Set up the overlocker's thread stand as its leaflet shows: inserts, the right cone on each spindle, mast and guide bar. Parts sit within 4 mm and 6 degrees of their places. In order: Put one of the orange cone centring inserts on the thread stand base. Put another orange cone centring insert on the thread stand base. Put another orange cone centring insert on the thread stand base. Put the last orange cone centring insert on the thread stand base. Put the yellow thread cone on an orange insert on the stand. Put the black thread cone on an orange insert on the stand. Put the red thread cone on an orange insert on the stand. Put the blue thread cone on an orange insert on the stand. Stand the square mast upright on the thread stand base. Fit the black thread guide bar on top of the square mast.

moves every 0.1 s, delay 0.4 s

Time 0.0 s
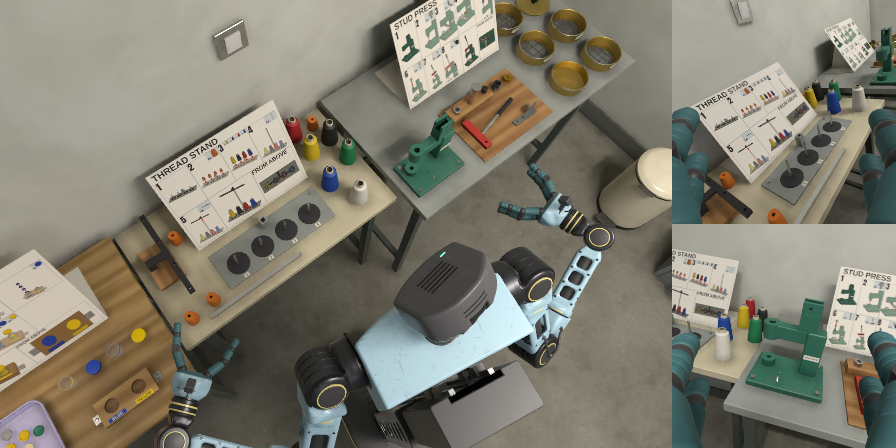C569 R622790390426514565564486576112t519434631i519566631m481566631r481434631e625813295 L430785294520507598594528478112t519566631i519434631m481434631r481566631e489807227

hold
B503502503
B512508511
R499500501 B524517522
B536525532
B545531540
B550535545
B551537547
B550536546
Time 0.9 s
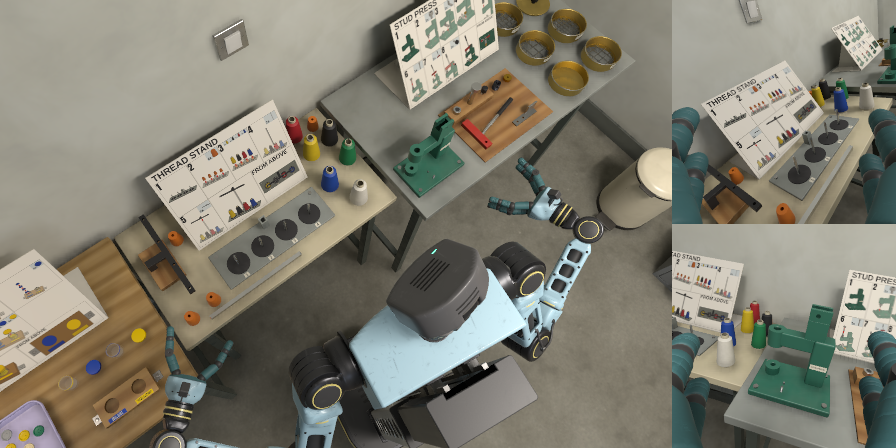C569 R612790396423513562561486578112t519434631i519566631m481566631r481434631e620813300 L424784292516507598594528482112t519566631i519434631m481434631r481566631e486807228

B546532542
B538527535
B528519525
B516511514
hold
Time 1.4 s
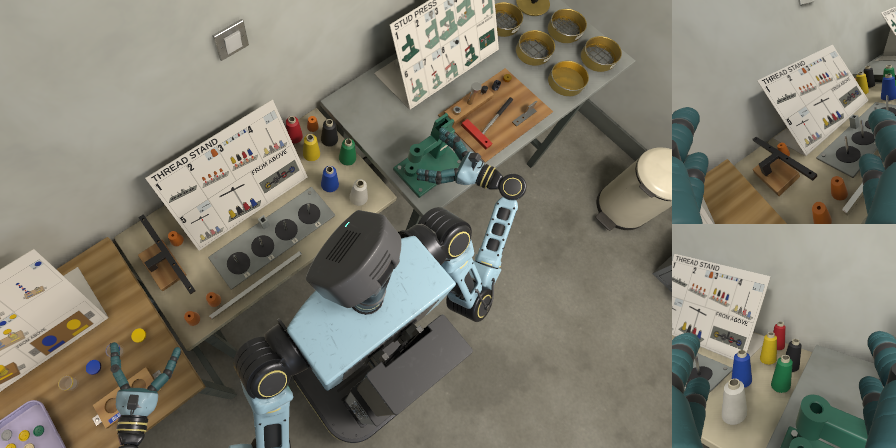C569 R563790417414514549547486587112t519434631i519566631m481566631r481434631e589813322 L395785285501507600596528497112t519566631i519434631m481434631r481566631e468807230

hold
hold
hold
hold
R493501509498501497500t500506500i500494500m500494500r500506500 L497502511497502501500t500494500i500506500m500506500r500494500
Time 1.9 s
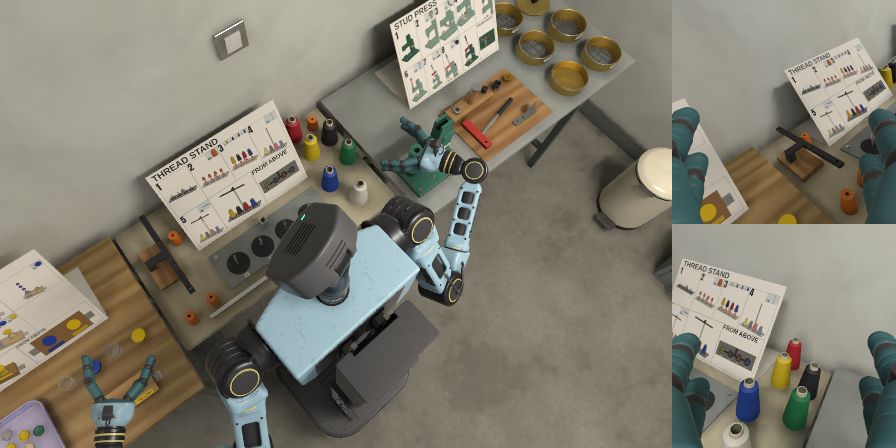C569 R544790423411514544542486590112t519434631i519566631m481566631r481434631e572813332 L384785280494507600596528503112t519566631i519434631m481434631r481566631e459807231

R489503517495502493500t500512500i500488500m500488500r500512500 L498503522493505503500t500488500i500512500m500512500r500488500
R481507529492503488500t500511500i500489500m500489500r500511500 L498505536489509505500t500488500i500512500m500512500r500488500
R475510536489503484500t500511500i500489500m500489500r500511500 L496508545485511506500t500489500i500511500m500511500r500489500
R470512540487504482500t500511500i500489500m500489500r500511500 L494510551483513507500t500489500i500511500m500511500r500489500
R467512540487505481500t500511500i500489500m500489500r500511500 L494512553482513508500t500489500i500511500m500511500r500489500
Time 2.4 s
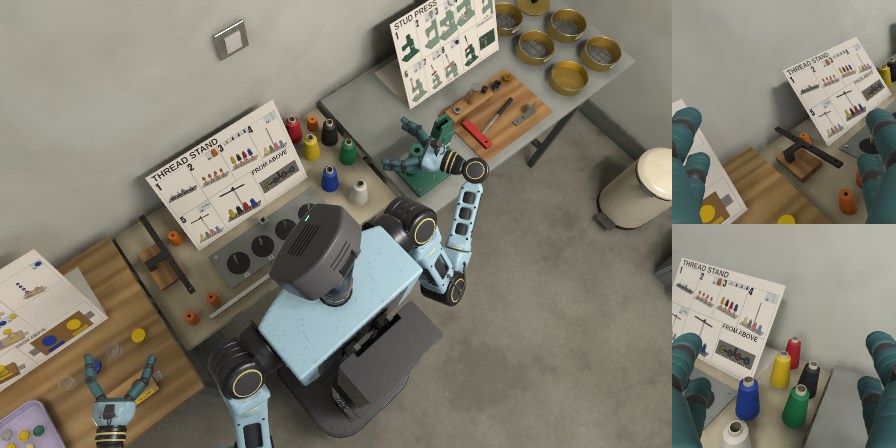C569 R544790424412516544542486590108t519438631i519563631m481563631r481437631e573813332 L384786282496508600596528502109t519562631i519437631m481437631r481563631e459807231

R465512539487505481500t500511500i500490500m500490500r500510500 L494512554482514508500t500489500i500511500m500511500r500489500
R463511537487505480500t500511500i500490500m500490500r500510500 L494512553482513508500t500489500i500511500m500511500r500489500
R462511536487505480500t500511500i500489500m500489500r500511500 L493512554482513508500t500489500i500511500m500511500r500489500
R460511535487505480500t500505500i500490500m500490500r500510500 L494512554482513508500t500495500i500510500m500510500r500490500e439466503
R460511535487505481500t500504499i500496499m500496499r500504499 L494512554482514508500t500496500i500505500m500505500r500495500
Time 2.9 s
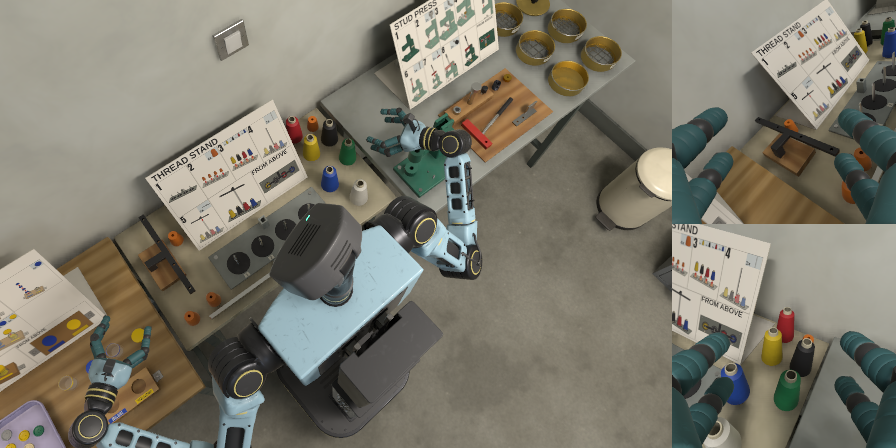C569 R533795439420543543543491590072t519457631i519545632m481545632r481455632e585809347 L383790301511530595591535478072t519543631i519455631m481455631r481545631e445804228

R460511533488505481500i500499499m500499499r500502499 L495511552482513508500i500502499m500502499r500498499
R465510529489504483500t500506499i500494499m500494499r500506499 L495510546484512508500t500493498i500508498m500508498r500492498
R471509525491504485500t500500501i500499500m500499500r500501500 L496509539486510507500t500500499i500501500m500501500r500499500
R476508522492503487500t500499500i500499500m500499500r500501500e484450548 L496508533488508506500t500501500e461455523
R480508521492504488500t500498500e475464541 L495507529489507506500t500503501e469479531
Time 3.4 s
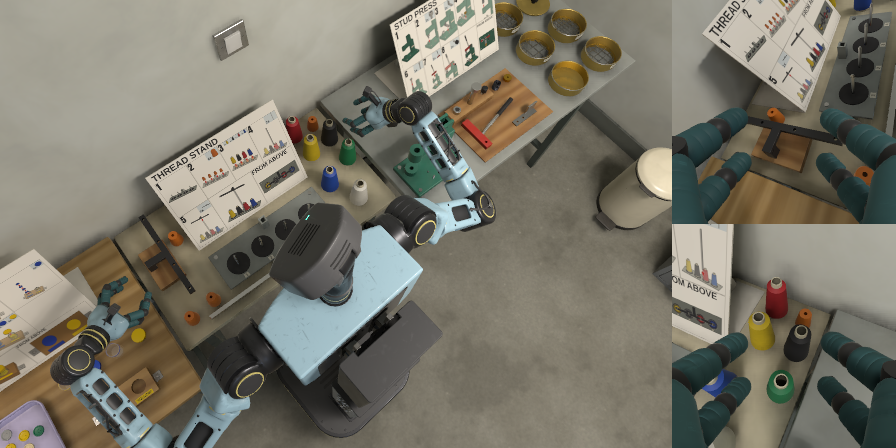C569 R516801454439571535547497588049t519468631i519533631m481533631r481467631e592796377 L380796324525555580580535451048t519532631i519467631m481467631r481533631e421792229

R481508523493504488500t500499500e463489535 L494507529490507506500i500499500m500499500r500501500e476505542
R479508523493504489500e451509530 L494507532490507505500e480520551
R473508525492503487500 L496508539488509506500
R467510528490503485500 L497510546485511507500
R466510529489503484500 L497511552484513508500e485506583
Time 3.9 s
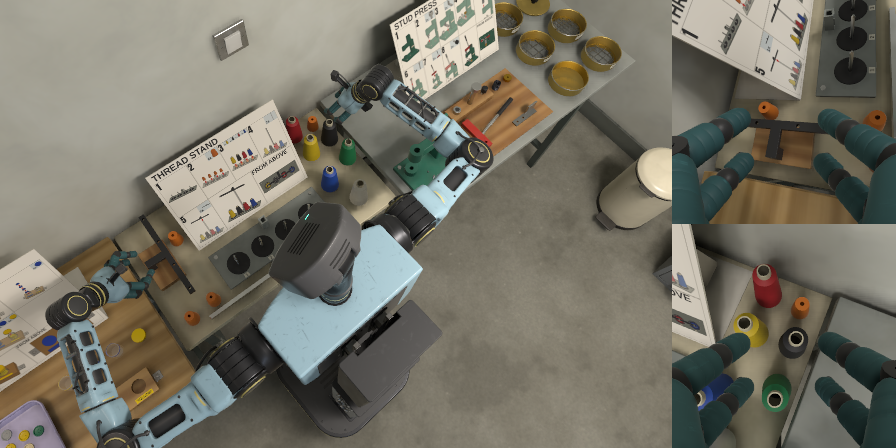C569 R504806465457587526550499586046t519469631i519531631m481531631r481469631e587775402 L379801340530572562568530433046t519531631i519469631m481469631r481531631e400773238

R468510527490503485500 L497511554483513508500e489495587
R475507521493502488500 L497511554482513509500
R483505514496502491500 L498511553482513509500
R491502508498501494500 L499509549484513509500
R496501504 L500508543486511508500
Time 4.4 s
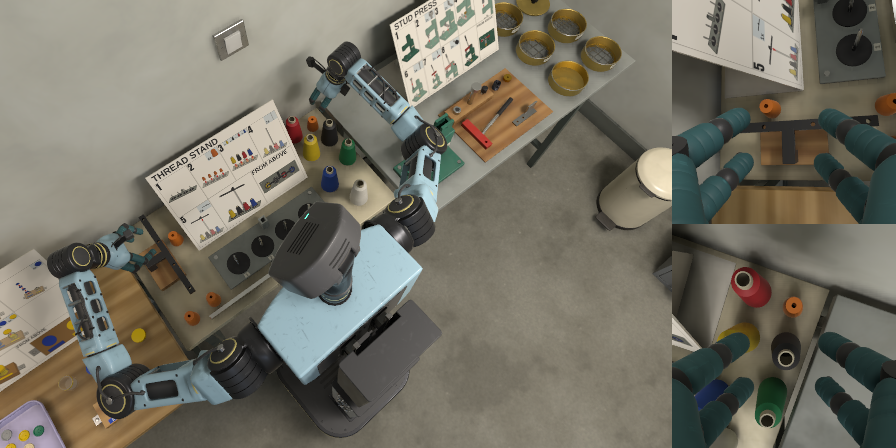C569 R493811477477596514555501584046t519469631i519531631m481531631r481469631e560779414 L376806358532585542554520418046t519531631i519469631m481469631r481531631e392780265

L500506534489508507500
R500499499 L500504524493506505500
L500502514496503504500
L500501506
hold
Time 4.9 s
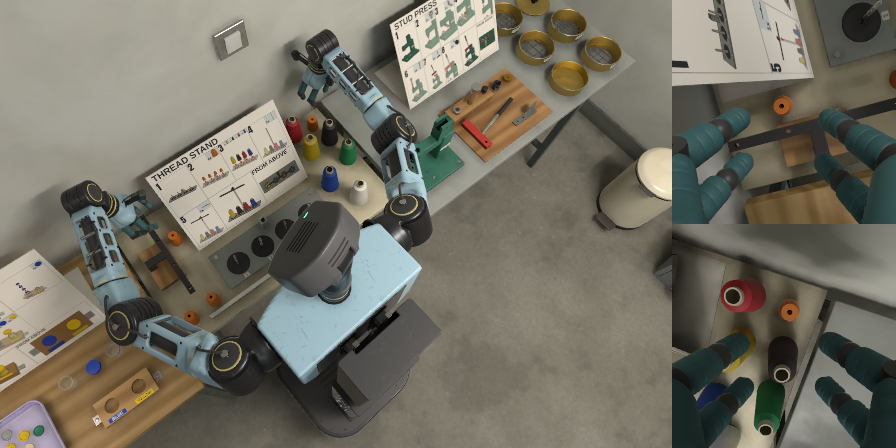C569 R487813482487599508556501583046t519469631i519531631m481531631r481469631e541774418 L375811379528595514536503407046t519531631i519469631m481469631r481531631e394773300

L501500499500500500500
hold
hold
hold
hold
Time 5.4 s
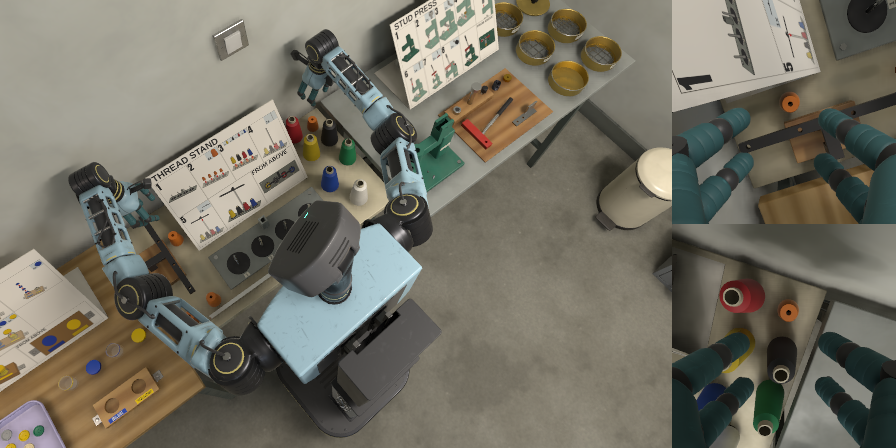C569 R487813482487599508556500583046t519469631i519531631m481531631r481469631e541774418 L375811384524597508532500405046t519531631i519469631m481469631r481531631e399767313

hold
R501499497 L501499497
R501498496 L501499496
hold
hold
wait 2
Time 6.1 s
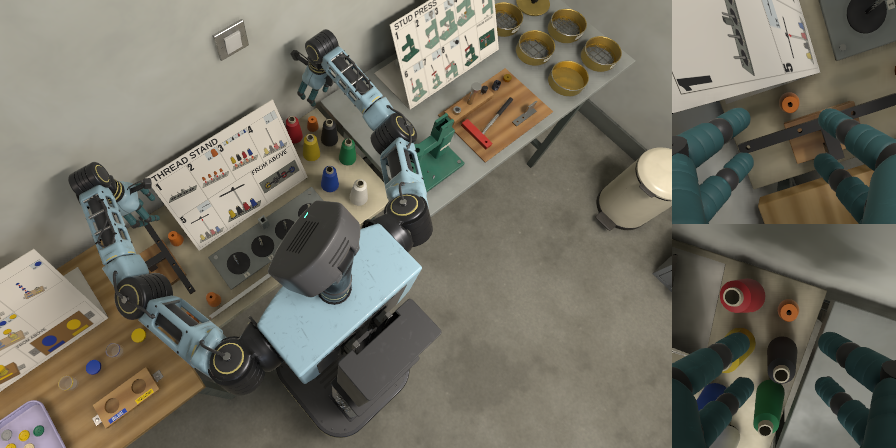C569 R487813482487599508556500583046t519469631i519531631m481531631r481469631e541774418 L375812384525597508532499405046t519531631i519469631m481469631r481531631e399767313

R500501499 L502501498
R500507499e497506500 L502507498e501507501
R500516498e498516500 L501516498e501516502
R501525498e498525500 L501526498e501524502
R501531499e498529500 L500531499e502528503
R500533499e497530499 L501533499e502530502
R500531498e497529500 L501531498e502529502
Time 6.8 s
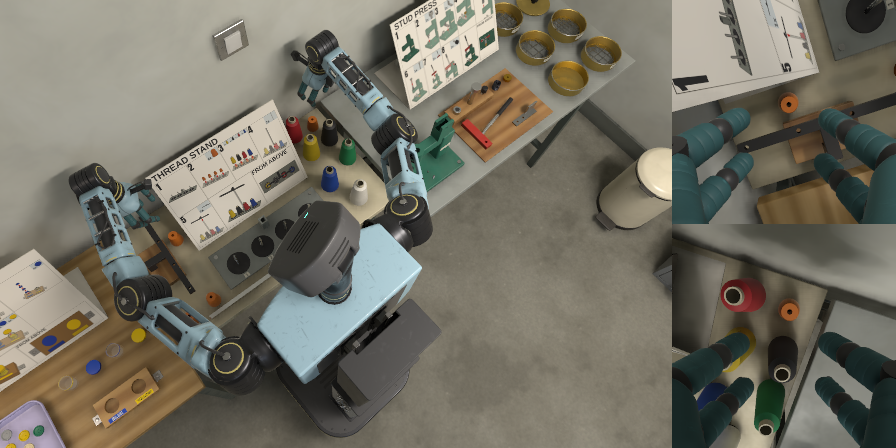C569 R487814482487599508556500583046t519469631i519531631m481531631r481469631e541774418 L375812383525597508532500405046t519531631i519469631m481469631r481531631e399768312

R500525498e497527500 L501526498e501527502
R501517498e497522501 L501518498e501521502
hold
hold
hold
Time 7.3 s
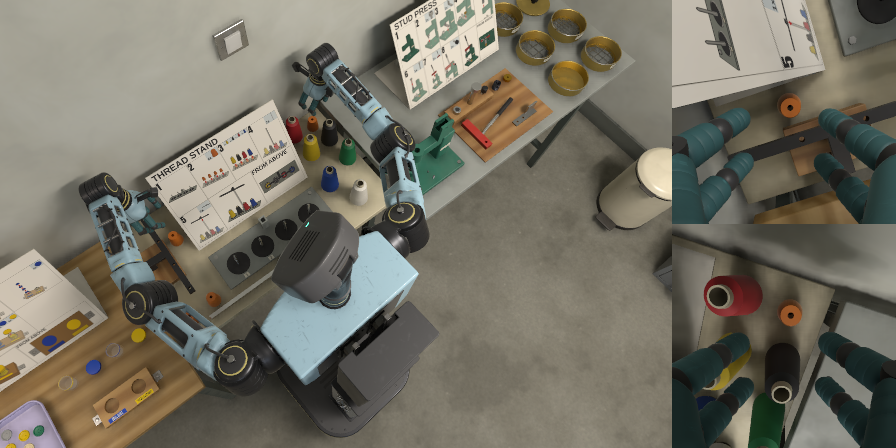C569 R487826482487599508556500583046t519469631i519531631m481531631r481469631e541786418 L375825384525597508532499405046t519531631i519469631m481469631r481531631e399779312

hold
hold
hold
L503513499
L507526500
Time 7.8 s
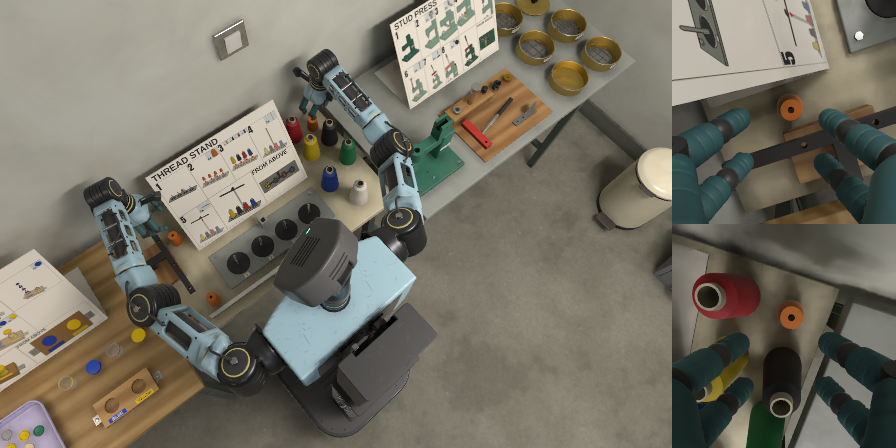C569 R487831482487599508556500583046t519469631i519531631m481531631r481469631e541792418 L375829383525597508532500405046t519531631i519469631m481469631r481531631e399785312

L511539501
L513545501
L514544500501500501500
L513539498
L511532497
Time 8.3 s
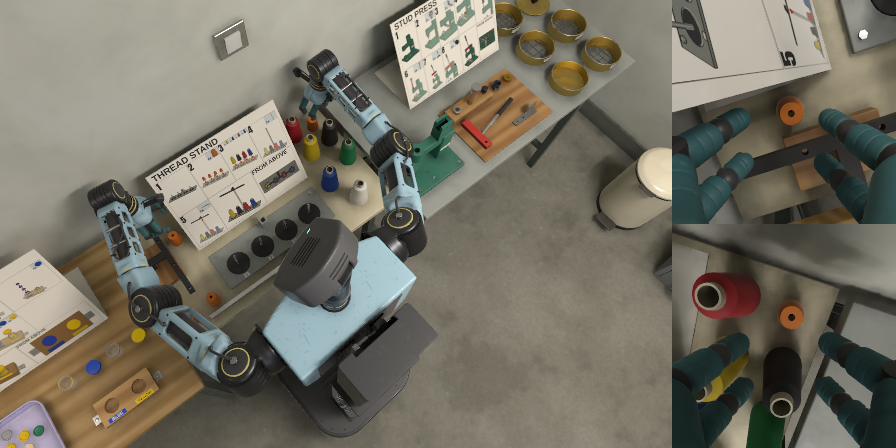C569 R487831482487599508556500583046t519469631i519531631m481531631r481469631e541792418 L376835384525597508532499405046t519531631i519469631m481469631r481531631e399787312

L509526497
L507520497
L505515497
L503508497
hold
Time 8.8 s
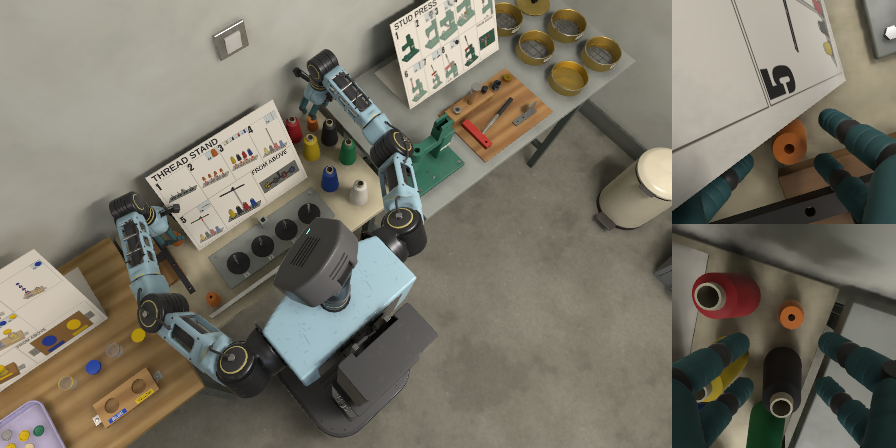C569 R487831482487599508556500583046t519469631i519531631m481531631r481469631e541792418 L381851384524597508532500405046t519531631i519469631m481469631r481531631e401796310

hold
hold
hold
hold
hold
L501499500
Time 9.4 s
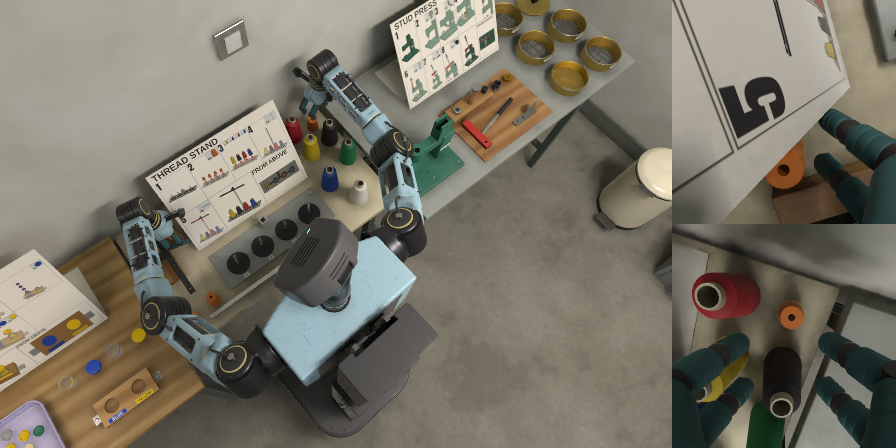C569 R487831482487599508556500583046t519469631i519531631m481531631r481469631e541792418 L383857383524597508532500405046t519531631i519469631m481469631r481531631e402799309

hold
hold
L500500498
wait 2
Lt500488500i500512500m500512500r500488500
L501499498
Lt500497500i500502500m500502500r500498500
Lt500494498i500510497m500510497r500490497
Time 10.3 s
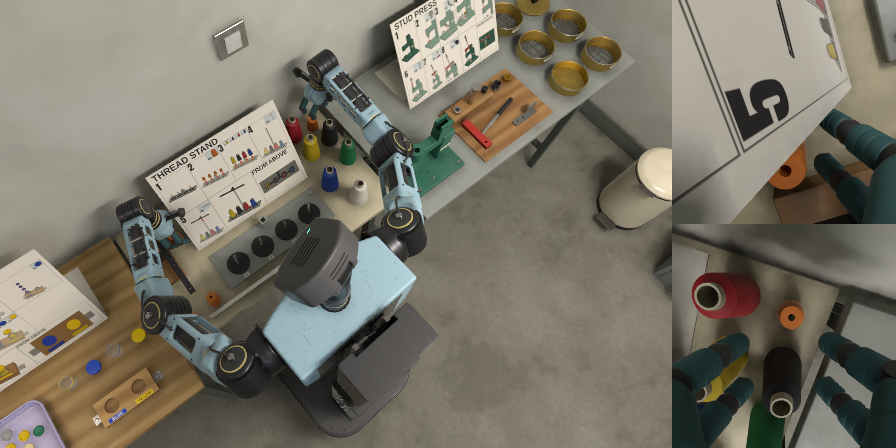C569 R487831482487599508556500583046t519469631i519531631m481531631r481469631e541792418 L383857384524597508532500405046t519531631i519469631m481469631r481531631e402799309

L500499498t500488495i500519492m500521492r500479492
L500498498t500481492i500529487m500531486r500469486
L498494500t500485493i500524488m500531485r500468485
L495489502t500494498i500510496m500528488r500472488
L493483504t500501501i500498502m500519493r500480493
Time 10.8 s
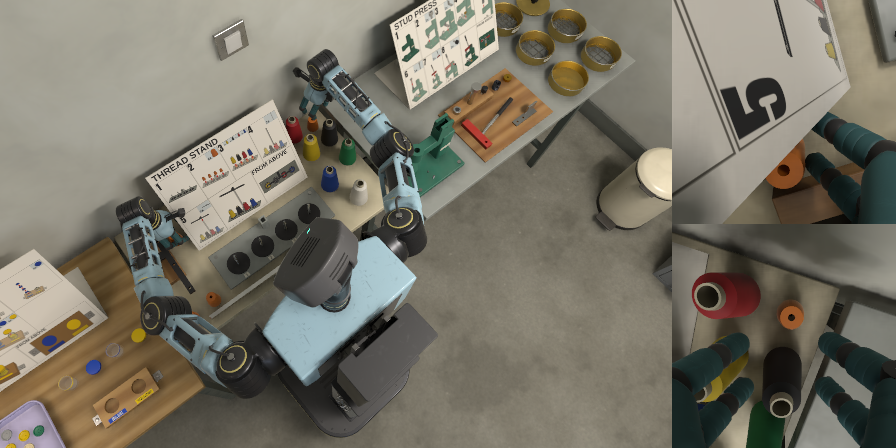C569 R487831482487599508556500583046t519469631i519531631m481531631r481469631e541792418 L383857384524597508532500405028t519522631i519478631m481477631r481523631e402799309

L491479504t500508503i500489505m500510497r500490497
L491474505t500510505i500484507m500503501r500497501
L492471505t500508504m500504501
L494469503t500503502i500492503r500495500
L495469502500500500500i500497501m500506499r500493499
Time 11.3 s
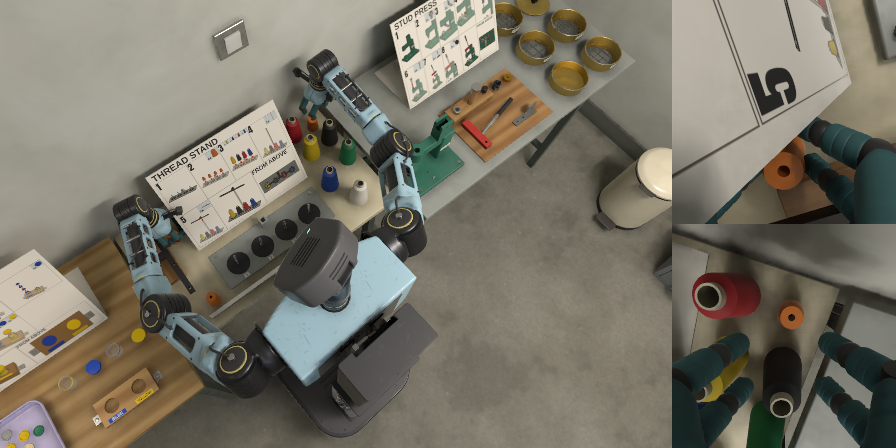C569 R487831482487599508556500583046t519469631i519531631m481531631r481469631e541792418 L381854384524597509532500405000t519509627i519497624m481479630r481521631e402797310

L496469500m500507499
L496469498m500508498r500492498
L495470494500498500500r500491498
L493471489500496500500m500509498
L492470481500493500500m500510497r500490497
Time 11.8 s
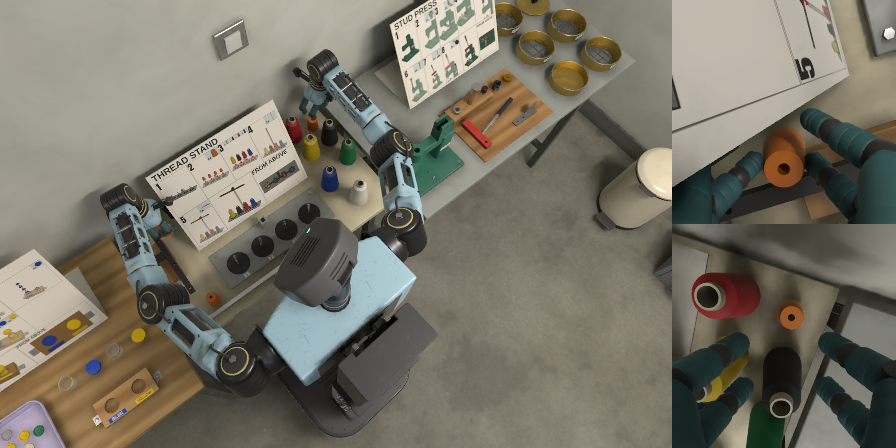C569 R487831482487599508556500583046t519469631i519531631m481531631r481469631e541792418 L378842387524597509532500405021t519519631i519482631m481478632r481523632e402790314

L494470475500490500500r500490497e483499473
L506473473500489499500m500511497r500489497e482504467
L521479474500488499500r500488496e485512464
L541489479500486499500m500512496e490520467
L556497486499484499500m500513496r500487496
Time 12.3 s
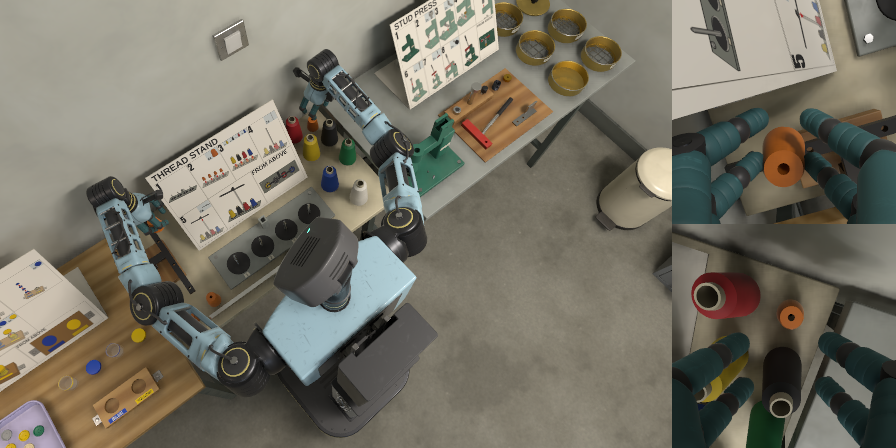C569 R487831482487599508556500583046t519469631i519531631m481531631r481469631e541792418 L375829385524597509536500407021t519518631i519482631m481478632r481522632e399786312

L566503494499482499500r500487496
L569506501499482498500m500514495r500486495
L570508507500481498500
L569508511500482498500m500515495r500485495
L569508514500485499500m500515495
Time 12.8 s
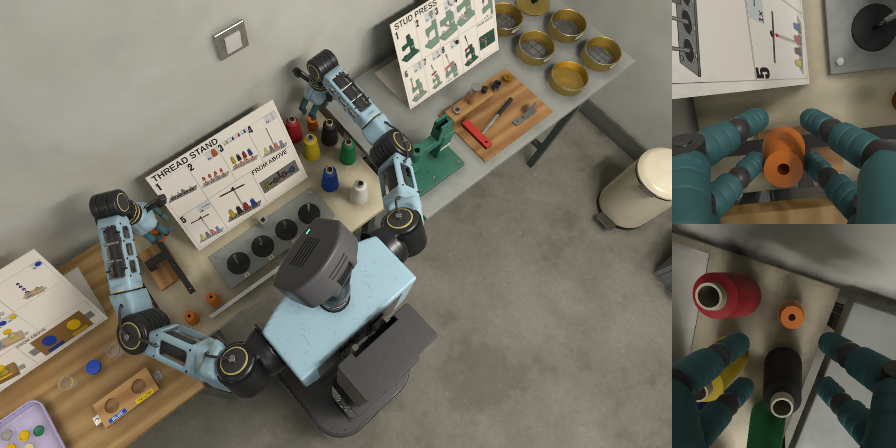C569 R487831482487599508556500583046t519469631i519531631m481531631r481469631e541792418 L385822375521597514553501415021t519518631i519482631m481478632r481522632e393792297

L568507516500489499500m500516495r500484495
L568504518m500516494r500483494
L568502518m500517494
L567501518r500482494
L567502517m500518494
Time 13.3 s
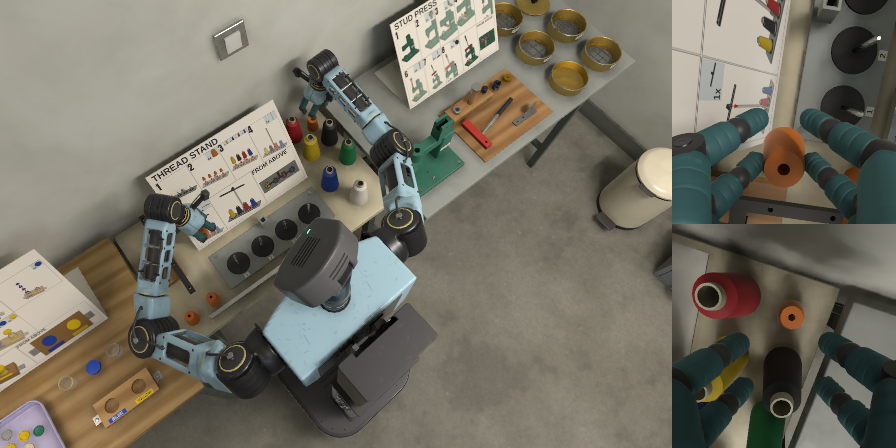C569 R487831482487599508556500583046t519469631i519531631m481531631r481469631e541792418 L413825378517597519573500432021t519518631i519482631m481478632r481522632e397800297

L565505517r500481493e526502532
L563509516m500519493e527502530
L555512514r500480493
L547514511r500480492
L533513507m500520492r500479492
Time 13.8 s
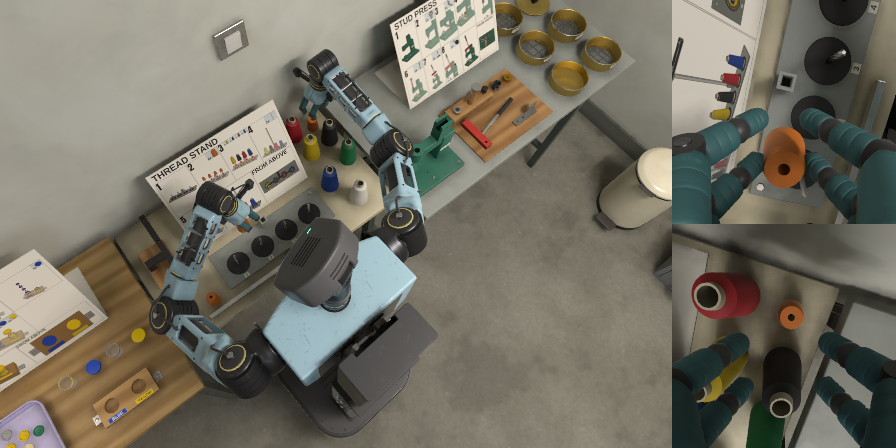C569 R487831482487599508556500583046t519469631i519531631m481531631r481469631e541792418 L442826386516597519577500436021t519518631i519482631m481479632r481522632e406804311

L522512504
Lm500521492r500478492
L504504499r500478491
Lm500522492
Lm500522491r500477491
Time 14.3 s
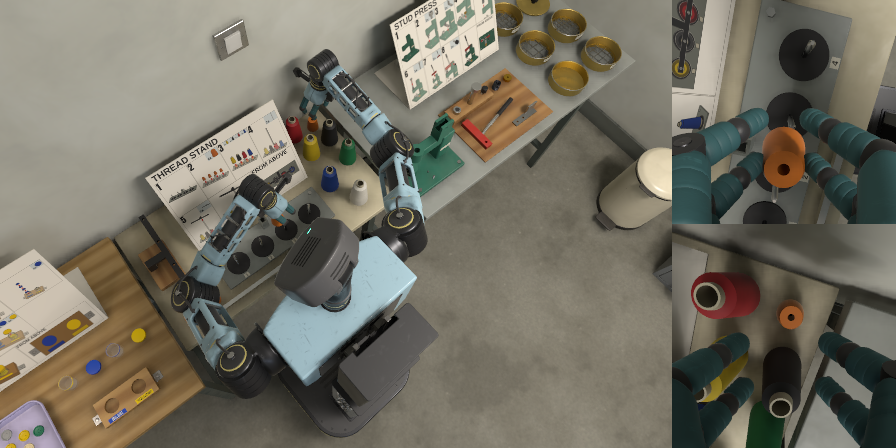C569 R487831482487599508556500583046t519469631i519531631m481531631r481469631e541792418 L465831393516597519577500436021t519518631i519482631m481479632r481521632e417805322

Lm500523491
Lr500476490
hold
Lm500524490r500475490
L499500499
Lm500525490r500474489
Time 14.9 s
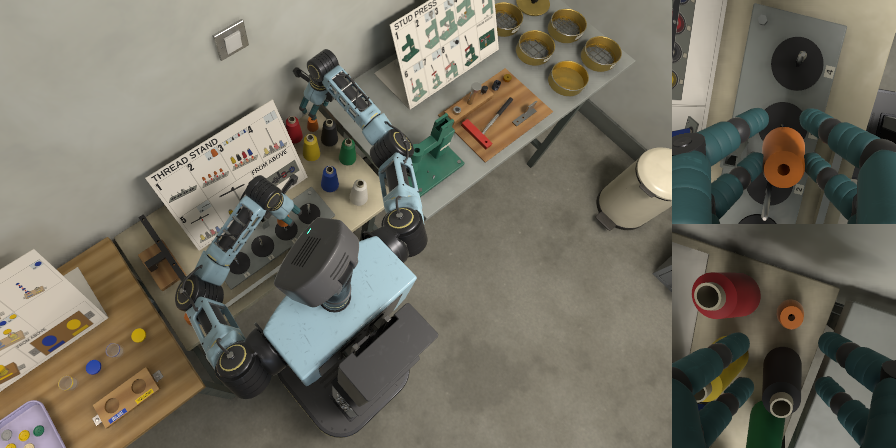C569 R487831482487599508556500583046t519469631i519531631m481531631r481469631e541792418 L467833393517597520577500436021t519518631i519482631m481479632r481521632e418806322

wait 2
L500502499m500526489r500473489
L501505500r500473488
L501510500m500527489r500472488
L501514500
L500521499m500528488
L500528499r500471487
L500533498
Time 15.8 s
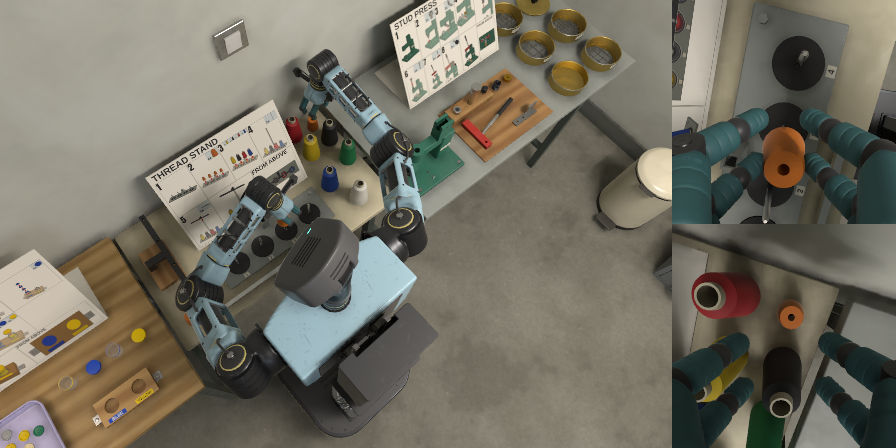C569 R487831482487599508556500583046t519469631i519531631m481531631r481469631e541792418 L467835393517597520577500436021t519518631i519482631m481479632r481521632e418806322

L500533498m500529487
L500528498r500470486
L500521499m500530487
L500513499r500469486
L500507499m500530486
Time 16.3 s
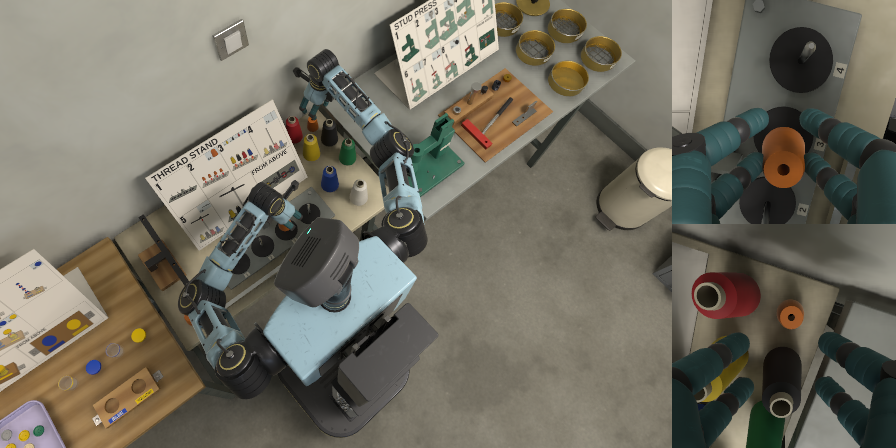C569 R487831482487599508556500583046t519469631i519531631m481531631r481469631e541792418 L467845394517597519577500436021t519518631i519482631m481479632r481521632e419810320

Lm500531486
Lr500468485
hold
Lm500532485
Lr500467484
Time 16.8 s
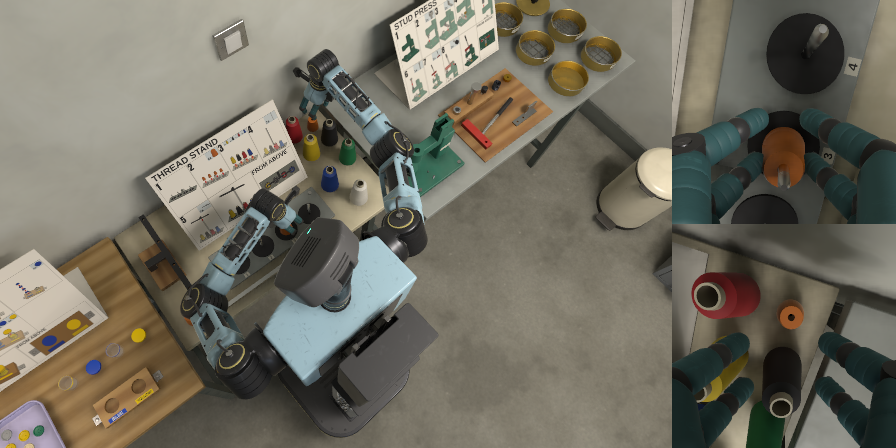C569 R487831482487599508556500583046t519469631i519531631m481531631r481469631e541792418 L467853394517597520577500436021t519518631i519482631m481479632r481521632e420813318

hold
Lm500533485
Lm500533484r500466483e510510497
Le518517495
Lm500534484e520519495
Lm500534483r500465483
hold
Lm500535483r500465482
Lr500464482
Lm500535482
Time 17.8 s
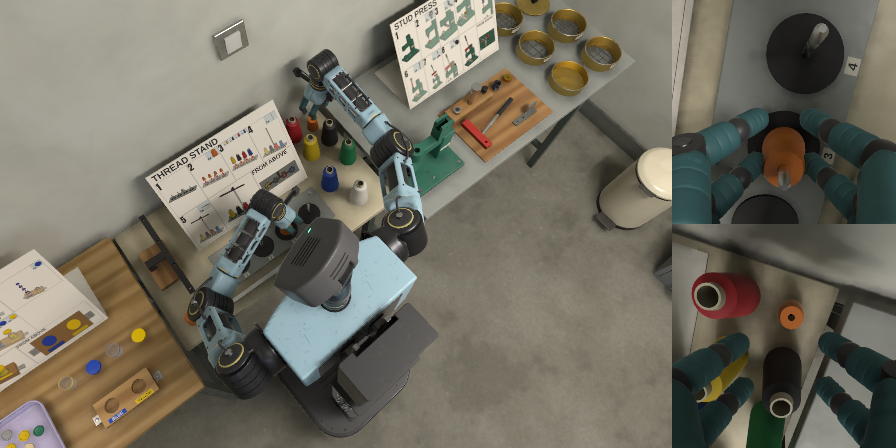C569 R487831482487599508556500583046t519469631i519531631m481531631r481469631e541792418 L467853394517597520577499436021t519518631i519482631m481479632r481521632e424817316

Lm500536482r500464481
R500500499
R501508499 Lr500463481
R502518500501501501500 Lm500537481
R504529500 Lr500463480
R504535501502502502500 Lr500462480
R503538501 Lm500537480
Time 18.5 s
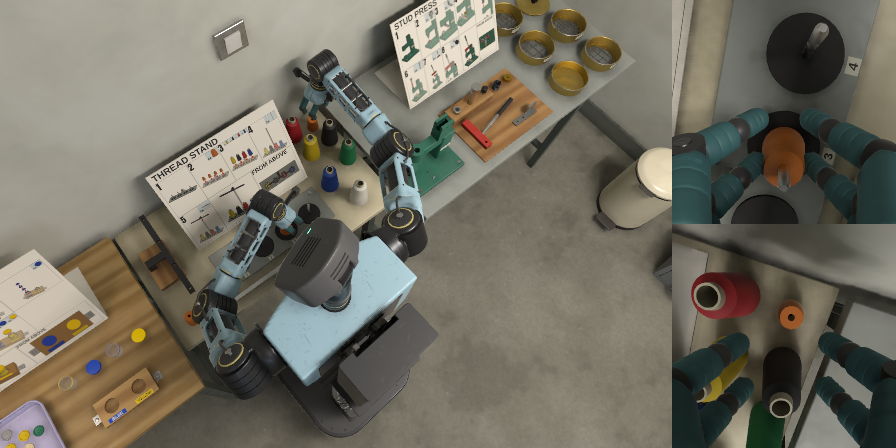C569 R487831482487599508556500583046t519469631i519531631m481531631r481469631e541792418 L467853394517597520577500436021t519518631i519482631m481479632r481521632e426819316

R502539502 Lm500538480
R500537501 Lr500462479
R499534501
R498527500
R498519501 Lm500538479
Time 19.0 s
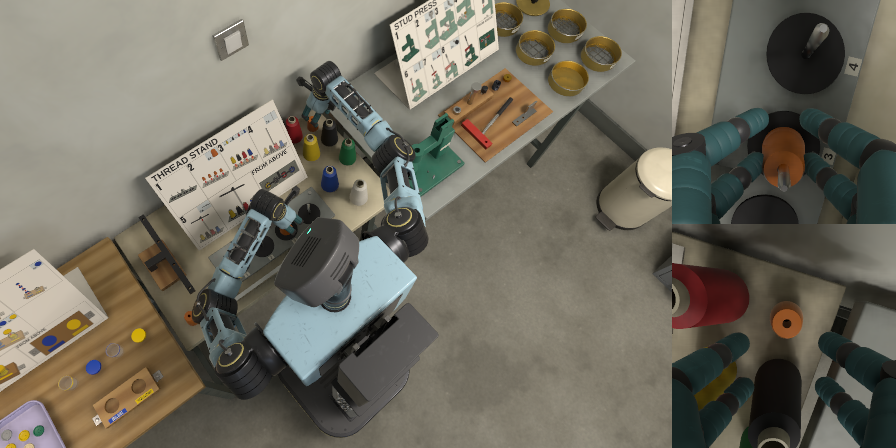C569 R488844483486599510558500582046t519469631i519531631m481531631r481469631e543797417 L467853394517597520577500436021t519518631i519482631m481479632r481521632e426819316

R498510500
R499504499
hold
hold
hold
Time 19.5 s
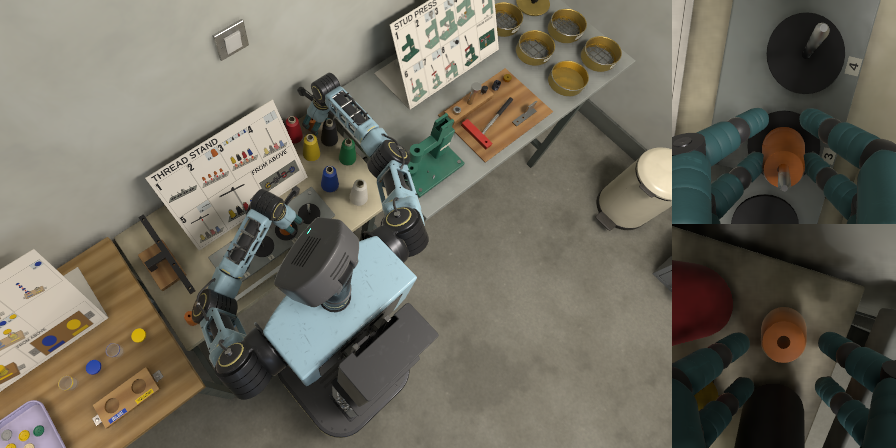C569 R488857484486598510558500582046t519469631i519531631m481531631r481469631e540800415 L467853394517597520577500436021t519518631i519482631m481479632r481521632e426819316

Rt500511500i500490500m500490500r500510500 L500501499t500511500i500489500m500529484r500471484
Rt500512500i500488500m500488500r500512500 L500502499t500523500i500477500m500517491r500484491
Rt500508500i500492500m500492500r500508500 Lm500513492r500487492
Rt500506498i500490498m500490498r500510498 Lm500509494r500491494
R501499498t500514494i500478492m500480492r500520492 Lm500506496r500494496
R501497498t500521491i500468485m500471486r500529486 Lm500502498r500497498
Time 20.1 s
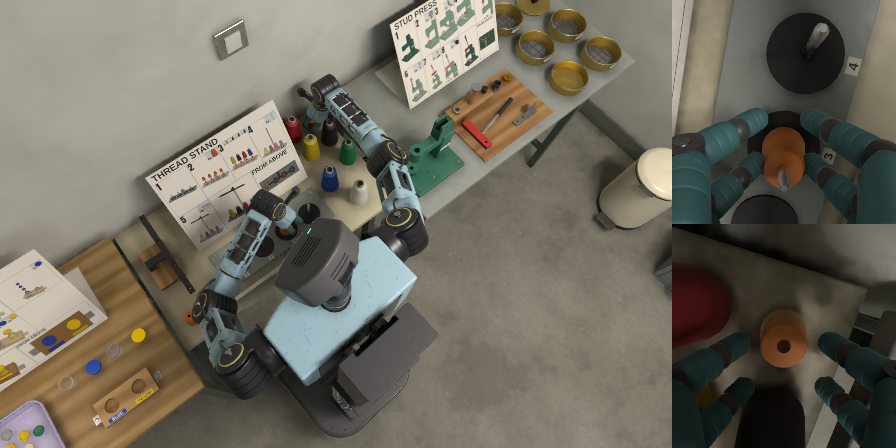C569 R488858484486598510558500582042t519471631i519530631m481530631r481471631e539801415 L467853394517597520577500436025t519521631i519479631m481479631r481521631e426819316

R500490496t500518493i500471487m500479490r500520490 Lm500499499r500500499
R498481494i500471488m500490496r500510496 L500498498m500495500r500504500
R497471492t500515495i500474490m500493497r500507497 L500489498m500492501r500507501
R497463490t500514496i500476491m500495498r500505498 L498479496501500499500m500488502r500512502
R496461488t500512496i500479492m500496498r500504498 L492472489503499498500m500486503r500514503
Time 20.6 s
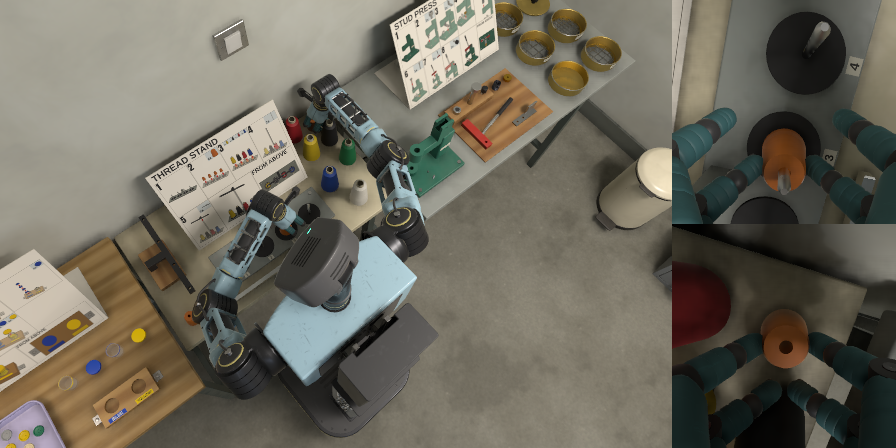C569 R488858484486598510558500582025t519481630i519522631m481506625r481494625e539801415 L467854394517597520577500436066t519541631i519459631m481478628r481523628e426819316

R496461486t500512496i500481493m500498499r500502499 L483472479505499496500m500489502r500512502
R498462486t500511497i500483494m500499500r500501500e507490504 L471474466508498494500m500493501r500508501
R501462485t500510498i500484495m500501501r500499501 L460478456510497493500m500496500
R504459476500499500500t500509498 L453484450511497492500m500498500
R506458465499497500500i500486496m500501501r500499501 L449489448511497492500
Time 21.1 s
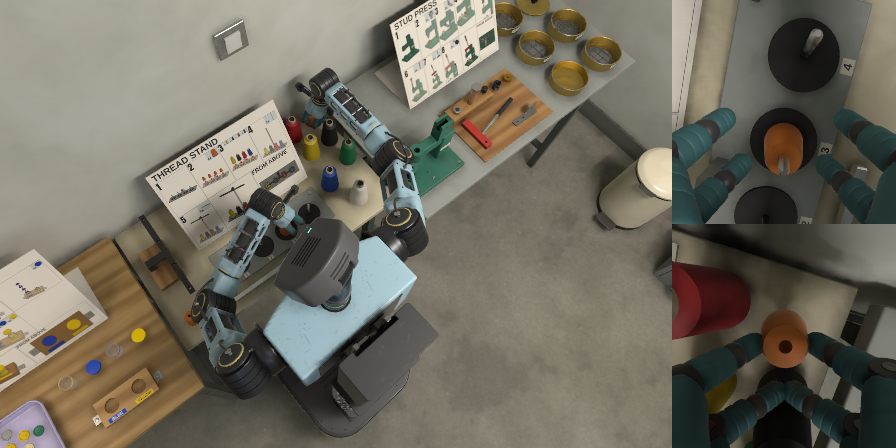C569 R487847481486598511558500582025t519480630i519522631m481506626r481494626e543799416 L467848393517596521577500436066t519541631i519459631m481466630r481534630e424818316

R506464450499493500500t500508498i500488496m500503501r500497501 L448493448511497491500
R504474441499489500500t500506498i500489497m500504501r500496501 L447496448511497491500
R501487434499486499500i500491497m500505501r500495501 L447498448511498492500
R499497431499485499500t500505499i500491498m500504502e525504493 L447500448511498492500
R498504430498485499500t500507498i500489497m500501500r500499500e526498494 L449499447511497492500
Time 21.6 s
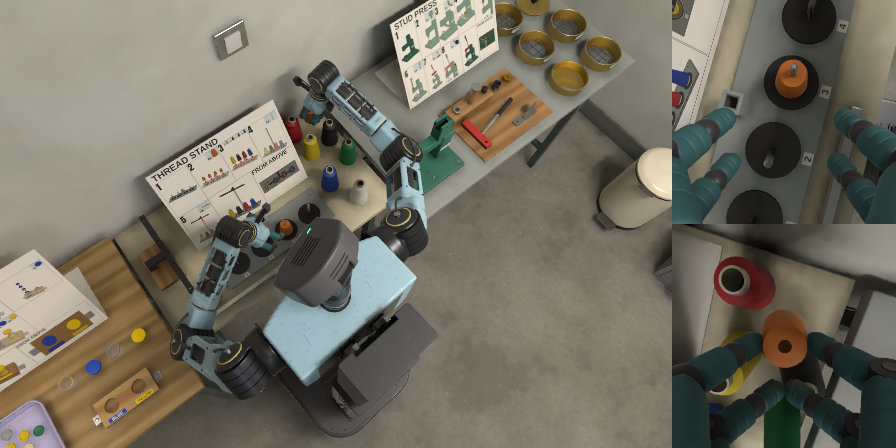C569 R487830473485598511557499582026t519480631i519522631m481508627r481492627e549796417 L451839376526590535579501439066t519541631i519459631m481459631r481541631e411822292

R498509430498485500500t500508498i500486496m500497499r500503499e525497494 L450498446511497491500
R500511431498485500500t500509497 L452497445510497493500e513455425
R501513431498484500500 L453499445509498494500e523467439
R502514433498485500500 L455507446e530486456
R502515435498485500500 L457516448e531499470
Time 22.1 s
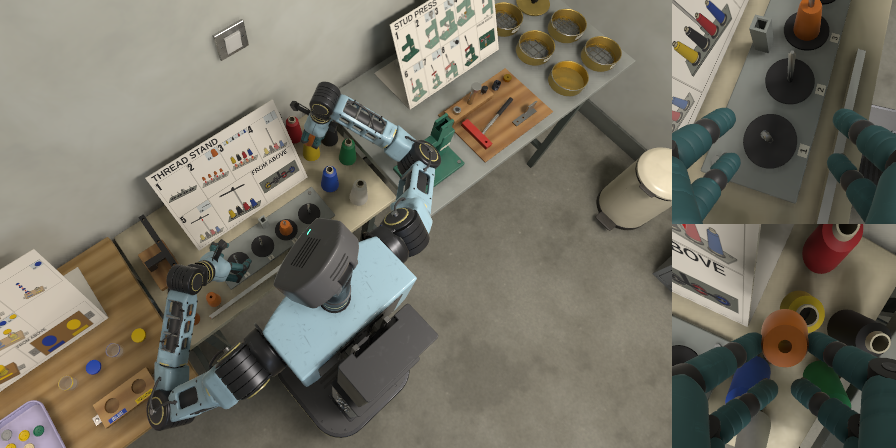C569 R487824447484598509541498591026t519479631i519522631m481513629r481488628e562798414 L429838355535579551582500443066t519541631i519459631m481459631r481541631e406815254

R501515442498487500500t500507498i500487496m500501500r500499500 L463523454e526504481
R501514451498488500500i500488496 L470526462e519504488
R500513464499491500500 L479524474
R501511476499494500500 L486520483
R501507487t500508498i500486496m500499500r500501500 L493512492
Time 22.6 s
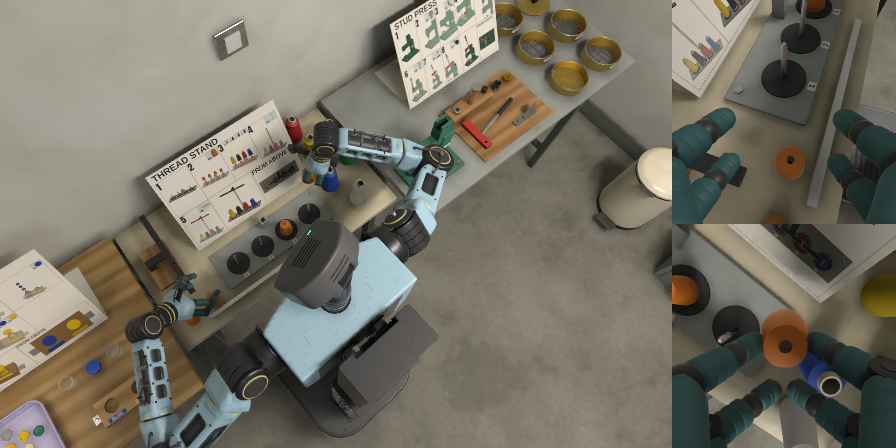C569 R487829418483598505521499598026t519480631i519522631m481510628r481491627e570798411 L409839333540569561584500445066t519541631i519459631m481459631r481541631e415804229

L498506496
R501501498m500498500r500502500
Rm500499500r500501500
hold
Rt500507498i500488497m500502501r500498501
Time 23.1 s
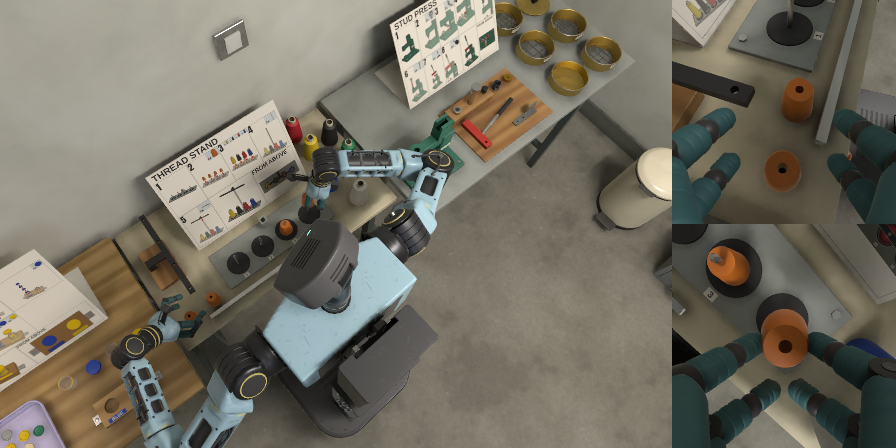C569 R487835404483598502509499600026t519480631i519522631m481511628r481490627e570801409 L400848322540569560584500445066t519541631i519459631m481459631r481541631e421806226

Rt500506498i500489497m500503501r500497501
Ri500490497m500504501r500497501
R501500501r500497501 L501499500
Rm500501500r500499500
Rt500508498i500487496m500498499r500502499
Ri500486496m500496499r500504499 L501500500
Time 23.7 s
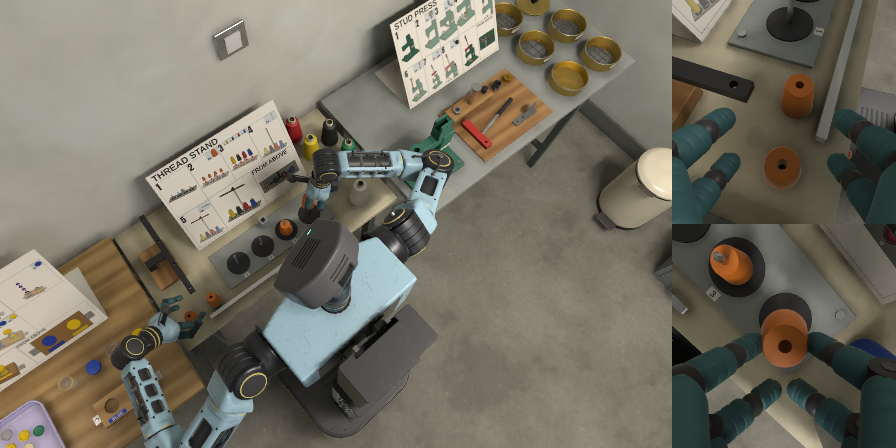C569 R487835403483598502508500600026t519479631i519522631m481511628r481489628e570801409 L400849322540569560584500445066t519541631i519459631m481459631r481541631e421806226

R501500500t500509498i500485495m500496499
hold
Rt500508498i500487496m500500499r500499500
R500501500t500506498i500489497m500503501r500497501
R500504499t500505499i500491498m500505502r500495502
R500508499t500504499i500492498m500505502r500495502
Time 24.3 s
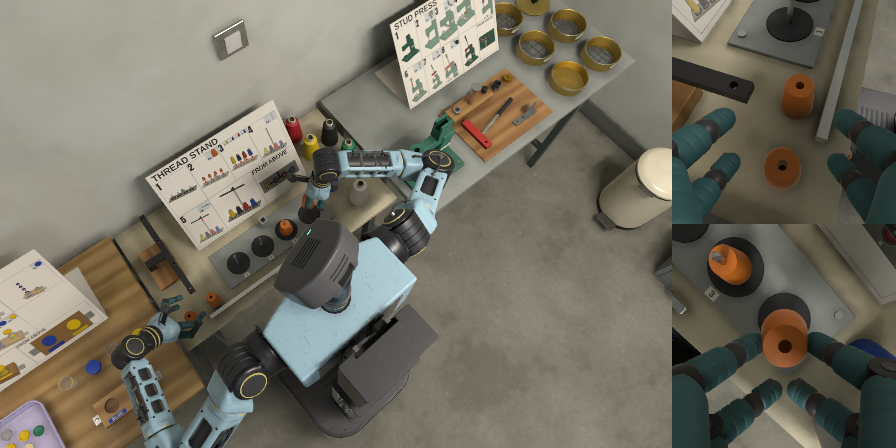C569 R487835404483598502508500600026t519480631i519522631m481509628r481491628e571801409 L400849322540569560584500445066t519541631i519459631m481459631r481541631e421806226

R501511499t500505499r500497501
R501517500
R501525500i500491497
R501531500m500499500r500501500
R501534499t500506498
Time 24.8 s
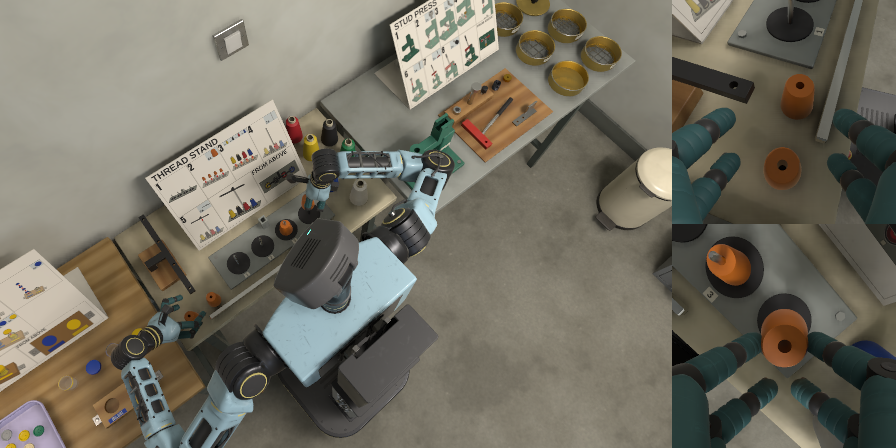C569 R487837404482598502508500600027t519479631i519522631m481513629r481487629e571801409 L400849322540569560584500445066t519541631i519459631m481459631r481541631e421806226

R501530500i500491497
R501524499
R501516500
R501510500t500507498i500489497m500499499r500501499
R501506500
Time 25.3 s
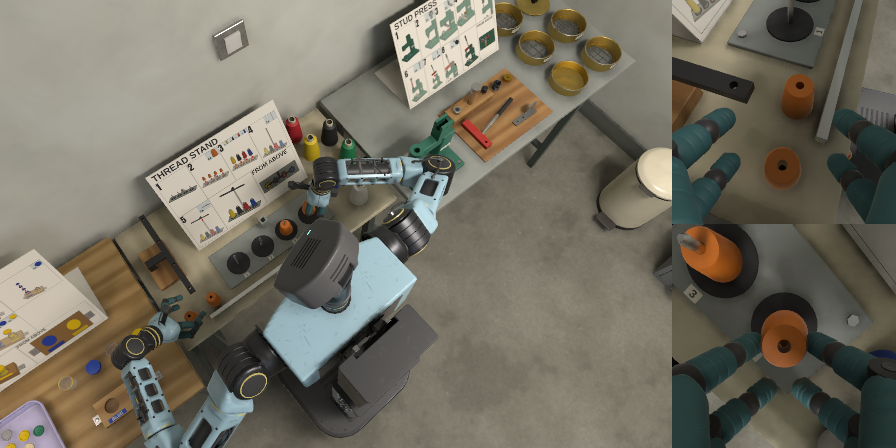C569 R487849404483599501508500600026t519479631i519522631m481513629r481487629e572804406 L400849322540569560584500445066t519541631i519459631m481459631r481541631e421806226

Rm500498499r500502499
Rt500508498i500488496
Rm500498499r500502499
hold
Rm500499500
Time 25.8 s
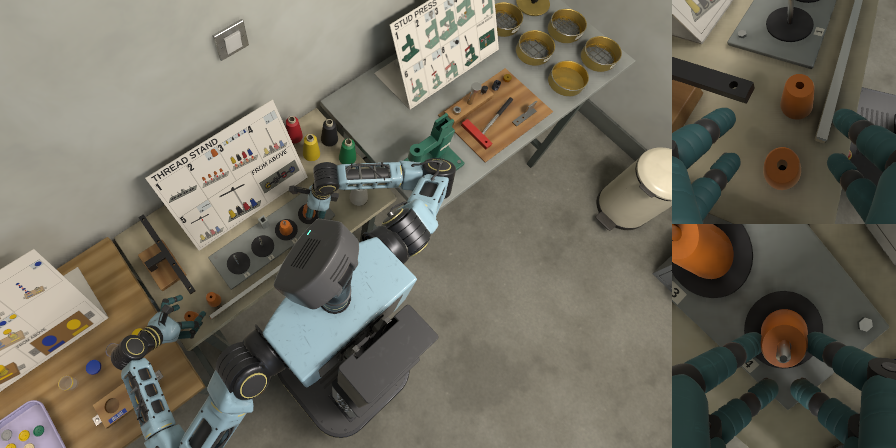C569 R487855404483598502508500600026t519479631i519522631m481512628r481488629e573805405 L400849322540569560584500445066t519541631i519459631m481459631r481541631e421806226

Rt500506498i500491497 L501501500t500494500i500506500m500506500r500494500
R501500499t500502499i500497499 L501509500t500488500i500512500m500512500r500488500
R501501499t500499500i500501500m500502500r500498500 L501518501t500488500i500512500m500512500r500488500
Rt500497500i500503500m500504500r500496501 L501519501t500488500i500512500m500512500r500488500
R501501500t500495500i500505500m500506500r500494501 L501514500t500488500i500512500m500512500r500488500
Rt500483500i500517500m500520503r500479503 L501507499t500498499i500504499m500504499r500496499
R501499500t500475500i500526500m500532503r500467503 Lt500490497i500515496m500515496r500485496
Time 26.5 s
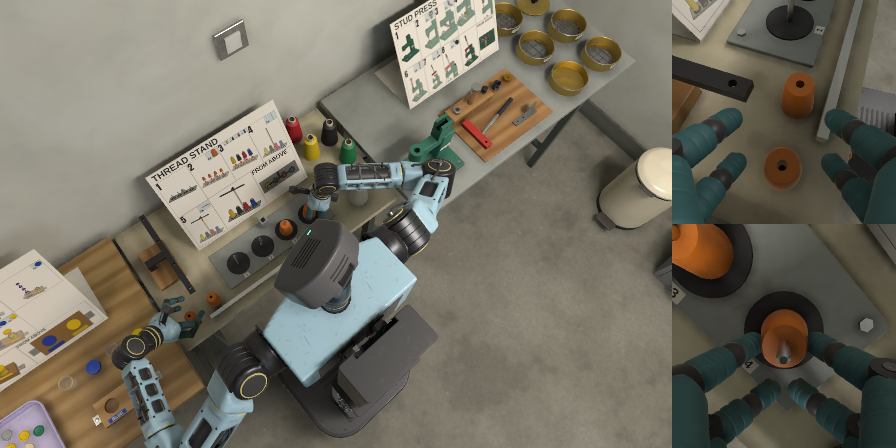C569 R487855404482598502508500600027t519479631i519522631m481511628r481490628e573805405 L400850322540569560584500445051t519533631i519466631m481466631r481534631e421806226

R501491500t500480500i500519500m500529502r500471502 Lt500496500i500505500m500505500r500495500
R500482500 L501498500t500497501m500498501r500501501
R496477502501502502500m500509500 L502492500t500498500i500505499m500509498r500491498
R491475506502505504500m500504500r500496500 L504483502t500490496i500517493m500521492r500478492
R484472513504509508500 L510469508t500487494i500521490m500526489r500474489
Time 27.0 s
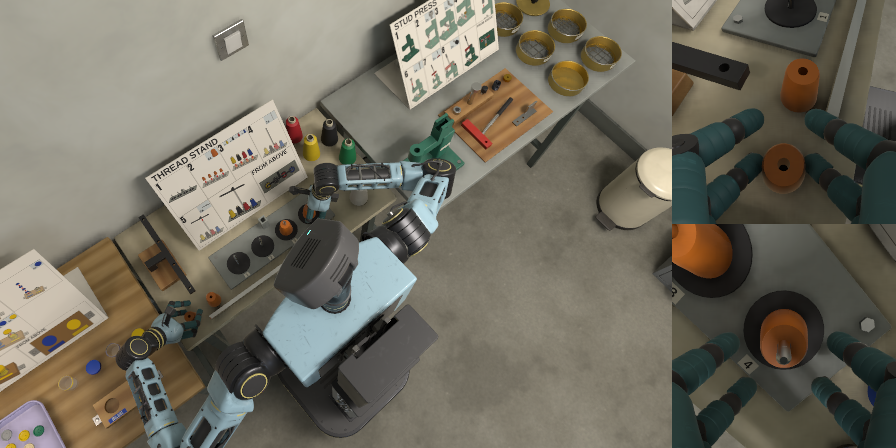C569 R487855404483598502508500600068t519457632i519542632m481534631r481465632e573806405 L400855322540569560584500445021t519519630i519482630m481478630r481522630e421808227

R480468519505512511500 L518459516t500493497i500512495m500521492r500479492
R480467527506514513500 L526454529501499500500t500509504i500486506m500503501r500497500
R483468534506516514500 L531457540e473486512
R491473541507516515500 L535464549m500505500r500496500e463483521
R499477545507516515500 L536472554501499499500r500494500e459486531
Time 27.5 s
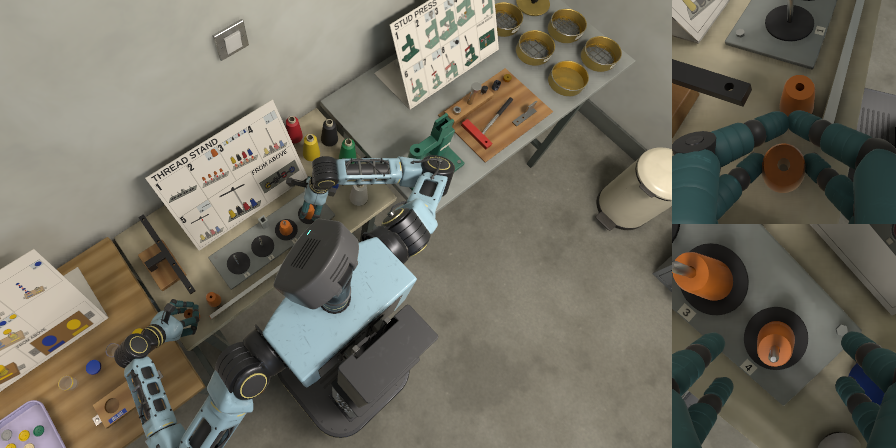C569 R484845407477597506515498599080t519452631i519547631m481547631r481453631e572804406 L401848324539570560584500445000t519509627i519497625m481479630r481521631e421807226

R509480546508516515500 L538480556501498499500m500506499r500493499e466504542
R517482546507516515500e535469494 L539485557m500507499e478525552
R521483545507516515500 L542487557501498500500m500508498r500492498e488539561
R523486545507516515500 L546488556
R521490545508516514500 L549491553501498500500m500509497r500491497
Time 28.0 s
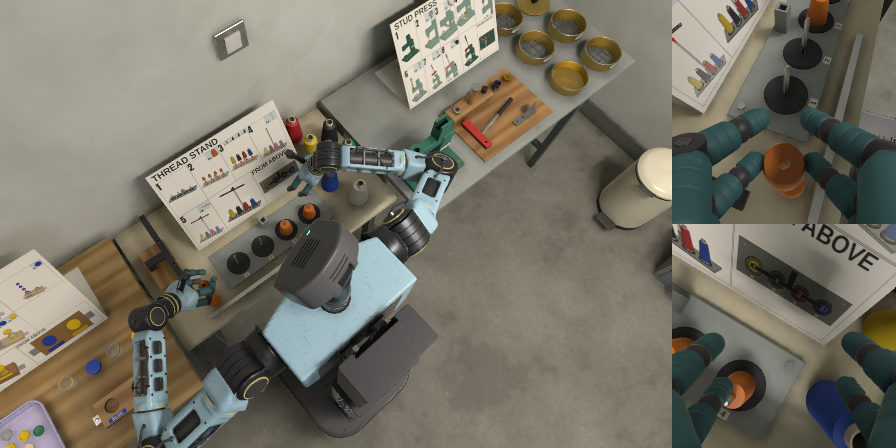C569 R478833423461590521538494592080t519452631i519547631m481548631r481452632e573802407 L415833342539570560584500446020t519518631i519482631m481478632r481522632e409801232

R517496544507515514500 L551496549r500490497
R510504538506513512500 L548501542m500510497
R504510532505511511500 L542504535501499500500r500489497
R500513522504509508500 L531507524m500511497r500489496
R497512514503506505500 L521509515r500488496
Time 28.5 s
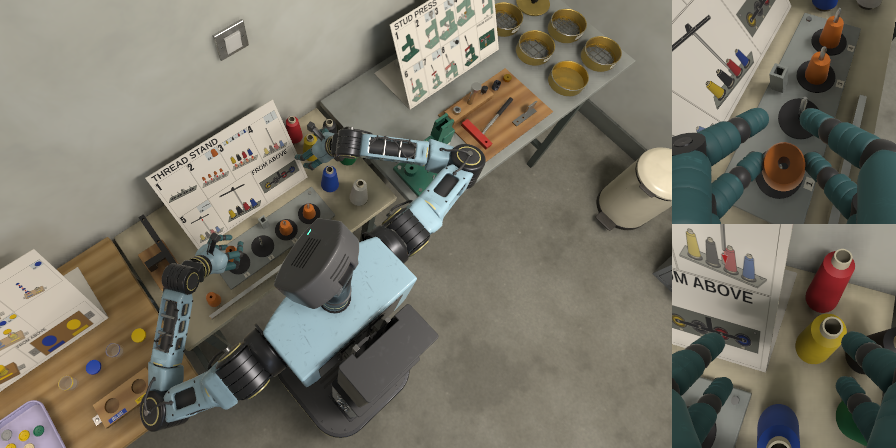C569 R486827443451577541560496580080t519452631i519548631m481548631r481452632e587787404 L433829366537570561586499448021t519518631i519482631m481478632r481522632e403814257

R497508505502504503500 L511507507m500512496
R498504501 Lr500487496
Lm500513496
Lm500514495r500486495
hold
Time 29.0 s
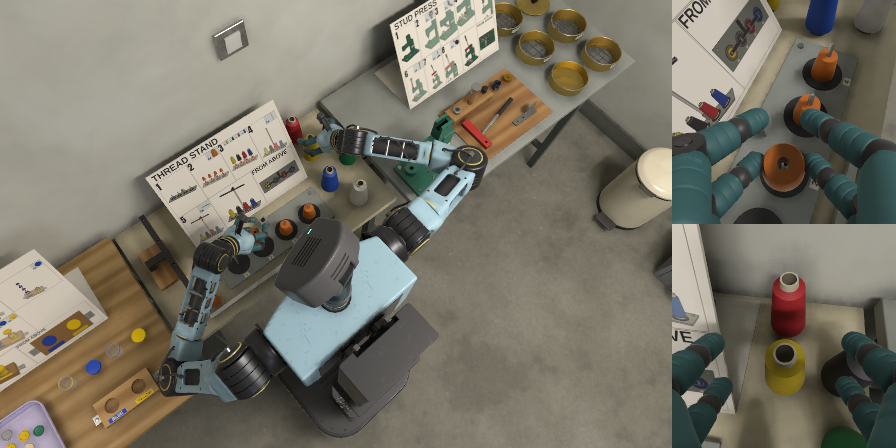C569 R487831455448568552570500571080t519452631i519548631m481548631r481452632e589786403 L448831378537569562586500449021t519519631i519482631m481478632r481521632e408822275

Lr500485495
Lm500515495
Lr500484494
R500498498 Lm500516495
R500498497 L499500498m500516494r500483494
Lm500517494
R500499498 Lr500483494
L500499499m500518494r500482494
Lr500482493
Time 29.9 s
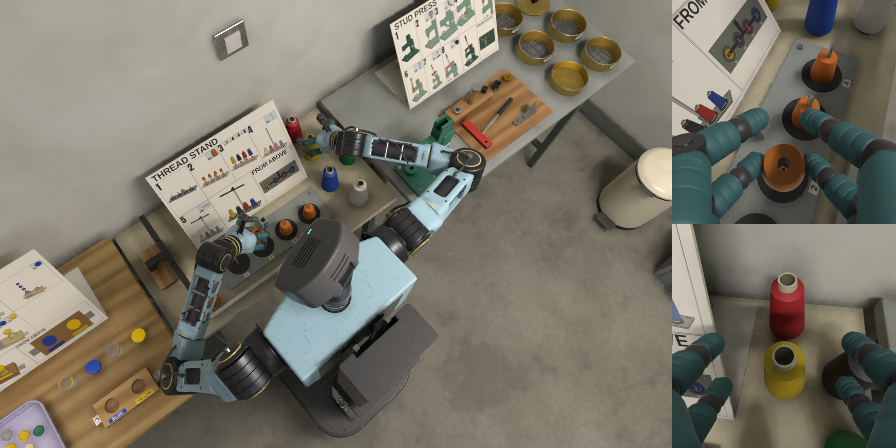C569 R487832455448567553571500570080t519452631i519548631m481548631r481452632e588789402 L448832379537569562586500449021t519519631i519482631m481479632r481521632e409823276

Lm500519493r500481493
L501501500500500501500
L501504500498500502500r500480493
L502508501m500520493
L501513500r500480492
L501519499m500521492r500479492
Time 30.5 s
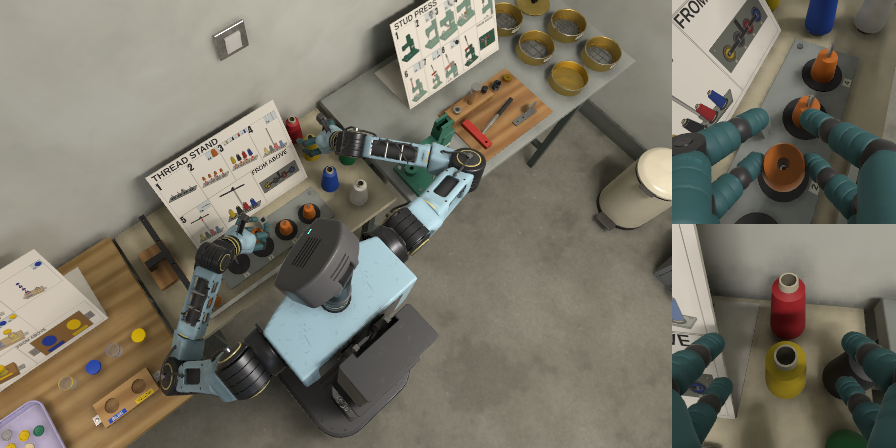C569 R487831455448567553571500570080t519452631i519548631m481548631r481452632e588789402 L448832379537569562586500449021t519519631i519482631m481479632r481521631e409823276

L500526498
L500531498m500522492r500478492
L500534499
L500531499m500523491
L500524499r500477491
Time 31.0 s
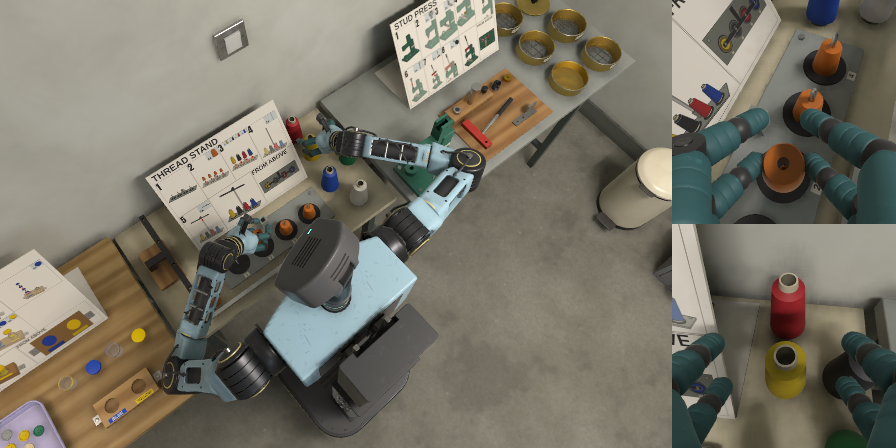C569 R487831455448567553571500570080t519452631i519548631m481548631r481452632e588789402 L448837379536571561586500449021t519519631i519482631m481479632r481521631e409824276

L500517499
L500510499m500524491r500476491
L500505499
L500502499m500525490r500475490
hold
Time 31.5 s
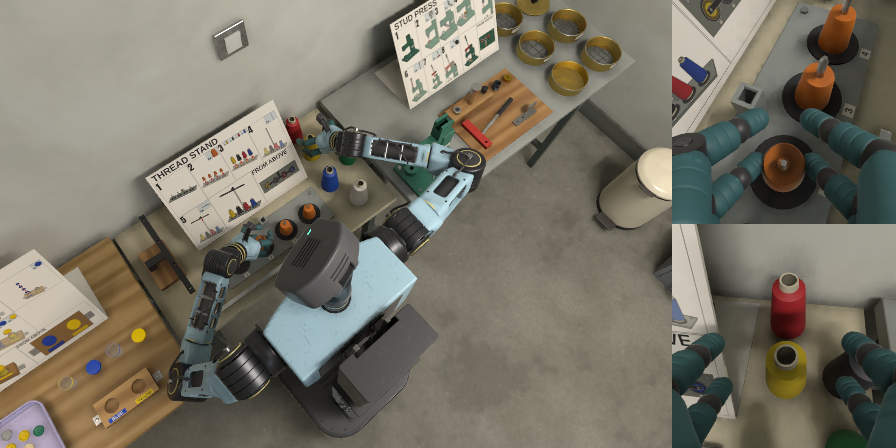C569 R487831455448567553571500570080t519452631i519548631m481548631r481452632e588789402 L448850379536571561586500449021t519519631i519482631m481479632r481521631e412826272

hold
L500501499t500512500i500488500m500513493r500487493
L500502499t500523500i500477500m500500497r500500497
Lm500496497r500503497
Lm500493499r500506499
Lm500491500r500509500
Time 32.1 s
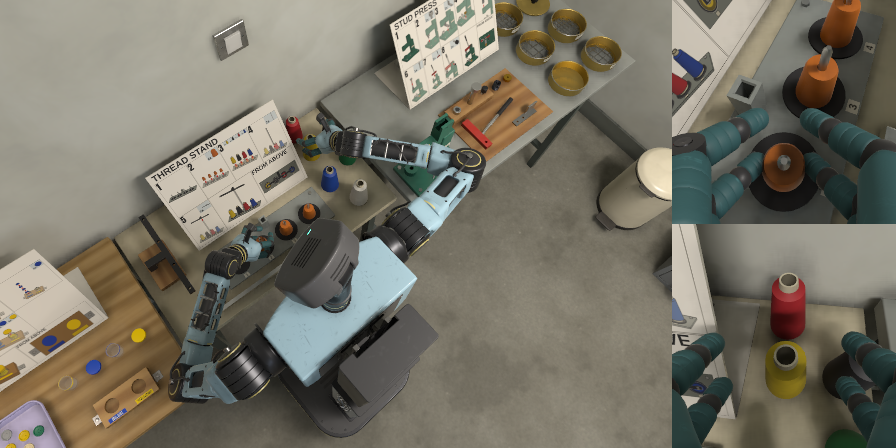C569 R487831455448567553571500570080t519452631i519548631m481548631r481452632e588789402 L448852379535571561586500449022t519519631i519481631m481479632r481521632e413826272

Lm500486502r500514502
Lm500487502r500514502
L500497499m500490501
L500488499500499500500r500506500
L499477499499497500500m500497500r500503500
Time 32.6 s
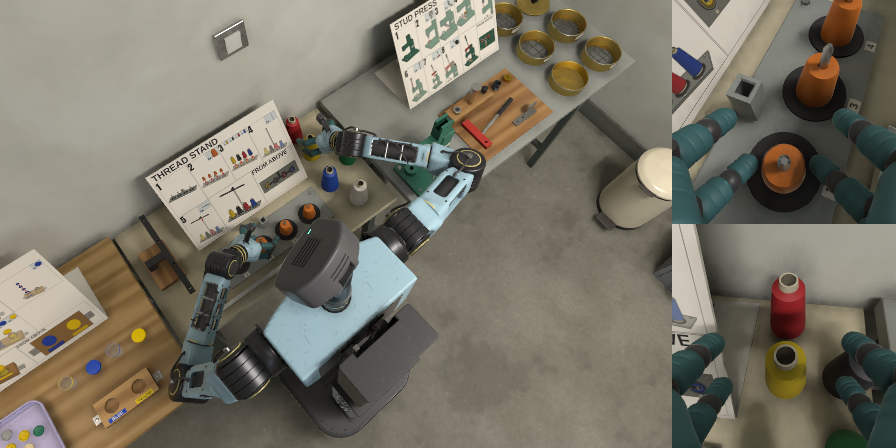C569 R487831455448567553571500570080t519452631i519548631m481548631r481452632e588789402 L448852379536571561586500449065t519541631i519460631m481471629r481529629e413827272

L496470496497491499500
L492468493495484499500
L488470488493480498500
L484473484492478498500
L481477481492478498500
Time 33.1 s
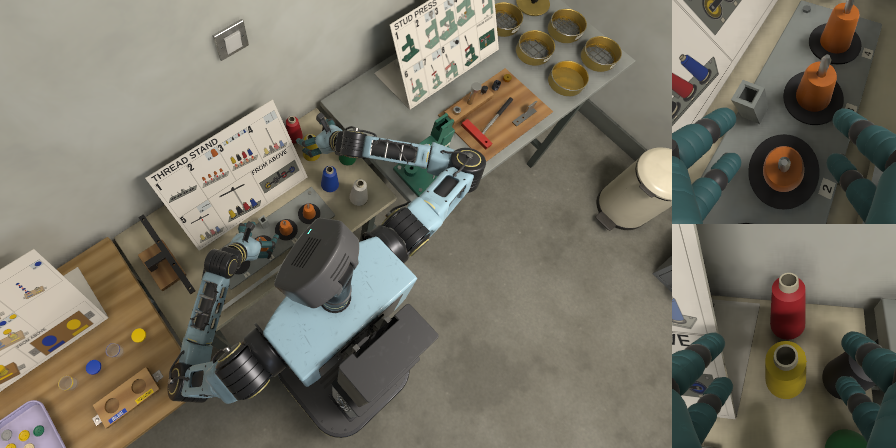C569 R487831455448567553571500570080t519452631i519548631m481548631r481452632e588789402 L448848379534571561587500451066t519541631i519459631m481459631r481541631e413826272

L478481479492477498500
L476484478492477498500
L474487478492477498500
L472491479492478498500
L470494481492478498500
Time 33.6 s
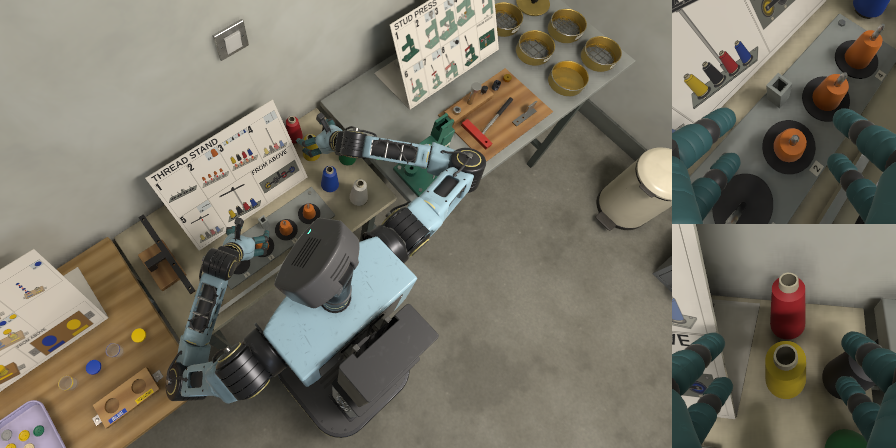C569 R487831455448567553571500570080t519452631i519548631m481548631r481452632e588789402 L442836374518577561597494479066t519541631i519459631m481459631r481541631e412825273

L469498483492477498500e494495498
L468501485492477498500
L468503484492477498500
L469505482492477498500
L474507478492477499500
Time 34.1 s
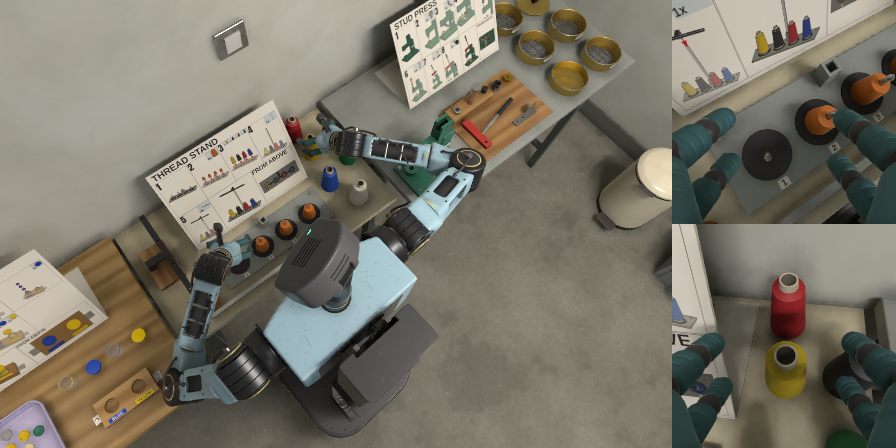C569 R487831455448567553571500570080t519452631i519548631m481548631r481452632e588789402 L430832365502583556599490512066t519541631i519459631m481459631r481541631e410824271

L478509475491478499500
L484512472491478499500
L489514470491478498500
L494517469492477498500
L497518468492477498500
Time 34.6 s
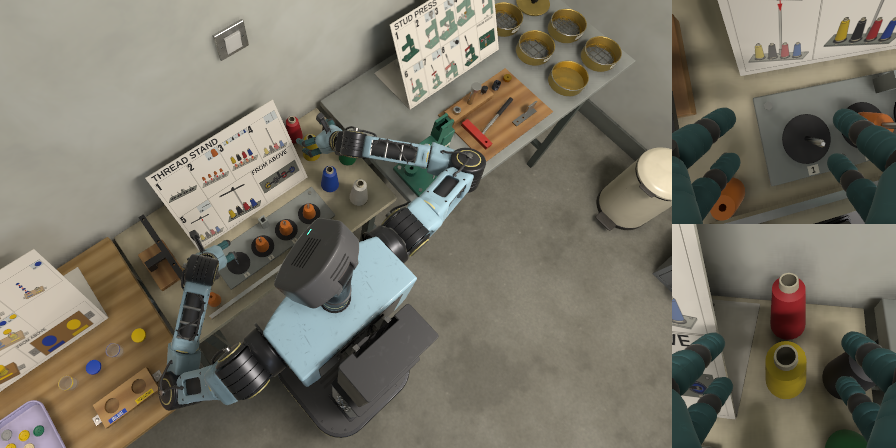C569 R487831455448567553571500570080t519452631i519548631m481548631r481452632e588789402 L417834358488589544589490545066t519541631i519459631m481459631r481541631e409823269

L499519469492477498500
L500519471492478498500
L501518475493481498500
L501516479494484499500e506502492
L500515483495489499500
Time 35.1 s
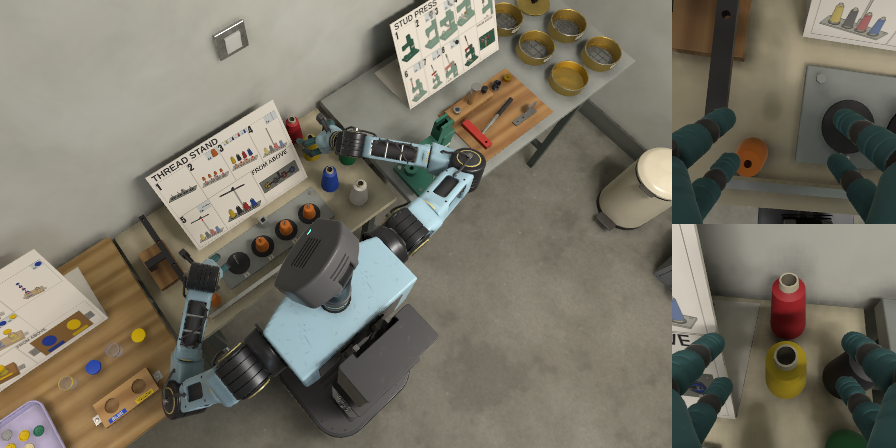C569 R487831455448567553571500570080t519452631i519548631m481548631r481452632e588789402 L413840345479594528569494572066t519541631i519459631m481459631r481541631e411824264

L499513488
L499509492
hold
L500501498
hold
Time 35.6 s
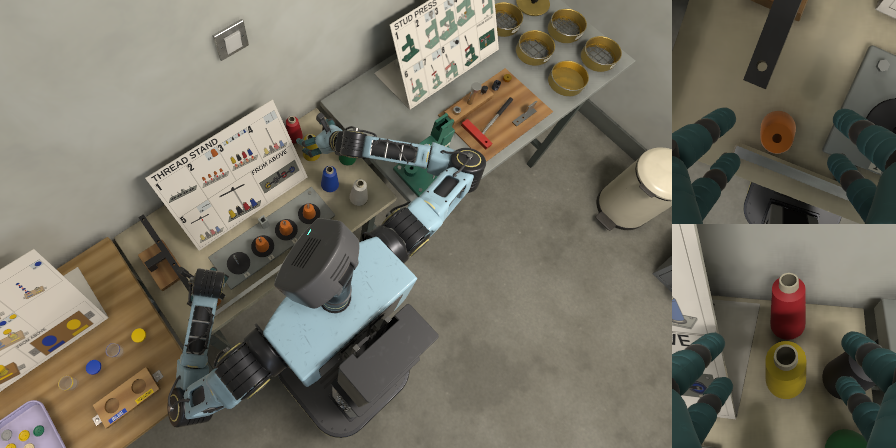C569 R487831455448567553571500570080t519452631i519548631m481548631r481452632e588789402 L413848336476596514549500587066t519541631i519459631m481459631r481541631e415825259

hold
L495511502t500488500i500512500m500512500r500488500
L490521505
L489523505t500488500i500512500m500512500r500488500
L492516503t500488500i500512500m500512500r500488500
L496508501t500489500i500512500m500512500r500488500
Lt500494499i500510498m500509498r500491498
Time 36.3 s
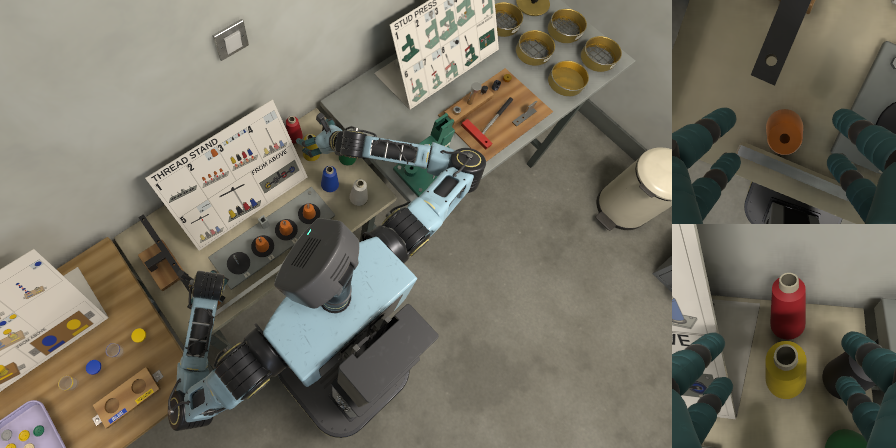C569 R487831455448567553571500570080t519452631i519548631m481548631r481452632e588789402 L412850335476596513549500587061t519539631i519461631m481461631r481539631e415825257

Lt500487496i500521493m500521493r500479493
L500499500t500481492i500529486m500531486r500469486
L500493501t500485493i500522489m500528487r500471487
L501485504t500509503i500487505m500503500r500497500
L502477509500505500500t500510505m500503501r500496501
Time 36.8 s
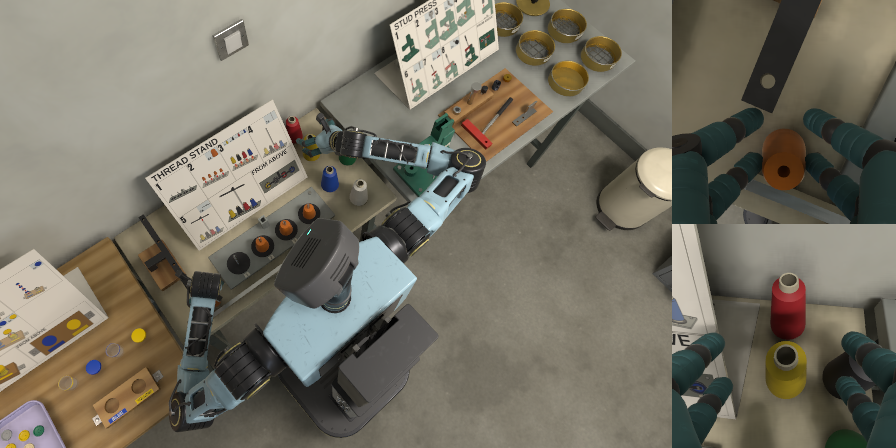C569 R487831455448567553571500570080t519452631i519548631m481548631r481452632e588789402 L409857336476596513549501587025t519520631i519480631m481477631r481523631e416825256

L502472514500510500500i500486506m500505500r500495500
L503469518500516500500i500491503r500493499e485495523
L503467520501520500500t500501500i500495502m500507499
L504466521501523500500i500498501m500508499r500492499e481488526
L506465522501524500500i500501500m500509498r500491498e477482526
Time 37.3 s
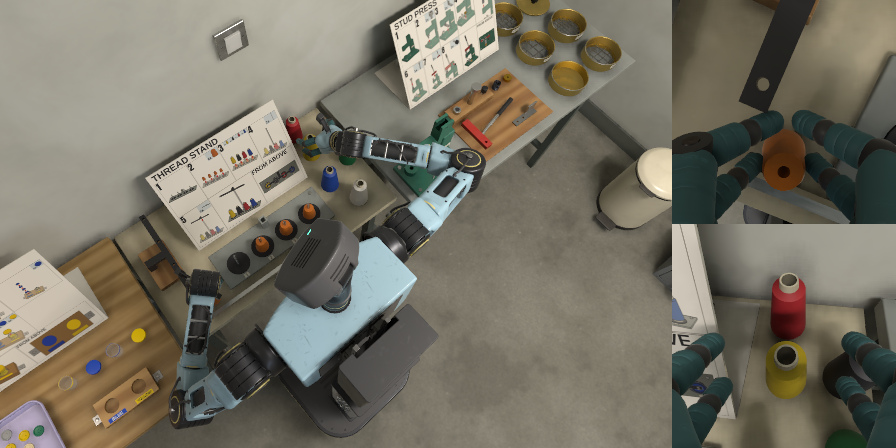C569 R487831455448567553571500570080t519452631i519548631m481548631r481452632e588789402 L409853338476596513550500587011t519515630i519488628m481477632r481523632e415826259

L508466523500524500500m500510498e473475526
L510468524500523500500m500510497r500490497e472470526
L513473526500523500500m500511497r500489497e475470527
L517477527500523499500m500511497e478471527
L521482529501524499500m500512496r500488496e483472528
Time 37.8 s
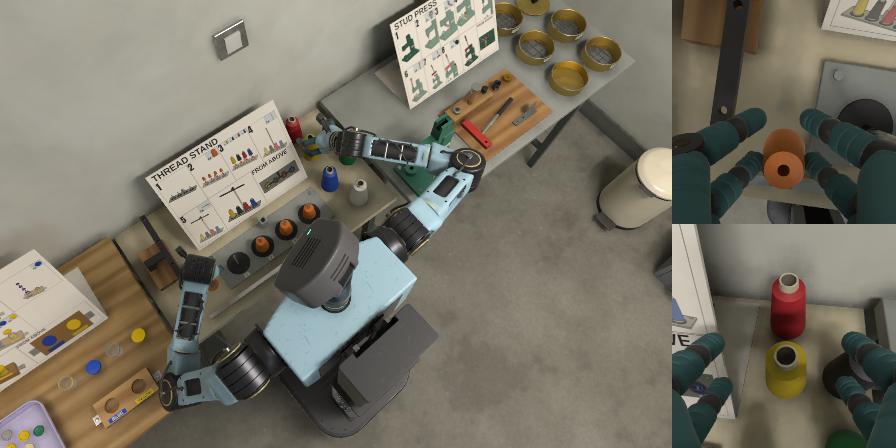C569 R487831455448567553571500570080t519452631i519548631m481548631r481452632e588789402 L411839347481596520572500569022t519518631i519480632m481477632r481522633e408822269

L523487530501524499500m500513496r500487496e486472527
L526496527501523499500r500487495e491478523
L527505522501522499500m500514495r500486495e497488519
L524513514501520499500
L519518507501517499500m500515495r500485495
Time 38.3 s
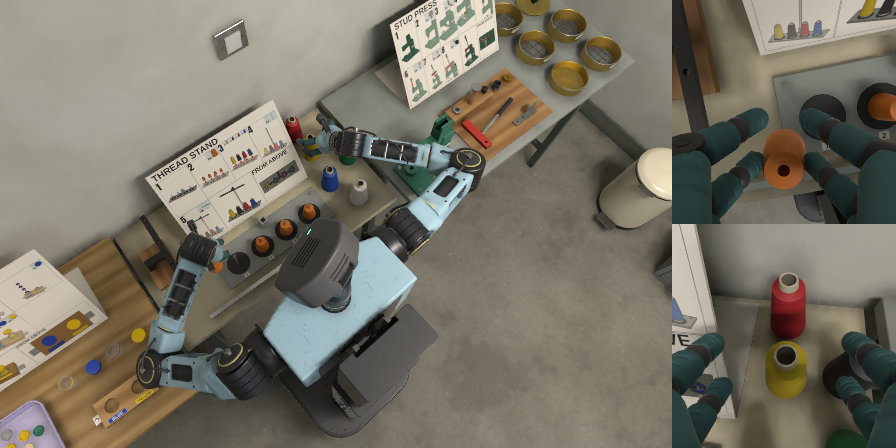C569 R487831455448567553571500570080t519452631i519548631m481548631r481452632e588789402 L417828358488596524591501541021t519518631i519481631m481478632r481522632e398810281

L512518501501513499500m500515495r500484495
L506515498500509499500m500516494r500484494
L502509498r500483494
L501504498500502500500m500517494
Lr500482494
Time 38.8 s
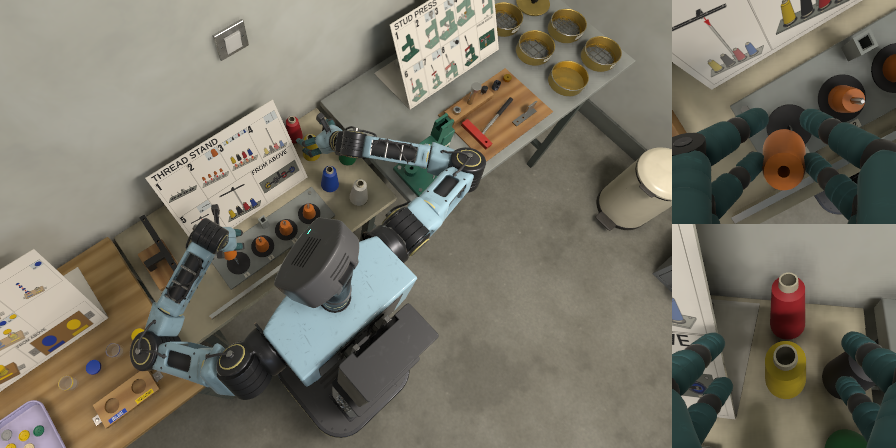C569 R487832455448567553571500570080t519452631i519548631m481548631r481452632e588789402 L427830367496596527599501511021t519518631i519482631m481478632r481522632e396805289

Lm500518494
Lr500481493
Lm500519493
L500501499501500500500m500520493r500480493
L500504500503500500500
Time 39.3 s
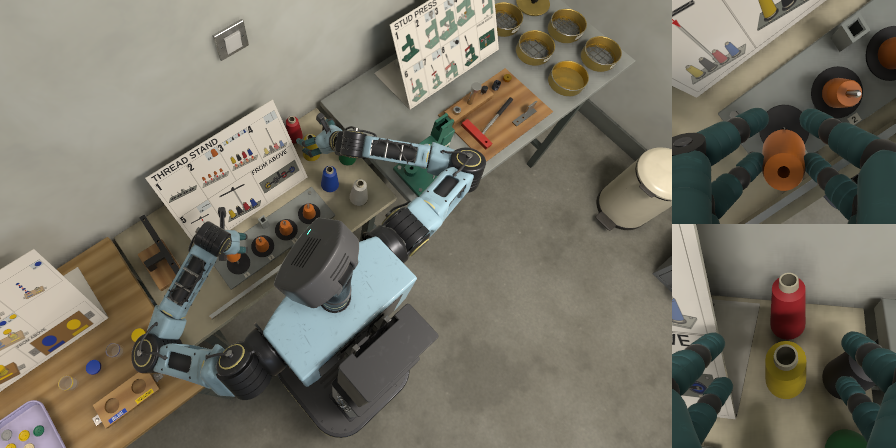C569 R487831455448567553571500570080t519452631i519548631m481548631r481452632e588789402 L429834367499596527600500503021t519518631i519482631m481478632r481522632e397806287

L500507499504500500500m500521492r500479492
L500511499
L500517498m500522492r500478492
L500525499
L500531499m500523491r500477491
L500534499
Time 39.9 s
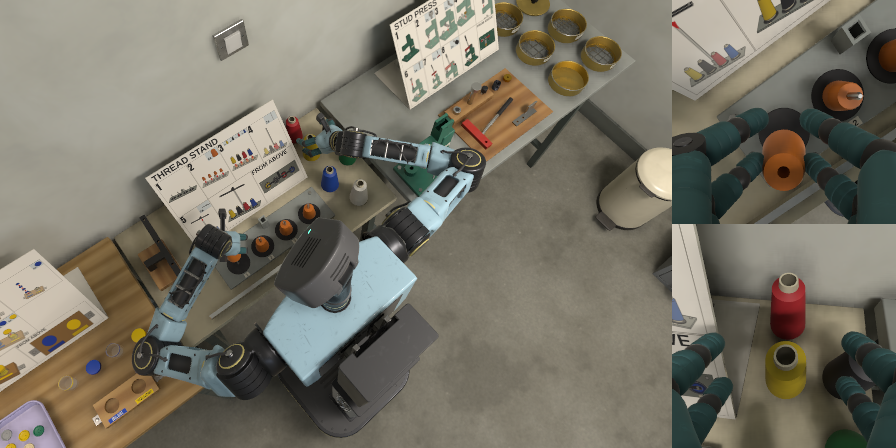C569 R487831455448567553571500570080t519452631i519548631m481548631r481452632e588789402 L429836367499595530600500503021t519518631i519482631m481478632r481522632e397807286

L500531499m500524491r500476491
L501524499
L500516498m500524490r500475490
L500510499m500525490
Lr500474490
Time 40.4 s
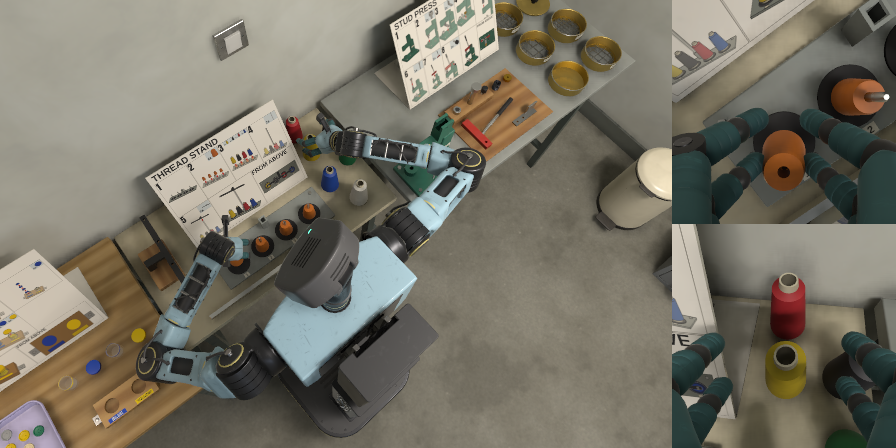C569 R487831455448567553571500570080t519452631i519548631m481548631r481452632e588789402 L429847367499595530600500503021t519518631i519482631m481479632r481521632e399810282

L500502499m500526490r500474489
Lm500526489r500473489
Lm500527489
Lr500472488
hold
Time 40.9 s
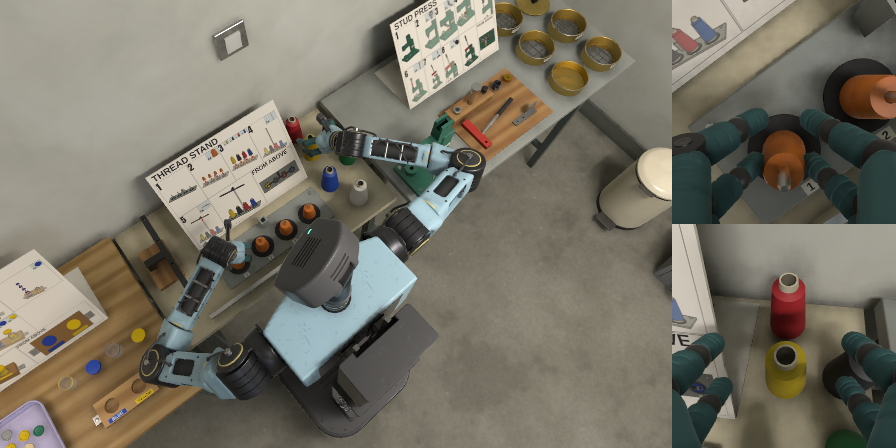C569 R487831455448567553571500570080t519452631i519548631m481548631r481452632e588789402 L429853367499595531600500503021t519518631i519482631m481479632r481521632e400813281

R499502500t500505500i500494500m500494500r500505500 L500500499t500507500i500493500m500522490r500478490
R493515508t500511500i500488500m500488500r500511500 L500501499t500519500i500482500m500509494r500490494
R487529515t500511500i500488500m500488500 L500502499t500521500i500479500m500502496r500497496
R485533515t500511500i500488500m500488500r500511500 Lt500514500m500499497r500500497
R488526511t500512500i500488500m500488500r500511500 Lm500496499r500503499
R493514505t500512500i500488500m500488500r500512500 L500500498m500493500r500506500
R497505501501500500500t500512500i500489500m500489500r500513500 Lm500490502r500509501
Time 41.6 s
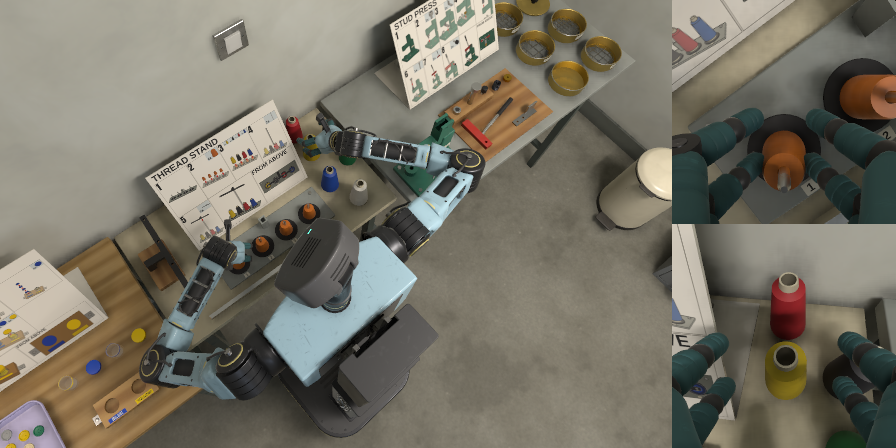C569 R486833456448567553571500570070t519457631i519543631m481543631r481457632e587791402 L429854367499595531600500503035t519526631i519475631m481478631r481522631e400813281

Rt500503499i500495499m500495499r500506499 Lm500487502r500513502
R500500499t500507497i500487495m500484495r500516495 L500498499m500489502r500512502
R501493498500498500500t500513494i500477490m500472489r500527489 L500488500501501500500m500492501r500509501
R502484496500496500500t500516494i500475489m500467487r500532487 L499477499502502499500
R506469489500491500500i500483492m500468487r500532487 L497469495506507498500e490486489
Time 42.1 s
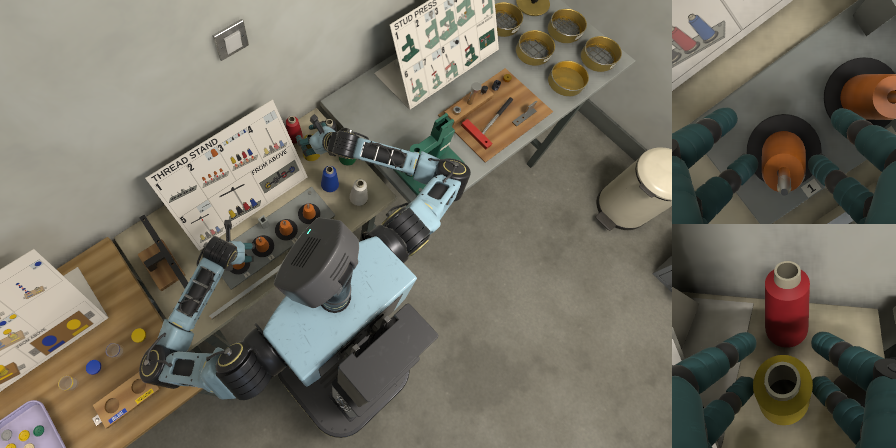C569 R482842461448567553571500570034t519475632i519525631m481528632r481471632e581802402 L429854367499595531600500503064t519540631i519460631m481471629r481528629e400813280

R510457482500486500500t500502500i500496499m500471489r500529489 L495467490510512496500
R509450470500481500500t500496502i500505503m500477492r500523493 L492467486513517495500
R505449459500478500500t500489505i500519508m500493500r500508500 L490469484514518495500
R494458449500476500500m500492500r500509500 L488470483515518495500
R484469443500475500500m500491500r500511499 L487471483515518494500
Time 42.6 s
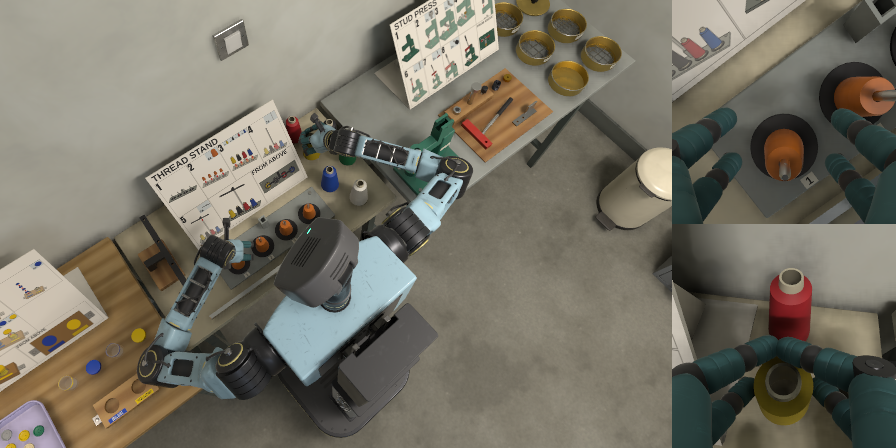C569 R482838459446567551568500573000t519490626i519502622m481527631r481472631e583798402 L429848367501594533600499500064t519540631i519460631m481460631r481540631e399811280

R472481442500475500500i500506502m500488499r500513498e497519502 L487471481515518494500
R465489443499476500500m500487498r500514498 L489472480515519494500
R460495444499475500500m500485497r500515497 L492472479515519494500
R457497445500475500500m500484496r500516496 L494472479515519494500
R457499444500475500500m500483496r500517496 L496473478515518494500
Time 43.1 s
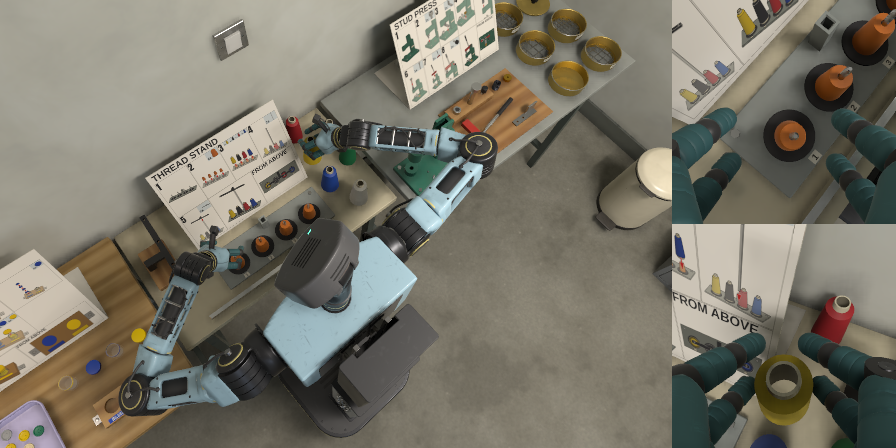C569 R482820443433567533543499590023t519479631i519519630m481528632r481472632e591769403 L425835361517585549597495475064t519540631i519460631m481460631r481540631e394802262

R457499443500475500500m500482495r500519495 L499475477514517494500
R459498442500476500500m500481494r500520494 L501479478513515495500
R462497442500476501500m500480494r500521494 L502482480511514496500
R464497441500476501500m500479493r500522493 L501487484508510496500
R465497441499476501500m500478493r500523493 L500491488506507497500
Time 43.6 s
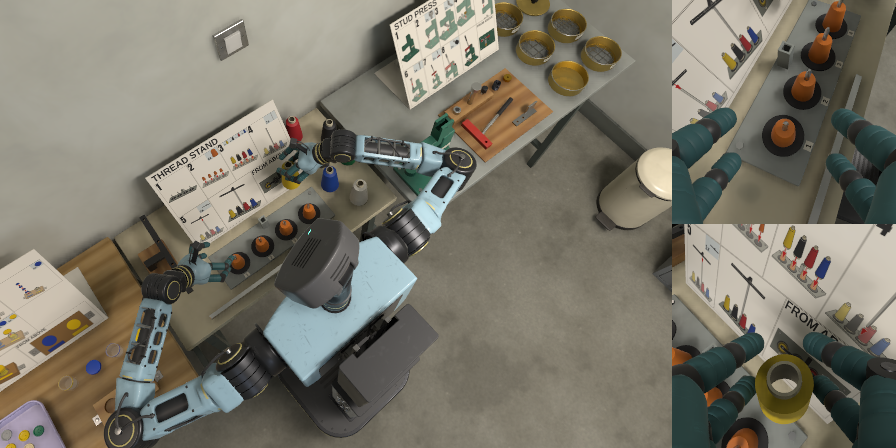C569 R466818419427568507510499600026t519479631i519521631m481528633r481472633e581796406 L422823353538572558586496449064t519540631i519460631m481460631r481540631e395788244

R466497440499476500500m500477492r500524492 L500495492503504498500
R466497440499477500500m500476492r500525491
R466498441500481500500m500475491r500526490
R465500444500486501500m500474491r500527490
R467503450m500472490r500528489
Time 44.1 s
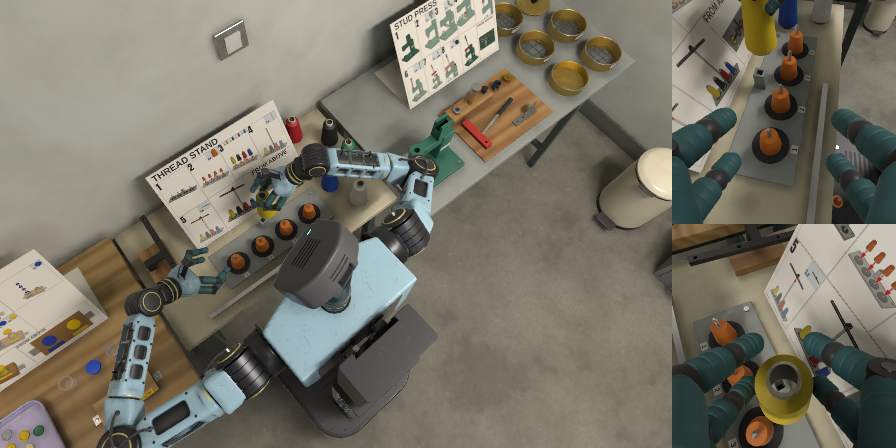C569 R449817394429568482474499597026t519479631i519521631m481527632r481472633e559809409 L422815345553560560575500434064t519540631i519460631m481460631r481540631e398776236

R471506459r500529489
R479508472m500470489r500530488
R487509483m500469488r500531488
R494507492499500500500r500532487
Rm500468487r500533486
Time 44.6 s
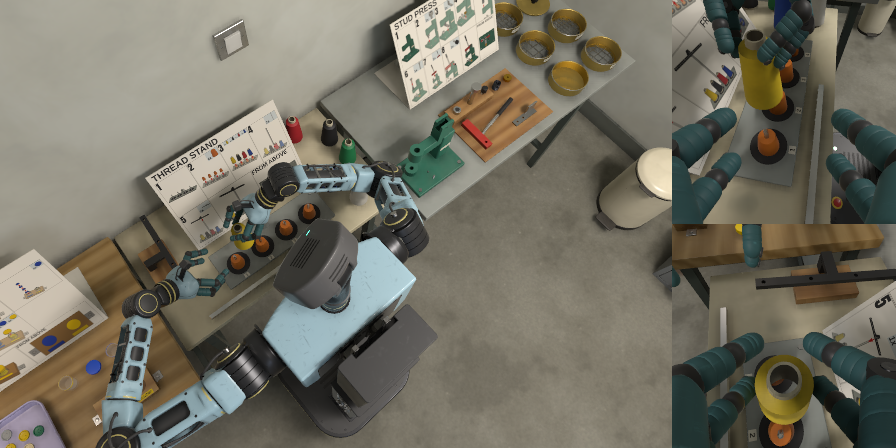C569 R434817369436568464450499587026t519479631i519521631m481527632r481473632e535814407 L422815344554559560574500433064t519540631i519460631m481460631r481540631e399775236

Rm500467486
Rm500466486r500534485
Rm500465485r500535484
Rm500464484r500536484
Rm500463484r500537483
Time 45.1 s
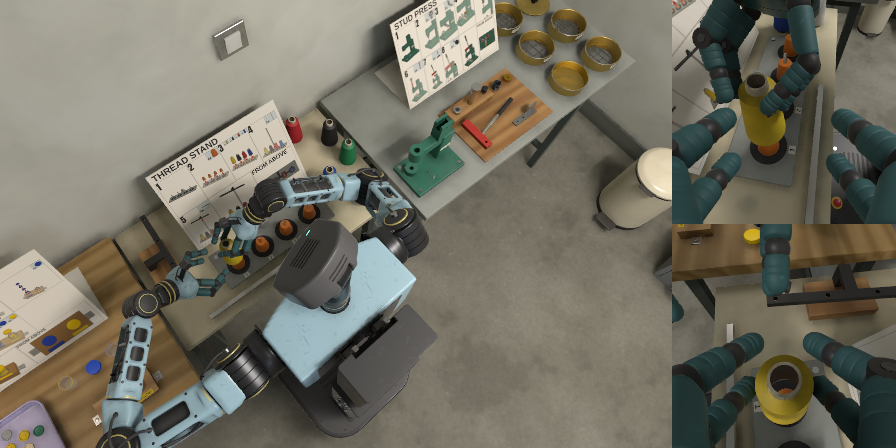C569 R427820361436568463449500586026t519479631i519521631m481527632r481473632e528816403 L422815344554559560574500433064t519540631i519460631m481460631r481540631e399775236

Rm500462483r500538482
R502499502m500461482r500539482 L503499500
Rr500539481
Rm500460481r500540481 L503499501
Rm500459480
Rr500541480
Rm500458479
Rr500542479
R502500500
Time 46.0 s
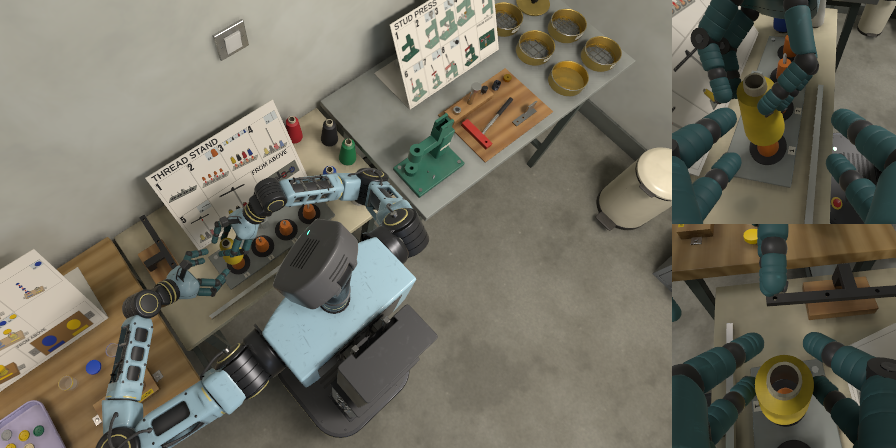C569 R427820361436567463449500586026t519479631i519521631m481527632r481473632e528816404 L422815344554559560574500433064t519540631i519460631m481460631r481540631e399775236

R501503501
R501506502
R501510501
R501515500
R502523500
R502530500
R502533500
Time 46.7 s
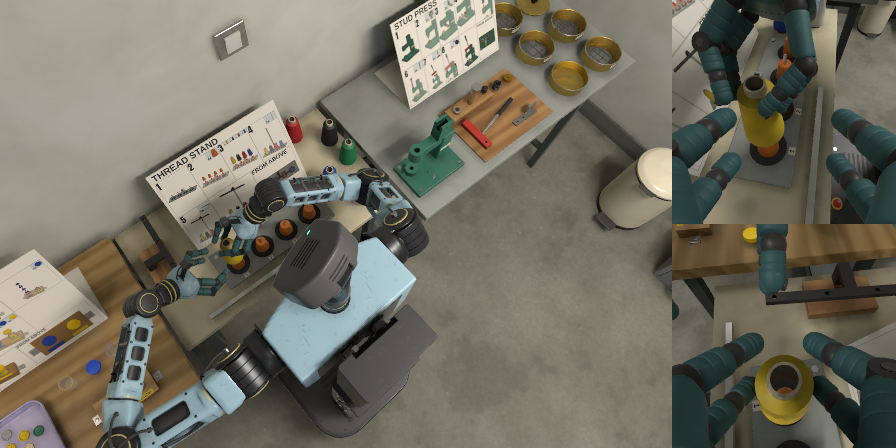C569 R427821362436568463449500586026t519479631i519521631m481527632r481473632e529816403 L422815345554559560574500433064t519540631i519460631m481460631r481540631e398775236

R501531500
R502525500
R501517500e505502498
R502511500e504500500
R501505500
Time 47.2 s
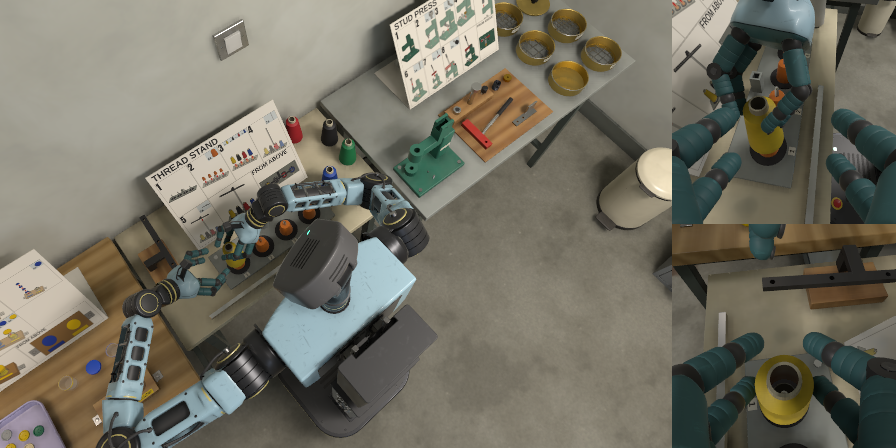C569 R427831362436567463449500586026t519479631i519521631m481527632r481473632e532819401 L422815345554559560574500433064t519540631i519460631m481460631r481540631e398775236

hold
R501500500
hold
hold
hold
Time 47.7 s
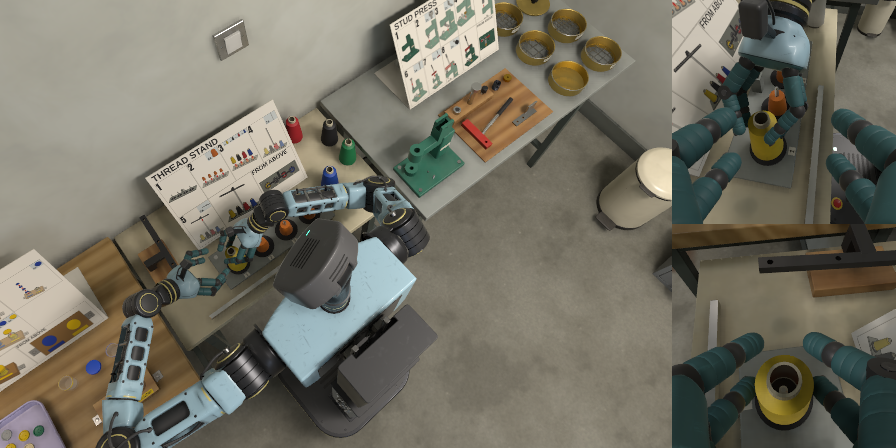C569 R427839362436567463449500586026t519479631i519521631m481527632r481473632e535821400 L422815345554559560574500433064t519540631i519460631m481460631r481540631e398775236

R501501500t500494500i500506500m500463482r500537482
R501503500t500482500i500518500m500473488r500526488
Rt500474500i500526500m500484494r500516494
Rt500480500m500488495r500513495
Rm500492497r500510497
Rm500495498r500506498
Rm500499500r500502499
R502499500m500503501r500499500
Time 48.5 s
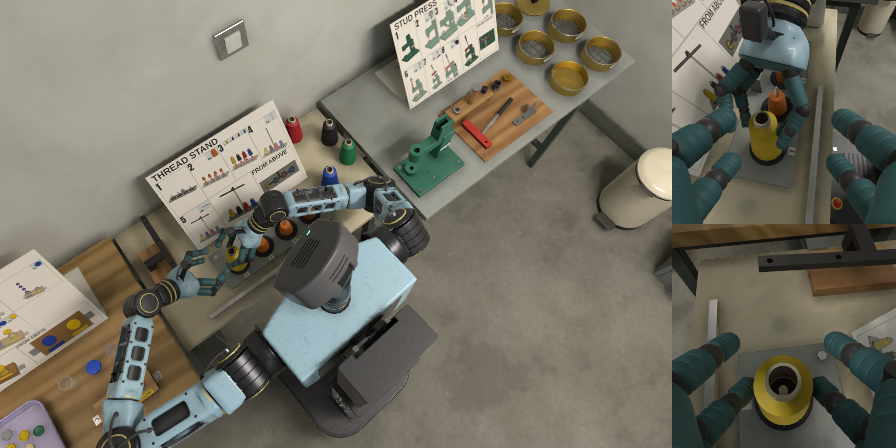C569 R427840362436567463449500586066t519458631i519540632m481527631r481472631e535821400 L422815345554559560574500433064t519540631i519460631m481460631r481540631e398775236

R502492500m500506501r500495501
R503483501500501500500m500509501r500492501
R508479506500503500500m500513501r500487501
R516480513500507499500m500514500r500486500
R527483527500512498500r500489500
R536486539500516497500m500507499
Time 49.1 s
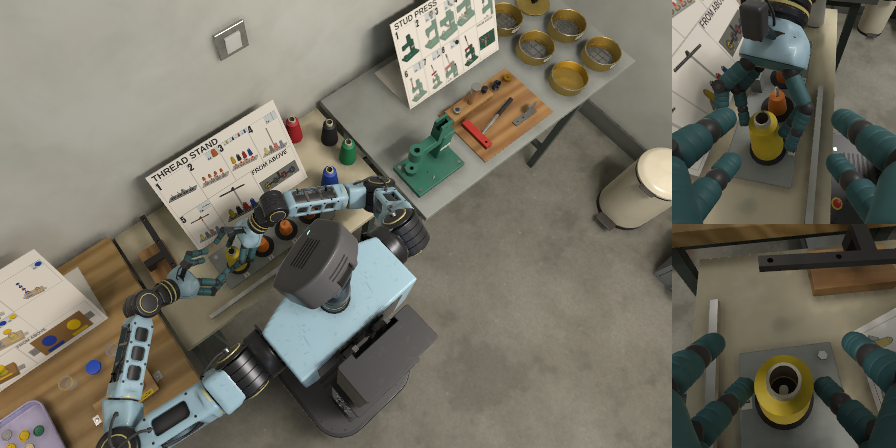C569 R427839362436568463450500586079t519452631i519548631m481532631r481469631e535821400 L422815345554559560574500433064t519540631i519460631m481460631r481540631e398775236

R541488549500518497500r500496500
R542491554500519497500
R541494556499520497500
R539496557499520496500 L501500499
R538497559500521496500
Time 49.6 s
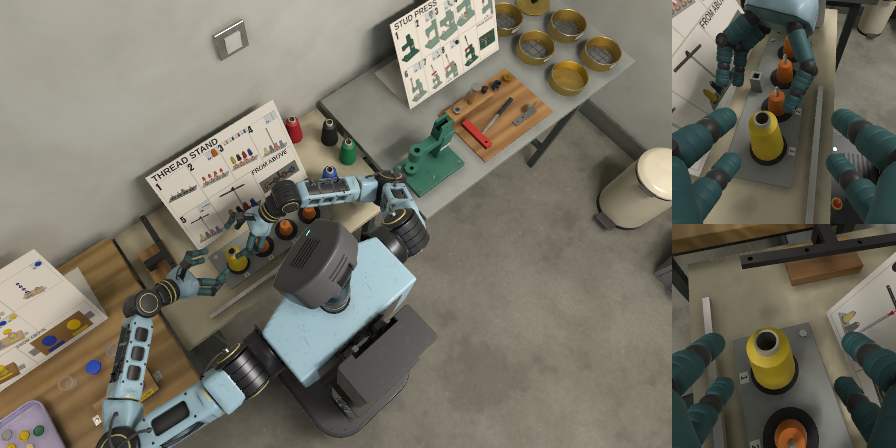C569 R436831372433569472463501593080t519452631i519548631m481547631r481453631e542818403 L422815345554559560574500433064t519540631i519460631m481460631r481540631e398775236

R537498560500520496500e541472504
R536498561500521496500e539470503
R536498561500520496500
R535497560500521496500
R535496560500520496500
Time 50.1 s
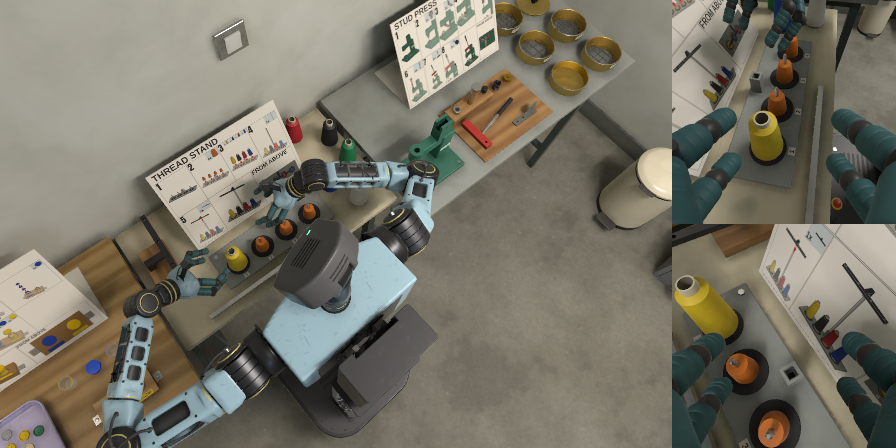C569 R453829396431572491491503600080t519452631i519548631m481548631r481452631e562811406 L422815345554559560574500433064t519540631i519460631m481460631r481540631e398775236

R535496559500521496500
R535495560500520496500
R535496560500521496500
R535496560500520496500
R535498560500521497500
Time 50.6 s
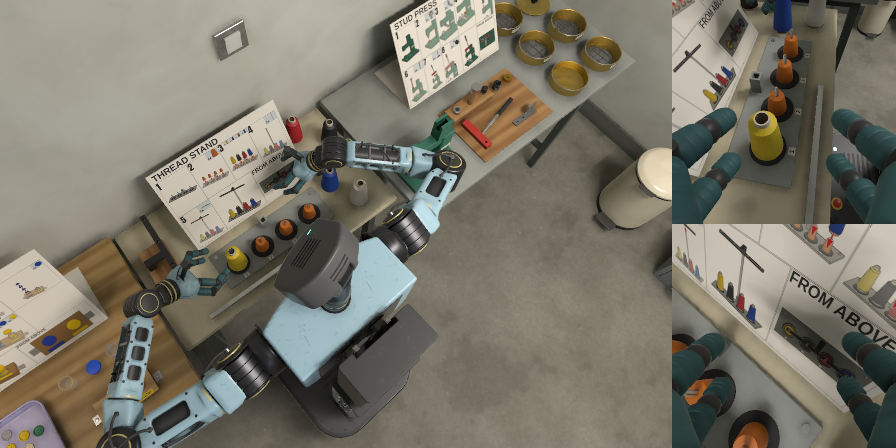C569 R468828422435576510520504598080t519452631i519548631m481548631r481452631e577798407 L423815345554559560574500433064t519540631i519460631m481460631r481540631e398775236

R534500560500520497500
R533504559501521496500
R531506558501520496500
R528509552500517496500
R523510544500514497500
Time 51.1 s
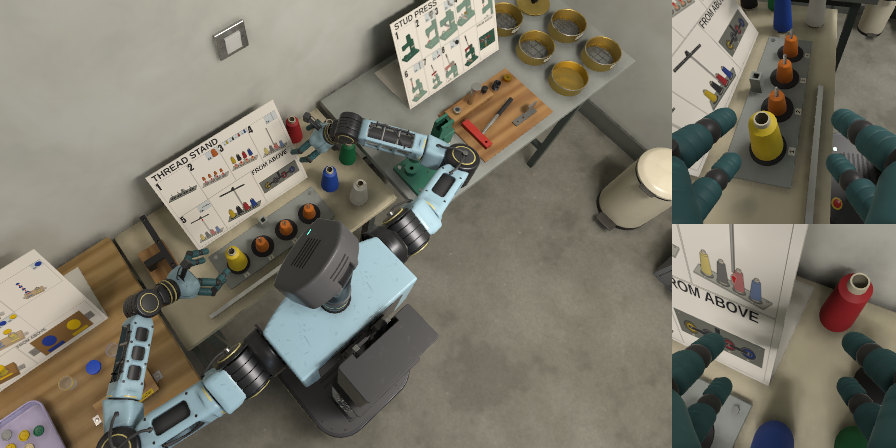C569 R483827448445579527548503587080t519452631i519548631m481548631r481452631e584789406 L423815345554559560574500433064t519540631i519460631m481460631r481540631e398775236

R517511531
R511510520501505499500
R506507510
hold
hold
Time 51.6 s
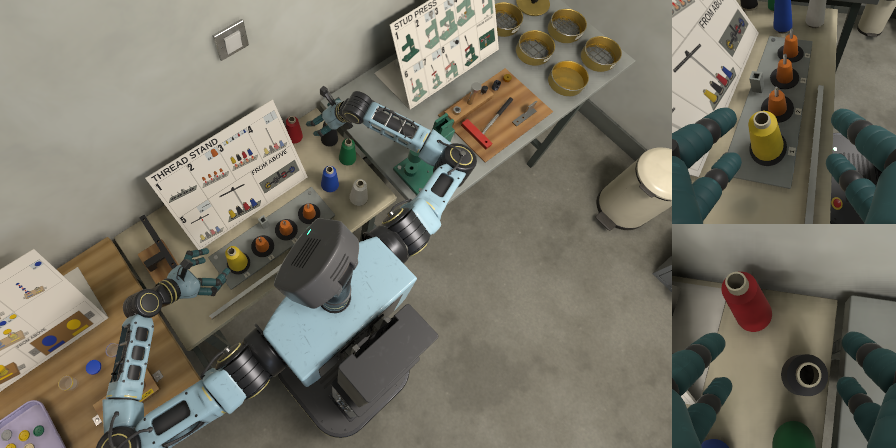C569 R495830471457582539569501573080t519452631i519548631m481548631r481452631e582790407 L423815345554559560574500433064t519540631i519460631m481460631r481540631e398775236

hold
hold
hold
R500500498
R499500498
hold
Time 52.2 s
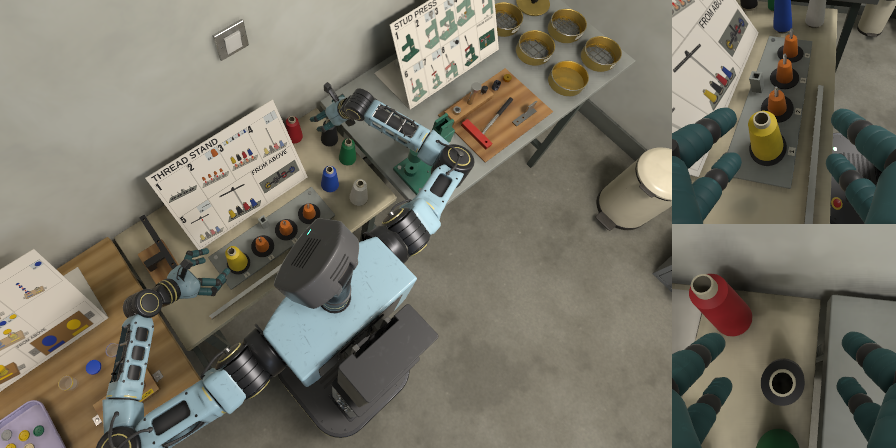C569 R497832475459581541571500571080t519452631i519548631m481548631r481452631e581792407 L423815345554559560574500433064t519540631i519460631m481460631r481540631e399775236

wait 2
R500515500t500506500i500494500m500493500r500505500
R500529501t500512500i500488500m500487500r500511500
R500533501t500512500i500488500m500487500r500511500
R500525500t500512500i500488500m500488500r500511500
R500513499t500512500i500488500m500488500r500511500
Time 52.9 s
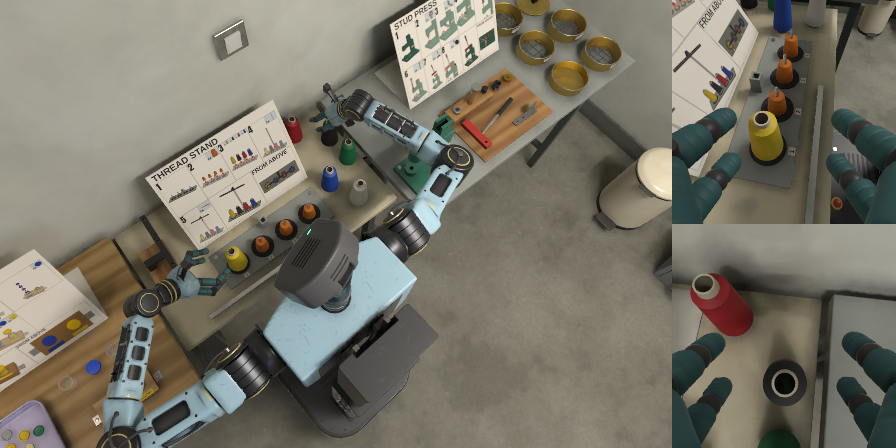C569 R496833475459581541571500571079t519452631i519548631m481548631r481452631e581792407 L423815345554559560574500433064t519540631i519460631m481460631r481540631e398775236

R500505498t500512500i500488500m500488500r500512500
Rt500505500i500489500m500489500r500512500
Rt500506500i500495500m500501500r500506500
R500493497t500501500i500499500m500498500r500503499
R499485494t500507498i500492498m500488497r500511497
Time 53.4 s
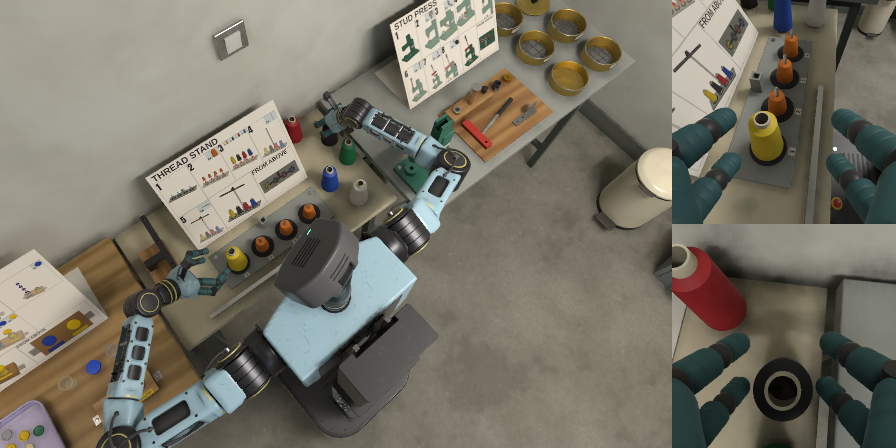C569 R496843475459582541571500571043t519471631i519530631m481530631r481468632e580796406 L423815345554559560574500433064t519540631i519460631m481460631r481540631e398775236

R495474483t500512495i500482493m500477493r500522493
R491467470500499500500t500517493i500474489m500469488r500530488e511481500
R486463456500496500500t500511496i500482492m500471490r500528490
R483463447500493500500t500502500i500495498m500475492r500525492
R478467442500488500500t500488505i500517507m500493500r500507500
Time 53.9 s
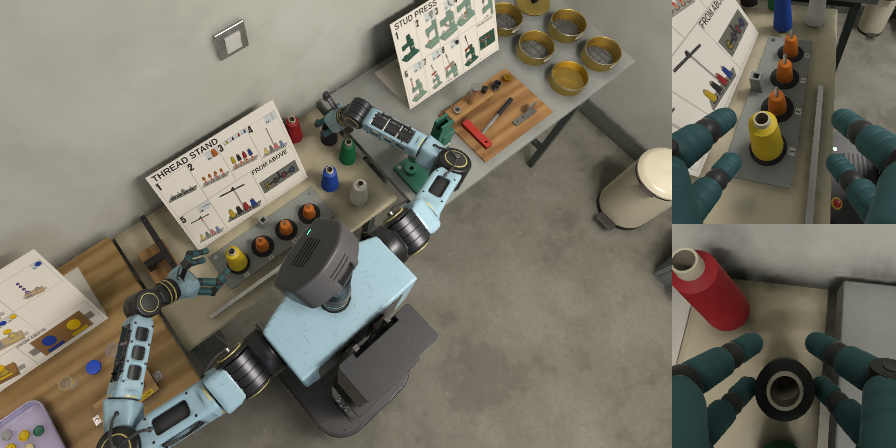C569 R496841474459581541571500571024t519480630i519520630m481528631r481472632e580795406 L423815345554559560574500433064t519540631i519460631m481460631r481540631e398775236

R475472440500485500500m500492500r500508500
R470477439499482500500m500490499r500510499
R466482439499481500500i500507502m500488498r500512498
R463485440499481500500m500487498r500513498
R461488441500481500500m500486497r500514497
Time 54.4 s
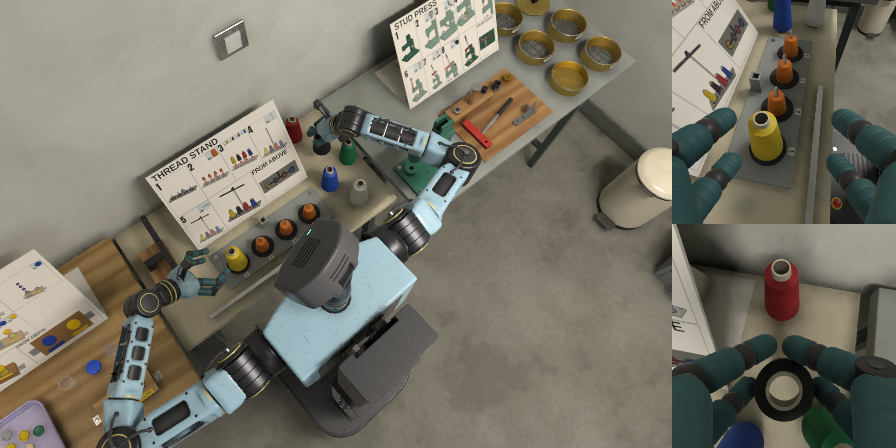C569 R489826455455581538564499577010t519485629i519511628m481528632r481472632e584787406 L423815345554559560574500433064t519540631i519460631m481460631r481540631e398775236

R460489441500481500500m500485497r500516496
R460490441499481501500m500483496r500517495
R461490441499481501500m500482496r500518495
R462490440499481501500m500481495r500519495
R464491439500481500500m500480495r500520494
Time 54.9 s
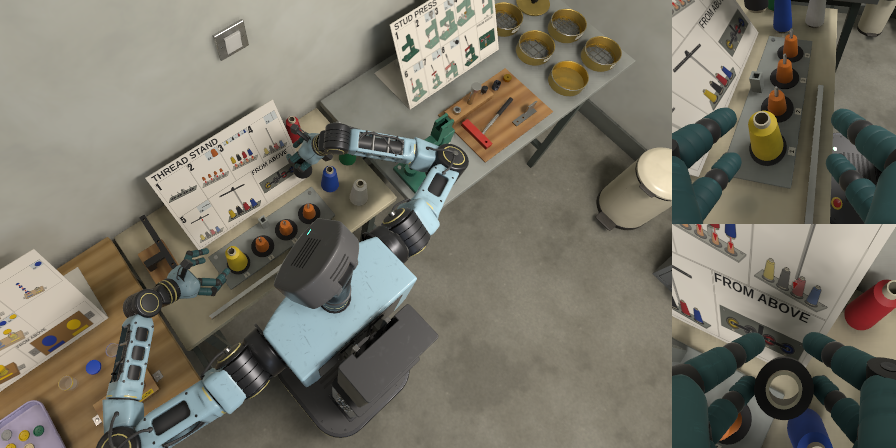C569 R474820430448582525542499591025t519479631i519521631m481528632r481472633e578794408 L423815345554559560574500433064t519540631i519460631m481460631r481540631e398775236

R466493438500481500500m500479494r500521494
R468498437500482500500m500478493r500522493e451512500
R471503438500484500500m500476493r500523492e455510498
R476507443500489501500m500475492r500524492
R482509451r500525491
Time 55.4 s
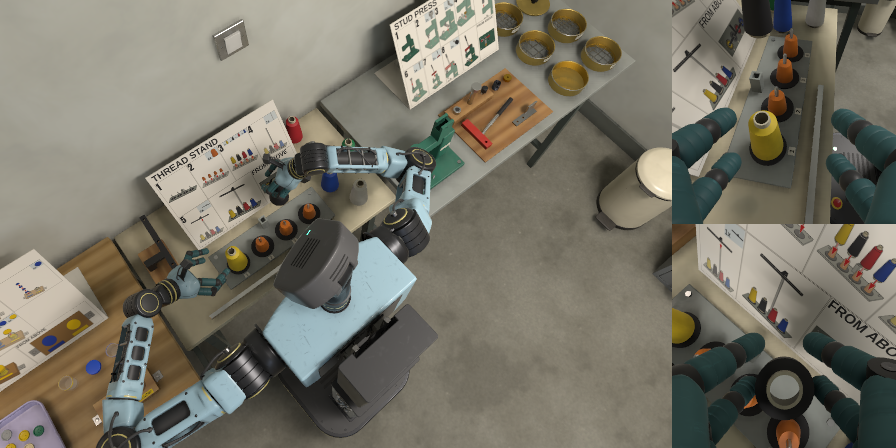C569 R457816404443582509516499599025t519479631i519521631m481528633r481473632e558804412 L423815345554559560574500433064t519540631i519460631m481460631r481540631e398775236

R489511464m500473491r500526491
R494510477m500472490r500527490
R498507488m500471490r500528490
Rm500470489r500529489
Rm500469488
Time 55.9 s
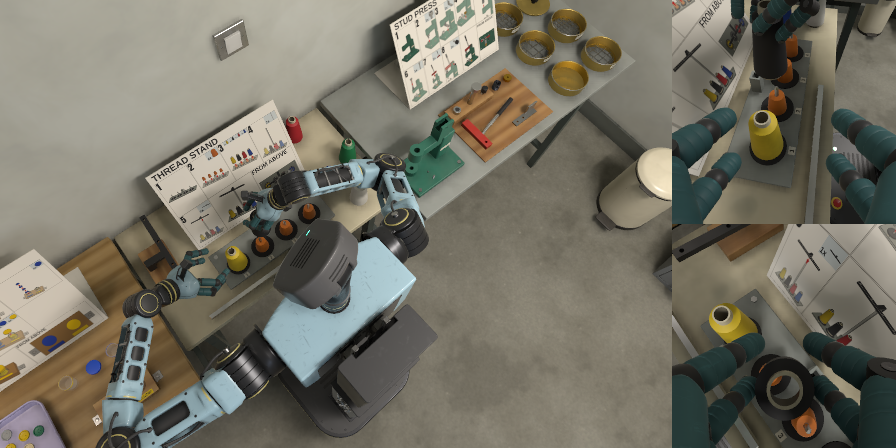C569 R445818380442581500498499600025t519479631i519521631m481527632r481473632e539809411 L422815345554559560574500433064t519540631i519460631m481460631r481540631e399775236

Rm500468488r500531488
R501500500m500467487r500531487
Rm500467486r500532486
R501501501m500466485r500533486
R501504501m500465485r500534485
R501508502m500464484r500535485
R501512501m500463483r500536484
R501517500
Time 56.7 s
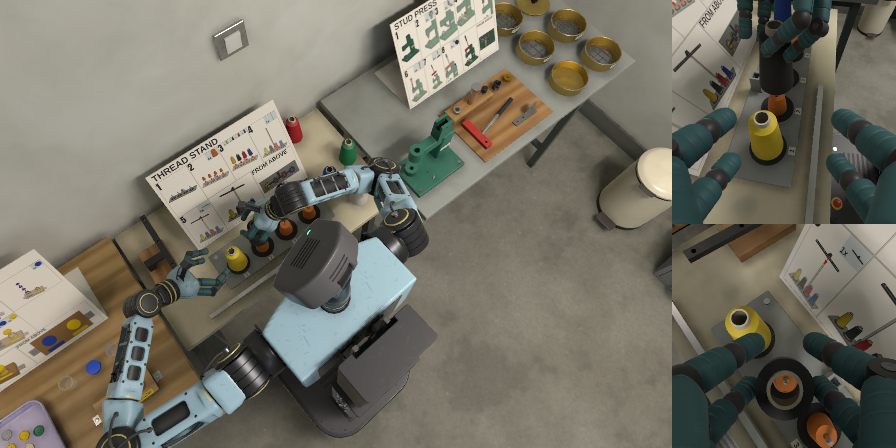C569 R444821376442581499498499600025t519479631i519521631m481527632r481473632e536811409 L422815345554559560574500433064t519540631i519460631m481460631r481540631e399775236

R502524500m500462482r500537483
R502530499m500461481r500538482
R502533500m500460480r500539481
R502531500r500540481
R501525500m500459480
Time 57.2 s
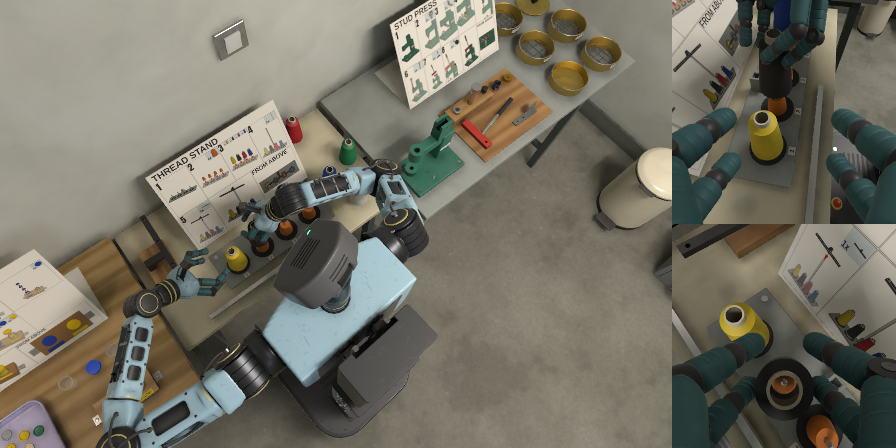C569 R444825376442581499498499600025t519479631i519521631m481527632r481473632e538812408 L422815345554559560574500433064t519540631i519460631m481460631r481540631e399775236

R501517500r500541480
R501509500m500458479
R502505500r500542479
hold
hold
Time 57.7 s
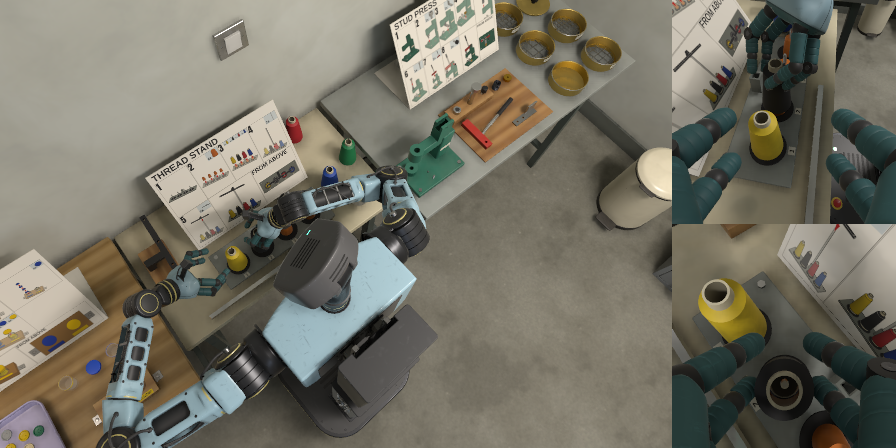C569 R444837376442581499498500600025t519479631i519521631m481527632r481473632e543816405 L422815345554559560574500433064t519540631i519460631m481460631r481540631e399775236

R501501499t500492500i500507500m500464482r500536482
R501502500t500480500i500519500m500475489r500525489
Rt500474500i500526500m500484494r500515494
R502502500t500481500m500488496r500512496
Rm500492497r500508497
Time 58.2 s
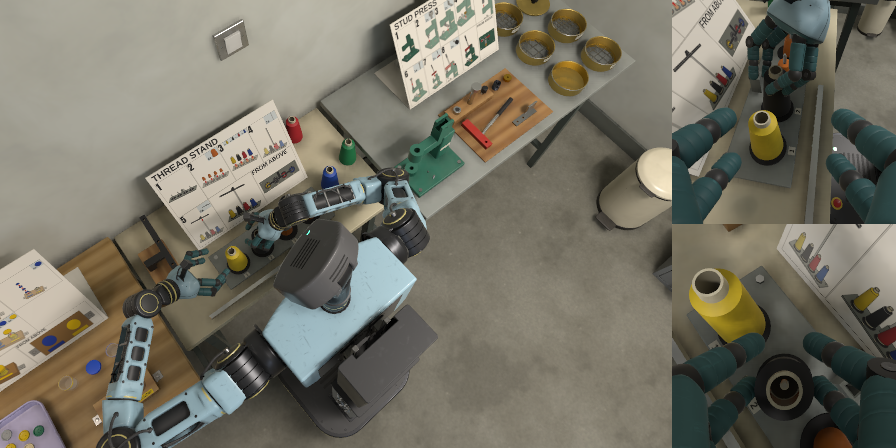C569 R444840376442581499498499600026t519479631i519521631m481527632r481473632e544817405 L422815345554559560574500433064t519540631i519460631m481460631r481540631e399775236

Rm500495498r500505498
Rm500499499r500501499
R501499500m500503500r500497500
R501489500m500506501r500494501
R502476502m500509501r500491501
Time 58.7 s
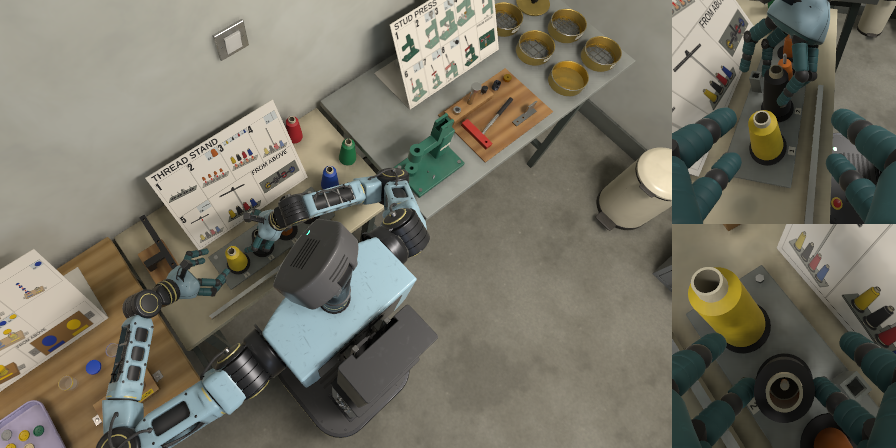C569 R444840376442581499498499600078t519452631i519547631m481528630r481472630e544817404 L422815345554559560574500433064t519540631i519460631m481460631r481540631e398775236

R505463511m500514501r500486501e496484512
R510457523m500514500r500486500
R516460538
R521467549m500506500r500494500
R527476557m500503500
R531484561500499501500
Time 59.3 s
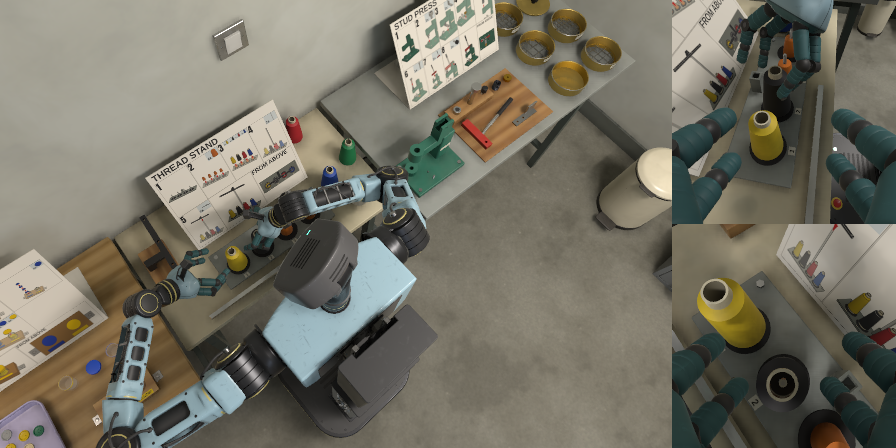C569 R444834377442581499498500600080t519452631i519548631m481537631r481463631e543815406 L422815345554559560574500433064t519540631i519460631m481460631r481540631e398775236

R534490561500499503500
R535495561500499505500
R536497561499498507500
R536499561499498508500
R535500562500498508500
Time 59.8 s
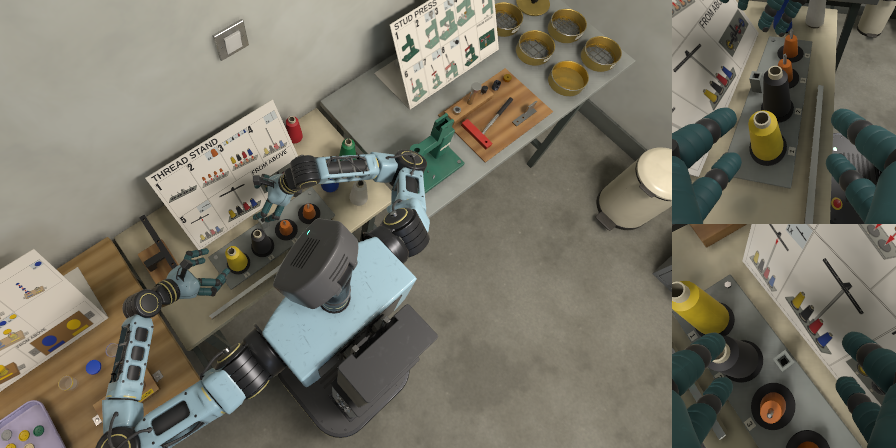C569 R453821397441581499498500600080t519452631i519548631m481548631r481452631e555805412 L422815345554559560574500433064t519540631i519460631m481460631r481540631e399775236

R533501563500498508500
R529503564500498508500
R526505565500498508500
R520508566500499507500
R514511567500499507500
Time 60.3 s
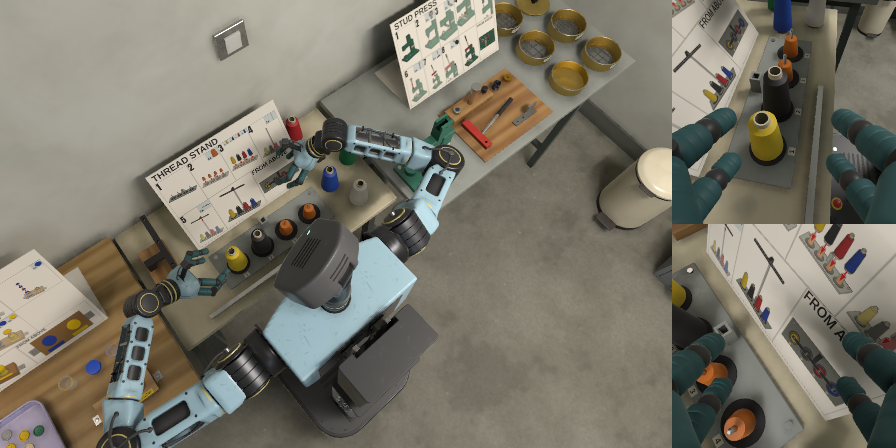C569 R468820423434575496494501600080t519452631i519548631m481548631r481452631e577794408 L423815345554559560574500433064t519540631i519460631m481460631r481540631e399775236

R505515566500499507500
R498518563500498507500
R492520554500498506500
R488519545501499505500
R488516531501500504500
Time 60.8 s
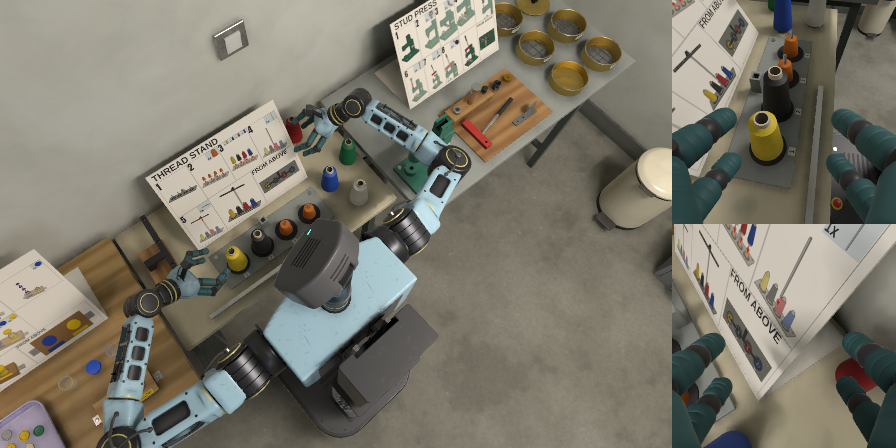C569 R478822451426567493491501600080t519452631i519548631m481548631r481452631e578795408 L423815345554559560574500433064t519540631i519460631m481460631r481540631e398775236

R489513519
R493508508501500501500
hold
hold
hold
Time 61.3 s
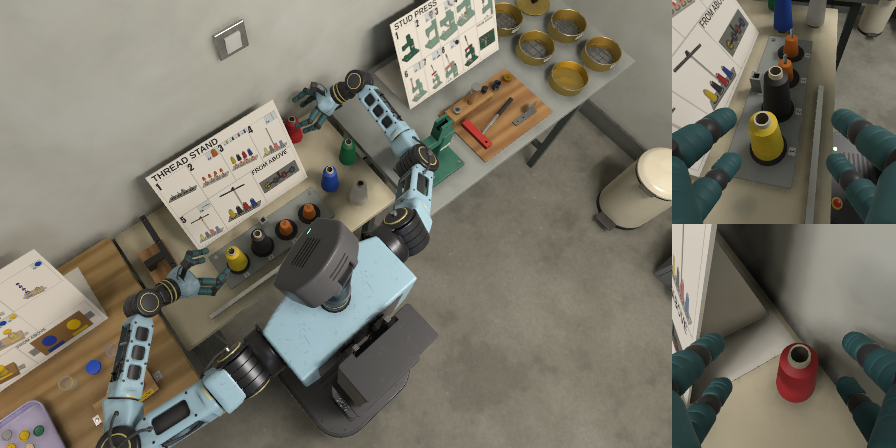C569 R476830474420559490489501599080t519452631i519548631m481548631r481452631e558801413 L423815345554559560574500433064t519540631i519460631m481460631r481540631e399775236

R488515497t500506500i500494500m500494500r500505500
R478528496t500512500i500488500m500488500r500511500
R475532495t500512500i500488500m500488500r500511500
R482524497t500512500i500488500m500488500r500511500
R491513497t500512500i500488500m500488500r500512500
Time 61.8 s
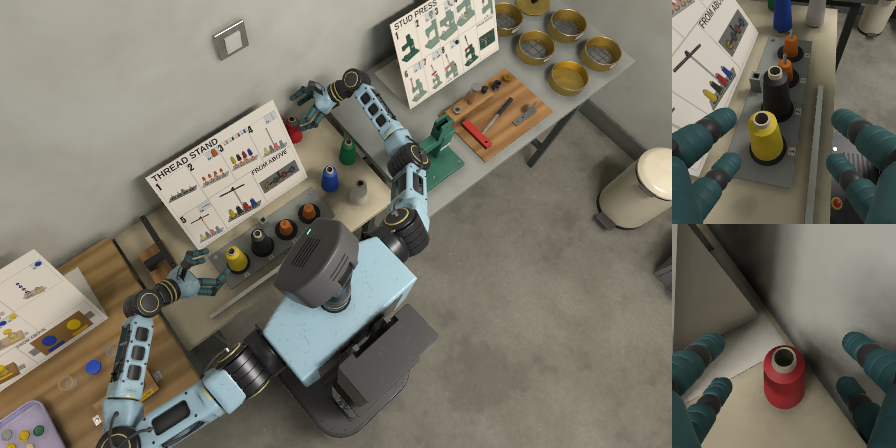C569 R474832477419558490488500599080t519452631i519548631m481548631r481452631e554801414 L423815345554559560574500433064t519540631i519460631m481460631r481540631e399775236

Rt500512500i500488500m500488500r500512500
R500501499t500507500i500489500m500489500r500512500
R501499499t500505500i500495500m500500499r500502500
R502494498t500501500m500498499r500502499
R505487496t500505498i500493498m500489497r500511497
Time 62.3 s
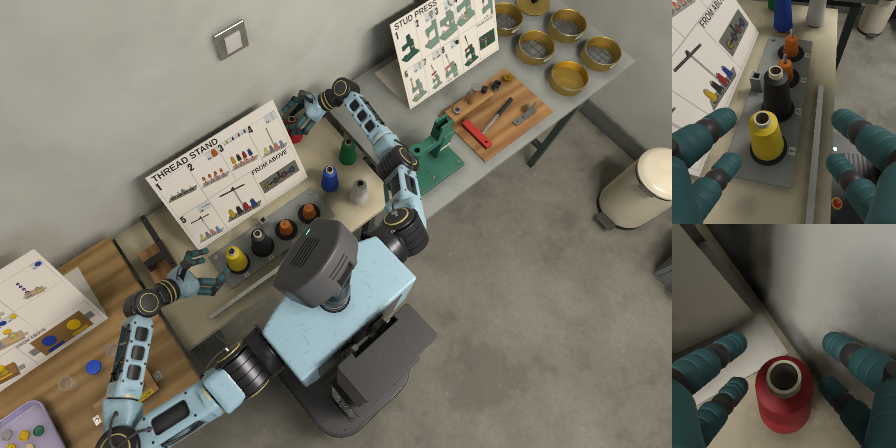C569 R466842476419558490488500599047t519469631i519533631m481532631r481466631e546804413 L422815345554559560574500433064t519540631i519460631m481460631r481540631e399775236

R514477490t500512496i500482494m500477494r500522494e527497499
R522470481t500518493i500473488m500467488r500532488
R531467468m500467487r500532487
R534466458t500504498i500492496m500472490r500528490
R534466449499496500500t500487506i500518508m500493500r500508500
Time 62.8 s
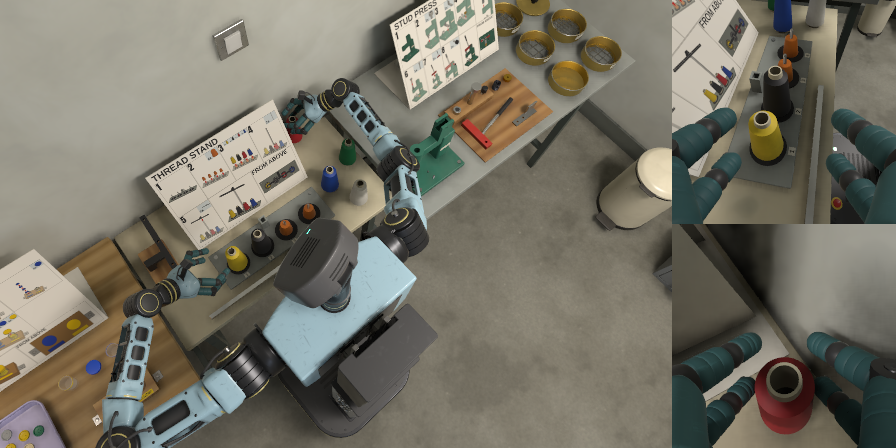C569 R467841475420559491489500599028t519478631i519523631m481529631r481472631e548804413 L422815345554559560574500433064t519540631i519460631m481460631r481540631e399775236

R530467444499492500500t500488505m500492500r500509500
R521470440499489500500i500515506m500490500r500511499e546471486
R510474437499488500500m500488499r500512498e536470489
R496479435499488501500m500487497r500514497e523476493
R484483435499488501500m500486497r500515497e511486497
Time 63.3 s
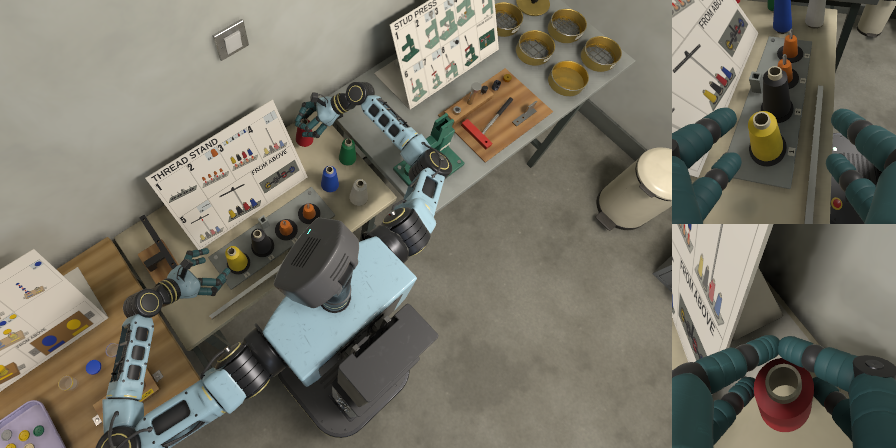C569 R478828463420559491489499599001t519489627i519506625m481527631r481472632e571801408 L423815345554559560574500433064t519540631i519460631m481460631r481540631e399775236

R478487435499488501500m500485496r500516496
R476490435499488500500m500484496r500517496
R476493434499488500500m500482495r500518495
R476495434500488500500m500481495r500520495
R476499435500488501500m500480494r500521494
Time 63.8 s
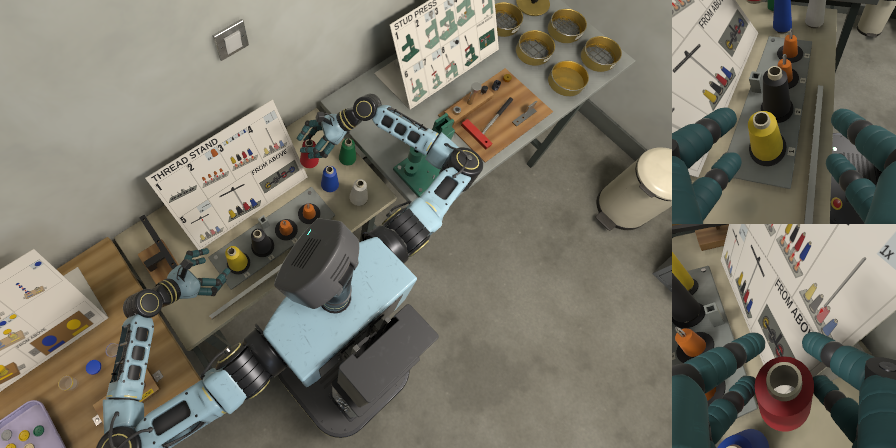C569 R481818437422559480475500597025t519480631i519520631m481528633r481472633e586790404 L423815345554559560574500433064t519540631i519460631m481460631r481540631e398775236

R476502437500489501500m500479493r500522493
R478505443499491501500m500478493r500523493
R481507452m500477492r500524492
R487508465500497500500m500476492r500525492
R492508477m500475491r500526491
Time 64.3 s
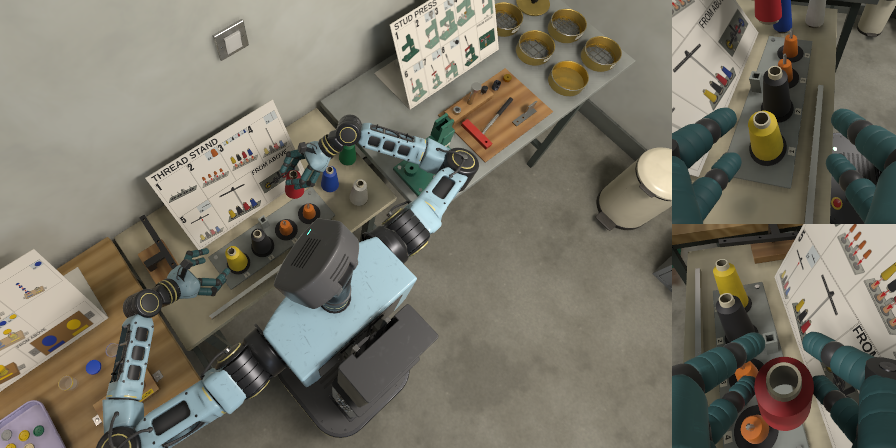C569 R470816409427560467459500591025t519480631i519521631m481527633r481472633e583793405 L423815345554559560574500433064t519540631i519460631m481460631r481540631e398775236

R497506487500499501500r500528490
Rm500474490r500529489
Rm500473490r500530489
Rm500471489r500530488
Rm500470488r500531487
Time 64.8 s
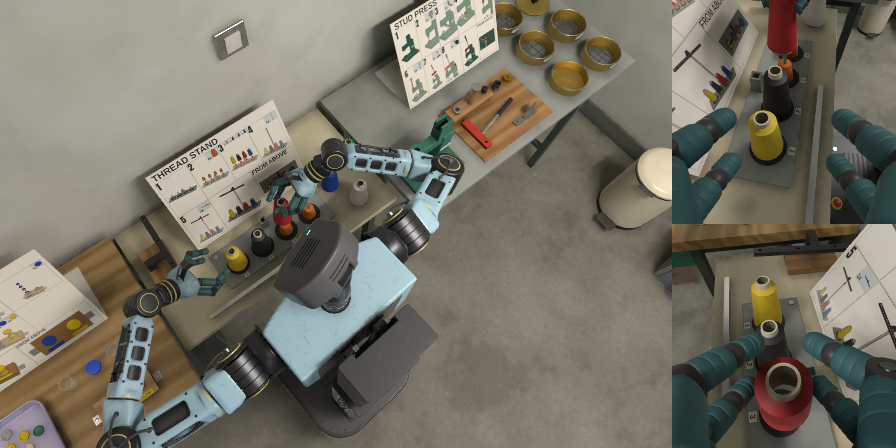C569 R463819391430559461452500588025t519480631i519521631m481527632r481472633e577801406 L422815345554559560574500433064t519540631i519460631m481460631r481540631e398775236

Rr500532487
Rm500468487r500533486
hold
R501500501m500466486r500534485
Rm500466485r500535484
Rm500465484r500536484
Rm500464484r500537483
R501499499m500463483
Rm500462483r500538482
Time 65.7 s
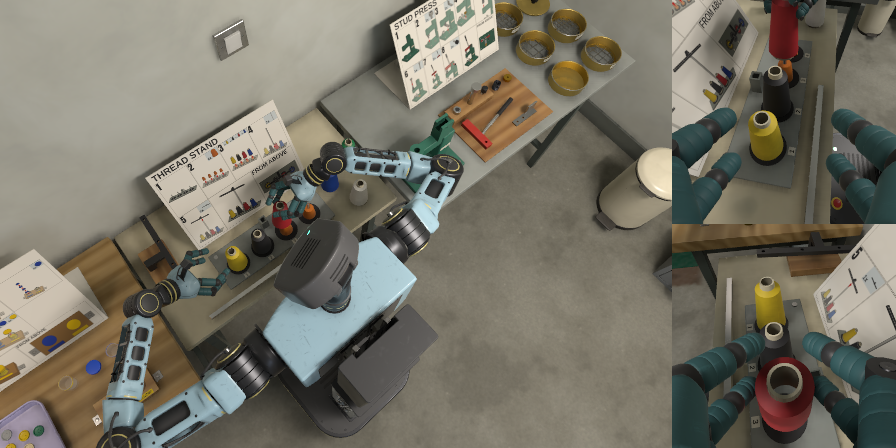C569 R462820389429558460451500587025t519480631i519521631m481527632r481473632e576802405 L423815345554559560574500433064t519540631i519460631m481460631r481540631e398775236

Rm500461482r500539481
R501500499500500499500m500461481
R502502499501500497500m500460481r500540481
R502506499502500496500m500459480r500541480
R502509499502500496500
R502514499m500458480r500542480
R501521499r500542479
R501528499
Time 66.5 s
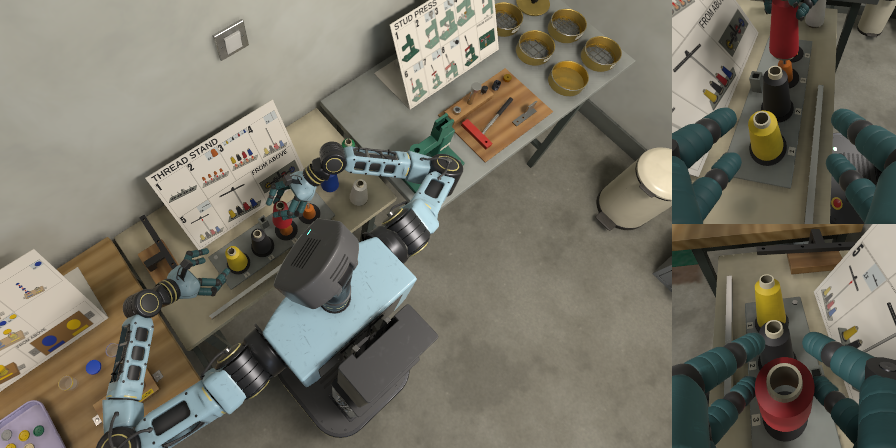C569 R463820389430560461451500587025t519480631i519521631m481527632r481473632e576802405 L423815345554559560574500433064t519540631i519460631m481460631r481540631e398775236

R501533499
R502533499
R502527499
R501520499
R501512500
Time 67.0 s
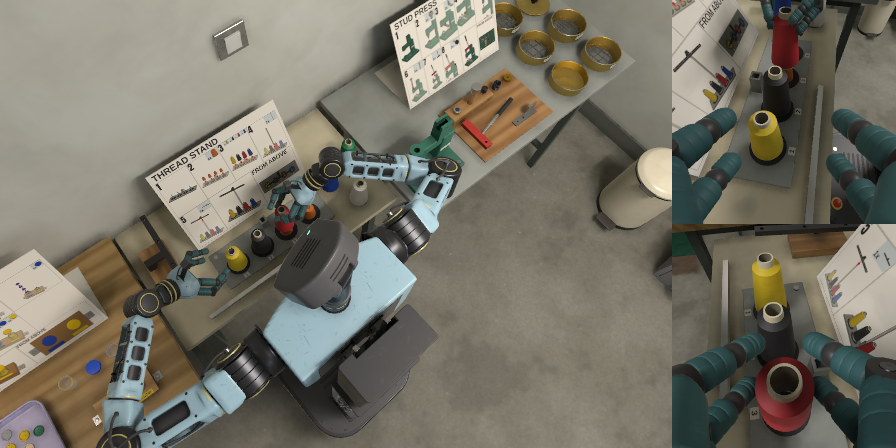C569 R463829389432562461451501587025t519480631i519521631m481527632r481473632e576803405 L423815345554559560574500433064t519540631i519460631m481460631r481540631e398775236

R501507500
hold
hold
hold
R501501499t500491500i500509500m500464483r500535483
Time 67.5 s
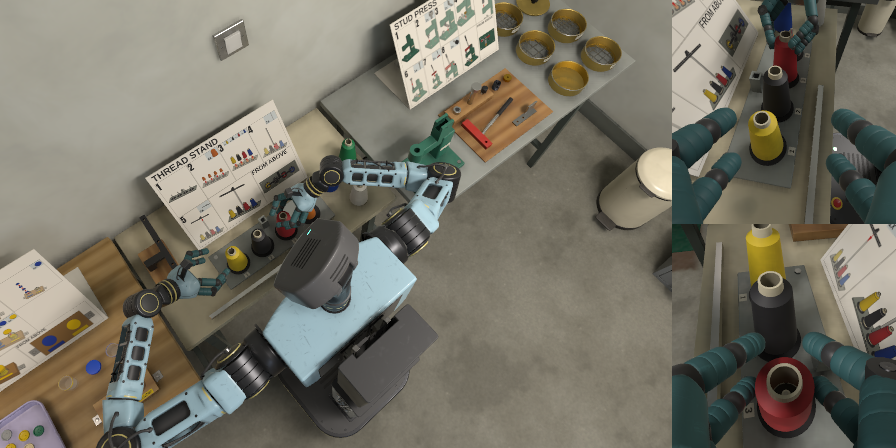C569 R463839389432562461451501587025t519480631i519521631m481527632r481473632e576806402 L423815345554559560574500433064t519540631i519460631m481460631r481540631e398775236

R501502499t500479500i500520500m500475489r500524489
Rt500474500i500526500m500484494r500515494
R501502500t500482500m500488496r500512496
Rm500492497r500508497
R501501500m500495498r500504498
Rm500499499r500501499
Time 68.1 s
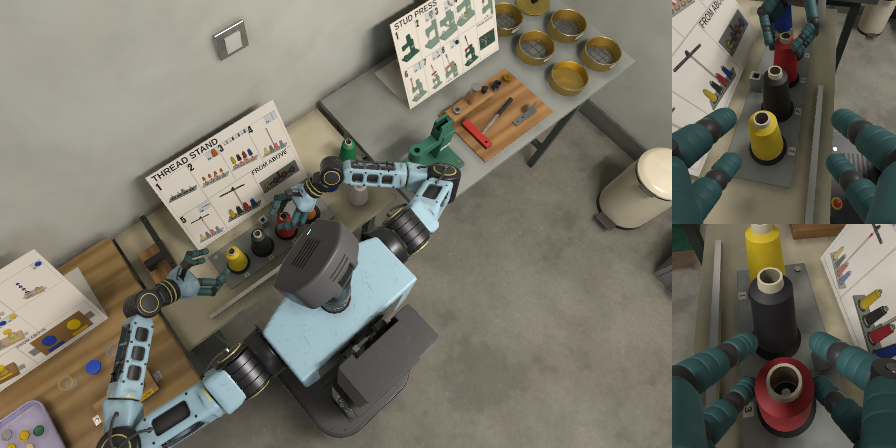C569 R463839389432562462451501587042t519470631i519528632m481527632r481473632e577807402 L423815345554559560574500433064t519540631i519460631m481460631r481540631e398775236

R501499500m500503500r500497500
R501490500m500506501r500494501
R502480501500501500500m500509501r500491501
R505472508500506499500m500514501r500486501
R509469518501511497500m500514500r500487500
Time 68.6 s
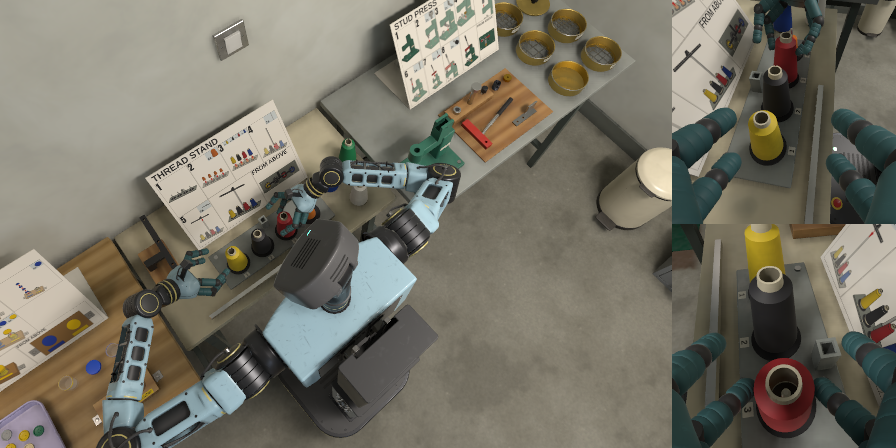C569 R463840389432562462451501587079t519452631i519548631m481529630r481471630e576807402 L422815345554559560574500433064t519540631i519460631m481460631r481540631e398775236

R515471532501517496500r500490500
R521476542501521495500m500506500r500494500
R526485548501523495500
R530494550501523494500
R533499550501523494500
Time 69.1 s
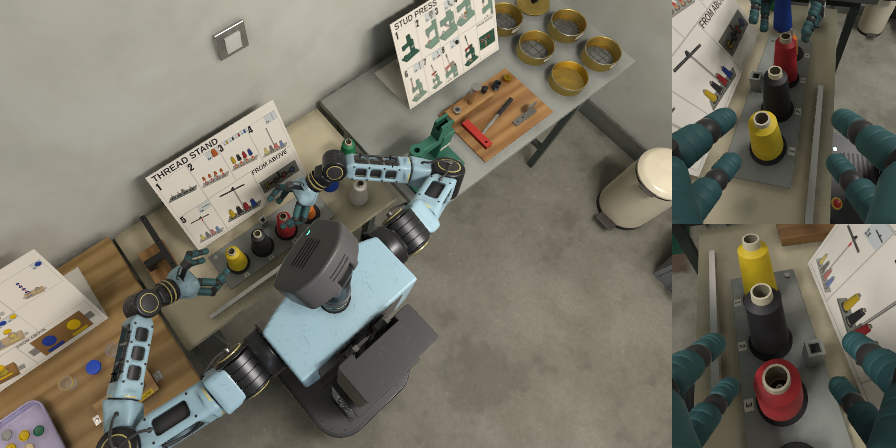C569 R465831393431564467458501591079t519452631i519548631m481544631r481456631e578803404 L423815345554559560574500433064t519540631i519460631m481460631r481540631e399775236

R536501548501523494500
R540504543501523494500e512418490
R543506537502522494500
R542508531502520495500
R538509524502518495500
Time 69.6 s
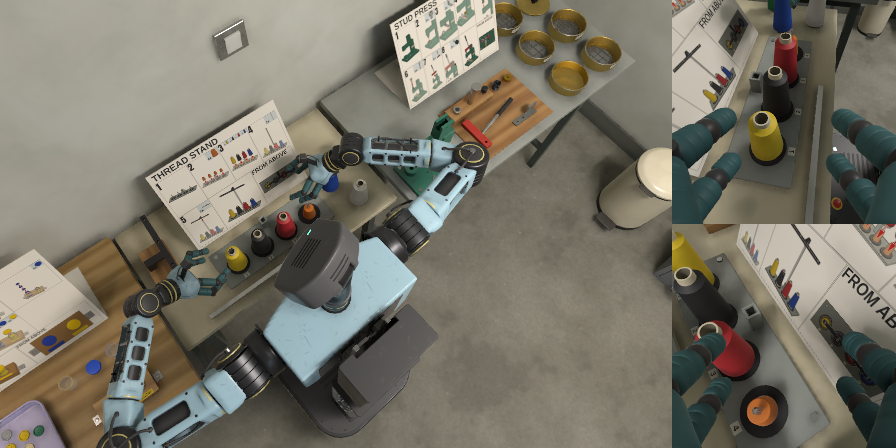C569 R476826414429570491490503599079t519452631i519548631m481548631r481452631e589783403 L423815345554559560574500433064t519540631i519460631m481460631r481540631e399775236

R528510516501513496500
R519509510500509497500
R510506505
hold
R501501500
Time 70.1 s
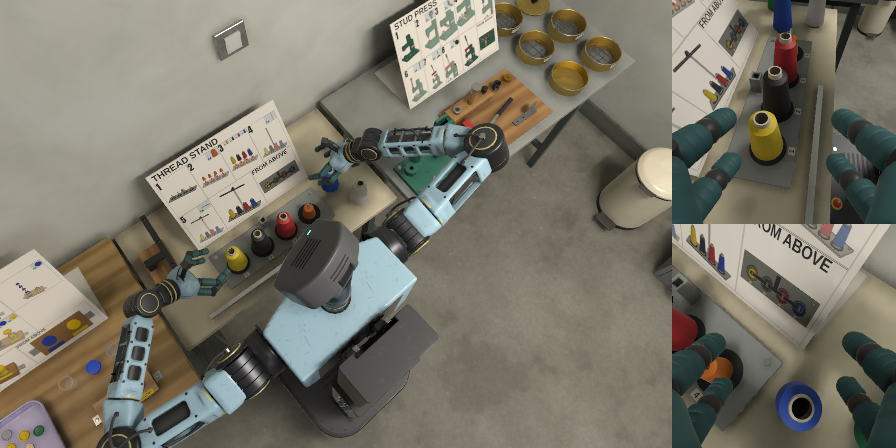C569 R493830429435575513520501598079t519452631i519548631m481548631r481452631e592753398 L423815345554559560574500433064t519540631i519460631m481460631r481540631e398775236

hold
hold
hold
R501515499t500512500i500489500m500489500r500511500 L504500503498501502500t500490500i500510500m500510500r500490500
R501530499 L507502508496501504500t500494499i500509499m500510499
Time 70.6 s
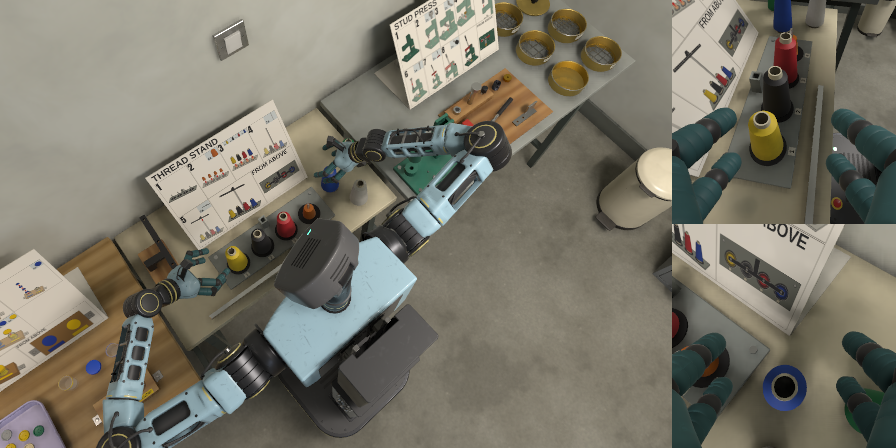C569 R496832431438577516526500597079t519452631i519548631m481548631r481452631e591750397 L423815345554559560574500433064t519540631i519460631m481460631r481540631e398775236

R500534500t500511500i500489500m500489500r500511500 L514509516492502509500t500497500i500503500m500503500r500496500
R500526500t500512500i500489500m500489500r500511500 L520517524489503512500t500499500i500502500m500502500r500499500
R501514500501501500500t500512500i500488500m500488500r500512500 L527520529487503515500t500489499i500515498m500514498r500486498
Rt500512500i500488500m500488500r500512500 L532520530485503517500t500496500i500504500m500504500r500497500
Rt500506500i500489500m500489500r500507500 L539518525485503518500t500492499i500511498m500512498r500488498
R501498499500500500500t500504499i500494499m500500499r500500499 L543519518485503518500t500503501i500496501m500496501r500504501
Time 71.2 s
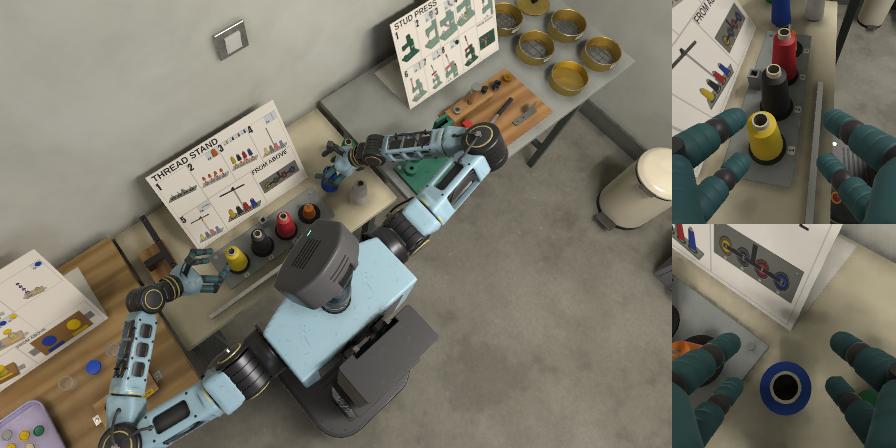C569 R496840431438577516526501597058t519464631i519538631m481538631r481462631e591756400 L424816347553563557573500432051t519534631i519467631m481467631r481533631e397782239

R500493498500498500500t500502499i500497499m500495498r500505498 L544522509485503518500
R498486496500496500500t500507498i500491497m500487496r500514496 L542526500485503517500r500506501
R493475492500491500500t500512496i500483493m500477493r500523493 L536531491485504517500i500497500
R488467488500486500500t500517493i500475489m500468488r500532488 L528536485485504517500
R482463480500480500500t500510496i500483493m500471490r500529490 L518540483485504517500
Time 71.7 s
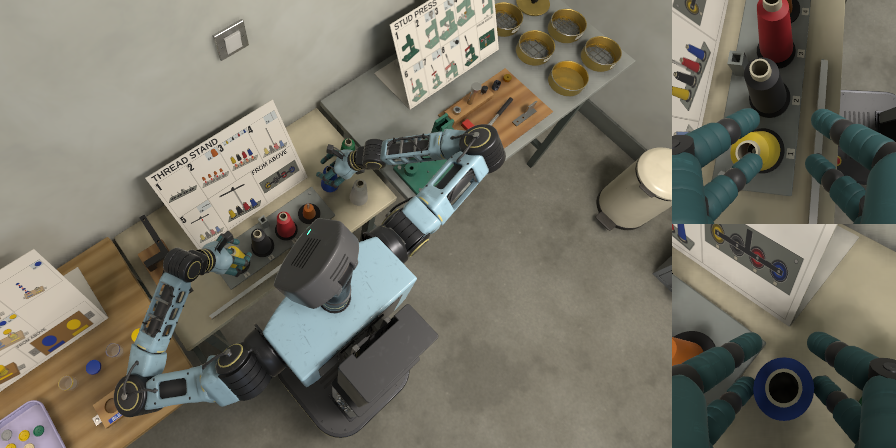C569 R496843431438576517526500596029t519478631i519523631m481529632r481470632e591759401 L438825358538584538569502428035t519526631i519476630m481476630r481524630e393801268

R479461473500477500500t500488504i500514506m500493500r500507500 L510542484485504516500
R478462468500475500500i500517507m500492500r500508500 L503540488487504514500
R478463466500475500500m500490500r500510500 L499535492489503512500
R479468463500475500500m500488499r500512499 L497527496492502508500
R479475461499476501500m500486498r500513498 L497520498495501505500e503501507
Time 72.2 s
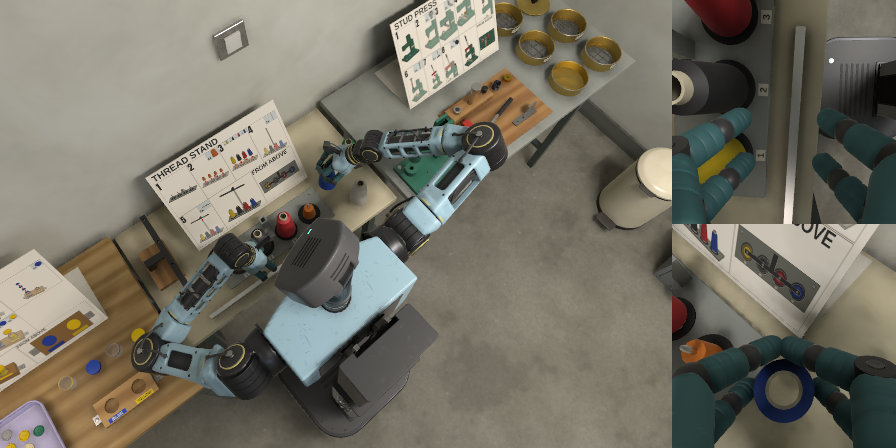C569 R493834428437577508513500599000t519492626i519504624m481528631r481473631e591755399 L452840355517597516565502424044t519530631i519470631m481470631r481530631e397807288

R483486462499478501500m500485497r500514497 L497512499
R486497466500482501500m500484496r500516496
R491504474500486500500m500482495r500517496e487555505
R494507482500491500500m500481495r500518496e488537503
R497506490500495500500m500480494r500519495e493521501
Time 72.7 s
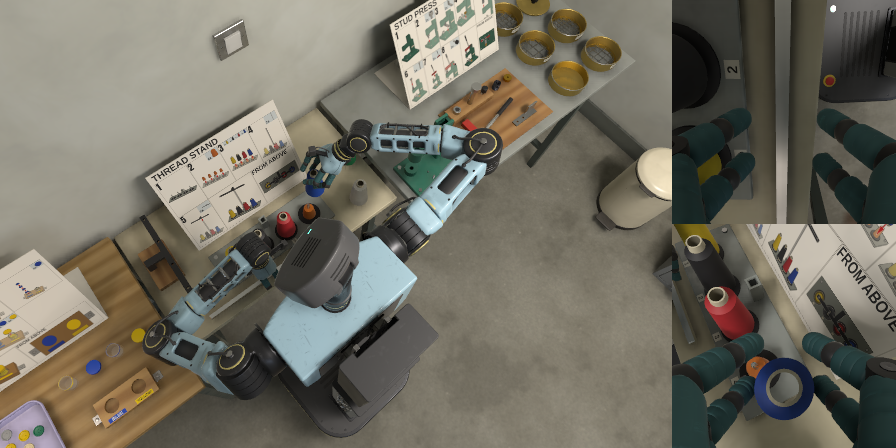C569 R484819413438577486477500597025t519479631i519521631m481528633r481472633e591766402 L452854352501600500561500421044t519530631i519470631m481470631r481530631e401810295

Rm500479493r500521494e498508500
Rm500478493r500522494
Rm500477492r500523493
Rm500476492r500524492
Rm500475492r500526492
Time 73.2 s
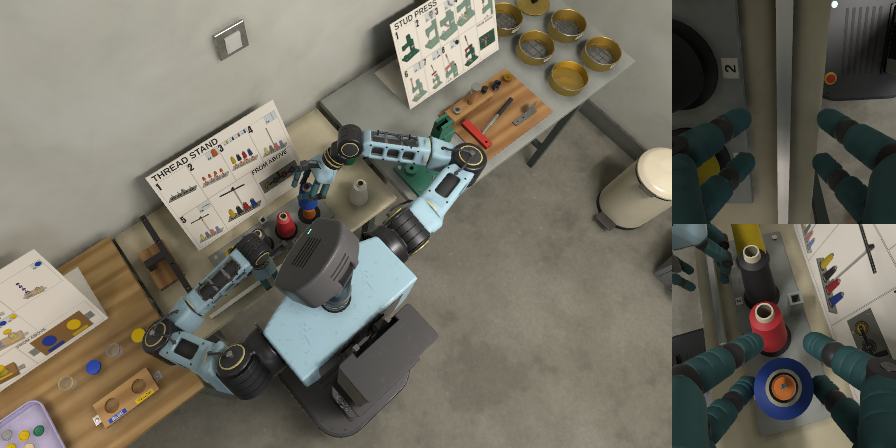C569 R480820403441577474459500591026t519479631i519521631m481528633r481472633e587786404 L451855352500600500561500421044t519530631i519470631m481470631r481530631e401809295

Rm500474491r500527491
Rm500473490r500528490
R500499498m500472489r500529489
Rm500471489r500530489 L499499499
Rm500470488r500531488
Rm500468488r500531488
Rm500467487r500532487 L500500498
Rm500467486r500533486
Rm500466485r500534485
R501500499m500465485r500535485
R501503499m500464484r500536484
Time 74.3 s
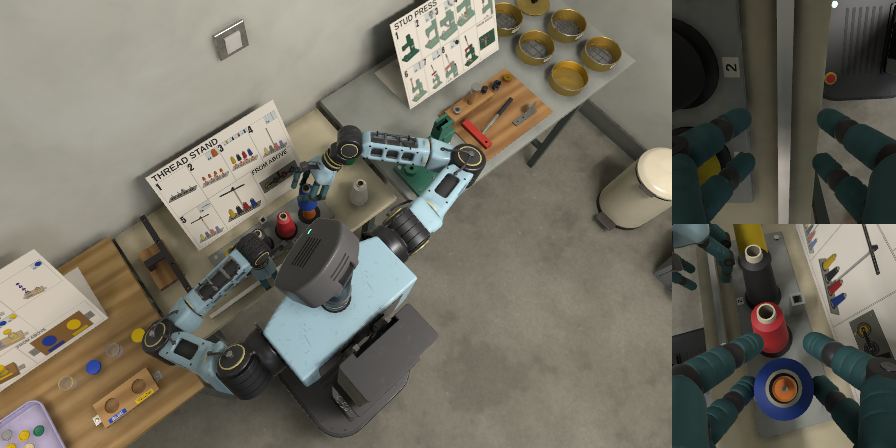C569 R480821403441577474458500591026t519479631i519521631m481527632r481473632e587787404 L451855352500600500561500421044t519530631i519470631m481470631r481530631e401809295

R501507499m500463483r500537483
R501511499m500462483
R500517499m500461482r500538482
R500524499m500460481r500539481
R500530498m500459480r500540481
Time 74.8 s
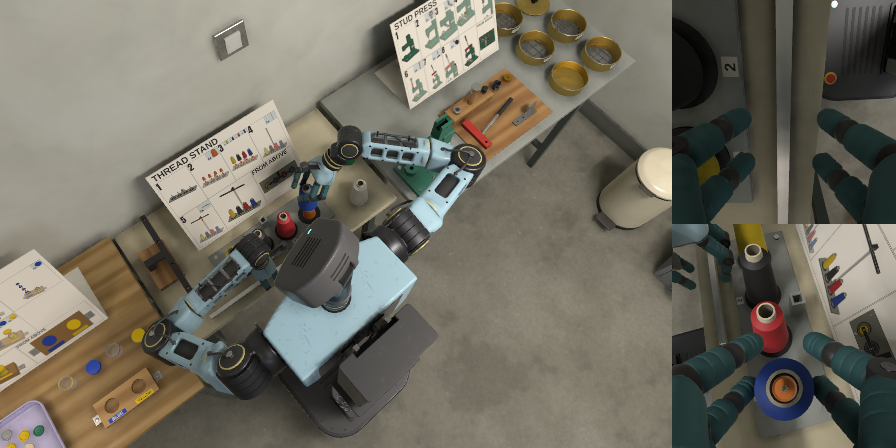C569 R480821403441577474458500591026t519479631i519521631m481528632r481473632e587786404 L451855351500600500561500421044t519530631i519470631m481470631r481530631e401809294

R501533498
R501531498m500458480r500541480
R501524499m500457479
R500516499r500542479
R500509499
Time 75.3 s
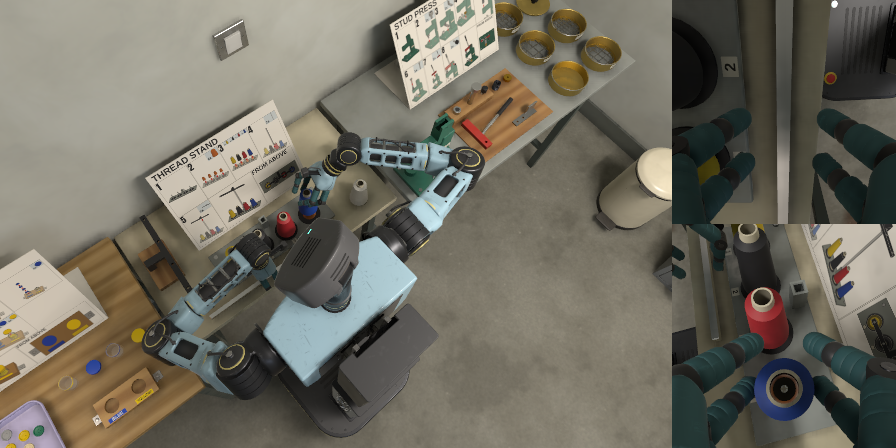C569 R480831403441576473458500591026t519479631i519521631m481527632r481473632e587789403 L451855351500600500561500421044t519530631i519470631m481470631r481530631e401809294

R500505499
hold
hold
hold
L499515499t500494500i500505500m500505500r500495500
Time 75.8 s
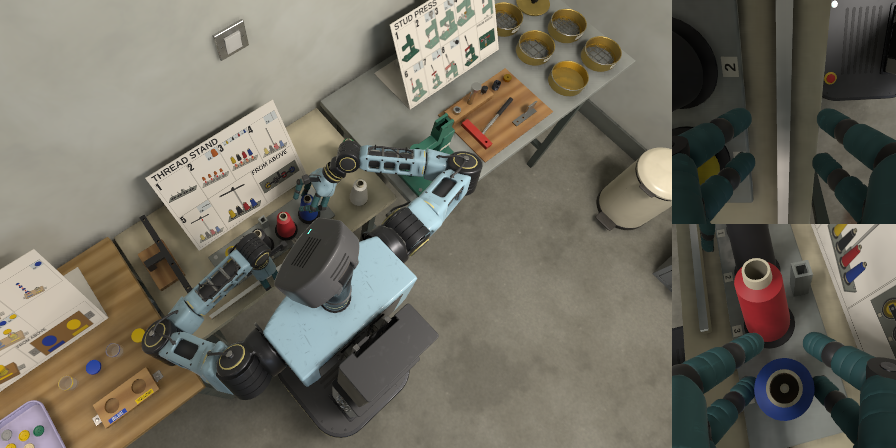C569 R480839403441577473458500591026t519479631i519521631m481527632r481473632e587793402 L451855352500600500561500421044t519530631i519470631m481470631r481530631e401809294

L499528499
L499529499t500494500i500505500m500505500r500495500
L499518499t500494500i500505500m500506500r500495500
L500508499t500494500i500505500m500506500r500495500
Lt500494500i500505500m500506500r500495500
Lt500494500i500505500m500506500r500495500
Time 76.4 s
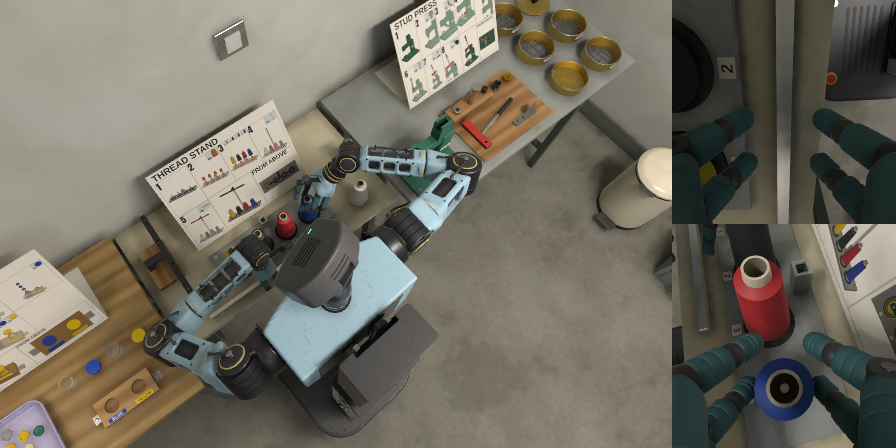C569 R480840403441577474458500591026t519479631i519521631m481527632r481473632e587793402 L451859352500600500561500421037t519526631i519473631m481473631r481527631e401810294

L500501499t500494500i500505500m500506500r500495500
Lt500494500i500505500m500506500r500495500
Lt500494500i500505500m500506500r500495500
Lt500494500i500505500m500506500r500495500
Lt500494500i500505500m500506500r500495500
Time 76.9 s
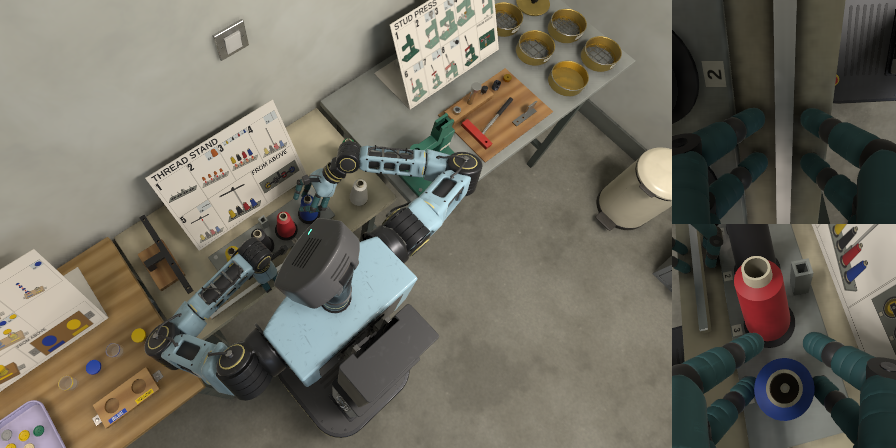C569 R480840403441577474458500591026t519479631i519521631m481527632r481473632e587793402 L451864351500600500561500421022t519518632i519480631m481481631r481520631e402812293

L499501499500500501500t500498499i500505500m500501499r500495500
Lt500497499i500501500m500503499r500499500
Lt500489495i500513494m500515493r500487494
Lt500480490i500525486m500527485r500475486
Lt500475486i500533479m500535478r500467479
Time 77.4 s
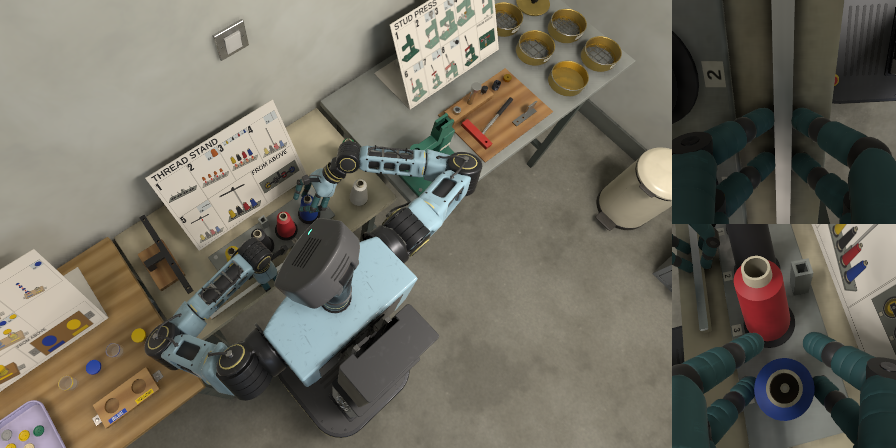C569 R480840403441577474458500591026t519479631i519521631m481527632r481473632e587793402 L451864351500600500561500421010t519512632i519486631m481487632r481513631e402812293

hold
Rt500487501i500514500m500469486r500531486 L500495499501500499500t500477487m500533479
R500501499t500475500i500526500m500481492r500519492 L501486498502500498500
Rt500477500i500524500m500485494r500514494 L503473498505499494500
R500501498m500488496r500510496 L507460498509499489500
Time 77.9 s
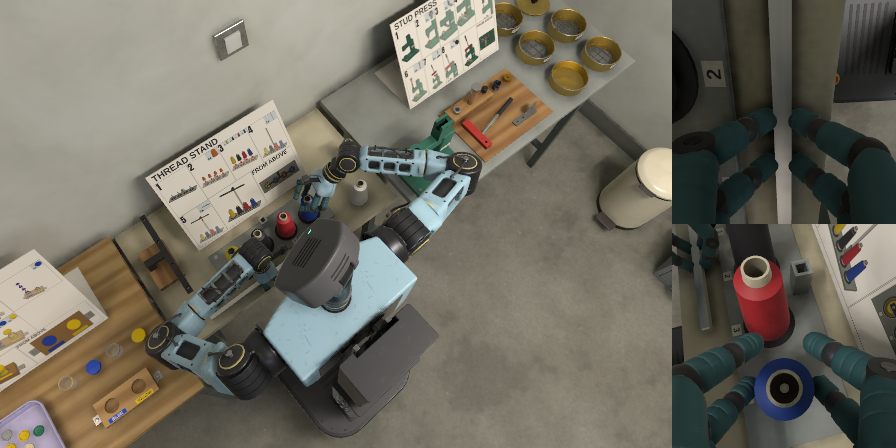C569 R480840403441577474458500591026t519479631i519521631m481527632r481473632e587793402 L451864351500600500561500421006t519510631i519488631m481489631r481511631e402812293

Rm500491497r500507497 L508451503512500485500
R501500498m500495498r500504499 L507446509514500482500
Rm500499499r500500499 L501445515515500481500
Rm500502500r500497500 L492445517515500481500
R500494499m500505501r500494501 L484445516515500481500e487483475
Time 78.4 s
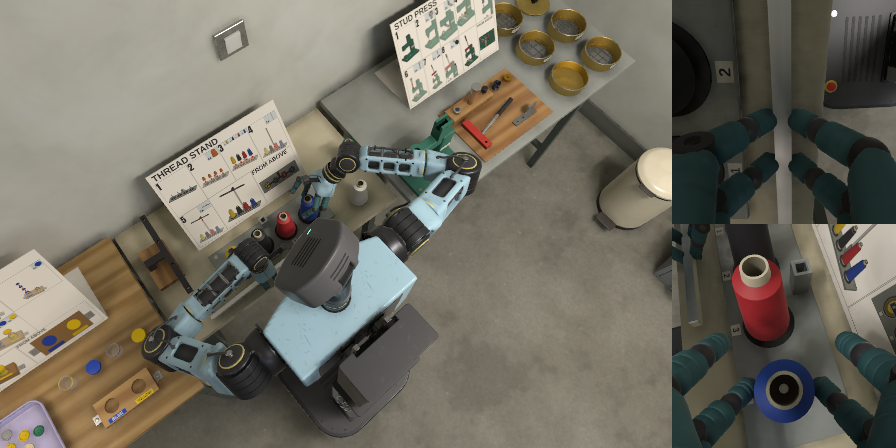C569 R480840403441577474458500591074t519454631i519545631m481528631r481472631e587793402 L452857351506600505561500421005t519510631i519488631m481489631r481511631e400810290

R500484499m500508501r500491501 L478445514515500481500
R505473501500499501500m500513501r500487501 L476445512516500480500
R515464503498499503500m500514500r500487500 L474446511516501480500
R523462502496497505500e513398500 L475449511515500481500e498494483
R528463503496497508500e510388491 L477455510513500483500e498495485
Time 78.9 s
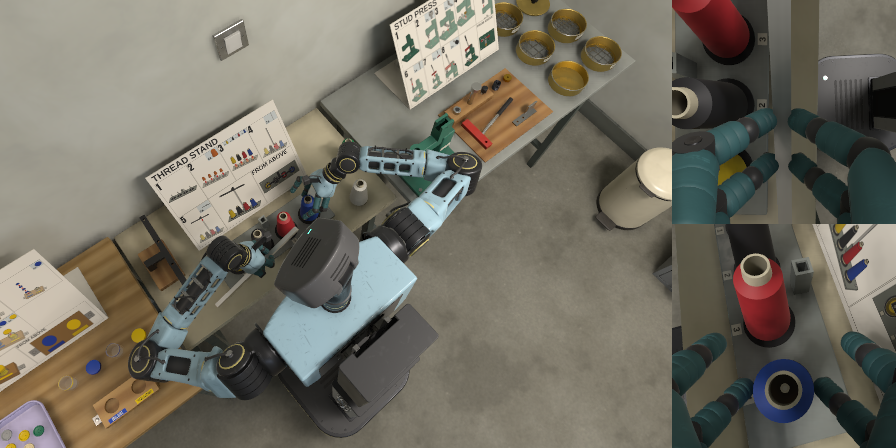C569 R480840403441577473458500591078t519453631i519547631m481531630r481469630e587793402 L452834357531592525561500421005t519509631i519488631m481489631r481511631e395805282

R531466507495498510500m500503500 L479460510512500485500
R534469509495499511500 L477461512513500485500
R536472507494499512500r500499500e520474467 L476458516514500484500
R533477504495498510500e520490471 L477457523514500482500t500478488
R527483503496498508500e516501478 L480459531515500481500
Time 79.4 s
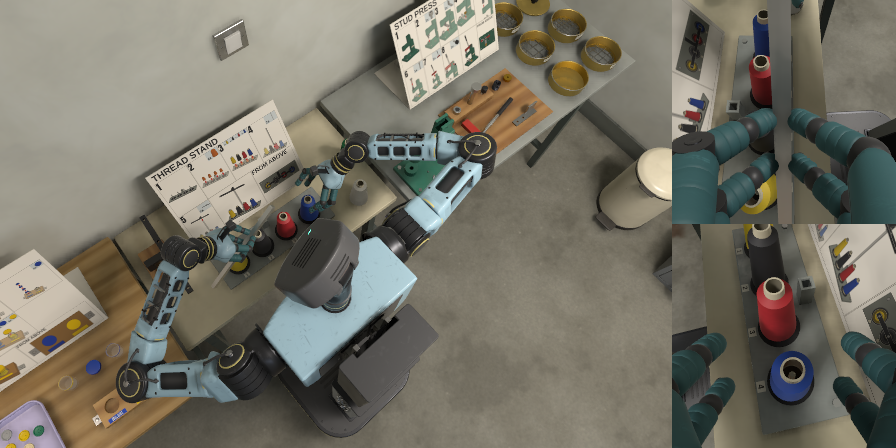C569 R486827403439573469455501589078t519453631i519547631m481546631r481454631e591765402 L442812363554573542561500421005t519509631i519488631m481489631r481511631e392801272

R518491502497498505500e512505486 L490469539515500481500
R509496501 L503480545515499481500
L518496545515499482500
L528512541515499481500
L531524532514499483500i500533479r500468479
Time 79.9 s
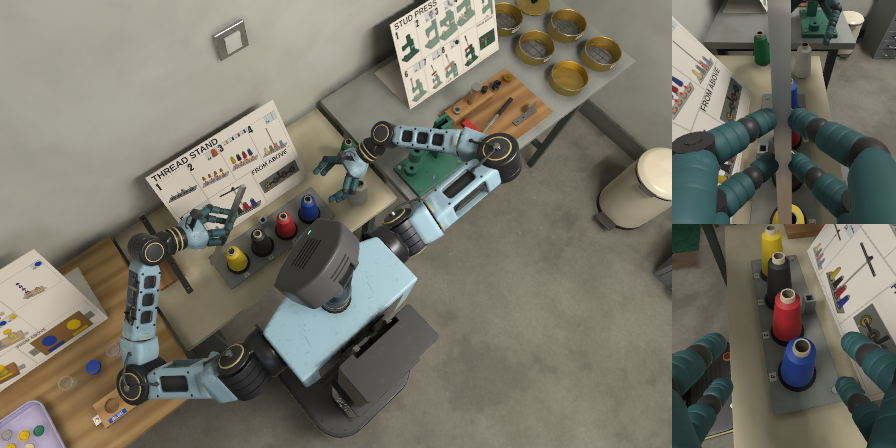C569 R499815406430561464454500589078t519453631i519547631m481547631r481453631e598751389 L433794371569549553561500421005t519509631i519488631m481489631r481511631e393801273

L528531521513499484500
L521530511510499488500
L514526504507499491500
L508517501504500495500
hold
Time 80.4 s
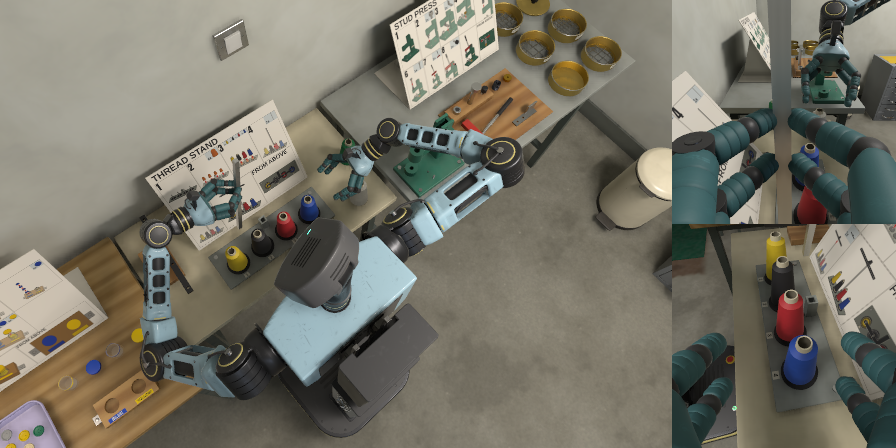C569 R501815406429559462453500588078t519453631i519547631m481547631r481453631e599752388 L439792389578516560561500421005t519509631i519488631m481489631r481511631e401813286

L502502499501500499500
hold
hold
hold
L499501500
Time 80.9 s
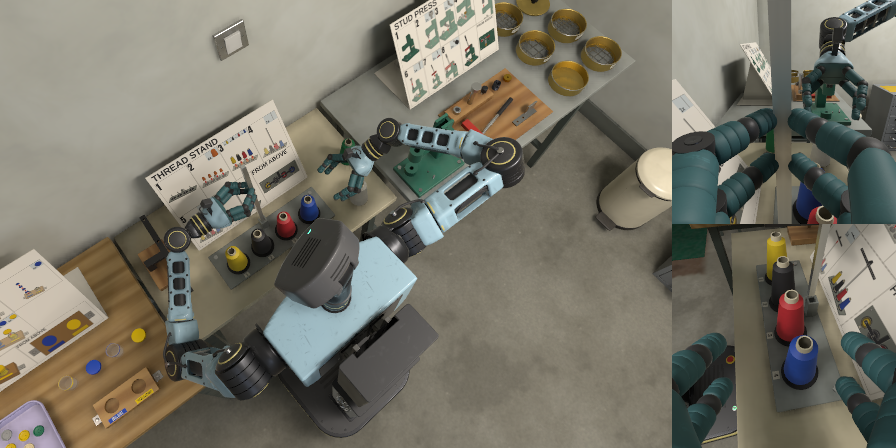C569 R501815406429559462453500588078t519453631i519547631m481547631r481453631e599752388 L445801393579500561561501421005t519509631i519488631m481489631r481511631e410823286

L498502501
L497504502
L498505501
L499505500
L500506499t500479489i500533478m500532480
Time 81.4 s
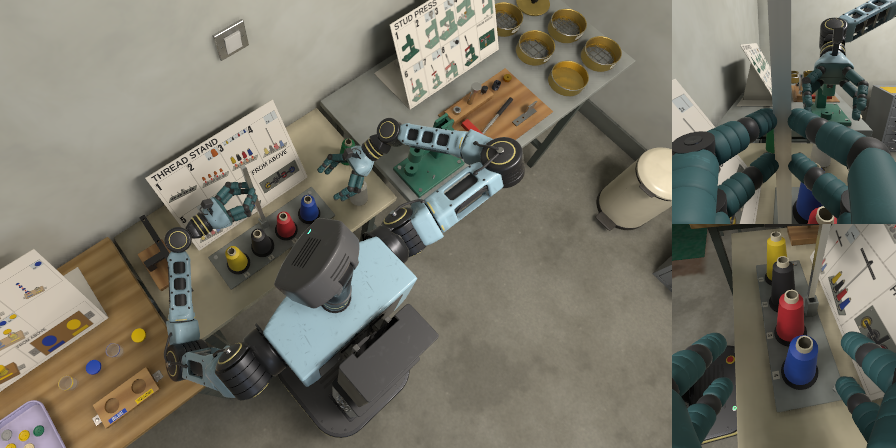C569 R501815406429559462453500588078t519453631i519547631m481547631r481453631e599752388 L445802393579500562562500421005t519509631i519488631m481489631r481511631e410823286

L500506499
L500507499
L500506498
L501506498
L501506498500500501500
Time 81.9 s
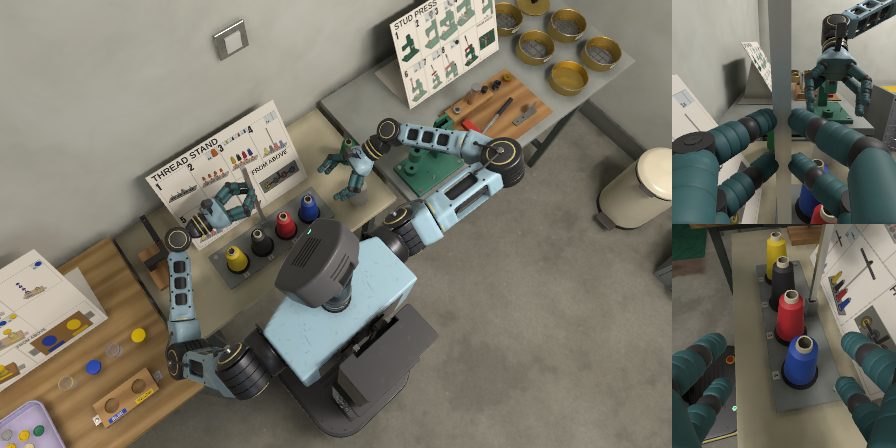C569 R501815406429559462453500588078t519453631i519547631m481547631r481453631e599752388 L445804394579500562562500421005t519510631i519488631m481489631r481511631e411824286

L501506498
L501507497501500501500
L501507497
L501506497
L501506498501500501500
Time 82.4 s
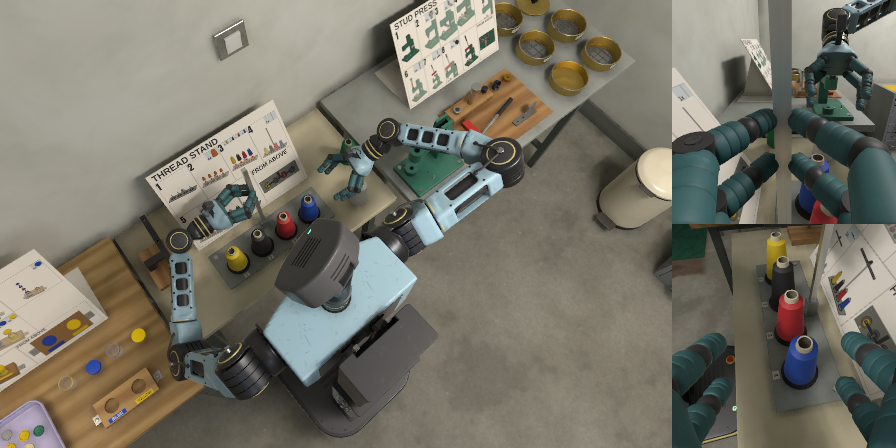C569 R501815406429559462453500588078t519453631i519547631m481547631r481453631e599752388 L445807394579500562562501421005t519510631i519488631m481489631r481511631e412825286

L501506498
L501506498
L501506498
L500506498
L500507499
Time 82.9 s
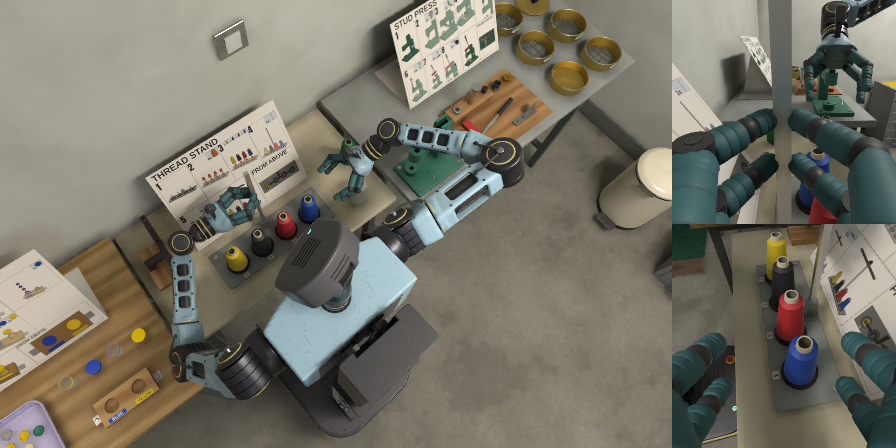C569 R501815406429559462453500588078t519453631i519547631m481547631r481453631e599752388 L445810393579500562562502421005t519510631i519488631m481489631r481511631e413826285

L500507499
L500507499
L500506499
L500506499
L500506499
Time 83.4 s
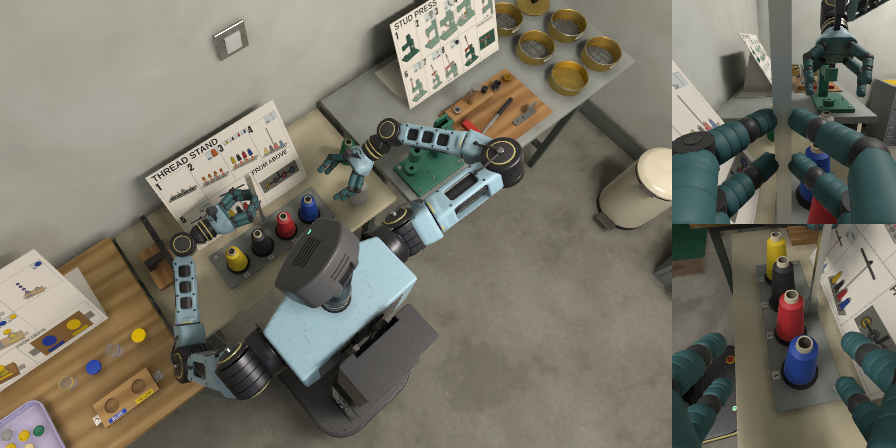C569 R501815406429559462453500588078t519453631i519547631m481547631r481453631e599752388 L446813393579500562562503421005t519510631i519488631m481489631r481511631e414826284

L500506498
L499507498
L500499499
hold
L500499500t499479490i501533477r501468478
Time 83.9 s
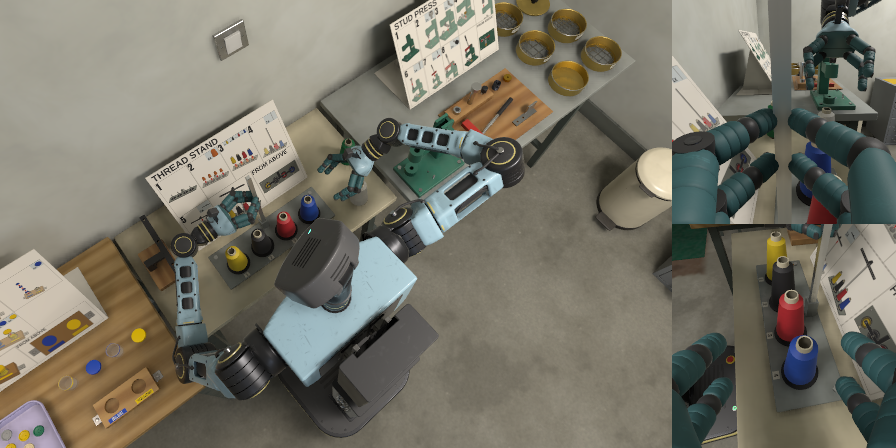C569 R502815406429559462453500588078t519453631i519547631m481547631r481453631e599752388 L446815393579500562562503421005t519510631i519488631m481489631r481511631e415827284

hold
hold
hold
L498499497t500483492i501528483m501527485r501473483
L497498497t500493497i500511495m500511495r500489495
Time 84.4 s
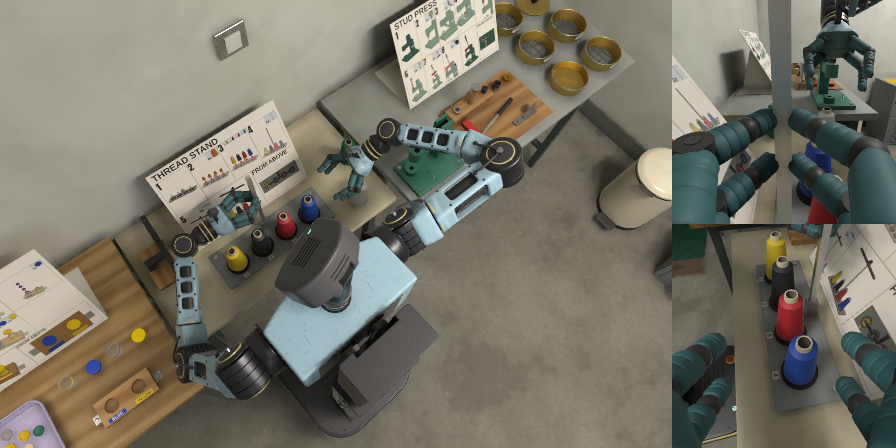C569 R501815406429559462453500588078t519453631i519547631m481547631r481453631e599753388 L446815393579500562562503421005t519510631i519488631m481489631r481511631e415827285

Lt500501500i500499500m500499500r500501500
Lt500503500i500497500m500497500r500503500
Lt500505500i500496500m500496500r500504500
L499499498t500517500i500485500m500485500r500515500
L493499495499497500500t500526500i500474500m500474500r500526500
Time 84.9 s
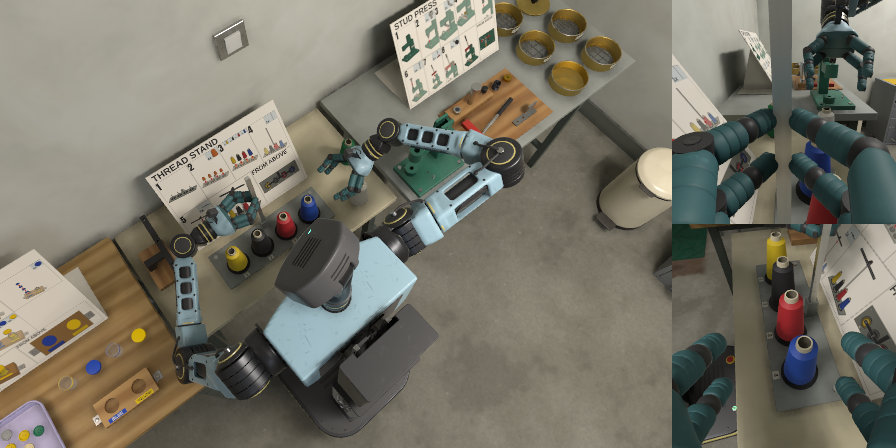C569 R501815406429559462453500588078t519453631i519547631m481547631r481453631e599752388 L445815393579500562562502421007t518510631i519487631m481488631r481511631e415827284

L486498491497493501500t500532500i500466500m500466500r500534500
L477500487494487501500t500535500i500462500m500463500r500538500
L470502485492483501500i500474499m500473499r500527499
L466506484491480501500t500514499
L465507485491479501500t500504499r500506499
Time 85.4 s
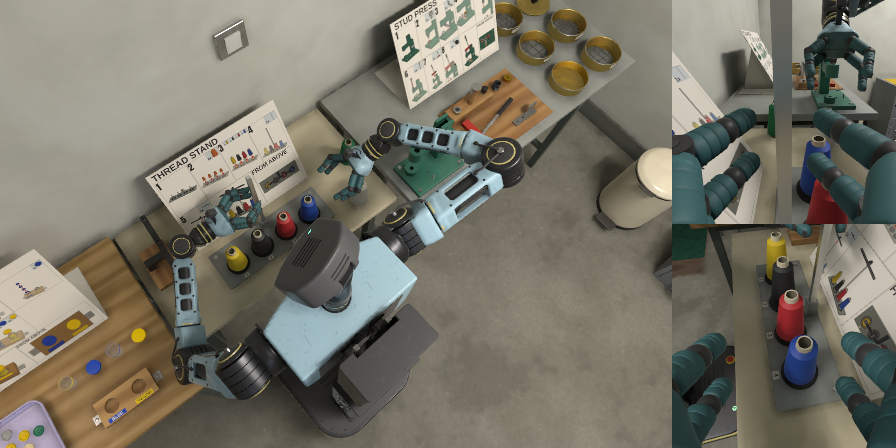C569 R502815406429559462453500588078t519453631i519547631m481547631r481453631e599752388 L444815392578501563563502422048t518533632i519468632m481469632r481531632e414827284

L465509485490479502500
L466509485490479502500
L465510485490479502500
L466510484490479501500
L466511484490479501500
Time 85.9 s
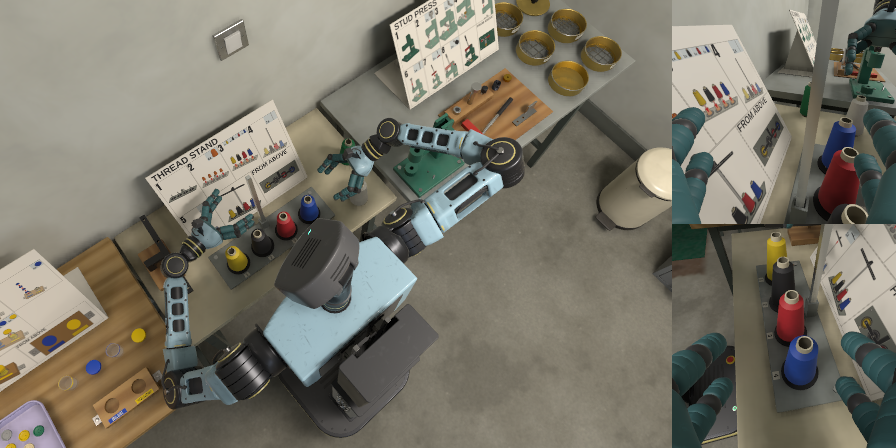C569 R501815406429559462453500588078t519453631i519547631m481547631r481453631e599752388 L431817387559511580581495441109t518563631i519437631m481437631r481563631e411825270

L466510484490479502500
L466510484491479502500
L466510485491479502500
L467510485491479502500
L467511486490479502500
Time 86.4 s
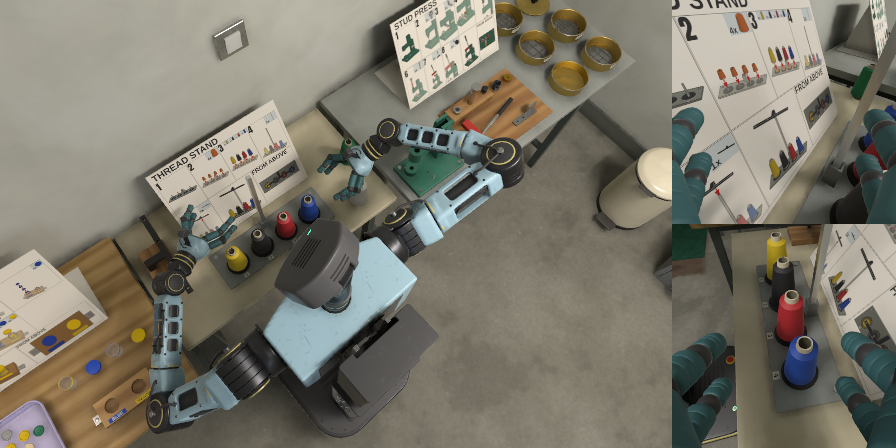C569 R501815406429559462453500588078t519453631i519547631m481547631r481453631e599752388 L415822381531526591595490470110t518563631i519437631m481437631r481563631e406816256

L466511486490479502500
L465512486490478501500
L465512486490478501500
L465513485490477502500
L465513485490477502500e509514508
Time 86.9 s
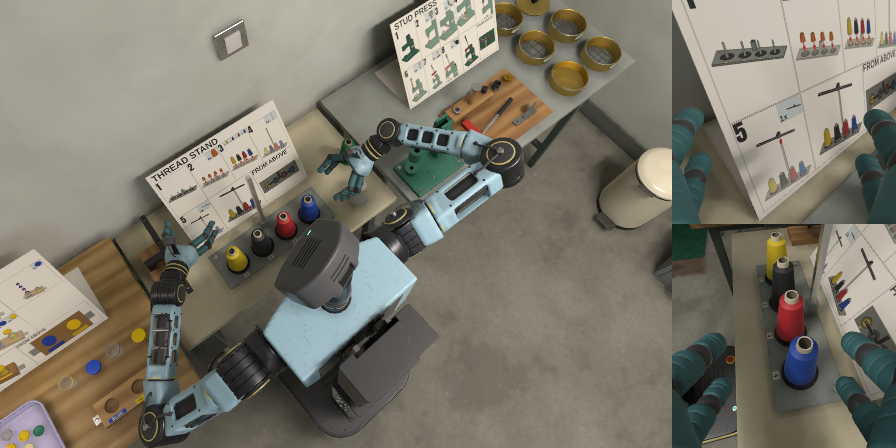C569 R501815406429559462453500588078t519453631i519547631m481547631r481453631e599752388 L400827375503539592600491501110t518563631i519437631m481437631r481563631e405811248

L466513486489478502500
L467513486490478501500
L469514487490479501500
L473515488491481501500
L479515490492484501500
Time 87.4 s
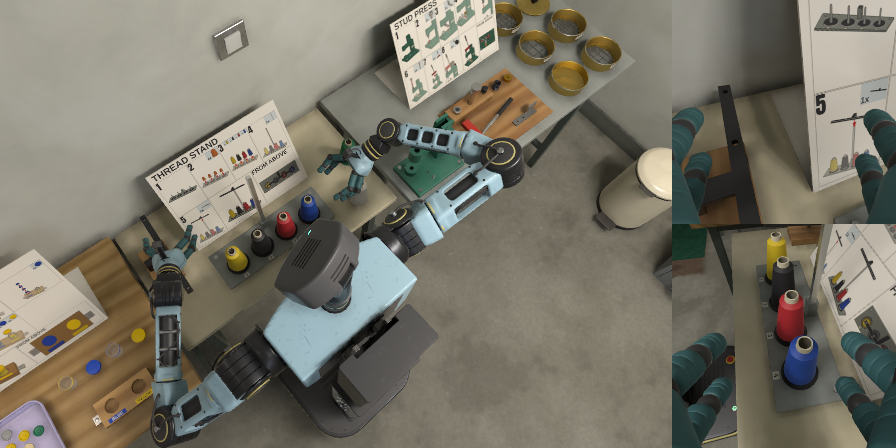C569 R501815406429559462453500588078t519453631i519547631m481547631r481453631e599752388 L385832369474551582595496532110t518563631i519437631m481437631r481563631e409817249

L486514493494488501500
L492512496496492501500
L496508498
L499504499499498500500
L500501499499499500500
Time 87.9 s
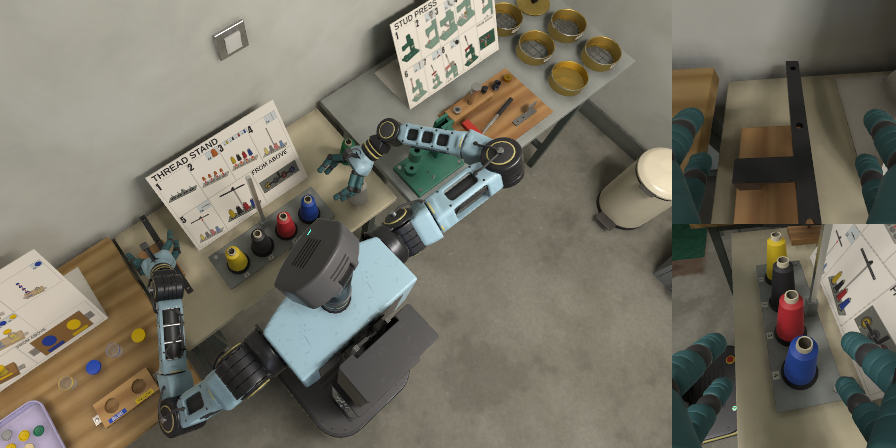C569 R501815406429559462453500588078t519453631i519547631m481547631r481453631e599752388 L372838364453560565582503557110t518563631i519437631m481437631r481563631e411821254

hold
hold
hold
L500509500500501500500t500489500i500513500m500512500r500488500
L499517500499501500500
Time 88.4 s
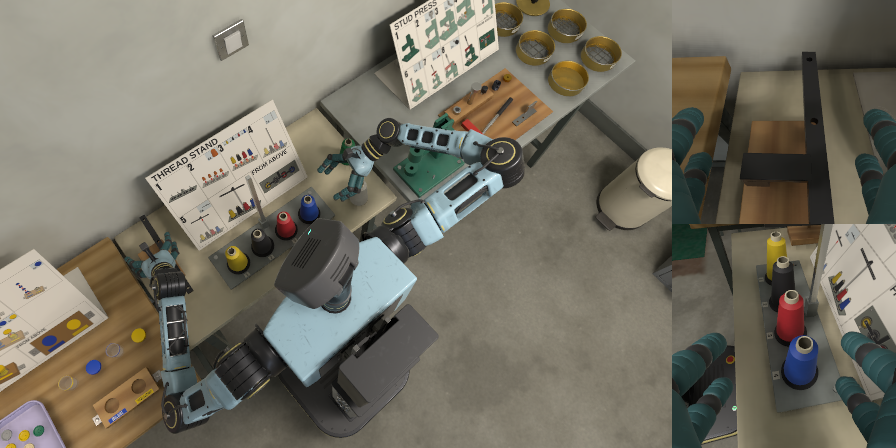C569 R501815406429559462453500588078t519453631i519547631m481547631r481453631e599752388 L371841363449561561579505561110t518563631i519437631m481437631r481563631e413823257

L499519500t500489500i500512500m500511500r500489500
L500514500t500489500i500512500m500511500r500489500
L500507499500501500500t500489500i500512500m500511500r500489500
Lt500490500i500510500m500511500r500489500
Lt500496500i500505500m500504500r500496500
Lt500501500i500501500m500501500r500499500
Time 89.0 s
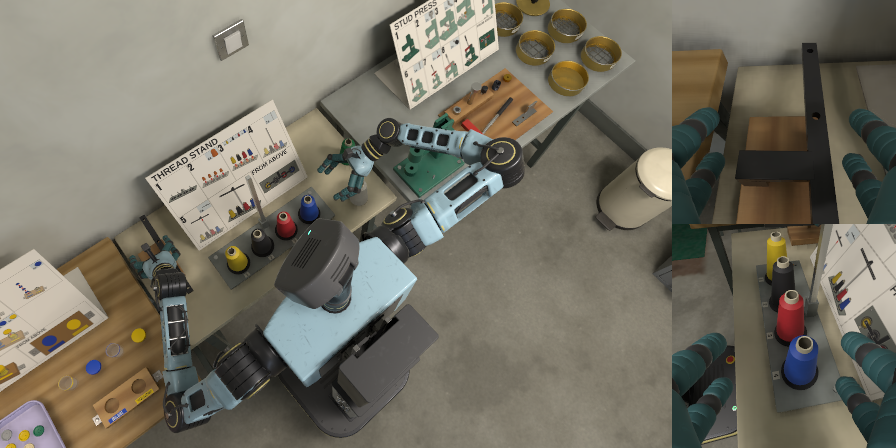C569 R501815406429559462453500588078t519453631i519547631m481547631r481453631e599752388 L370845364450562560580506560087t518552631i519449631m481448631r481552631e414824257

Lt500496500i500509500m500510500r500490500
L500499499t500486498i500522497m500524498r500476498
L500494499t500477495i500534491m500537492r500463492
L500488499t500484496i500524493m500534493r500466493
L500484499t500511501i500483502m500505499r500494499e494495501
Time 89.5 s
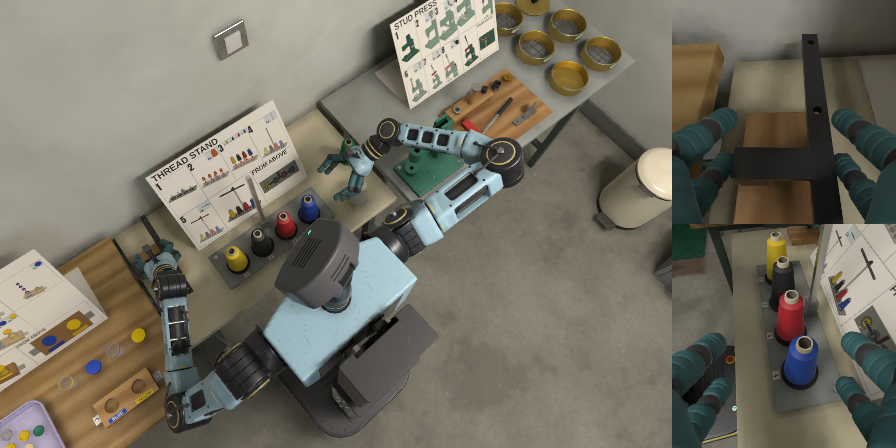C569 R501815406429559462453500588078t519453631i519547631m481547631r481453631e599752388 L370847364450562561580506560064t518541632i519460631m481455631r481545631e414824257

L501482499m500506499r500493499e493494501
L501483499m500507499r500492499
L500481498t500505501i500489501m500509500r500490500
L500477494500503500500m500510500r500489500
L501471488500508500500m500512500r500488500
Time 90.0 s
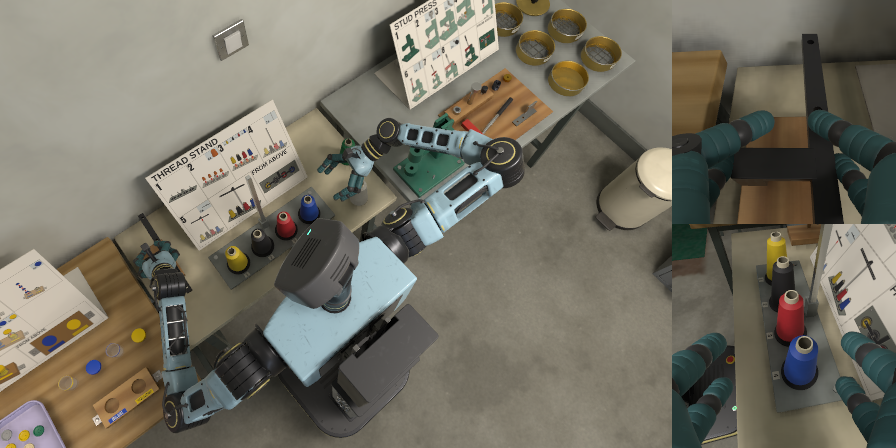C569 R501815406429559462453500588078t519453631i519547631m481547631r481453631e599752388 L370844364450562561580506560034t518529630i519479629m481457631r481544631e413824257

L505459482500514499500m500513500r500487500
L509449477500519499500m500514500r500486500e480459466
L515441477500522499500m500515500
L520438480500523499500m500516499r500484499
L526438485500524499500m500517499
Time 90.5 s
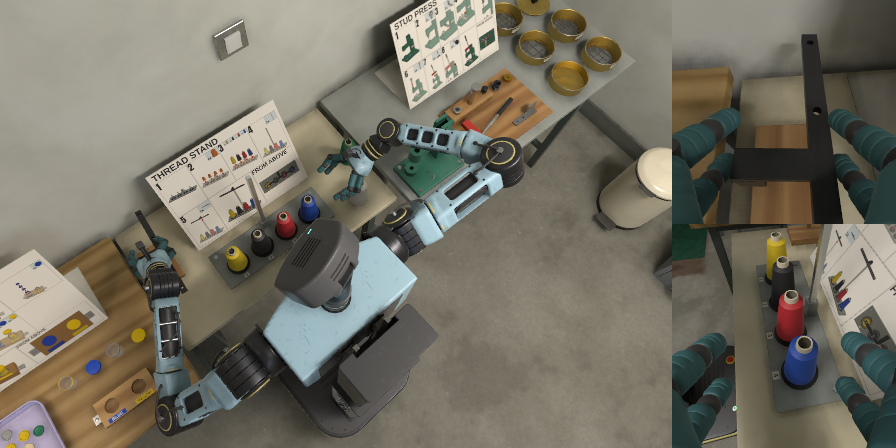C569 R501815406429559462453500588078t519453631i519547631m481547631r481453631e599752388 L370834362453562563583506556059t518538631i519462631m481456631r481543631e410820255

L531439491500524499500m500518499r500482499
L536441499500524499500m500519499r500481498
L539444506500524498500
L542449515500524498500m500520498r500480498
L543454523501524498500m500521498r500479498
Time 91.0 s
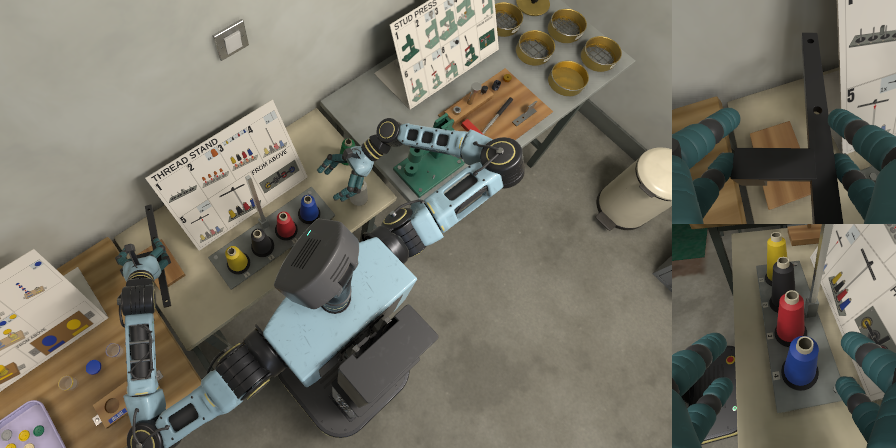C569 R501814406429559462453500588078t519453631i519547631m481547631r481453631e599752388 L378810354476563574596505527060t518538631i519462631m481457631r481543631e403803242

L545458530501525499500m500522498r500478498
L546462535501525499500m500523497r500477497
L548464537501525499500m500524497r500476497
L549466537501524499500m500525497r500475497
L550467535501524498500m500526496r500474496
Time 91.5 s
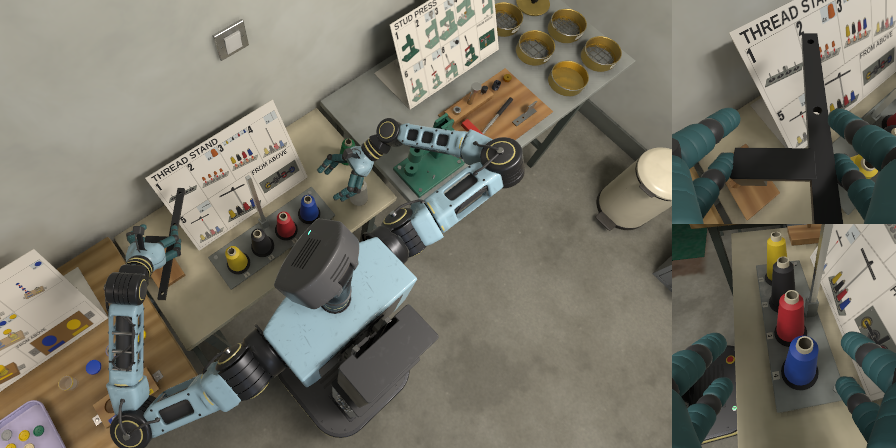C569 R501815406429559462453500588078t519453631i519547631m481547631r481453631e599752388 L395789359503563577600503494060t518538631i519462631m481457631r481543631e395795250

L552468533500524499500m500527496
L554471530500523499500r500473496
L557476528501523499500m500528496r500472496
L559483526501523499500m500529495r500471495
L559490524501522498500m500530495r500470495
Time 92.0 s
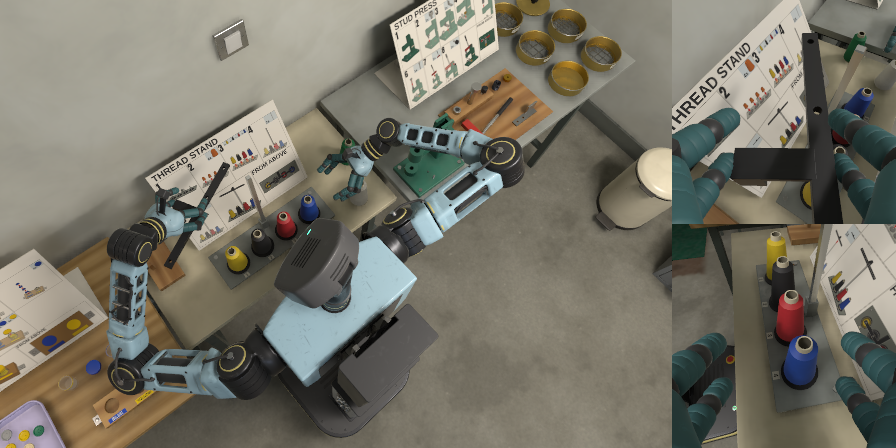C569 R501815406429559462453500588078t519453631i519547631m481547631r481453631e599752388 L416774374531563572591502460060t518538631i519462631m481457631r481543631e390794278

L554496520501520498500m500531495
L547500516501517499500m500532494r500469494
L534504511501512499500r500468494
L522506507501508499500m500533493r500467493
L511505503m500534493r500466493
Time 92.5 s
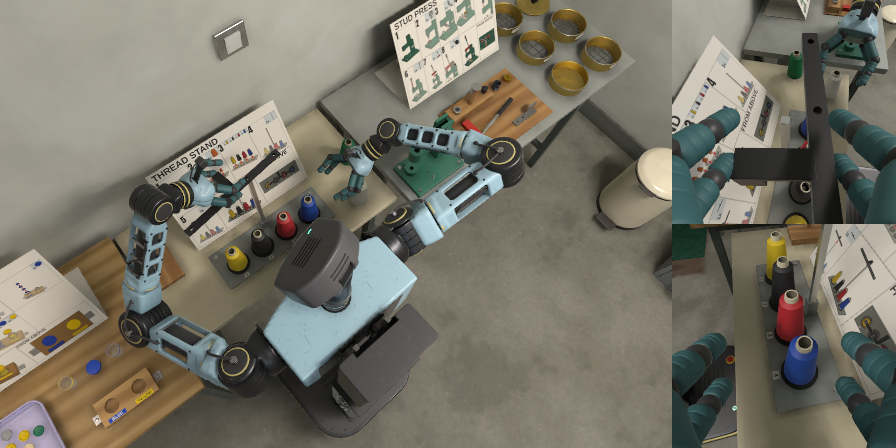C569 R501815406429559462453500588078t519453631i519547631m481547631r481453631e599752388 L441766386553563557573500431060t518538631i519462631m481457631r481543631e394788303

Lm500535493
L501500499500501500500r500465492
Lm500536492r500464492
Lm500537492r500463492
Lm500538491r500463491
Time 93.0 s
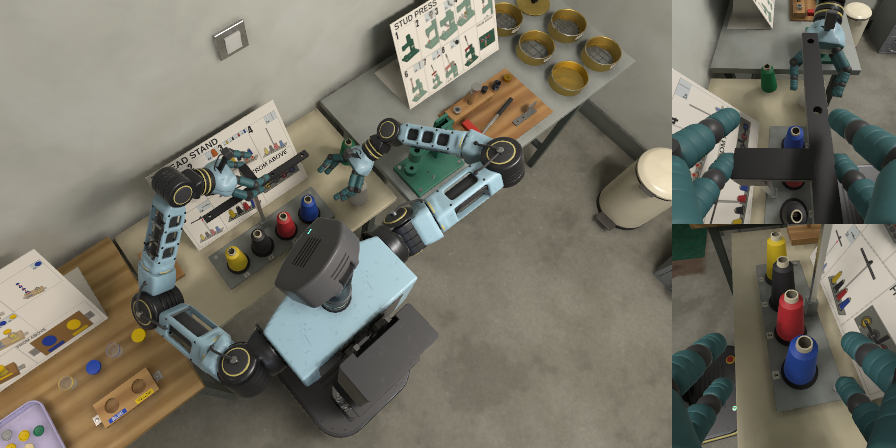C569 R501815406429559462453500588078t519453631i519547631m481547631r481453631e599752388 L453768390562562549562500421060t518538631i519462631m481457631r481543631e400788312

L499500498501499500500r500462491
L499502498503499500500m500539491r500461491
L500504498m500540490r500460490
L500506498m500541490
L500506498r500459490
L500507498m500542489
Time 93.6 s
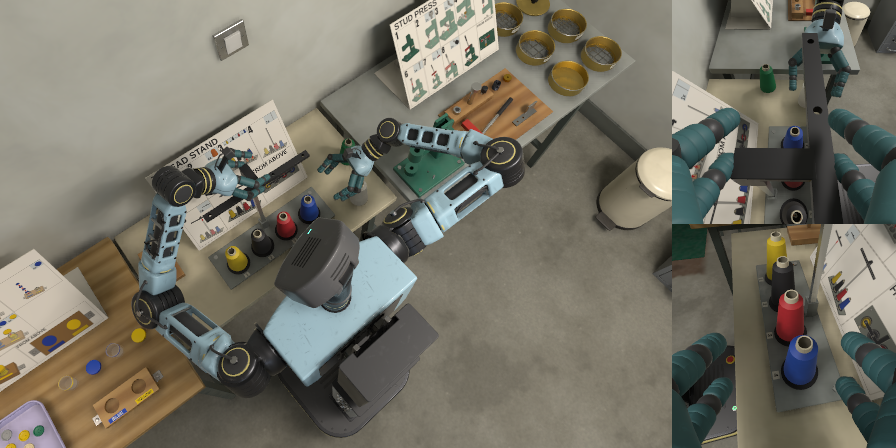C569 R502815406429559462453500588078t519453631i519547631m481547631r481453631e599752388 L453768390562562548561500421060t518538631i519462631m481457631r481542631e400788313

L500506498r500458489
L500506498
L500506498m500543489r500457489
L500506498
L500506499m500544488
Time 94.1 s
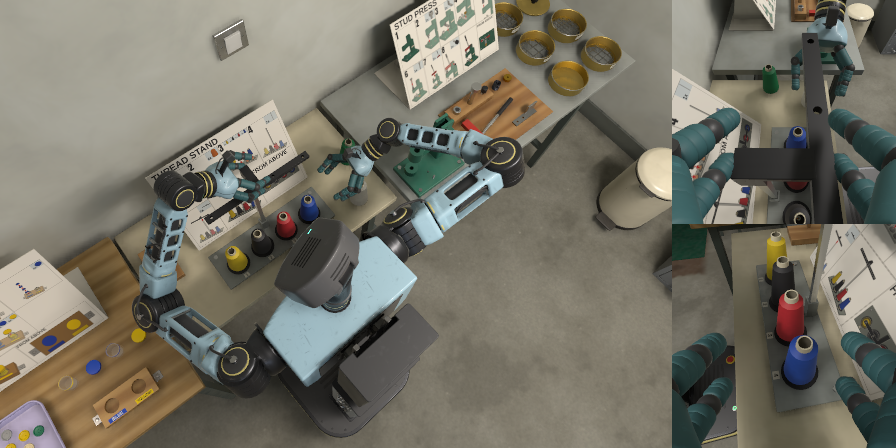C569 R501815406429559462453500588078t519453631i519547631m481547631r481453631e599752388 L453770390562560550562502421060t518538631i519462631m481458631r481542631e400790311

L500506499r500456488
L500506499
L500506498
L500506498
L500506498
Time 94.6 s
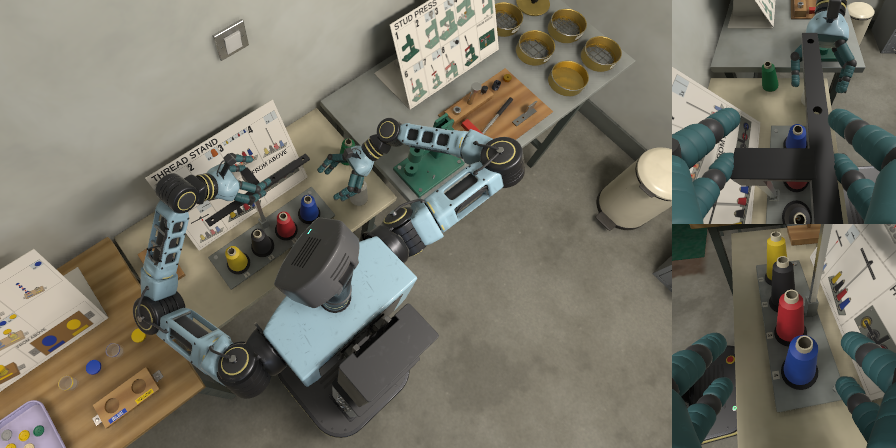C569 R501815406429559462453500588078t519453631i519547631m481547631r481453631e599752388 L453773390562561550562502421060t518538631i519462631m481458631r481542631e400792310

L500506498
L500506498
L500506498
L500506499
L500506499
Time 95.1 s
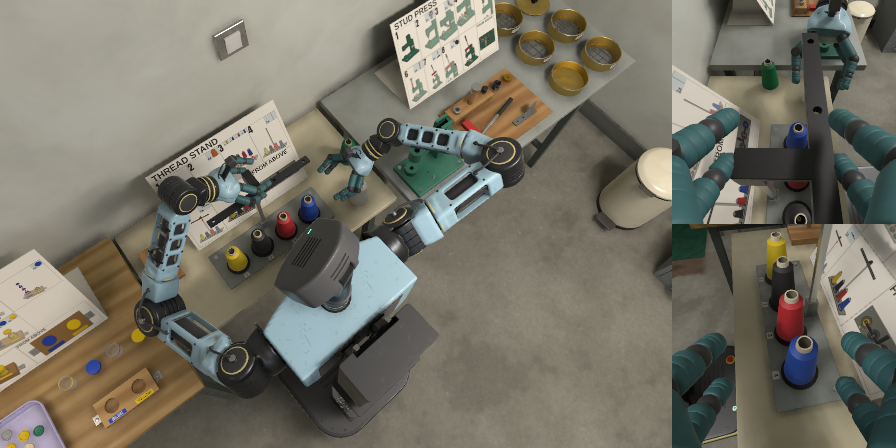C569 R501815406429559462453500588078t519453631i519547631m481547631r481453631e599752388 L453776390562560550562502421060t518538631i519462631m481458631r481542631e400794309

L500508499
L499500499500500500500
hold
hold
hold
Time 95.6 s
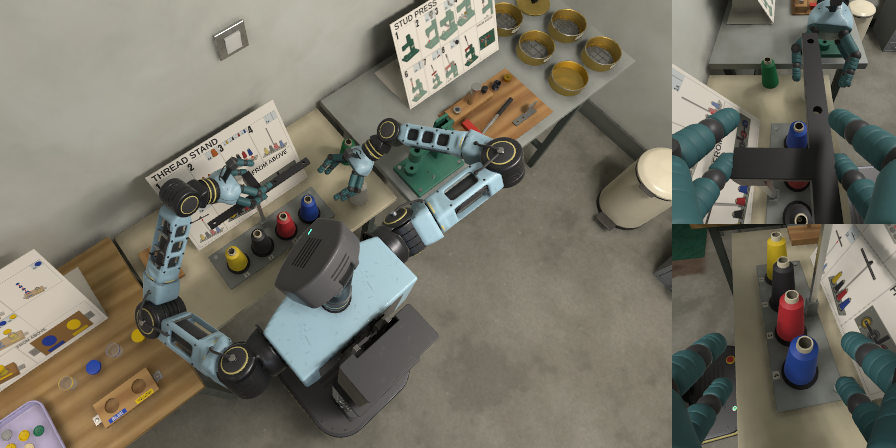C569 R502814406429559462453500588078t519453631i519547631m481547631r481453631e599752388 L453778390562560550562502421060t518538631i519462631m481458631r481542631e400795308

L501499498
hold
hold
hold
L498499497t500506500i500494500m500540491r500460491
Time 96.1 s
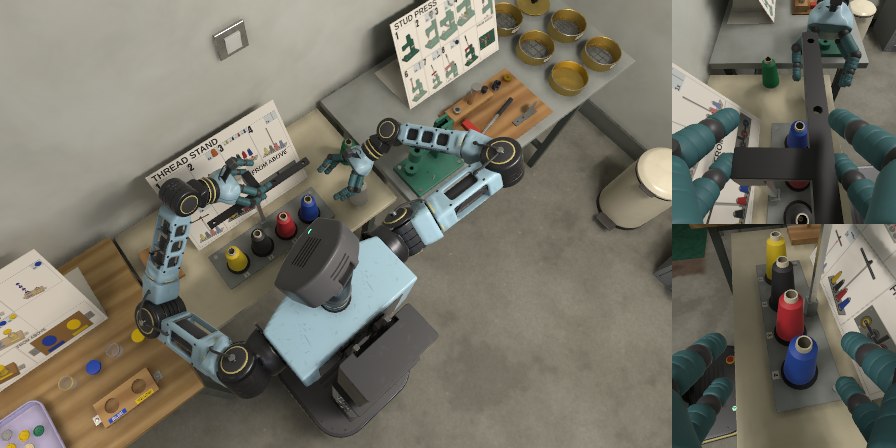C569 R501815406429559462453500588078t519453631i519547631m481547631r481453631e599752388 L453778390562560550562502421060t518538631i519462631m481458631r481542631e400795308

L497499496t500518500i500482500m500529499r500471499
L497500496t500523500i500476500m500522504r500478504
L498500497i500480500m500517505r500483505
Lt500510500m500511505r500489505
Lt500504499m500507503r500493503
Lm500503502r500497502
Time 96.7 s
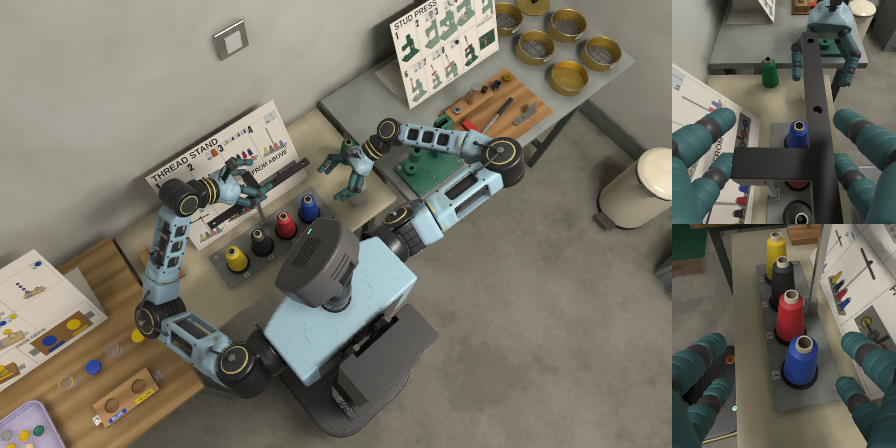C569 R501815406429559462453500588078t519453631i519547631m481547631r481453631e599752388 L453778390562560550562502421073t518545632i519456631m481457632r481543632e399795308

L499500499m500499500r500501500
L497493496m500495499r500504499
L493483492m500491498r500507498
L486473484m500487496r500512497
L478466476m500485495r500514495
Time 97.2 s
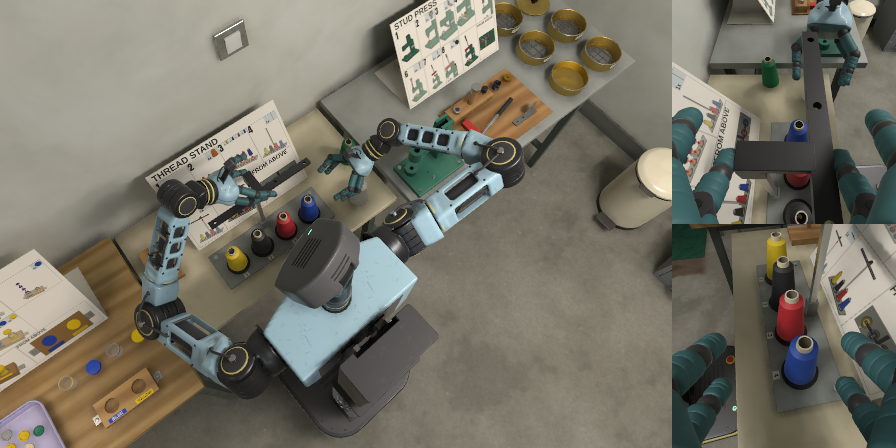C569 R502815406429559462453500588078t519453631i519547631m481547631r481453631e599752388 L452778390562560550562502421112t518564631i519436631m481456637r481545637e399795308

L471466467m500488496r500512496
L466469461m500493497r500508497
L464471458
L463472458r500502499
L463474458
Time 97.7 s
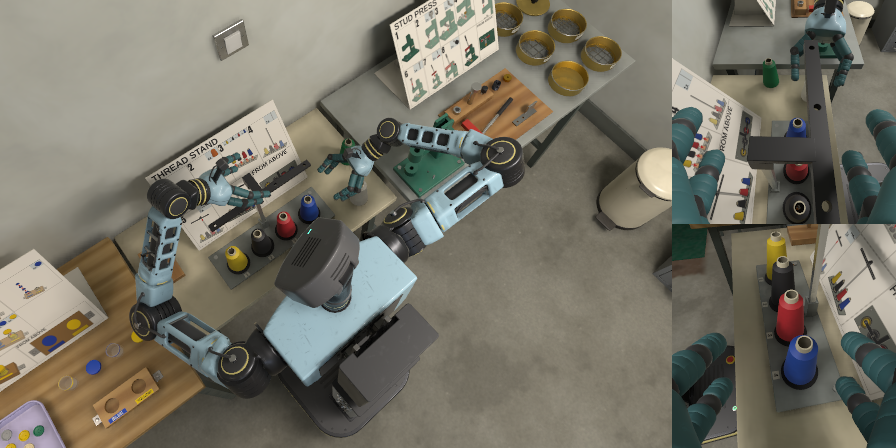C569 R502815406429559462453500588078t519453631i519547631m481547631r481453631e599752388 L448771386562560551562503421112t518564631i519436631m481443634r481556634e397792307

L464477460
L468482463
L473487468e492491476
L480493475e493491477
L486496482e495493481
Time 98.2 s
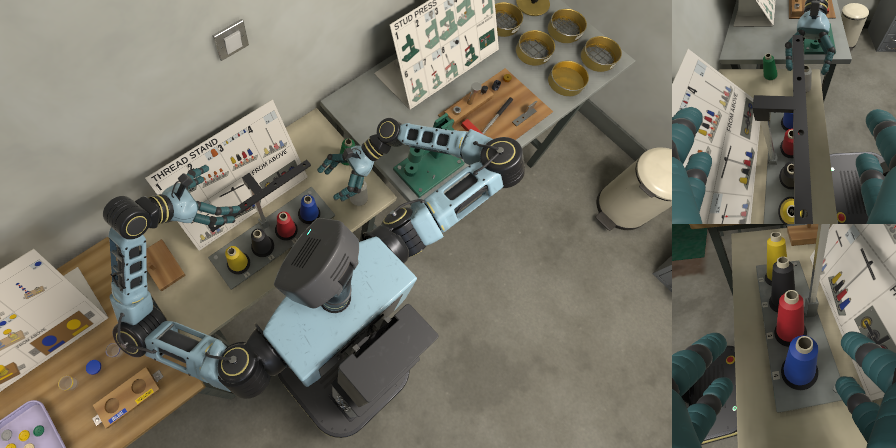C569 R501815406429559462453500588078t519453631i519547631m481547631r481453631e599752388 L433758369562560551562503422112t518564631i519436631m481436631r481564631e392787297

L492499489e497495488
hold
hold
hold
hold
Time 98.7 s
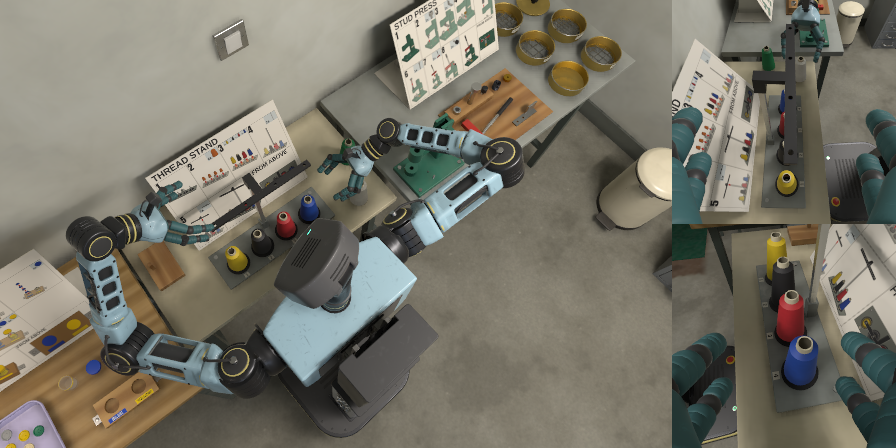C569 R501814406429559462453500588078t519453631i519547631m481547631r481453631e599752388 L422753357562560551562503422112t518564631i519436631m481436631r481564631e388783287

hold
hold
hold
hold
hold
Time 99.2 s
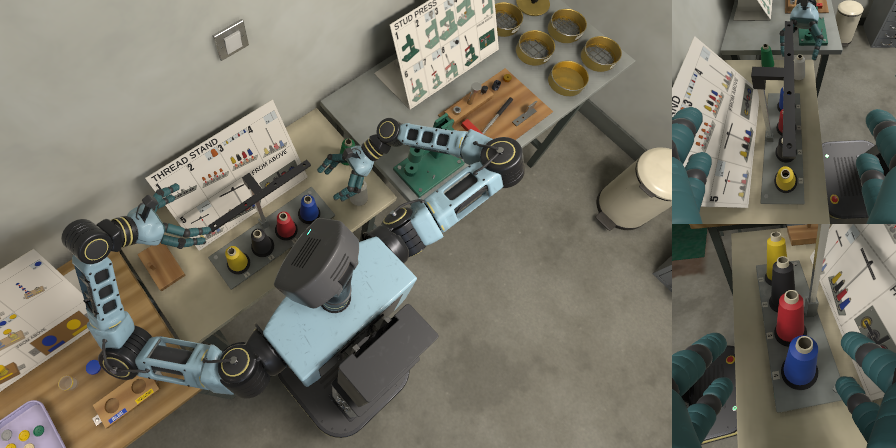C569 R501815406429559462453500588078t519453631i519547631m481547631r481453631e599752388 L421753356562560550562502421112t518564631i519436631m481436631r481564631e388783285

hold
hold
hold
hold
hold
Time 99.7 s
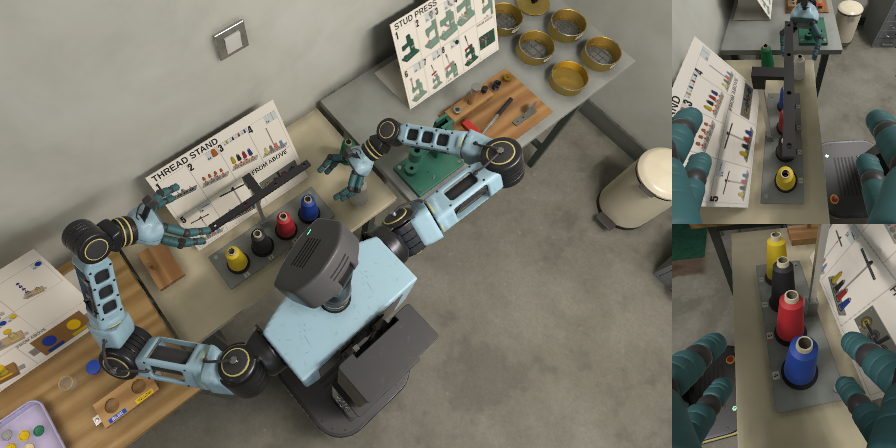C569 R501815406429559462453500588078t519453631i519547631m481547631r481453631e599752388 L421753356562560550562502421112t518564631i519436631m481436631r481564631e388783285

done
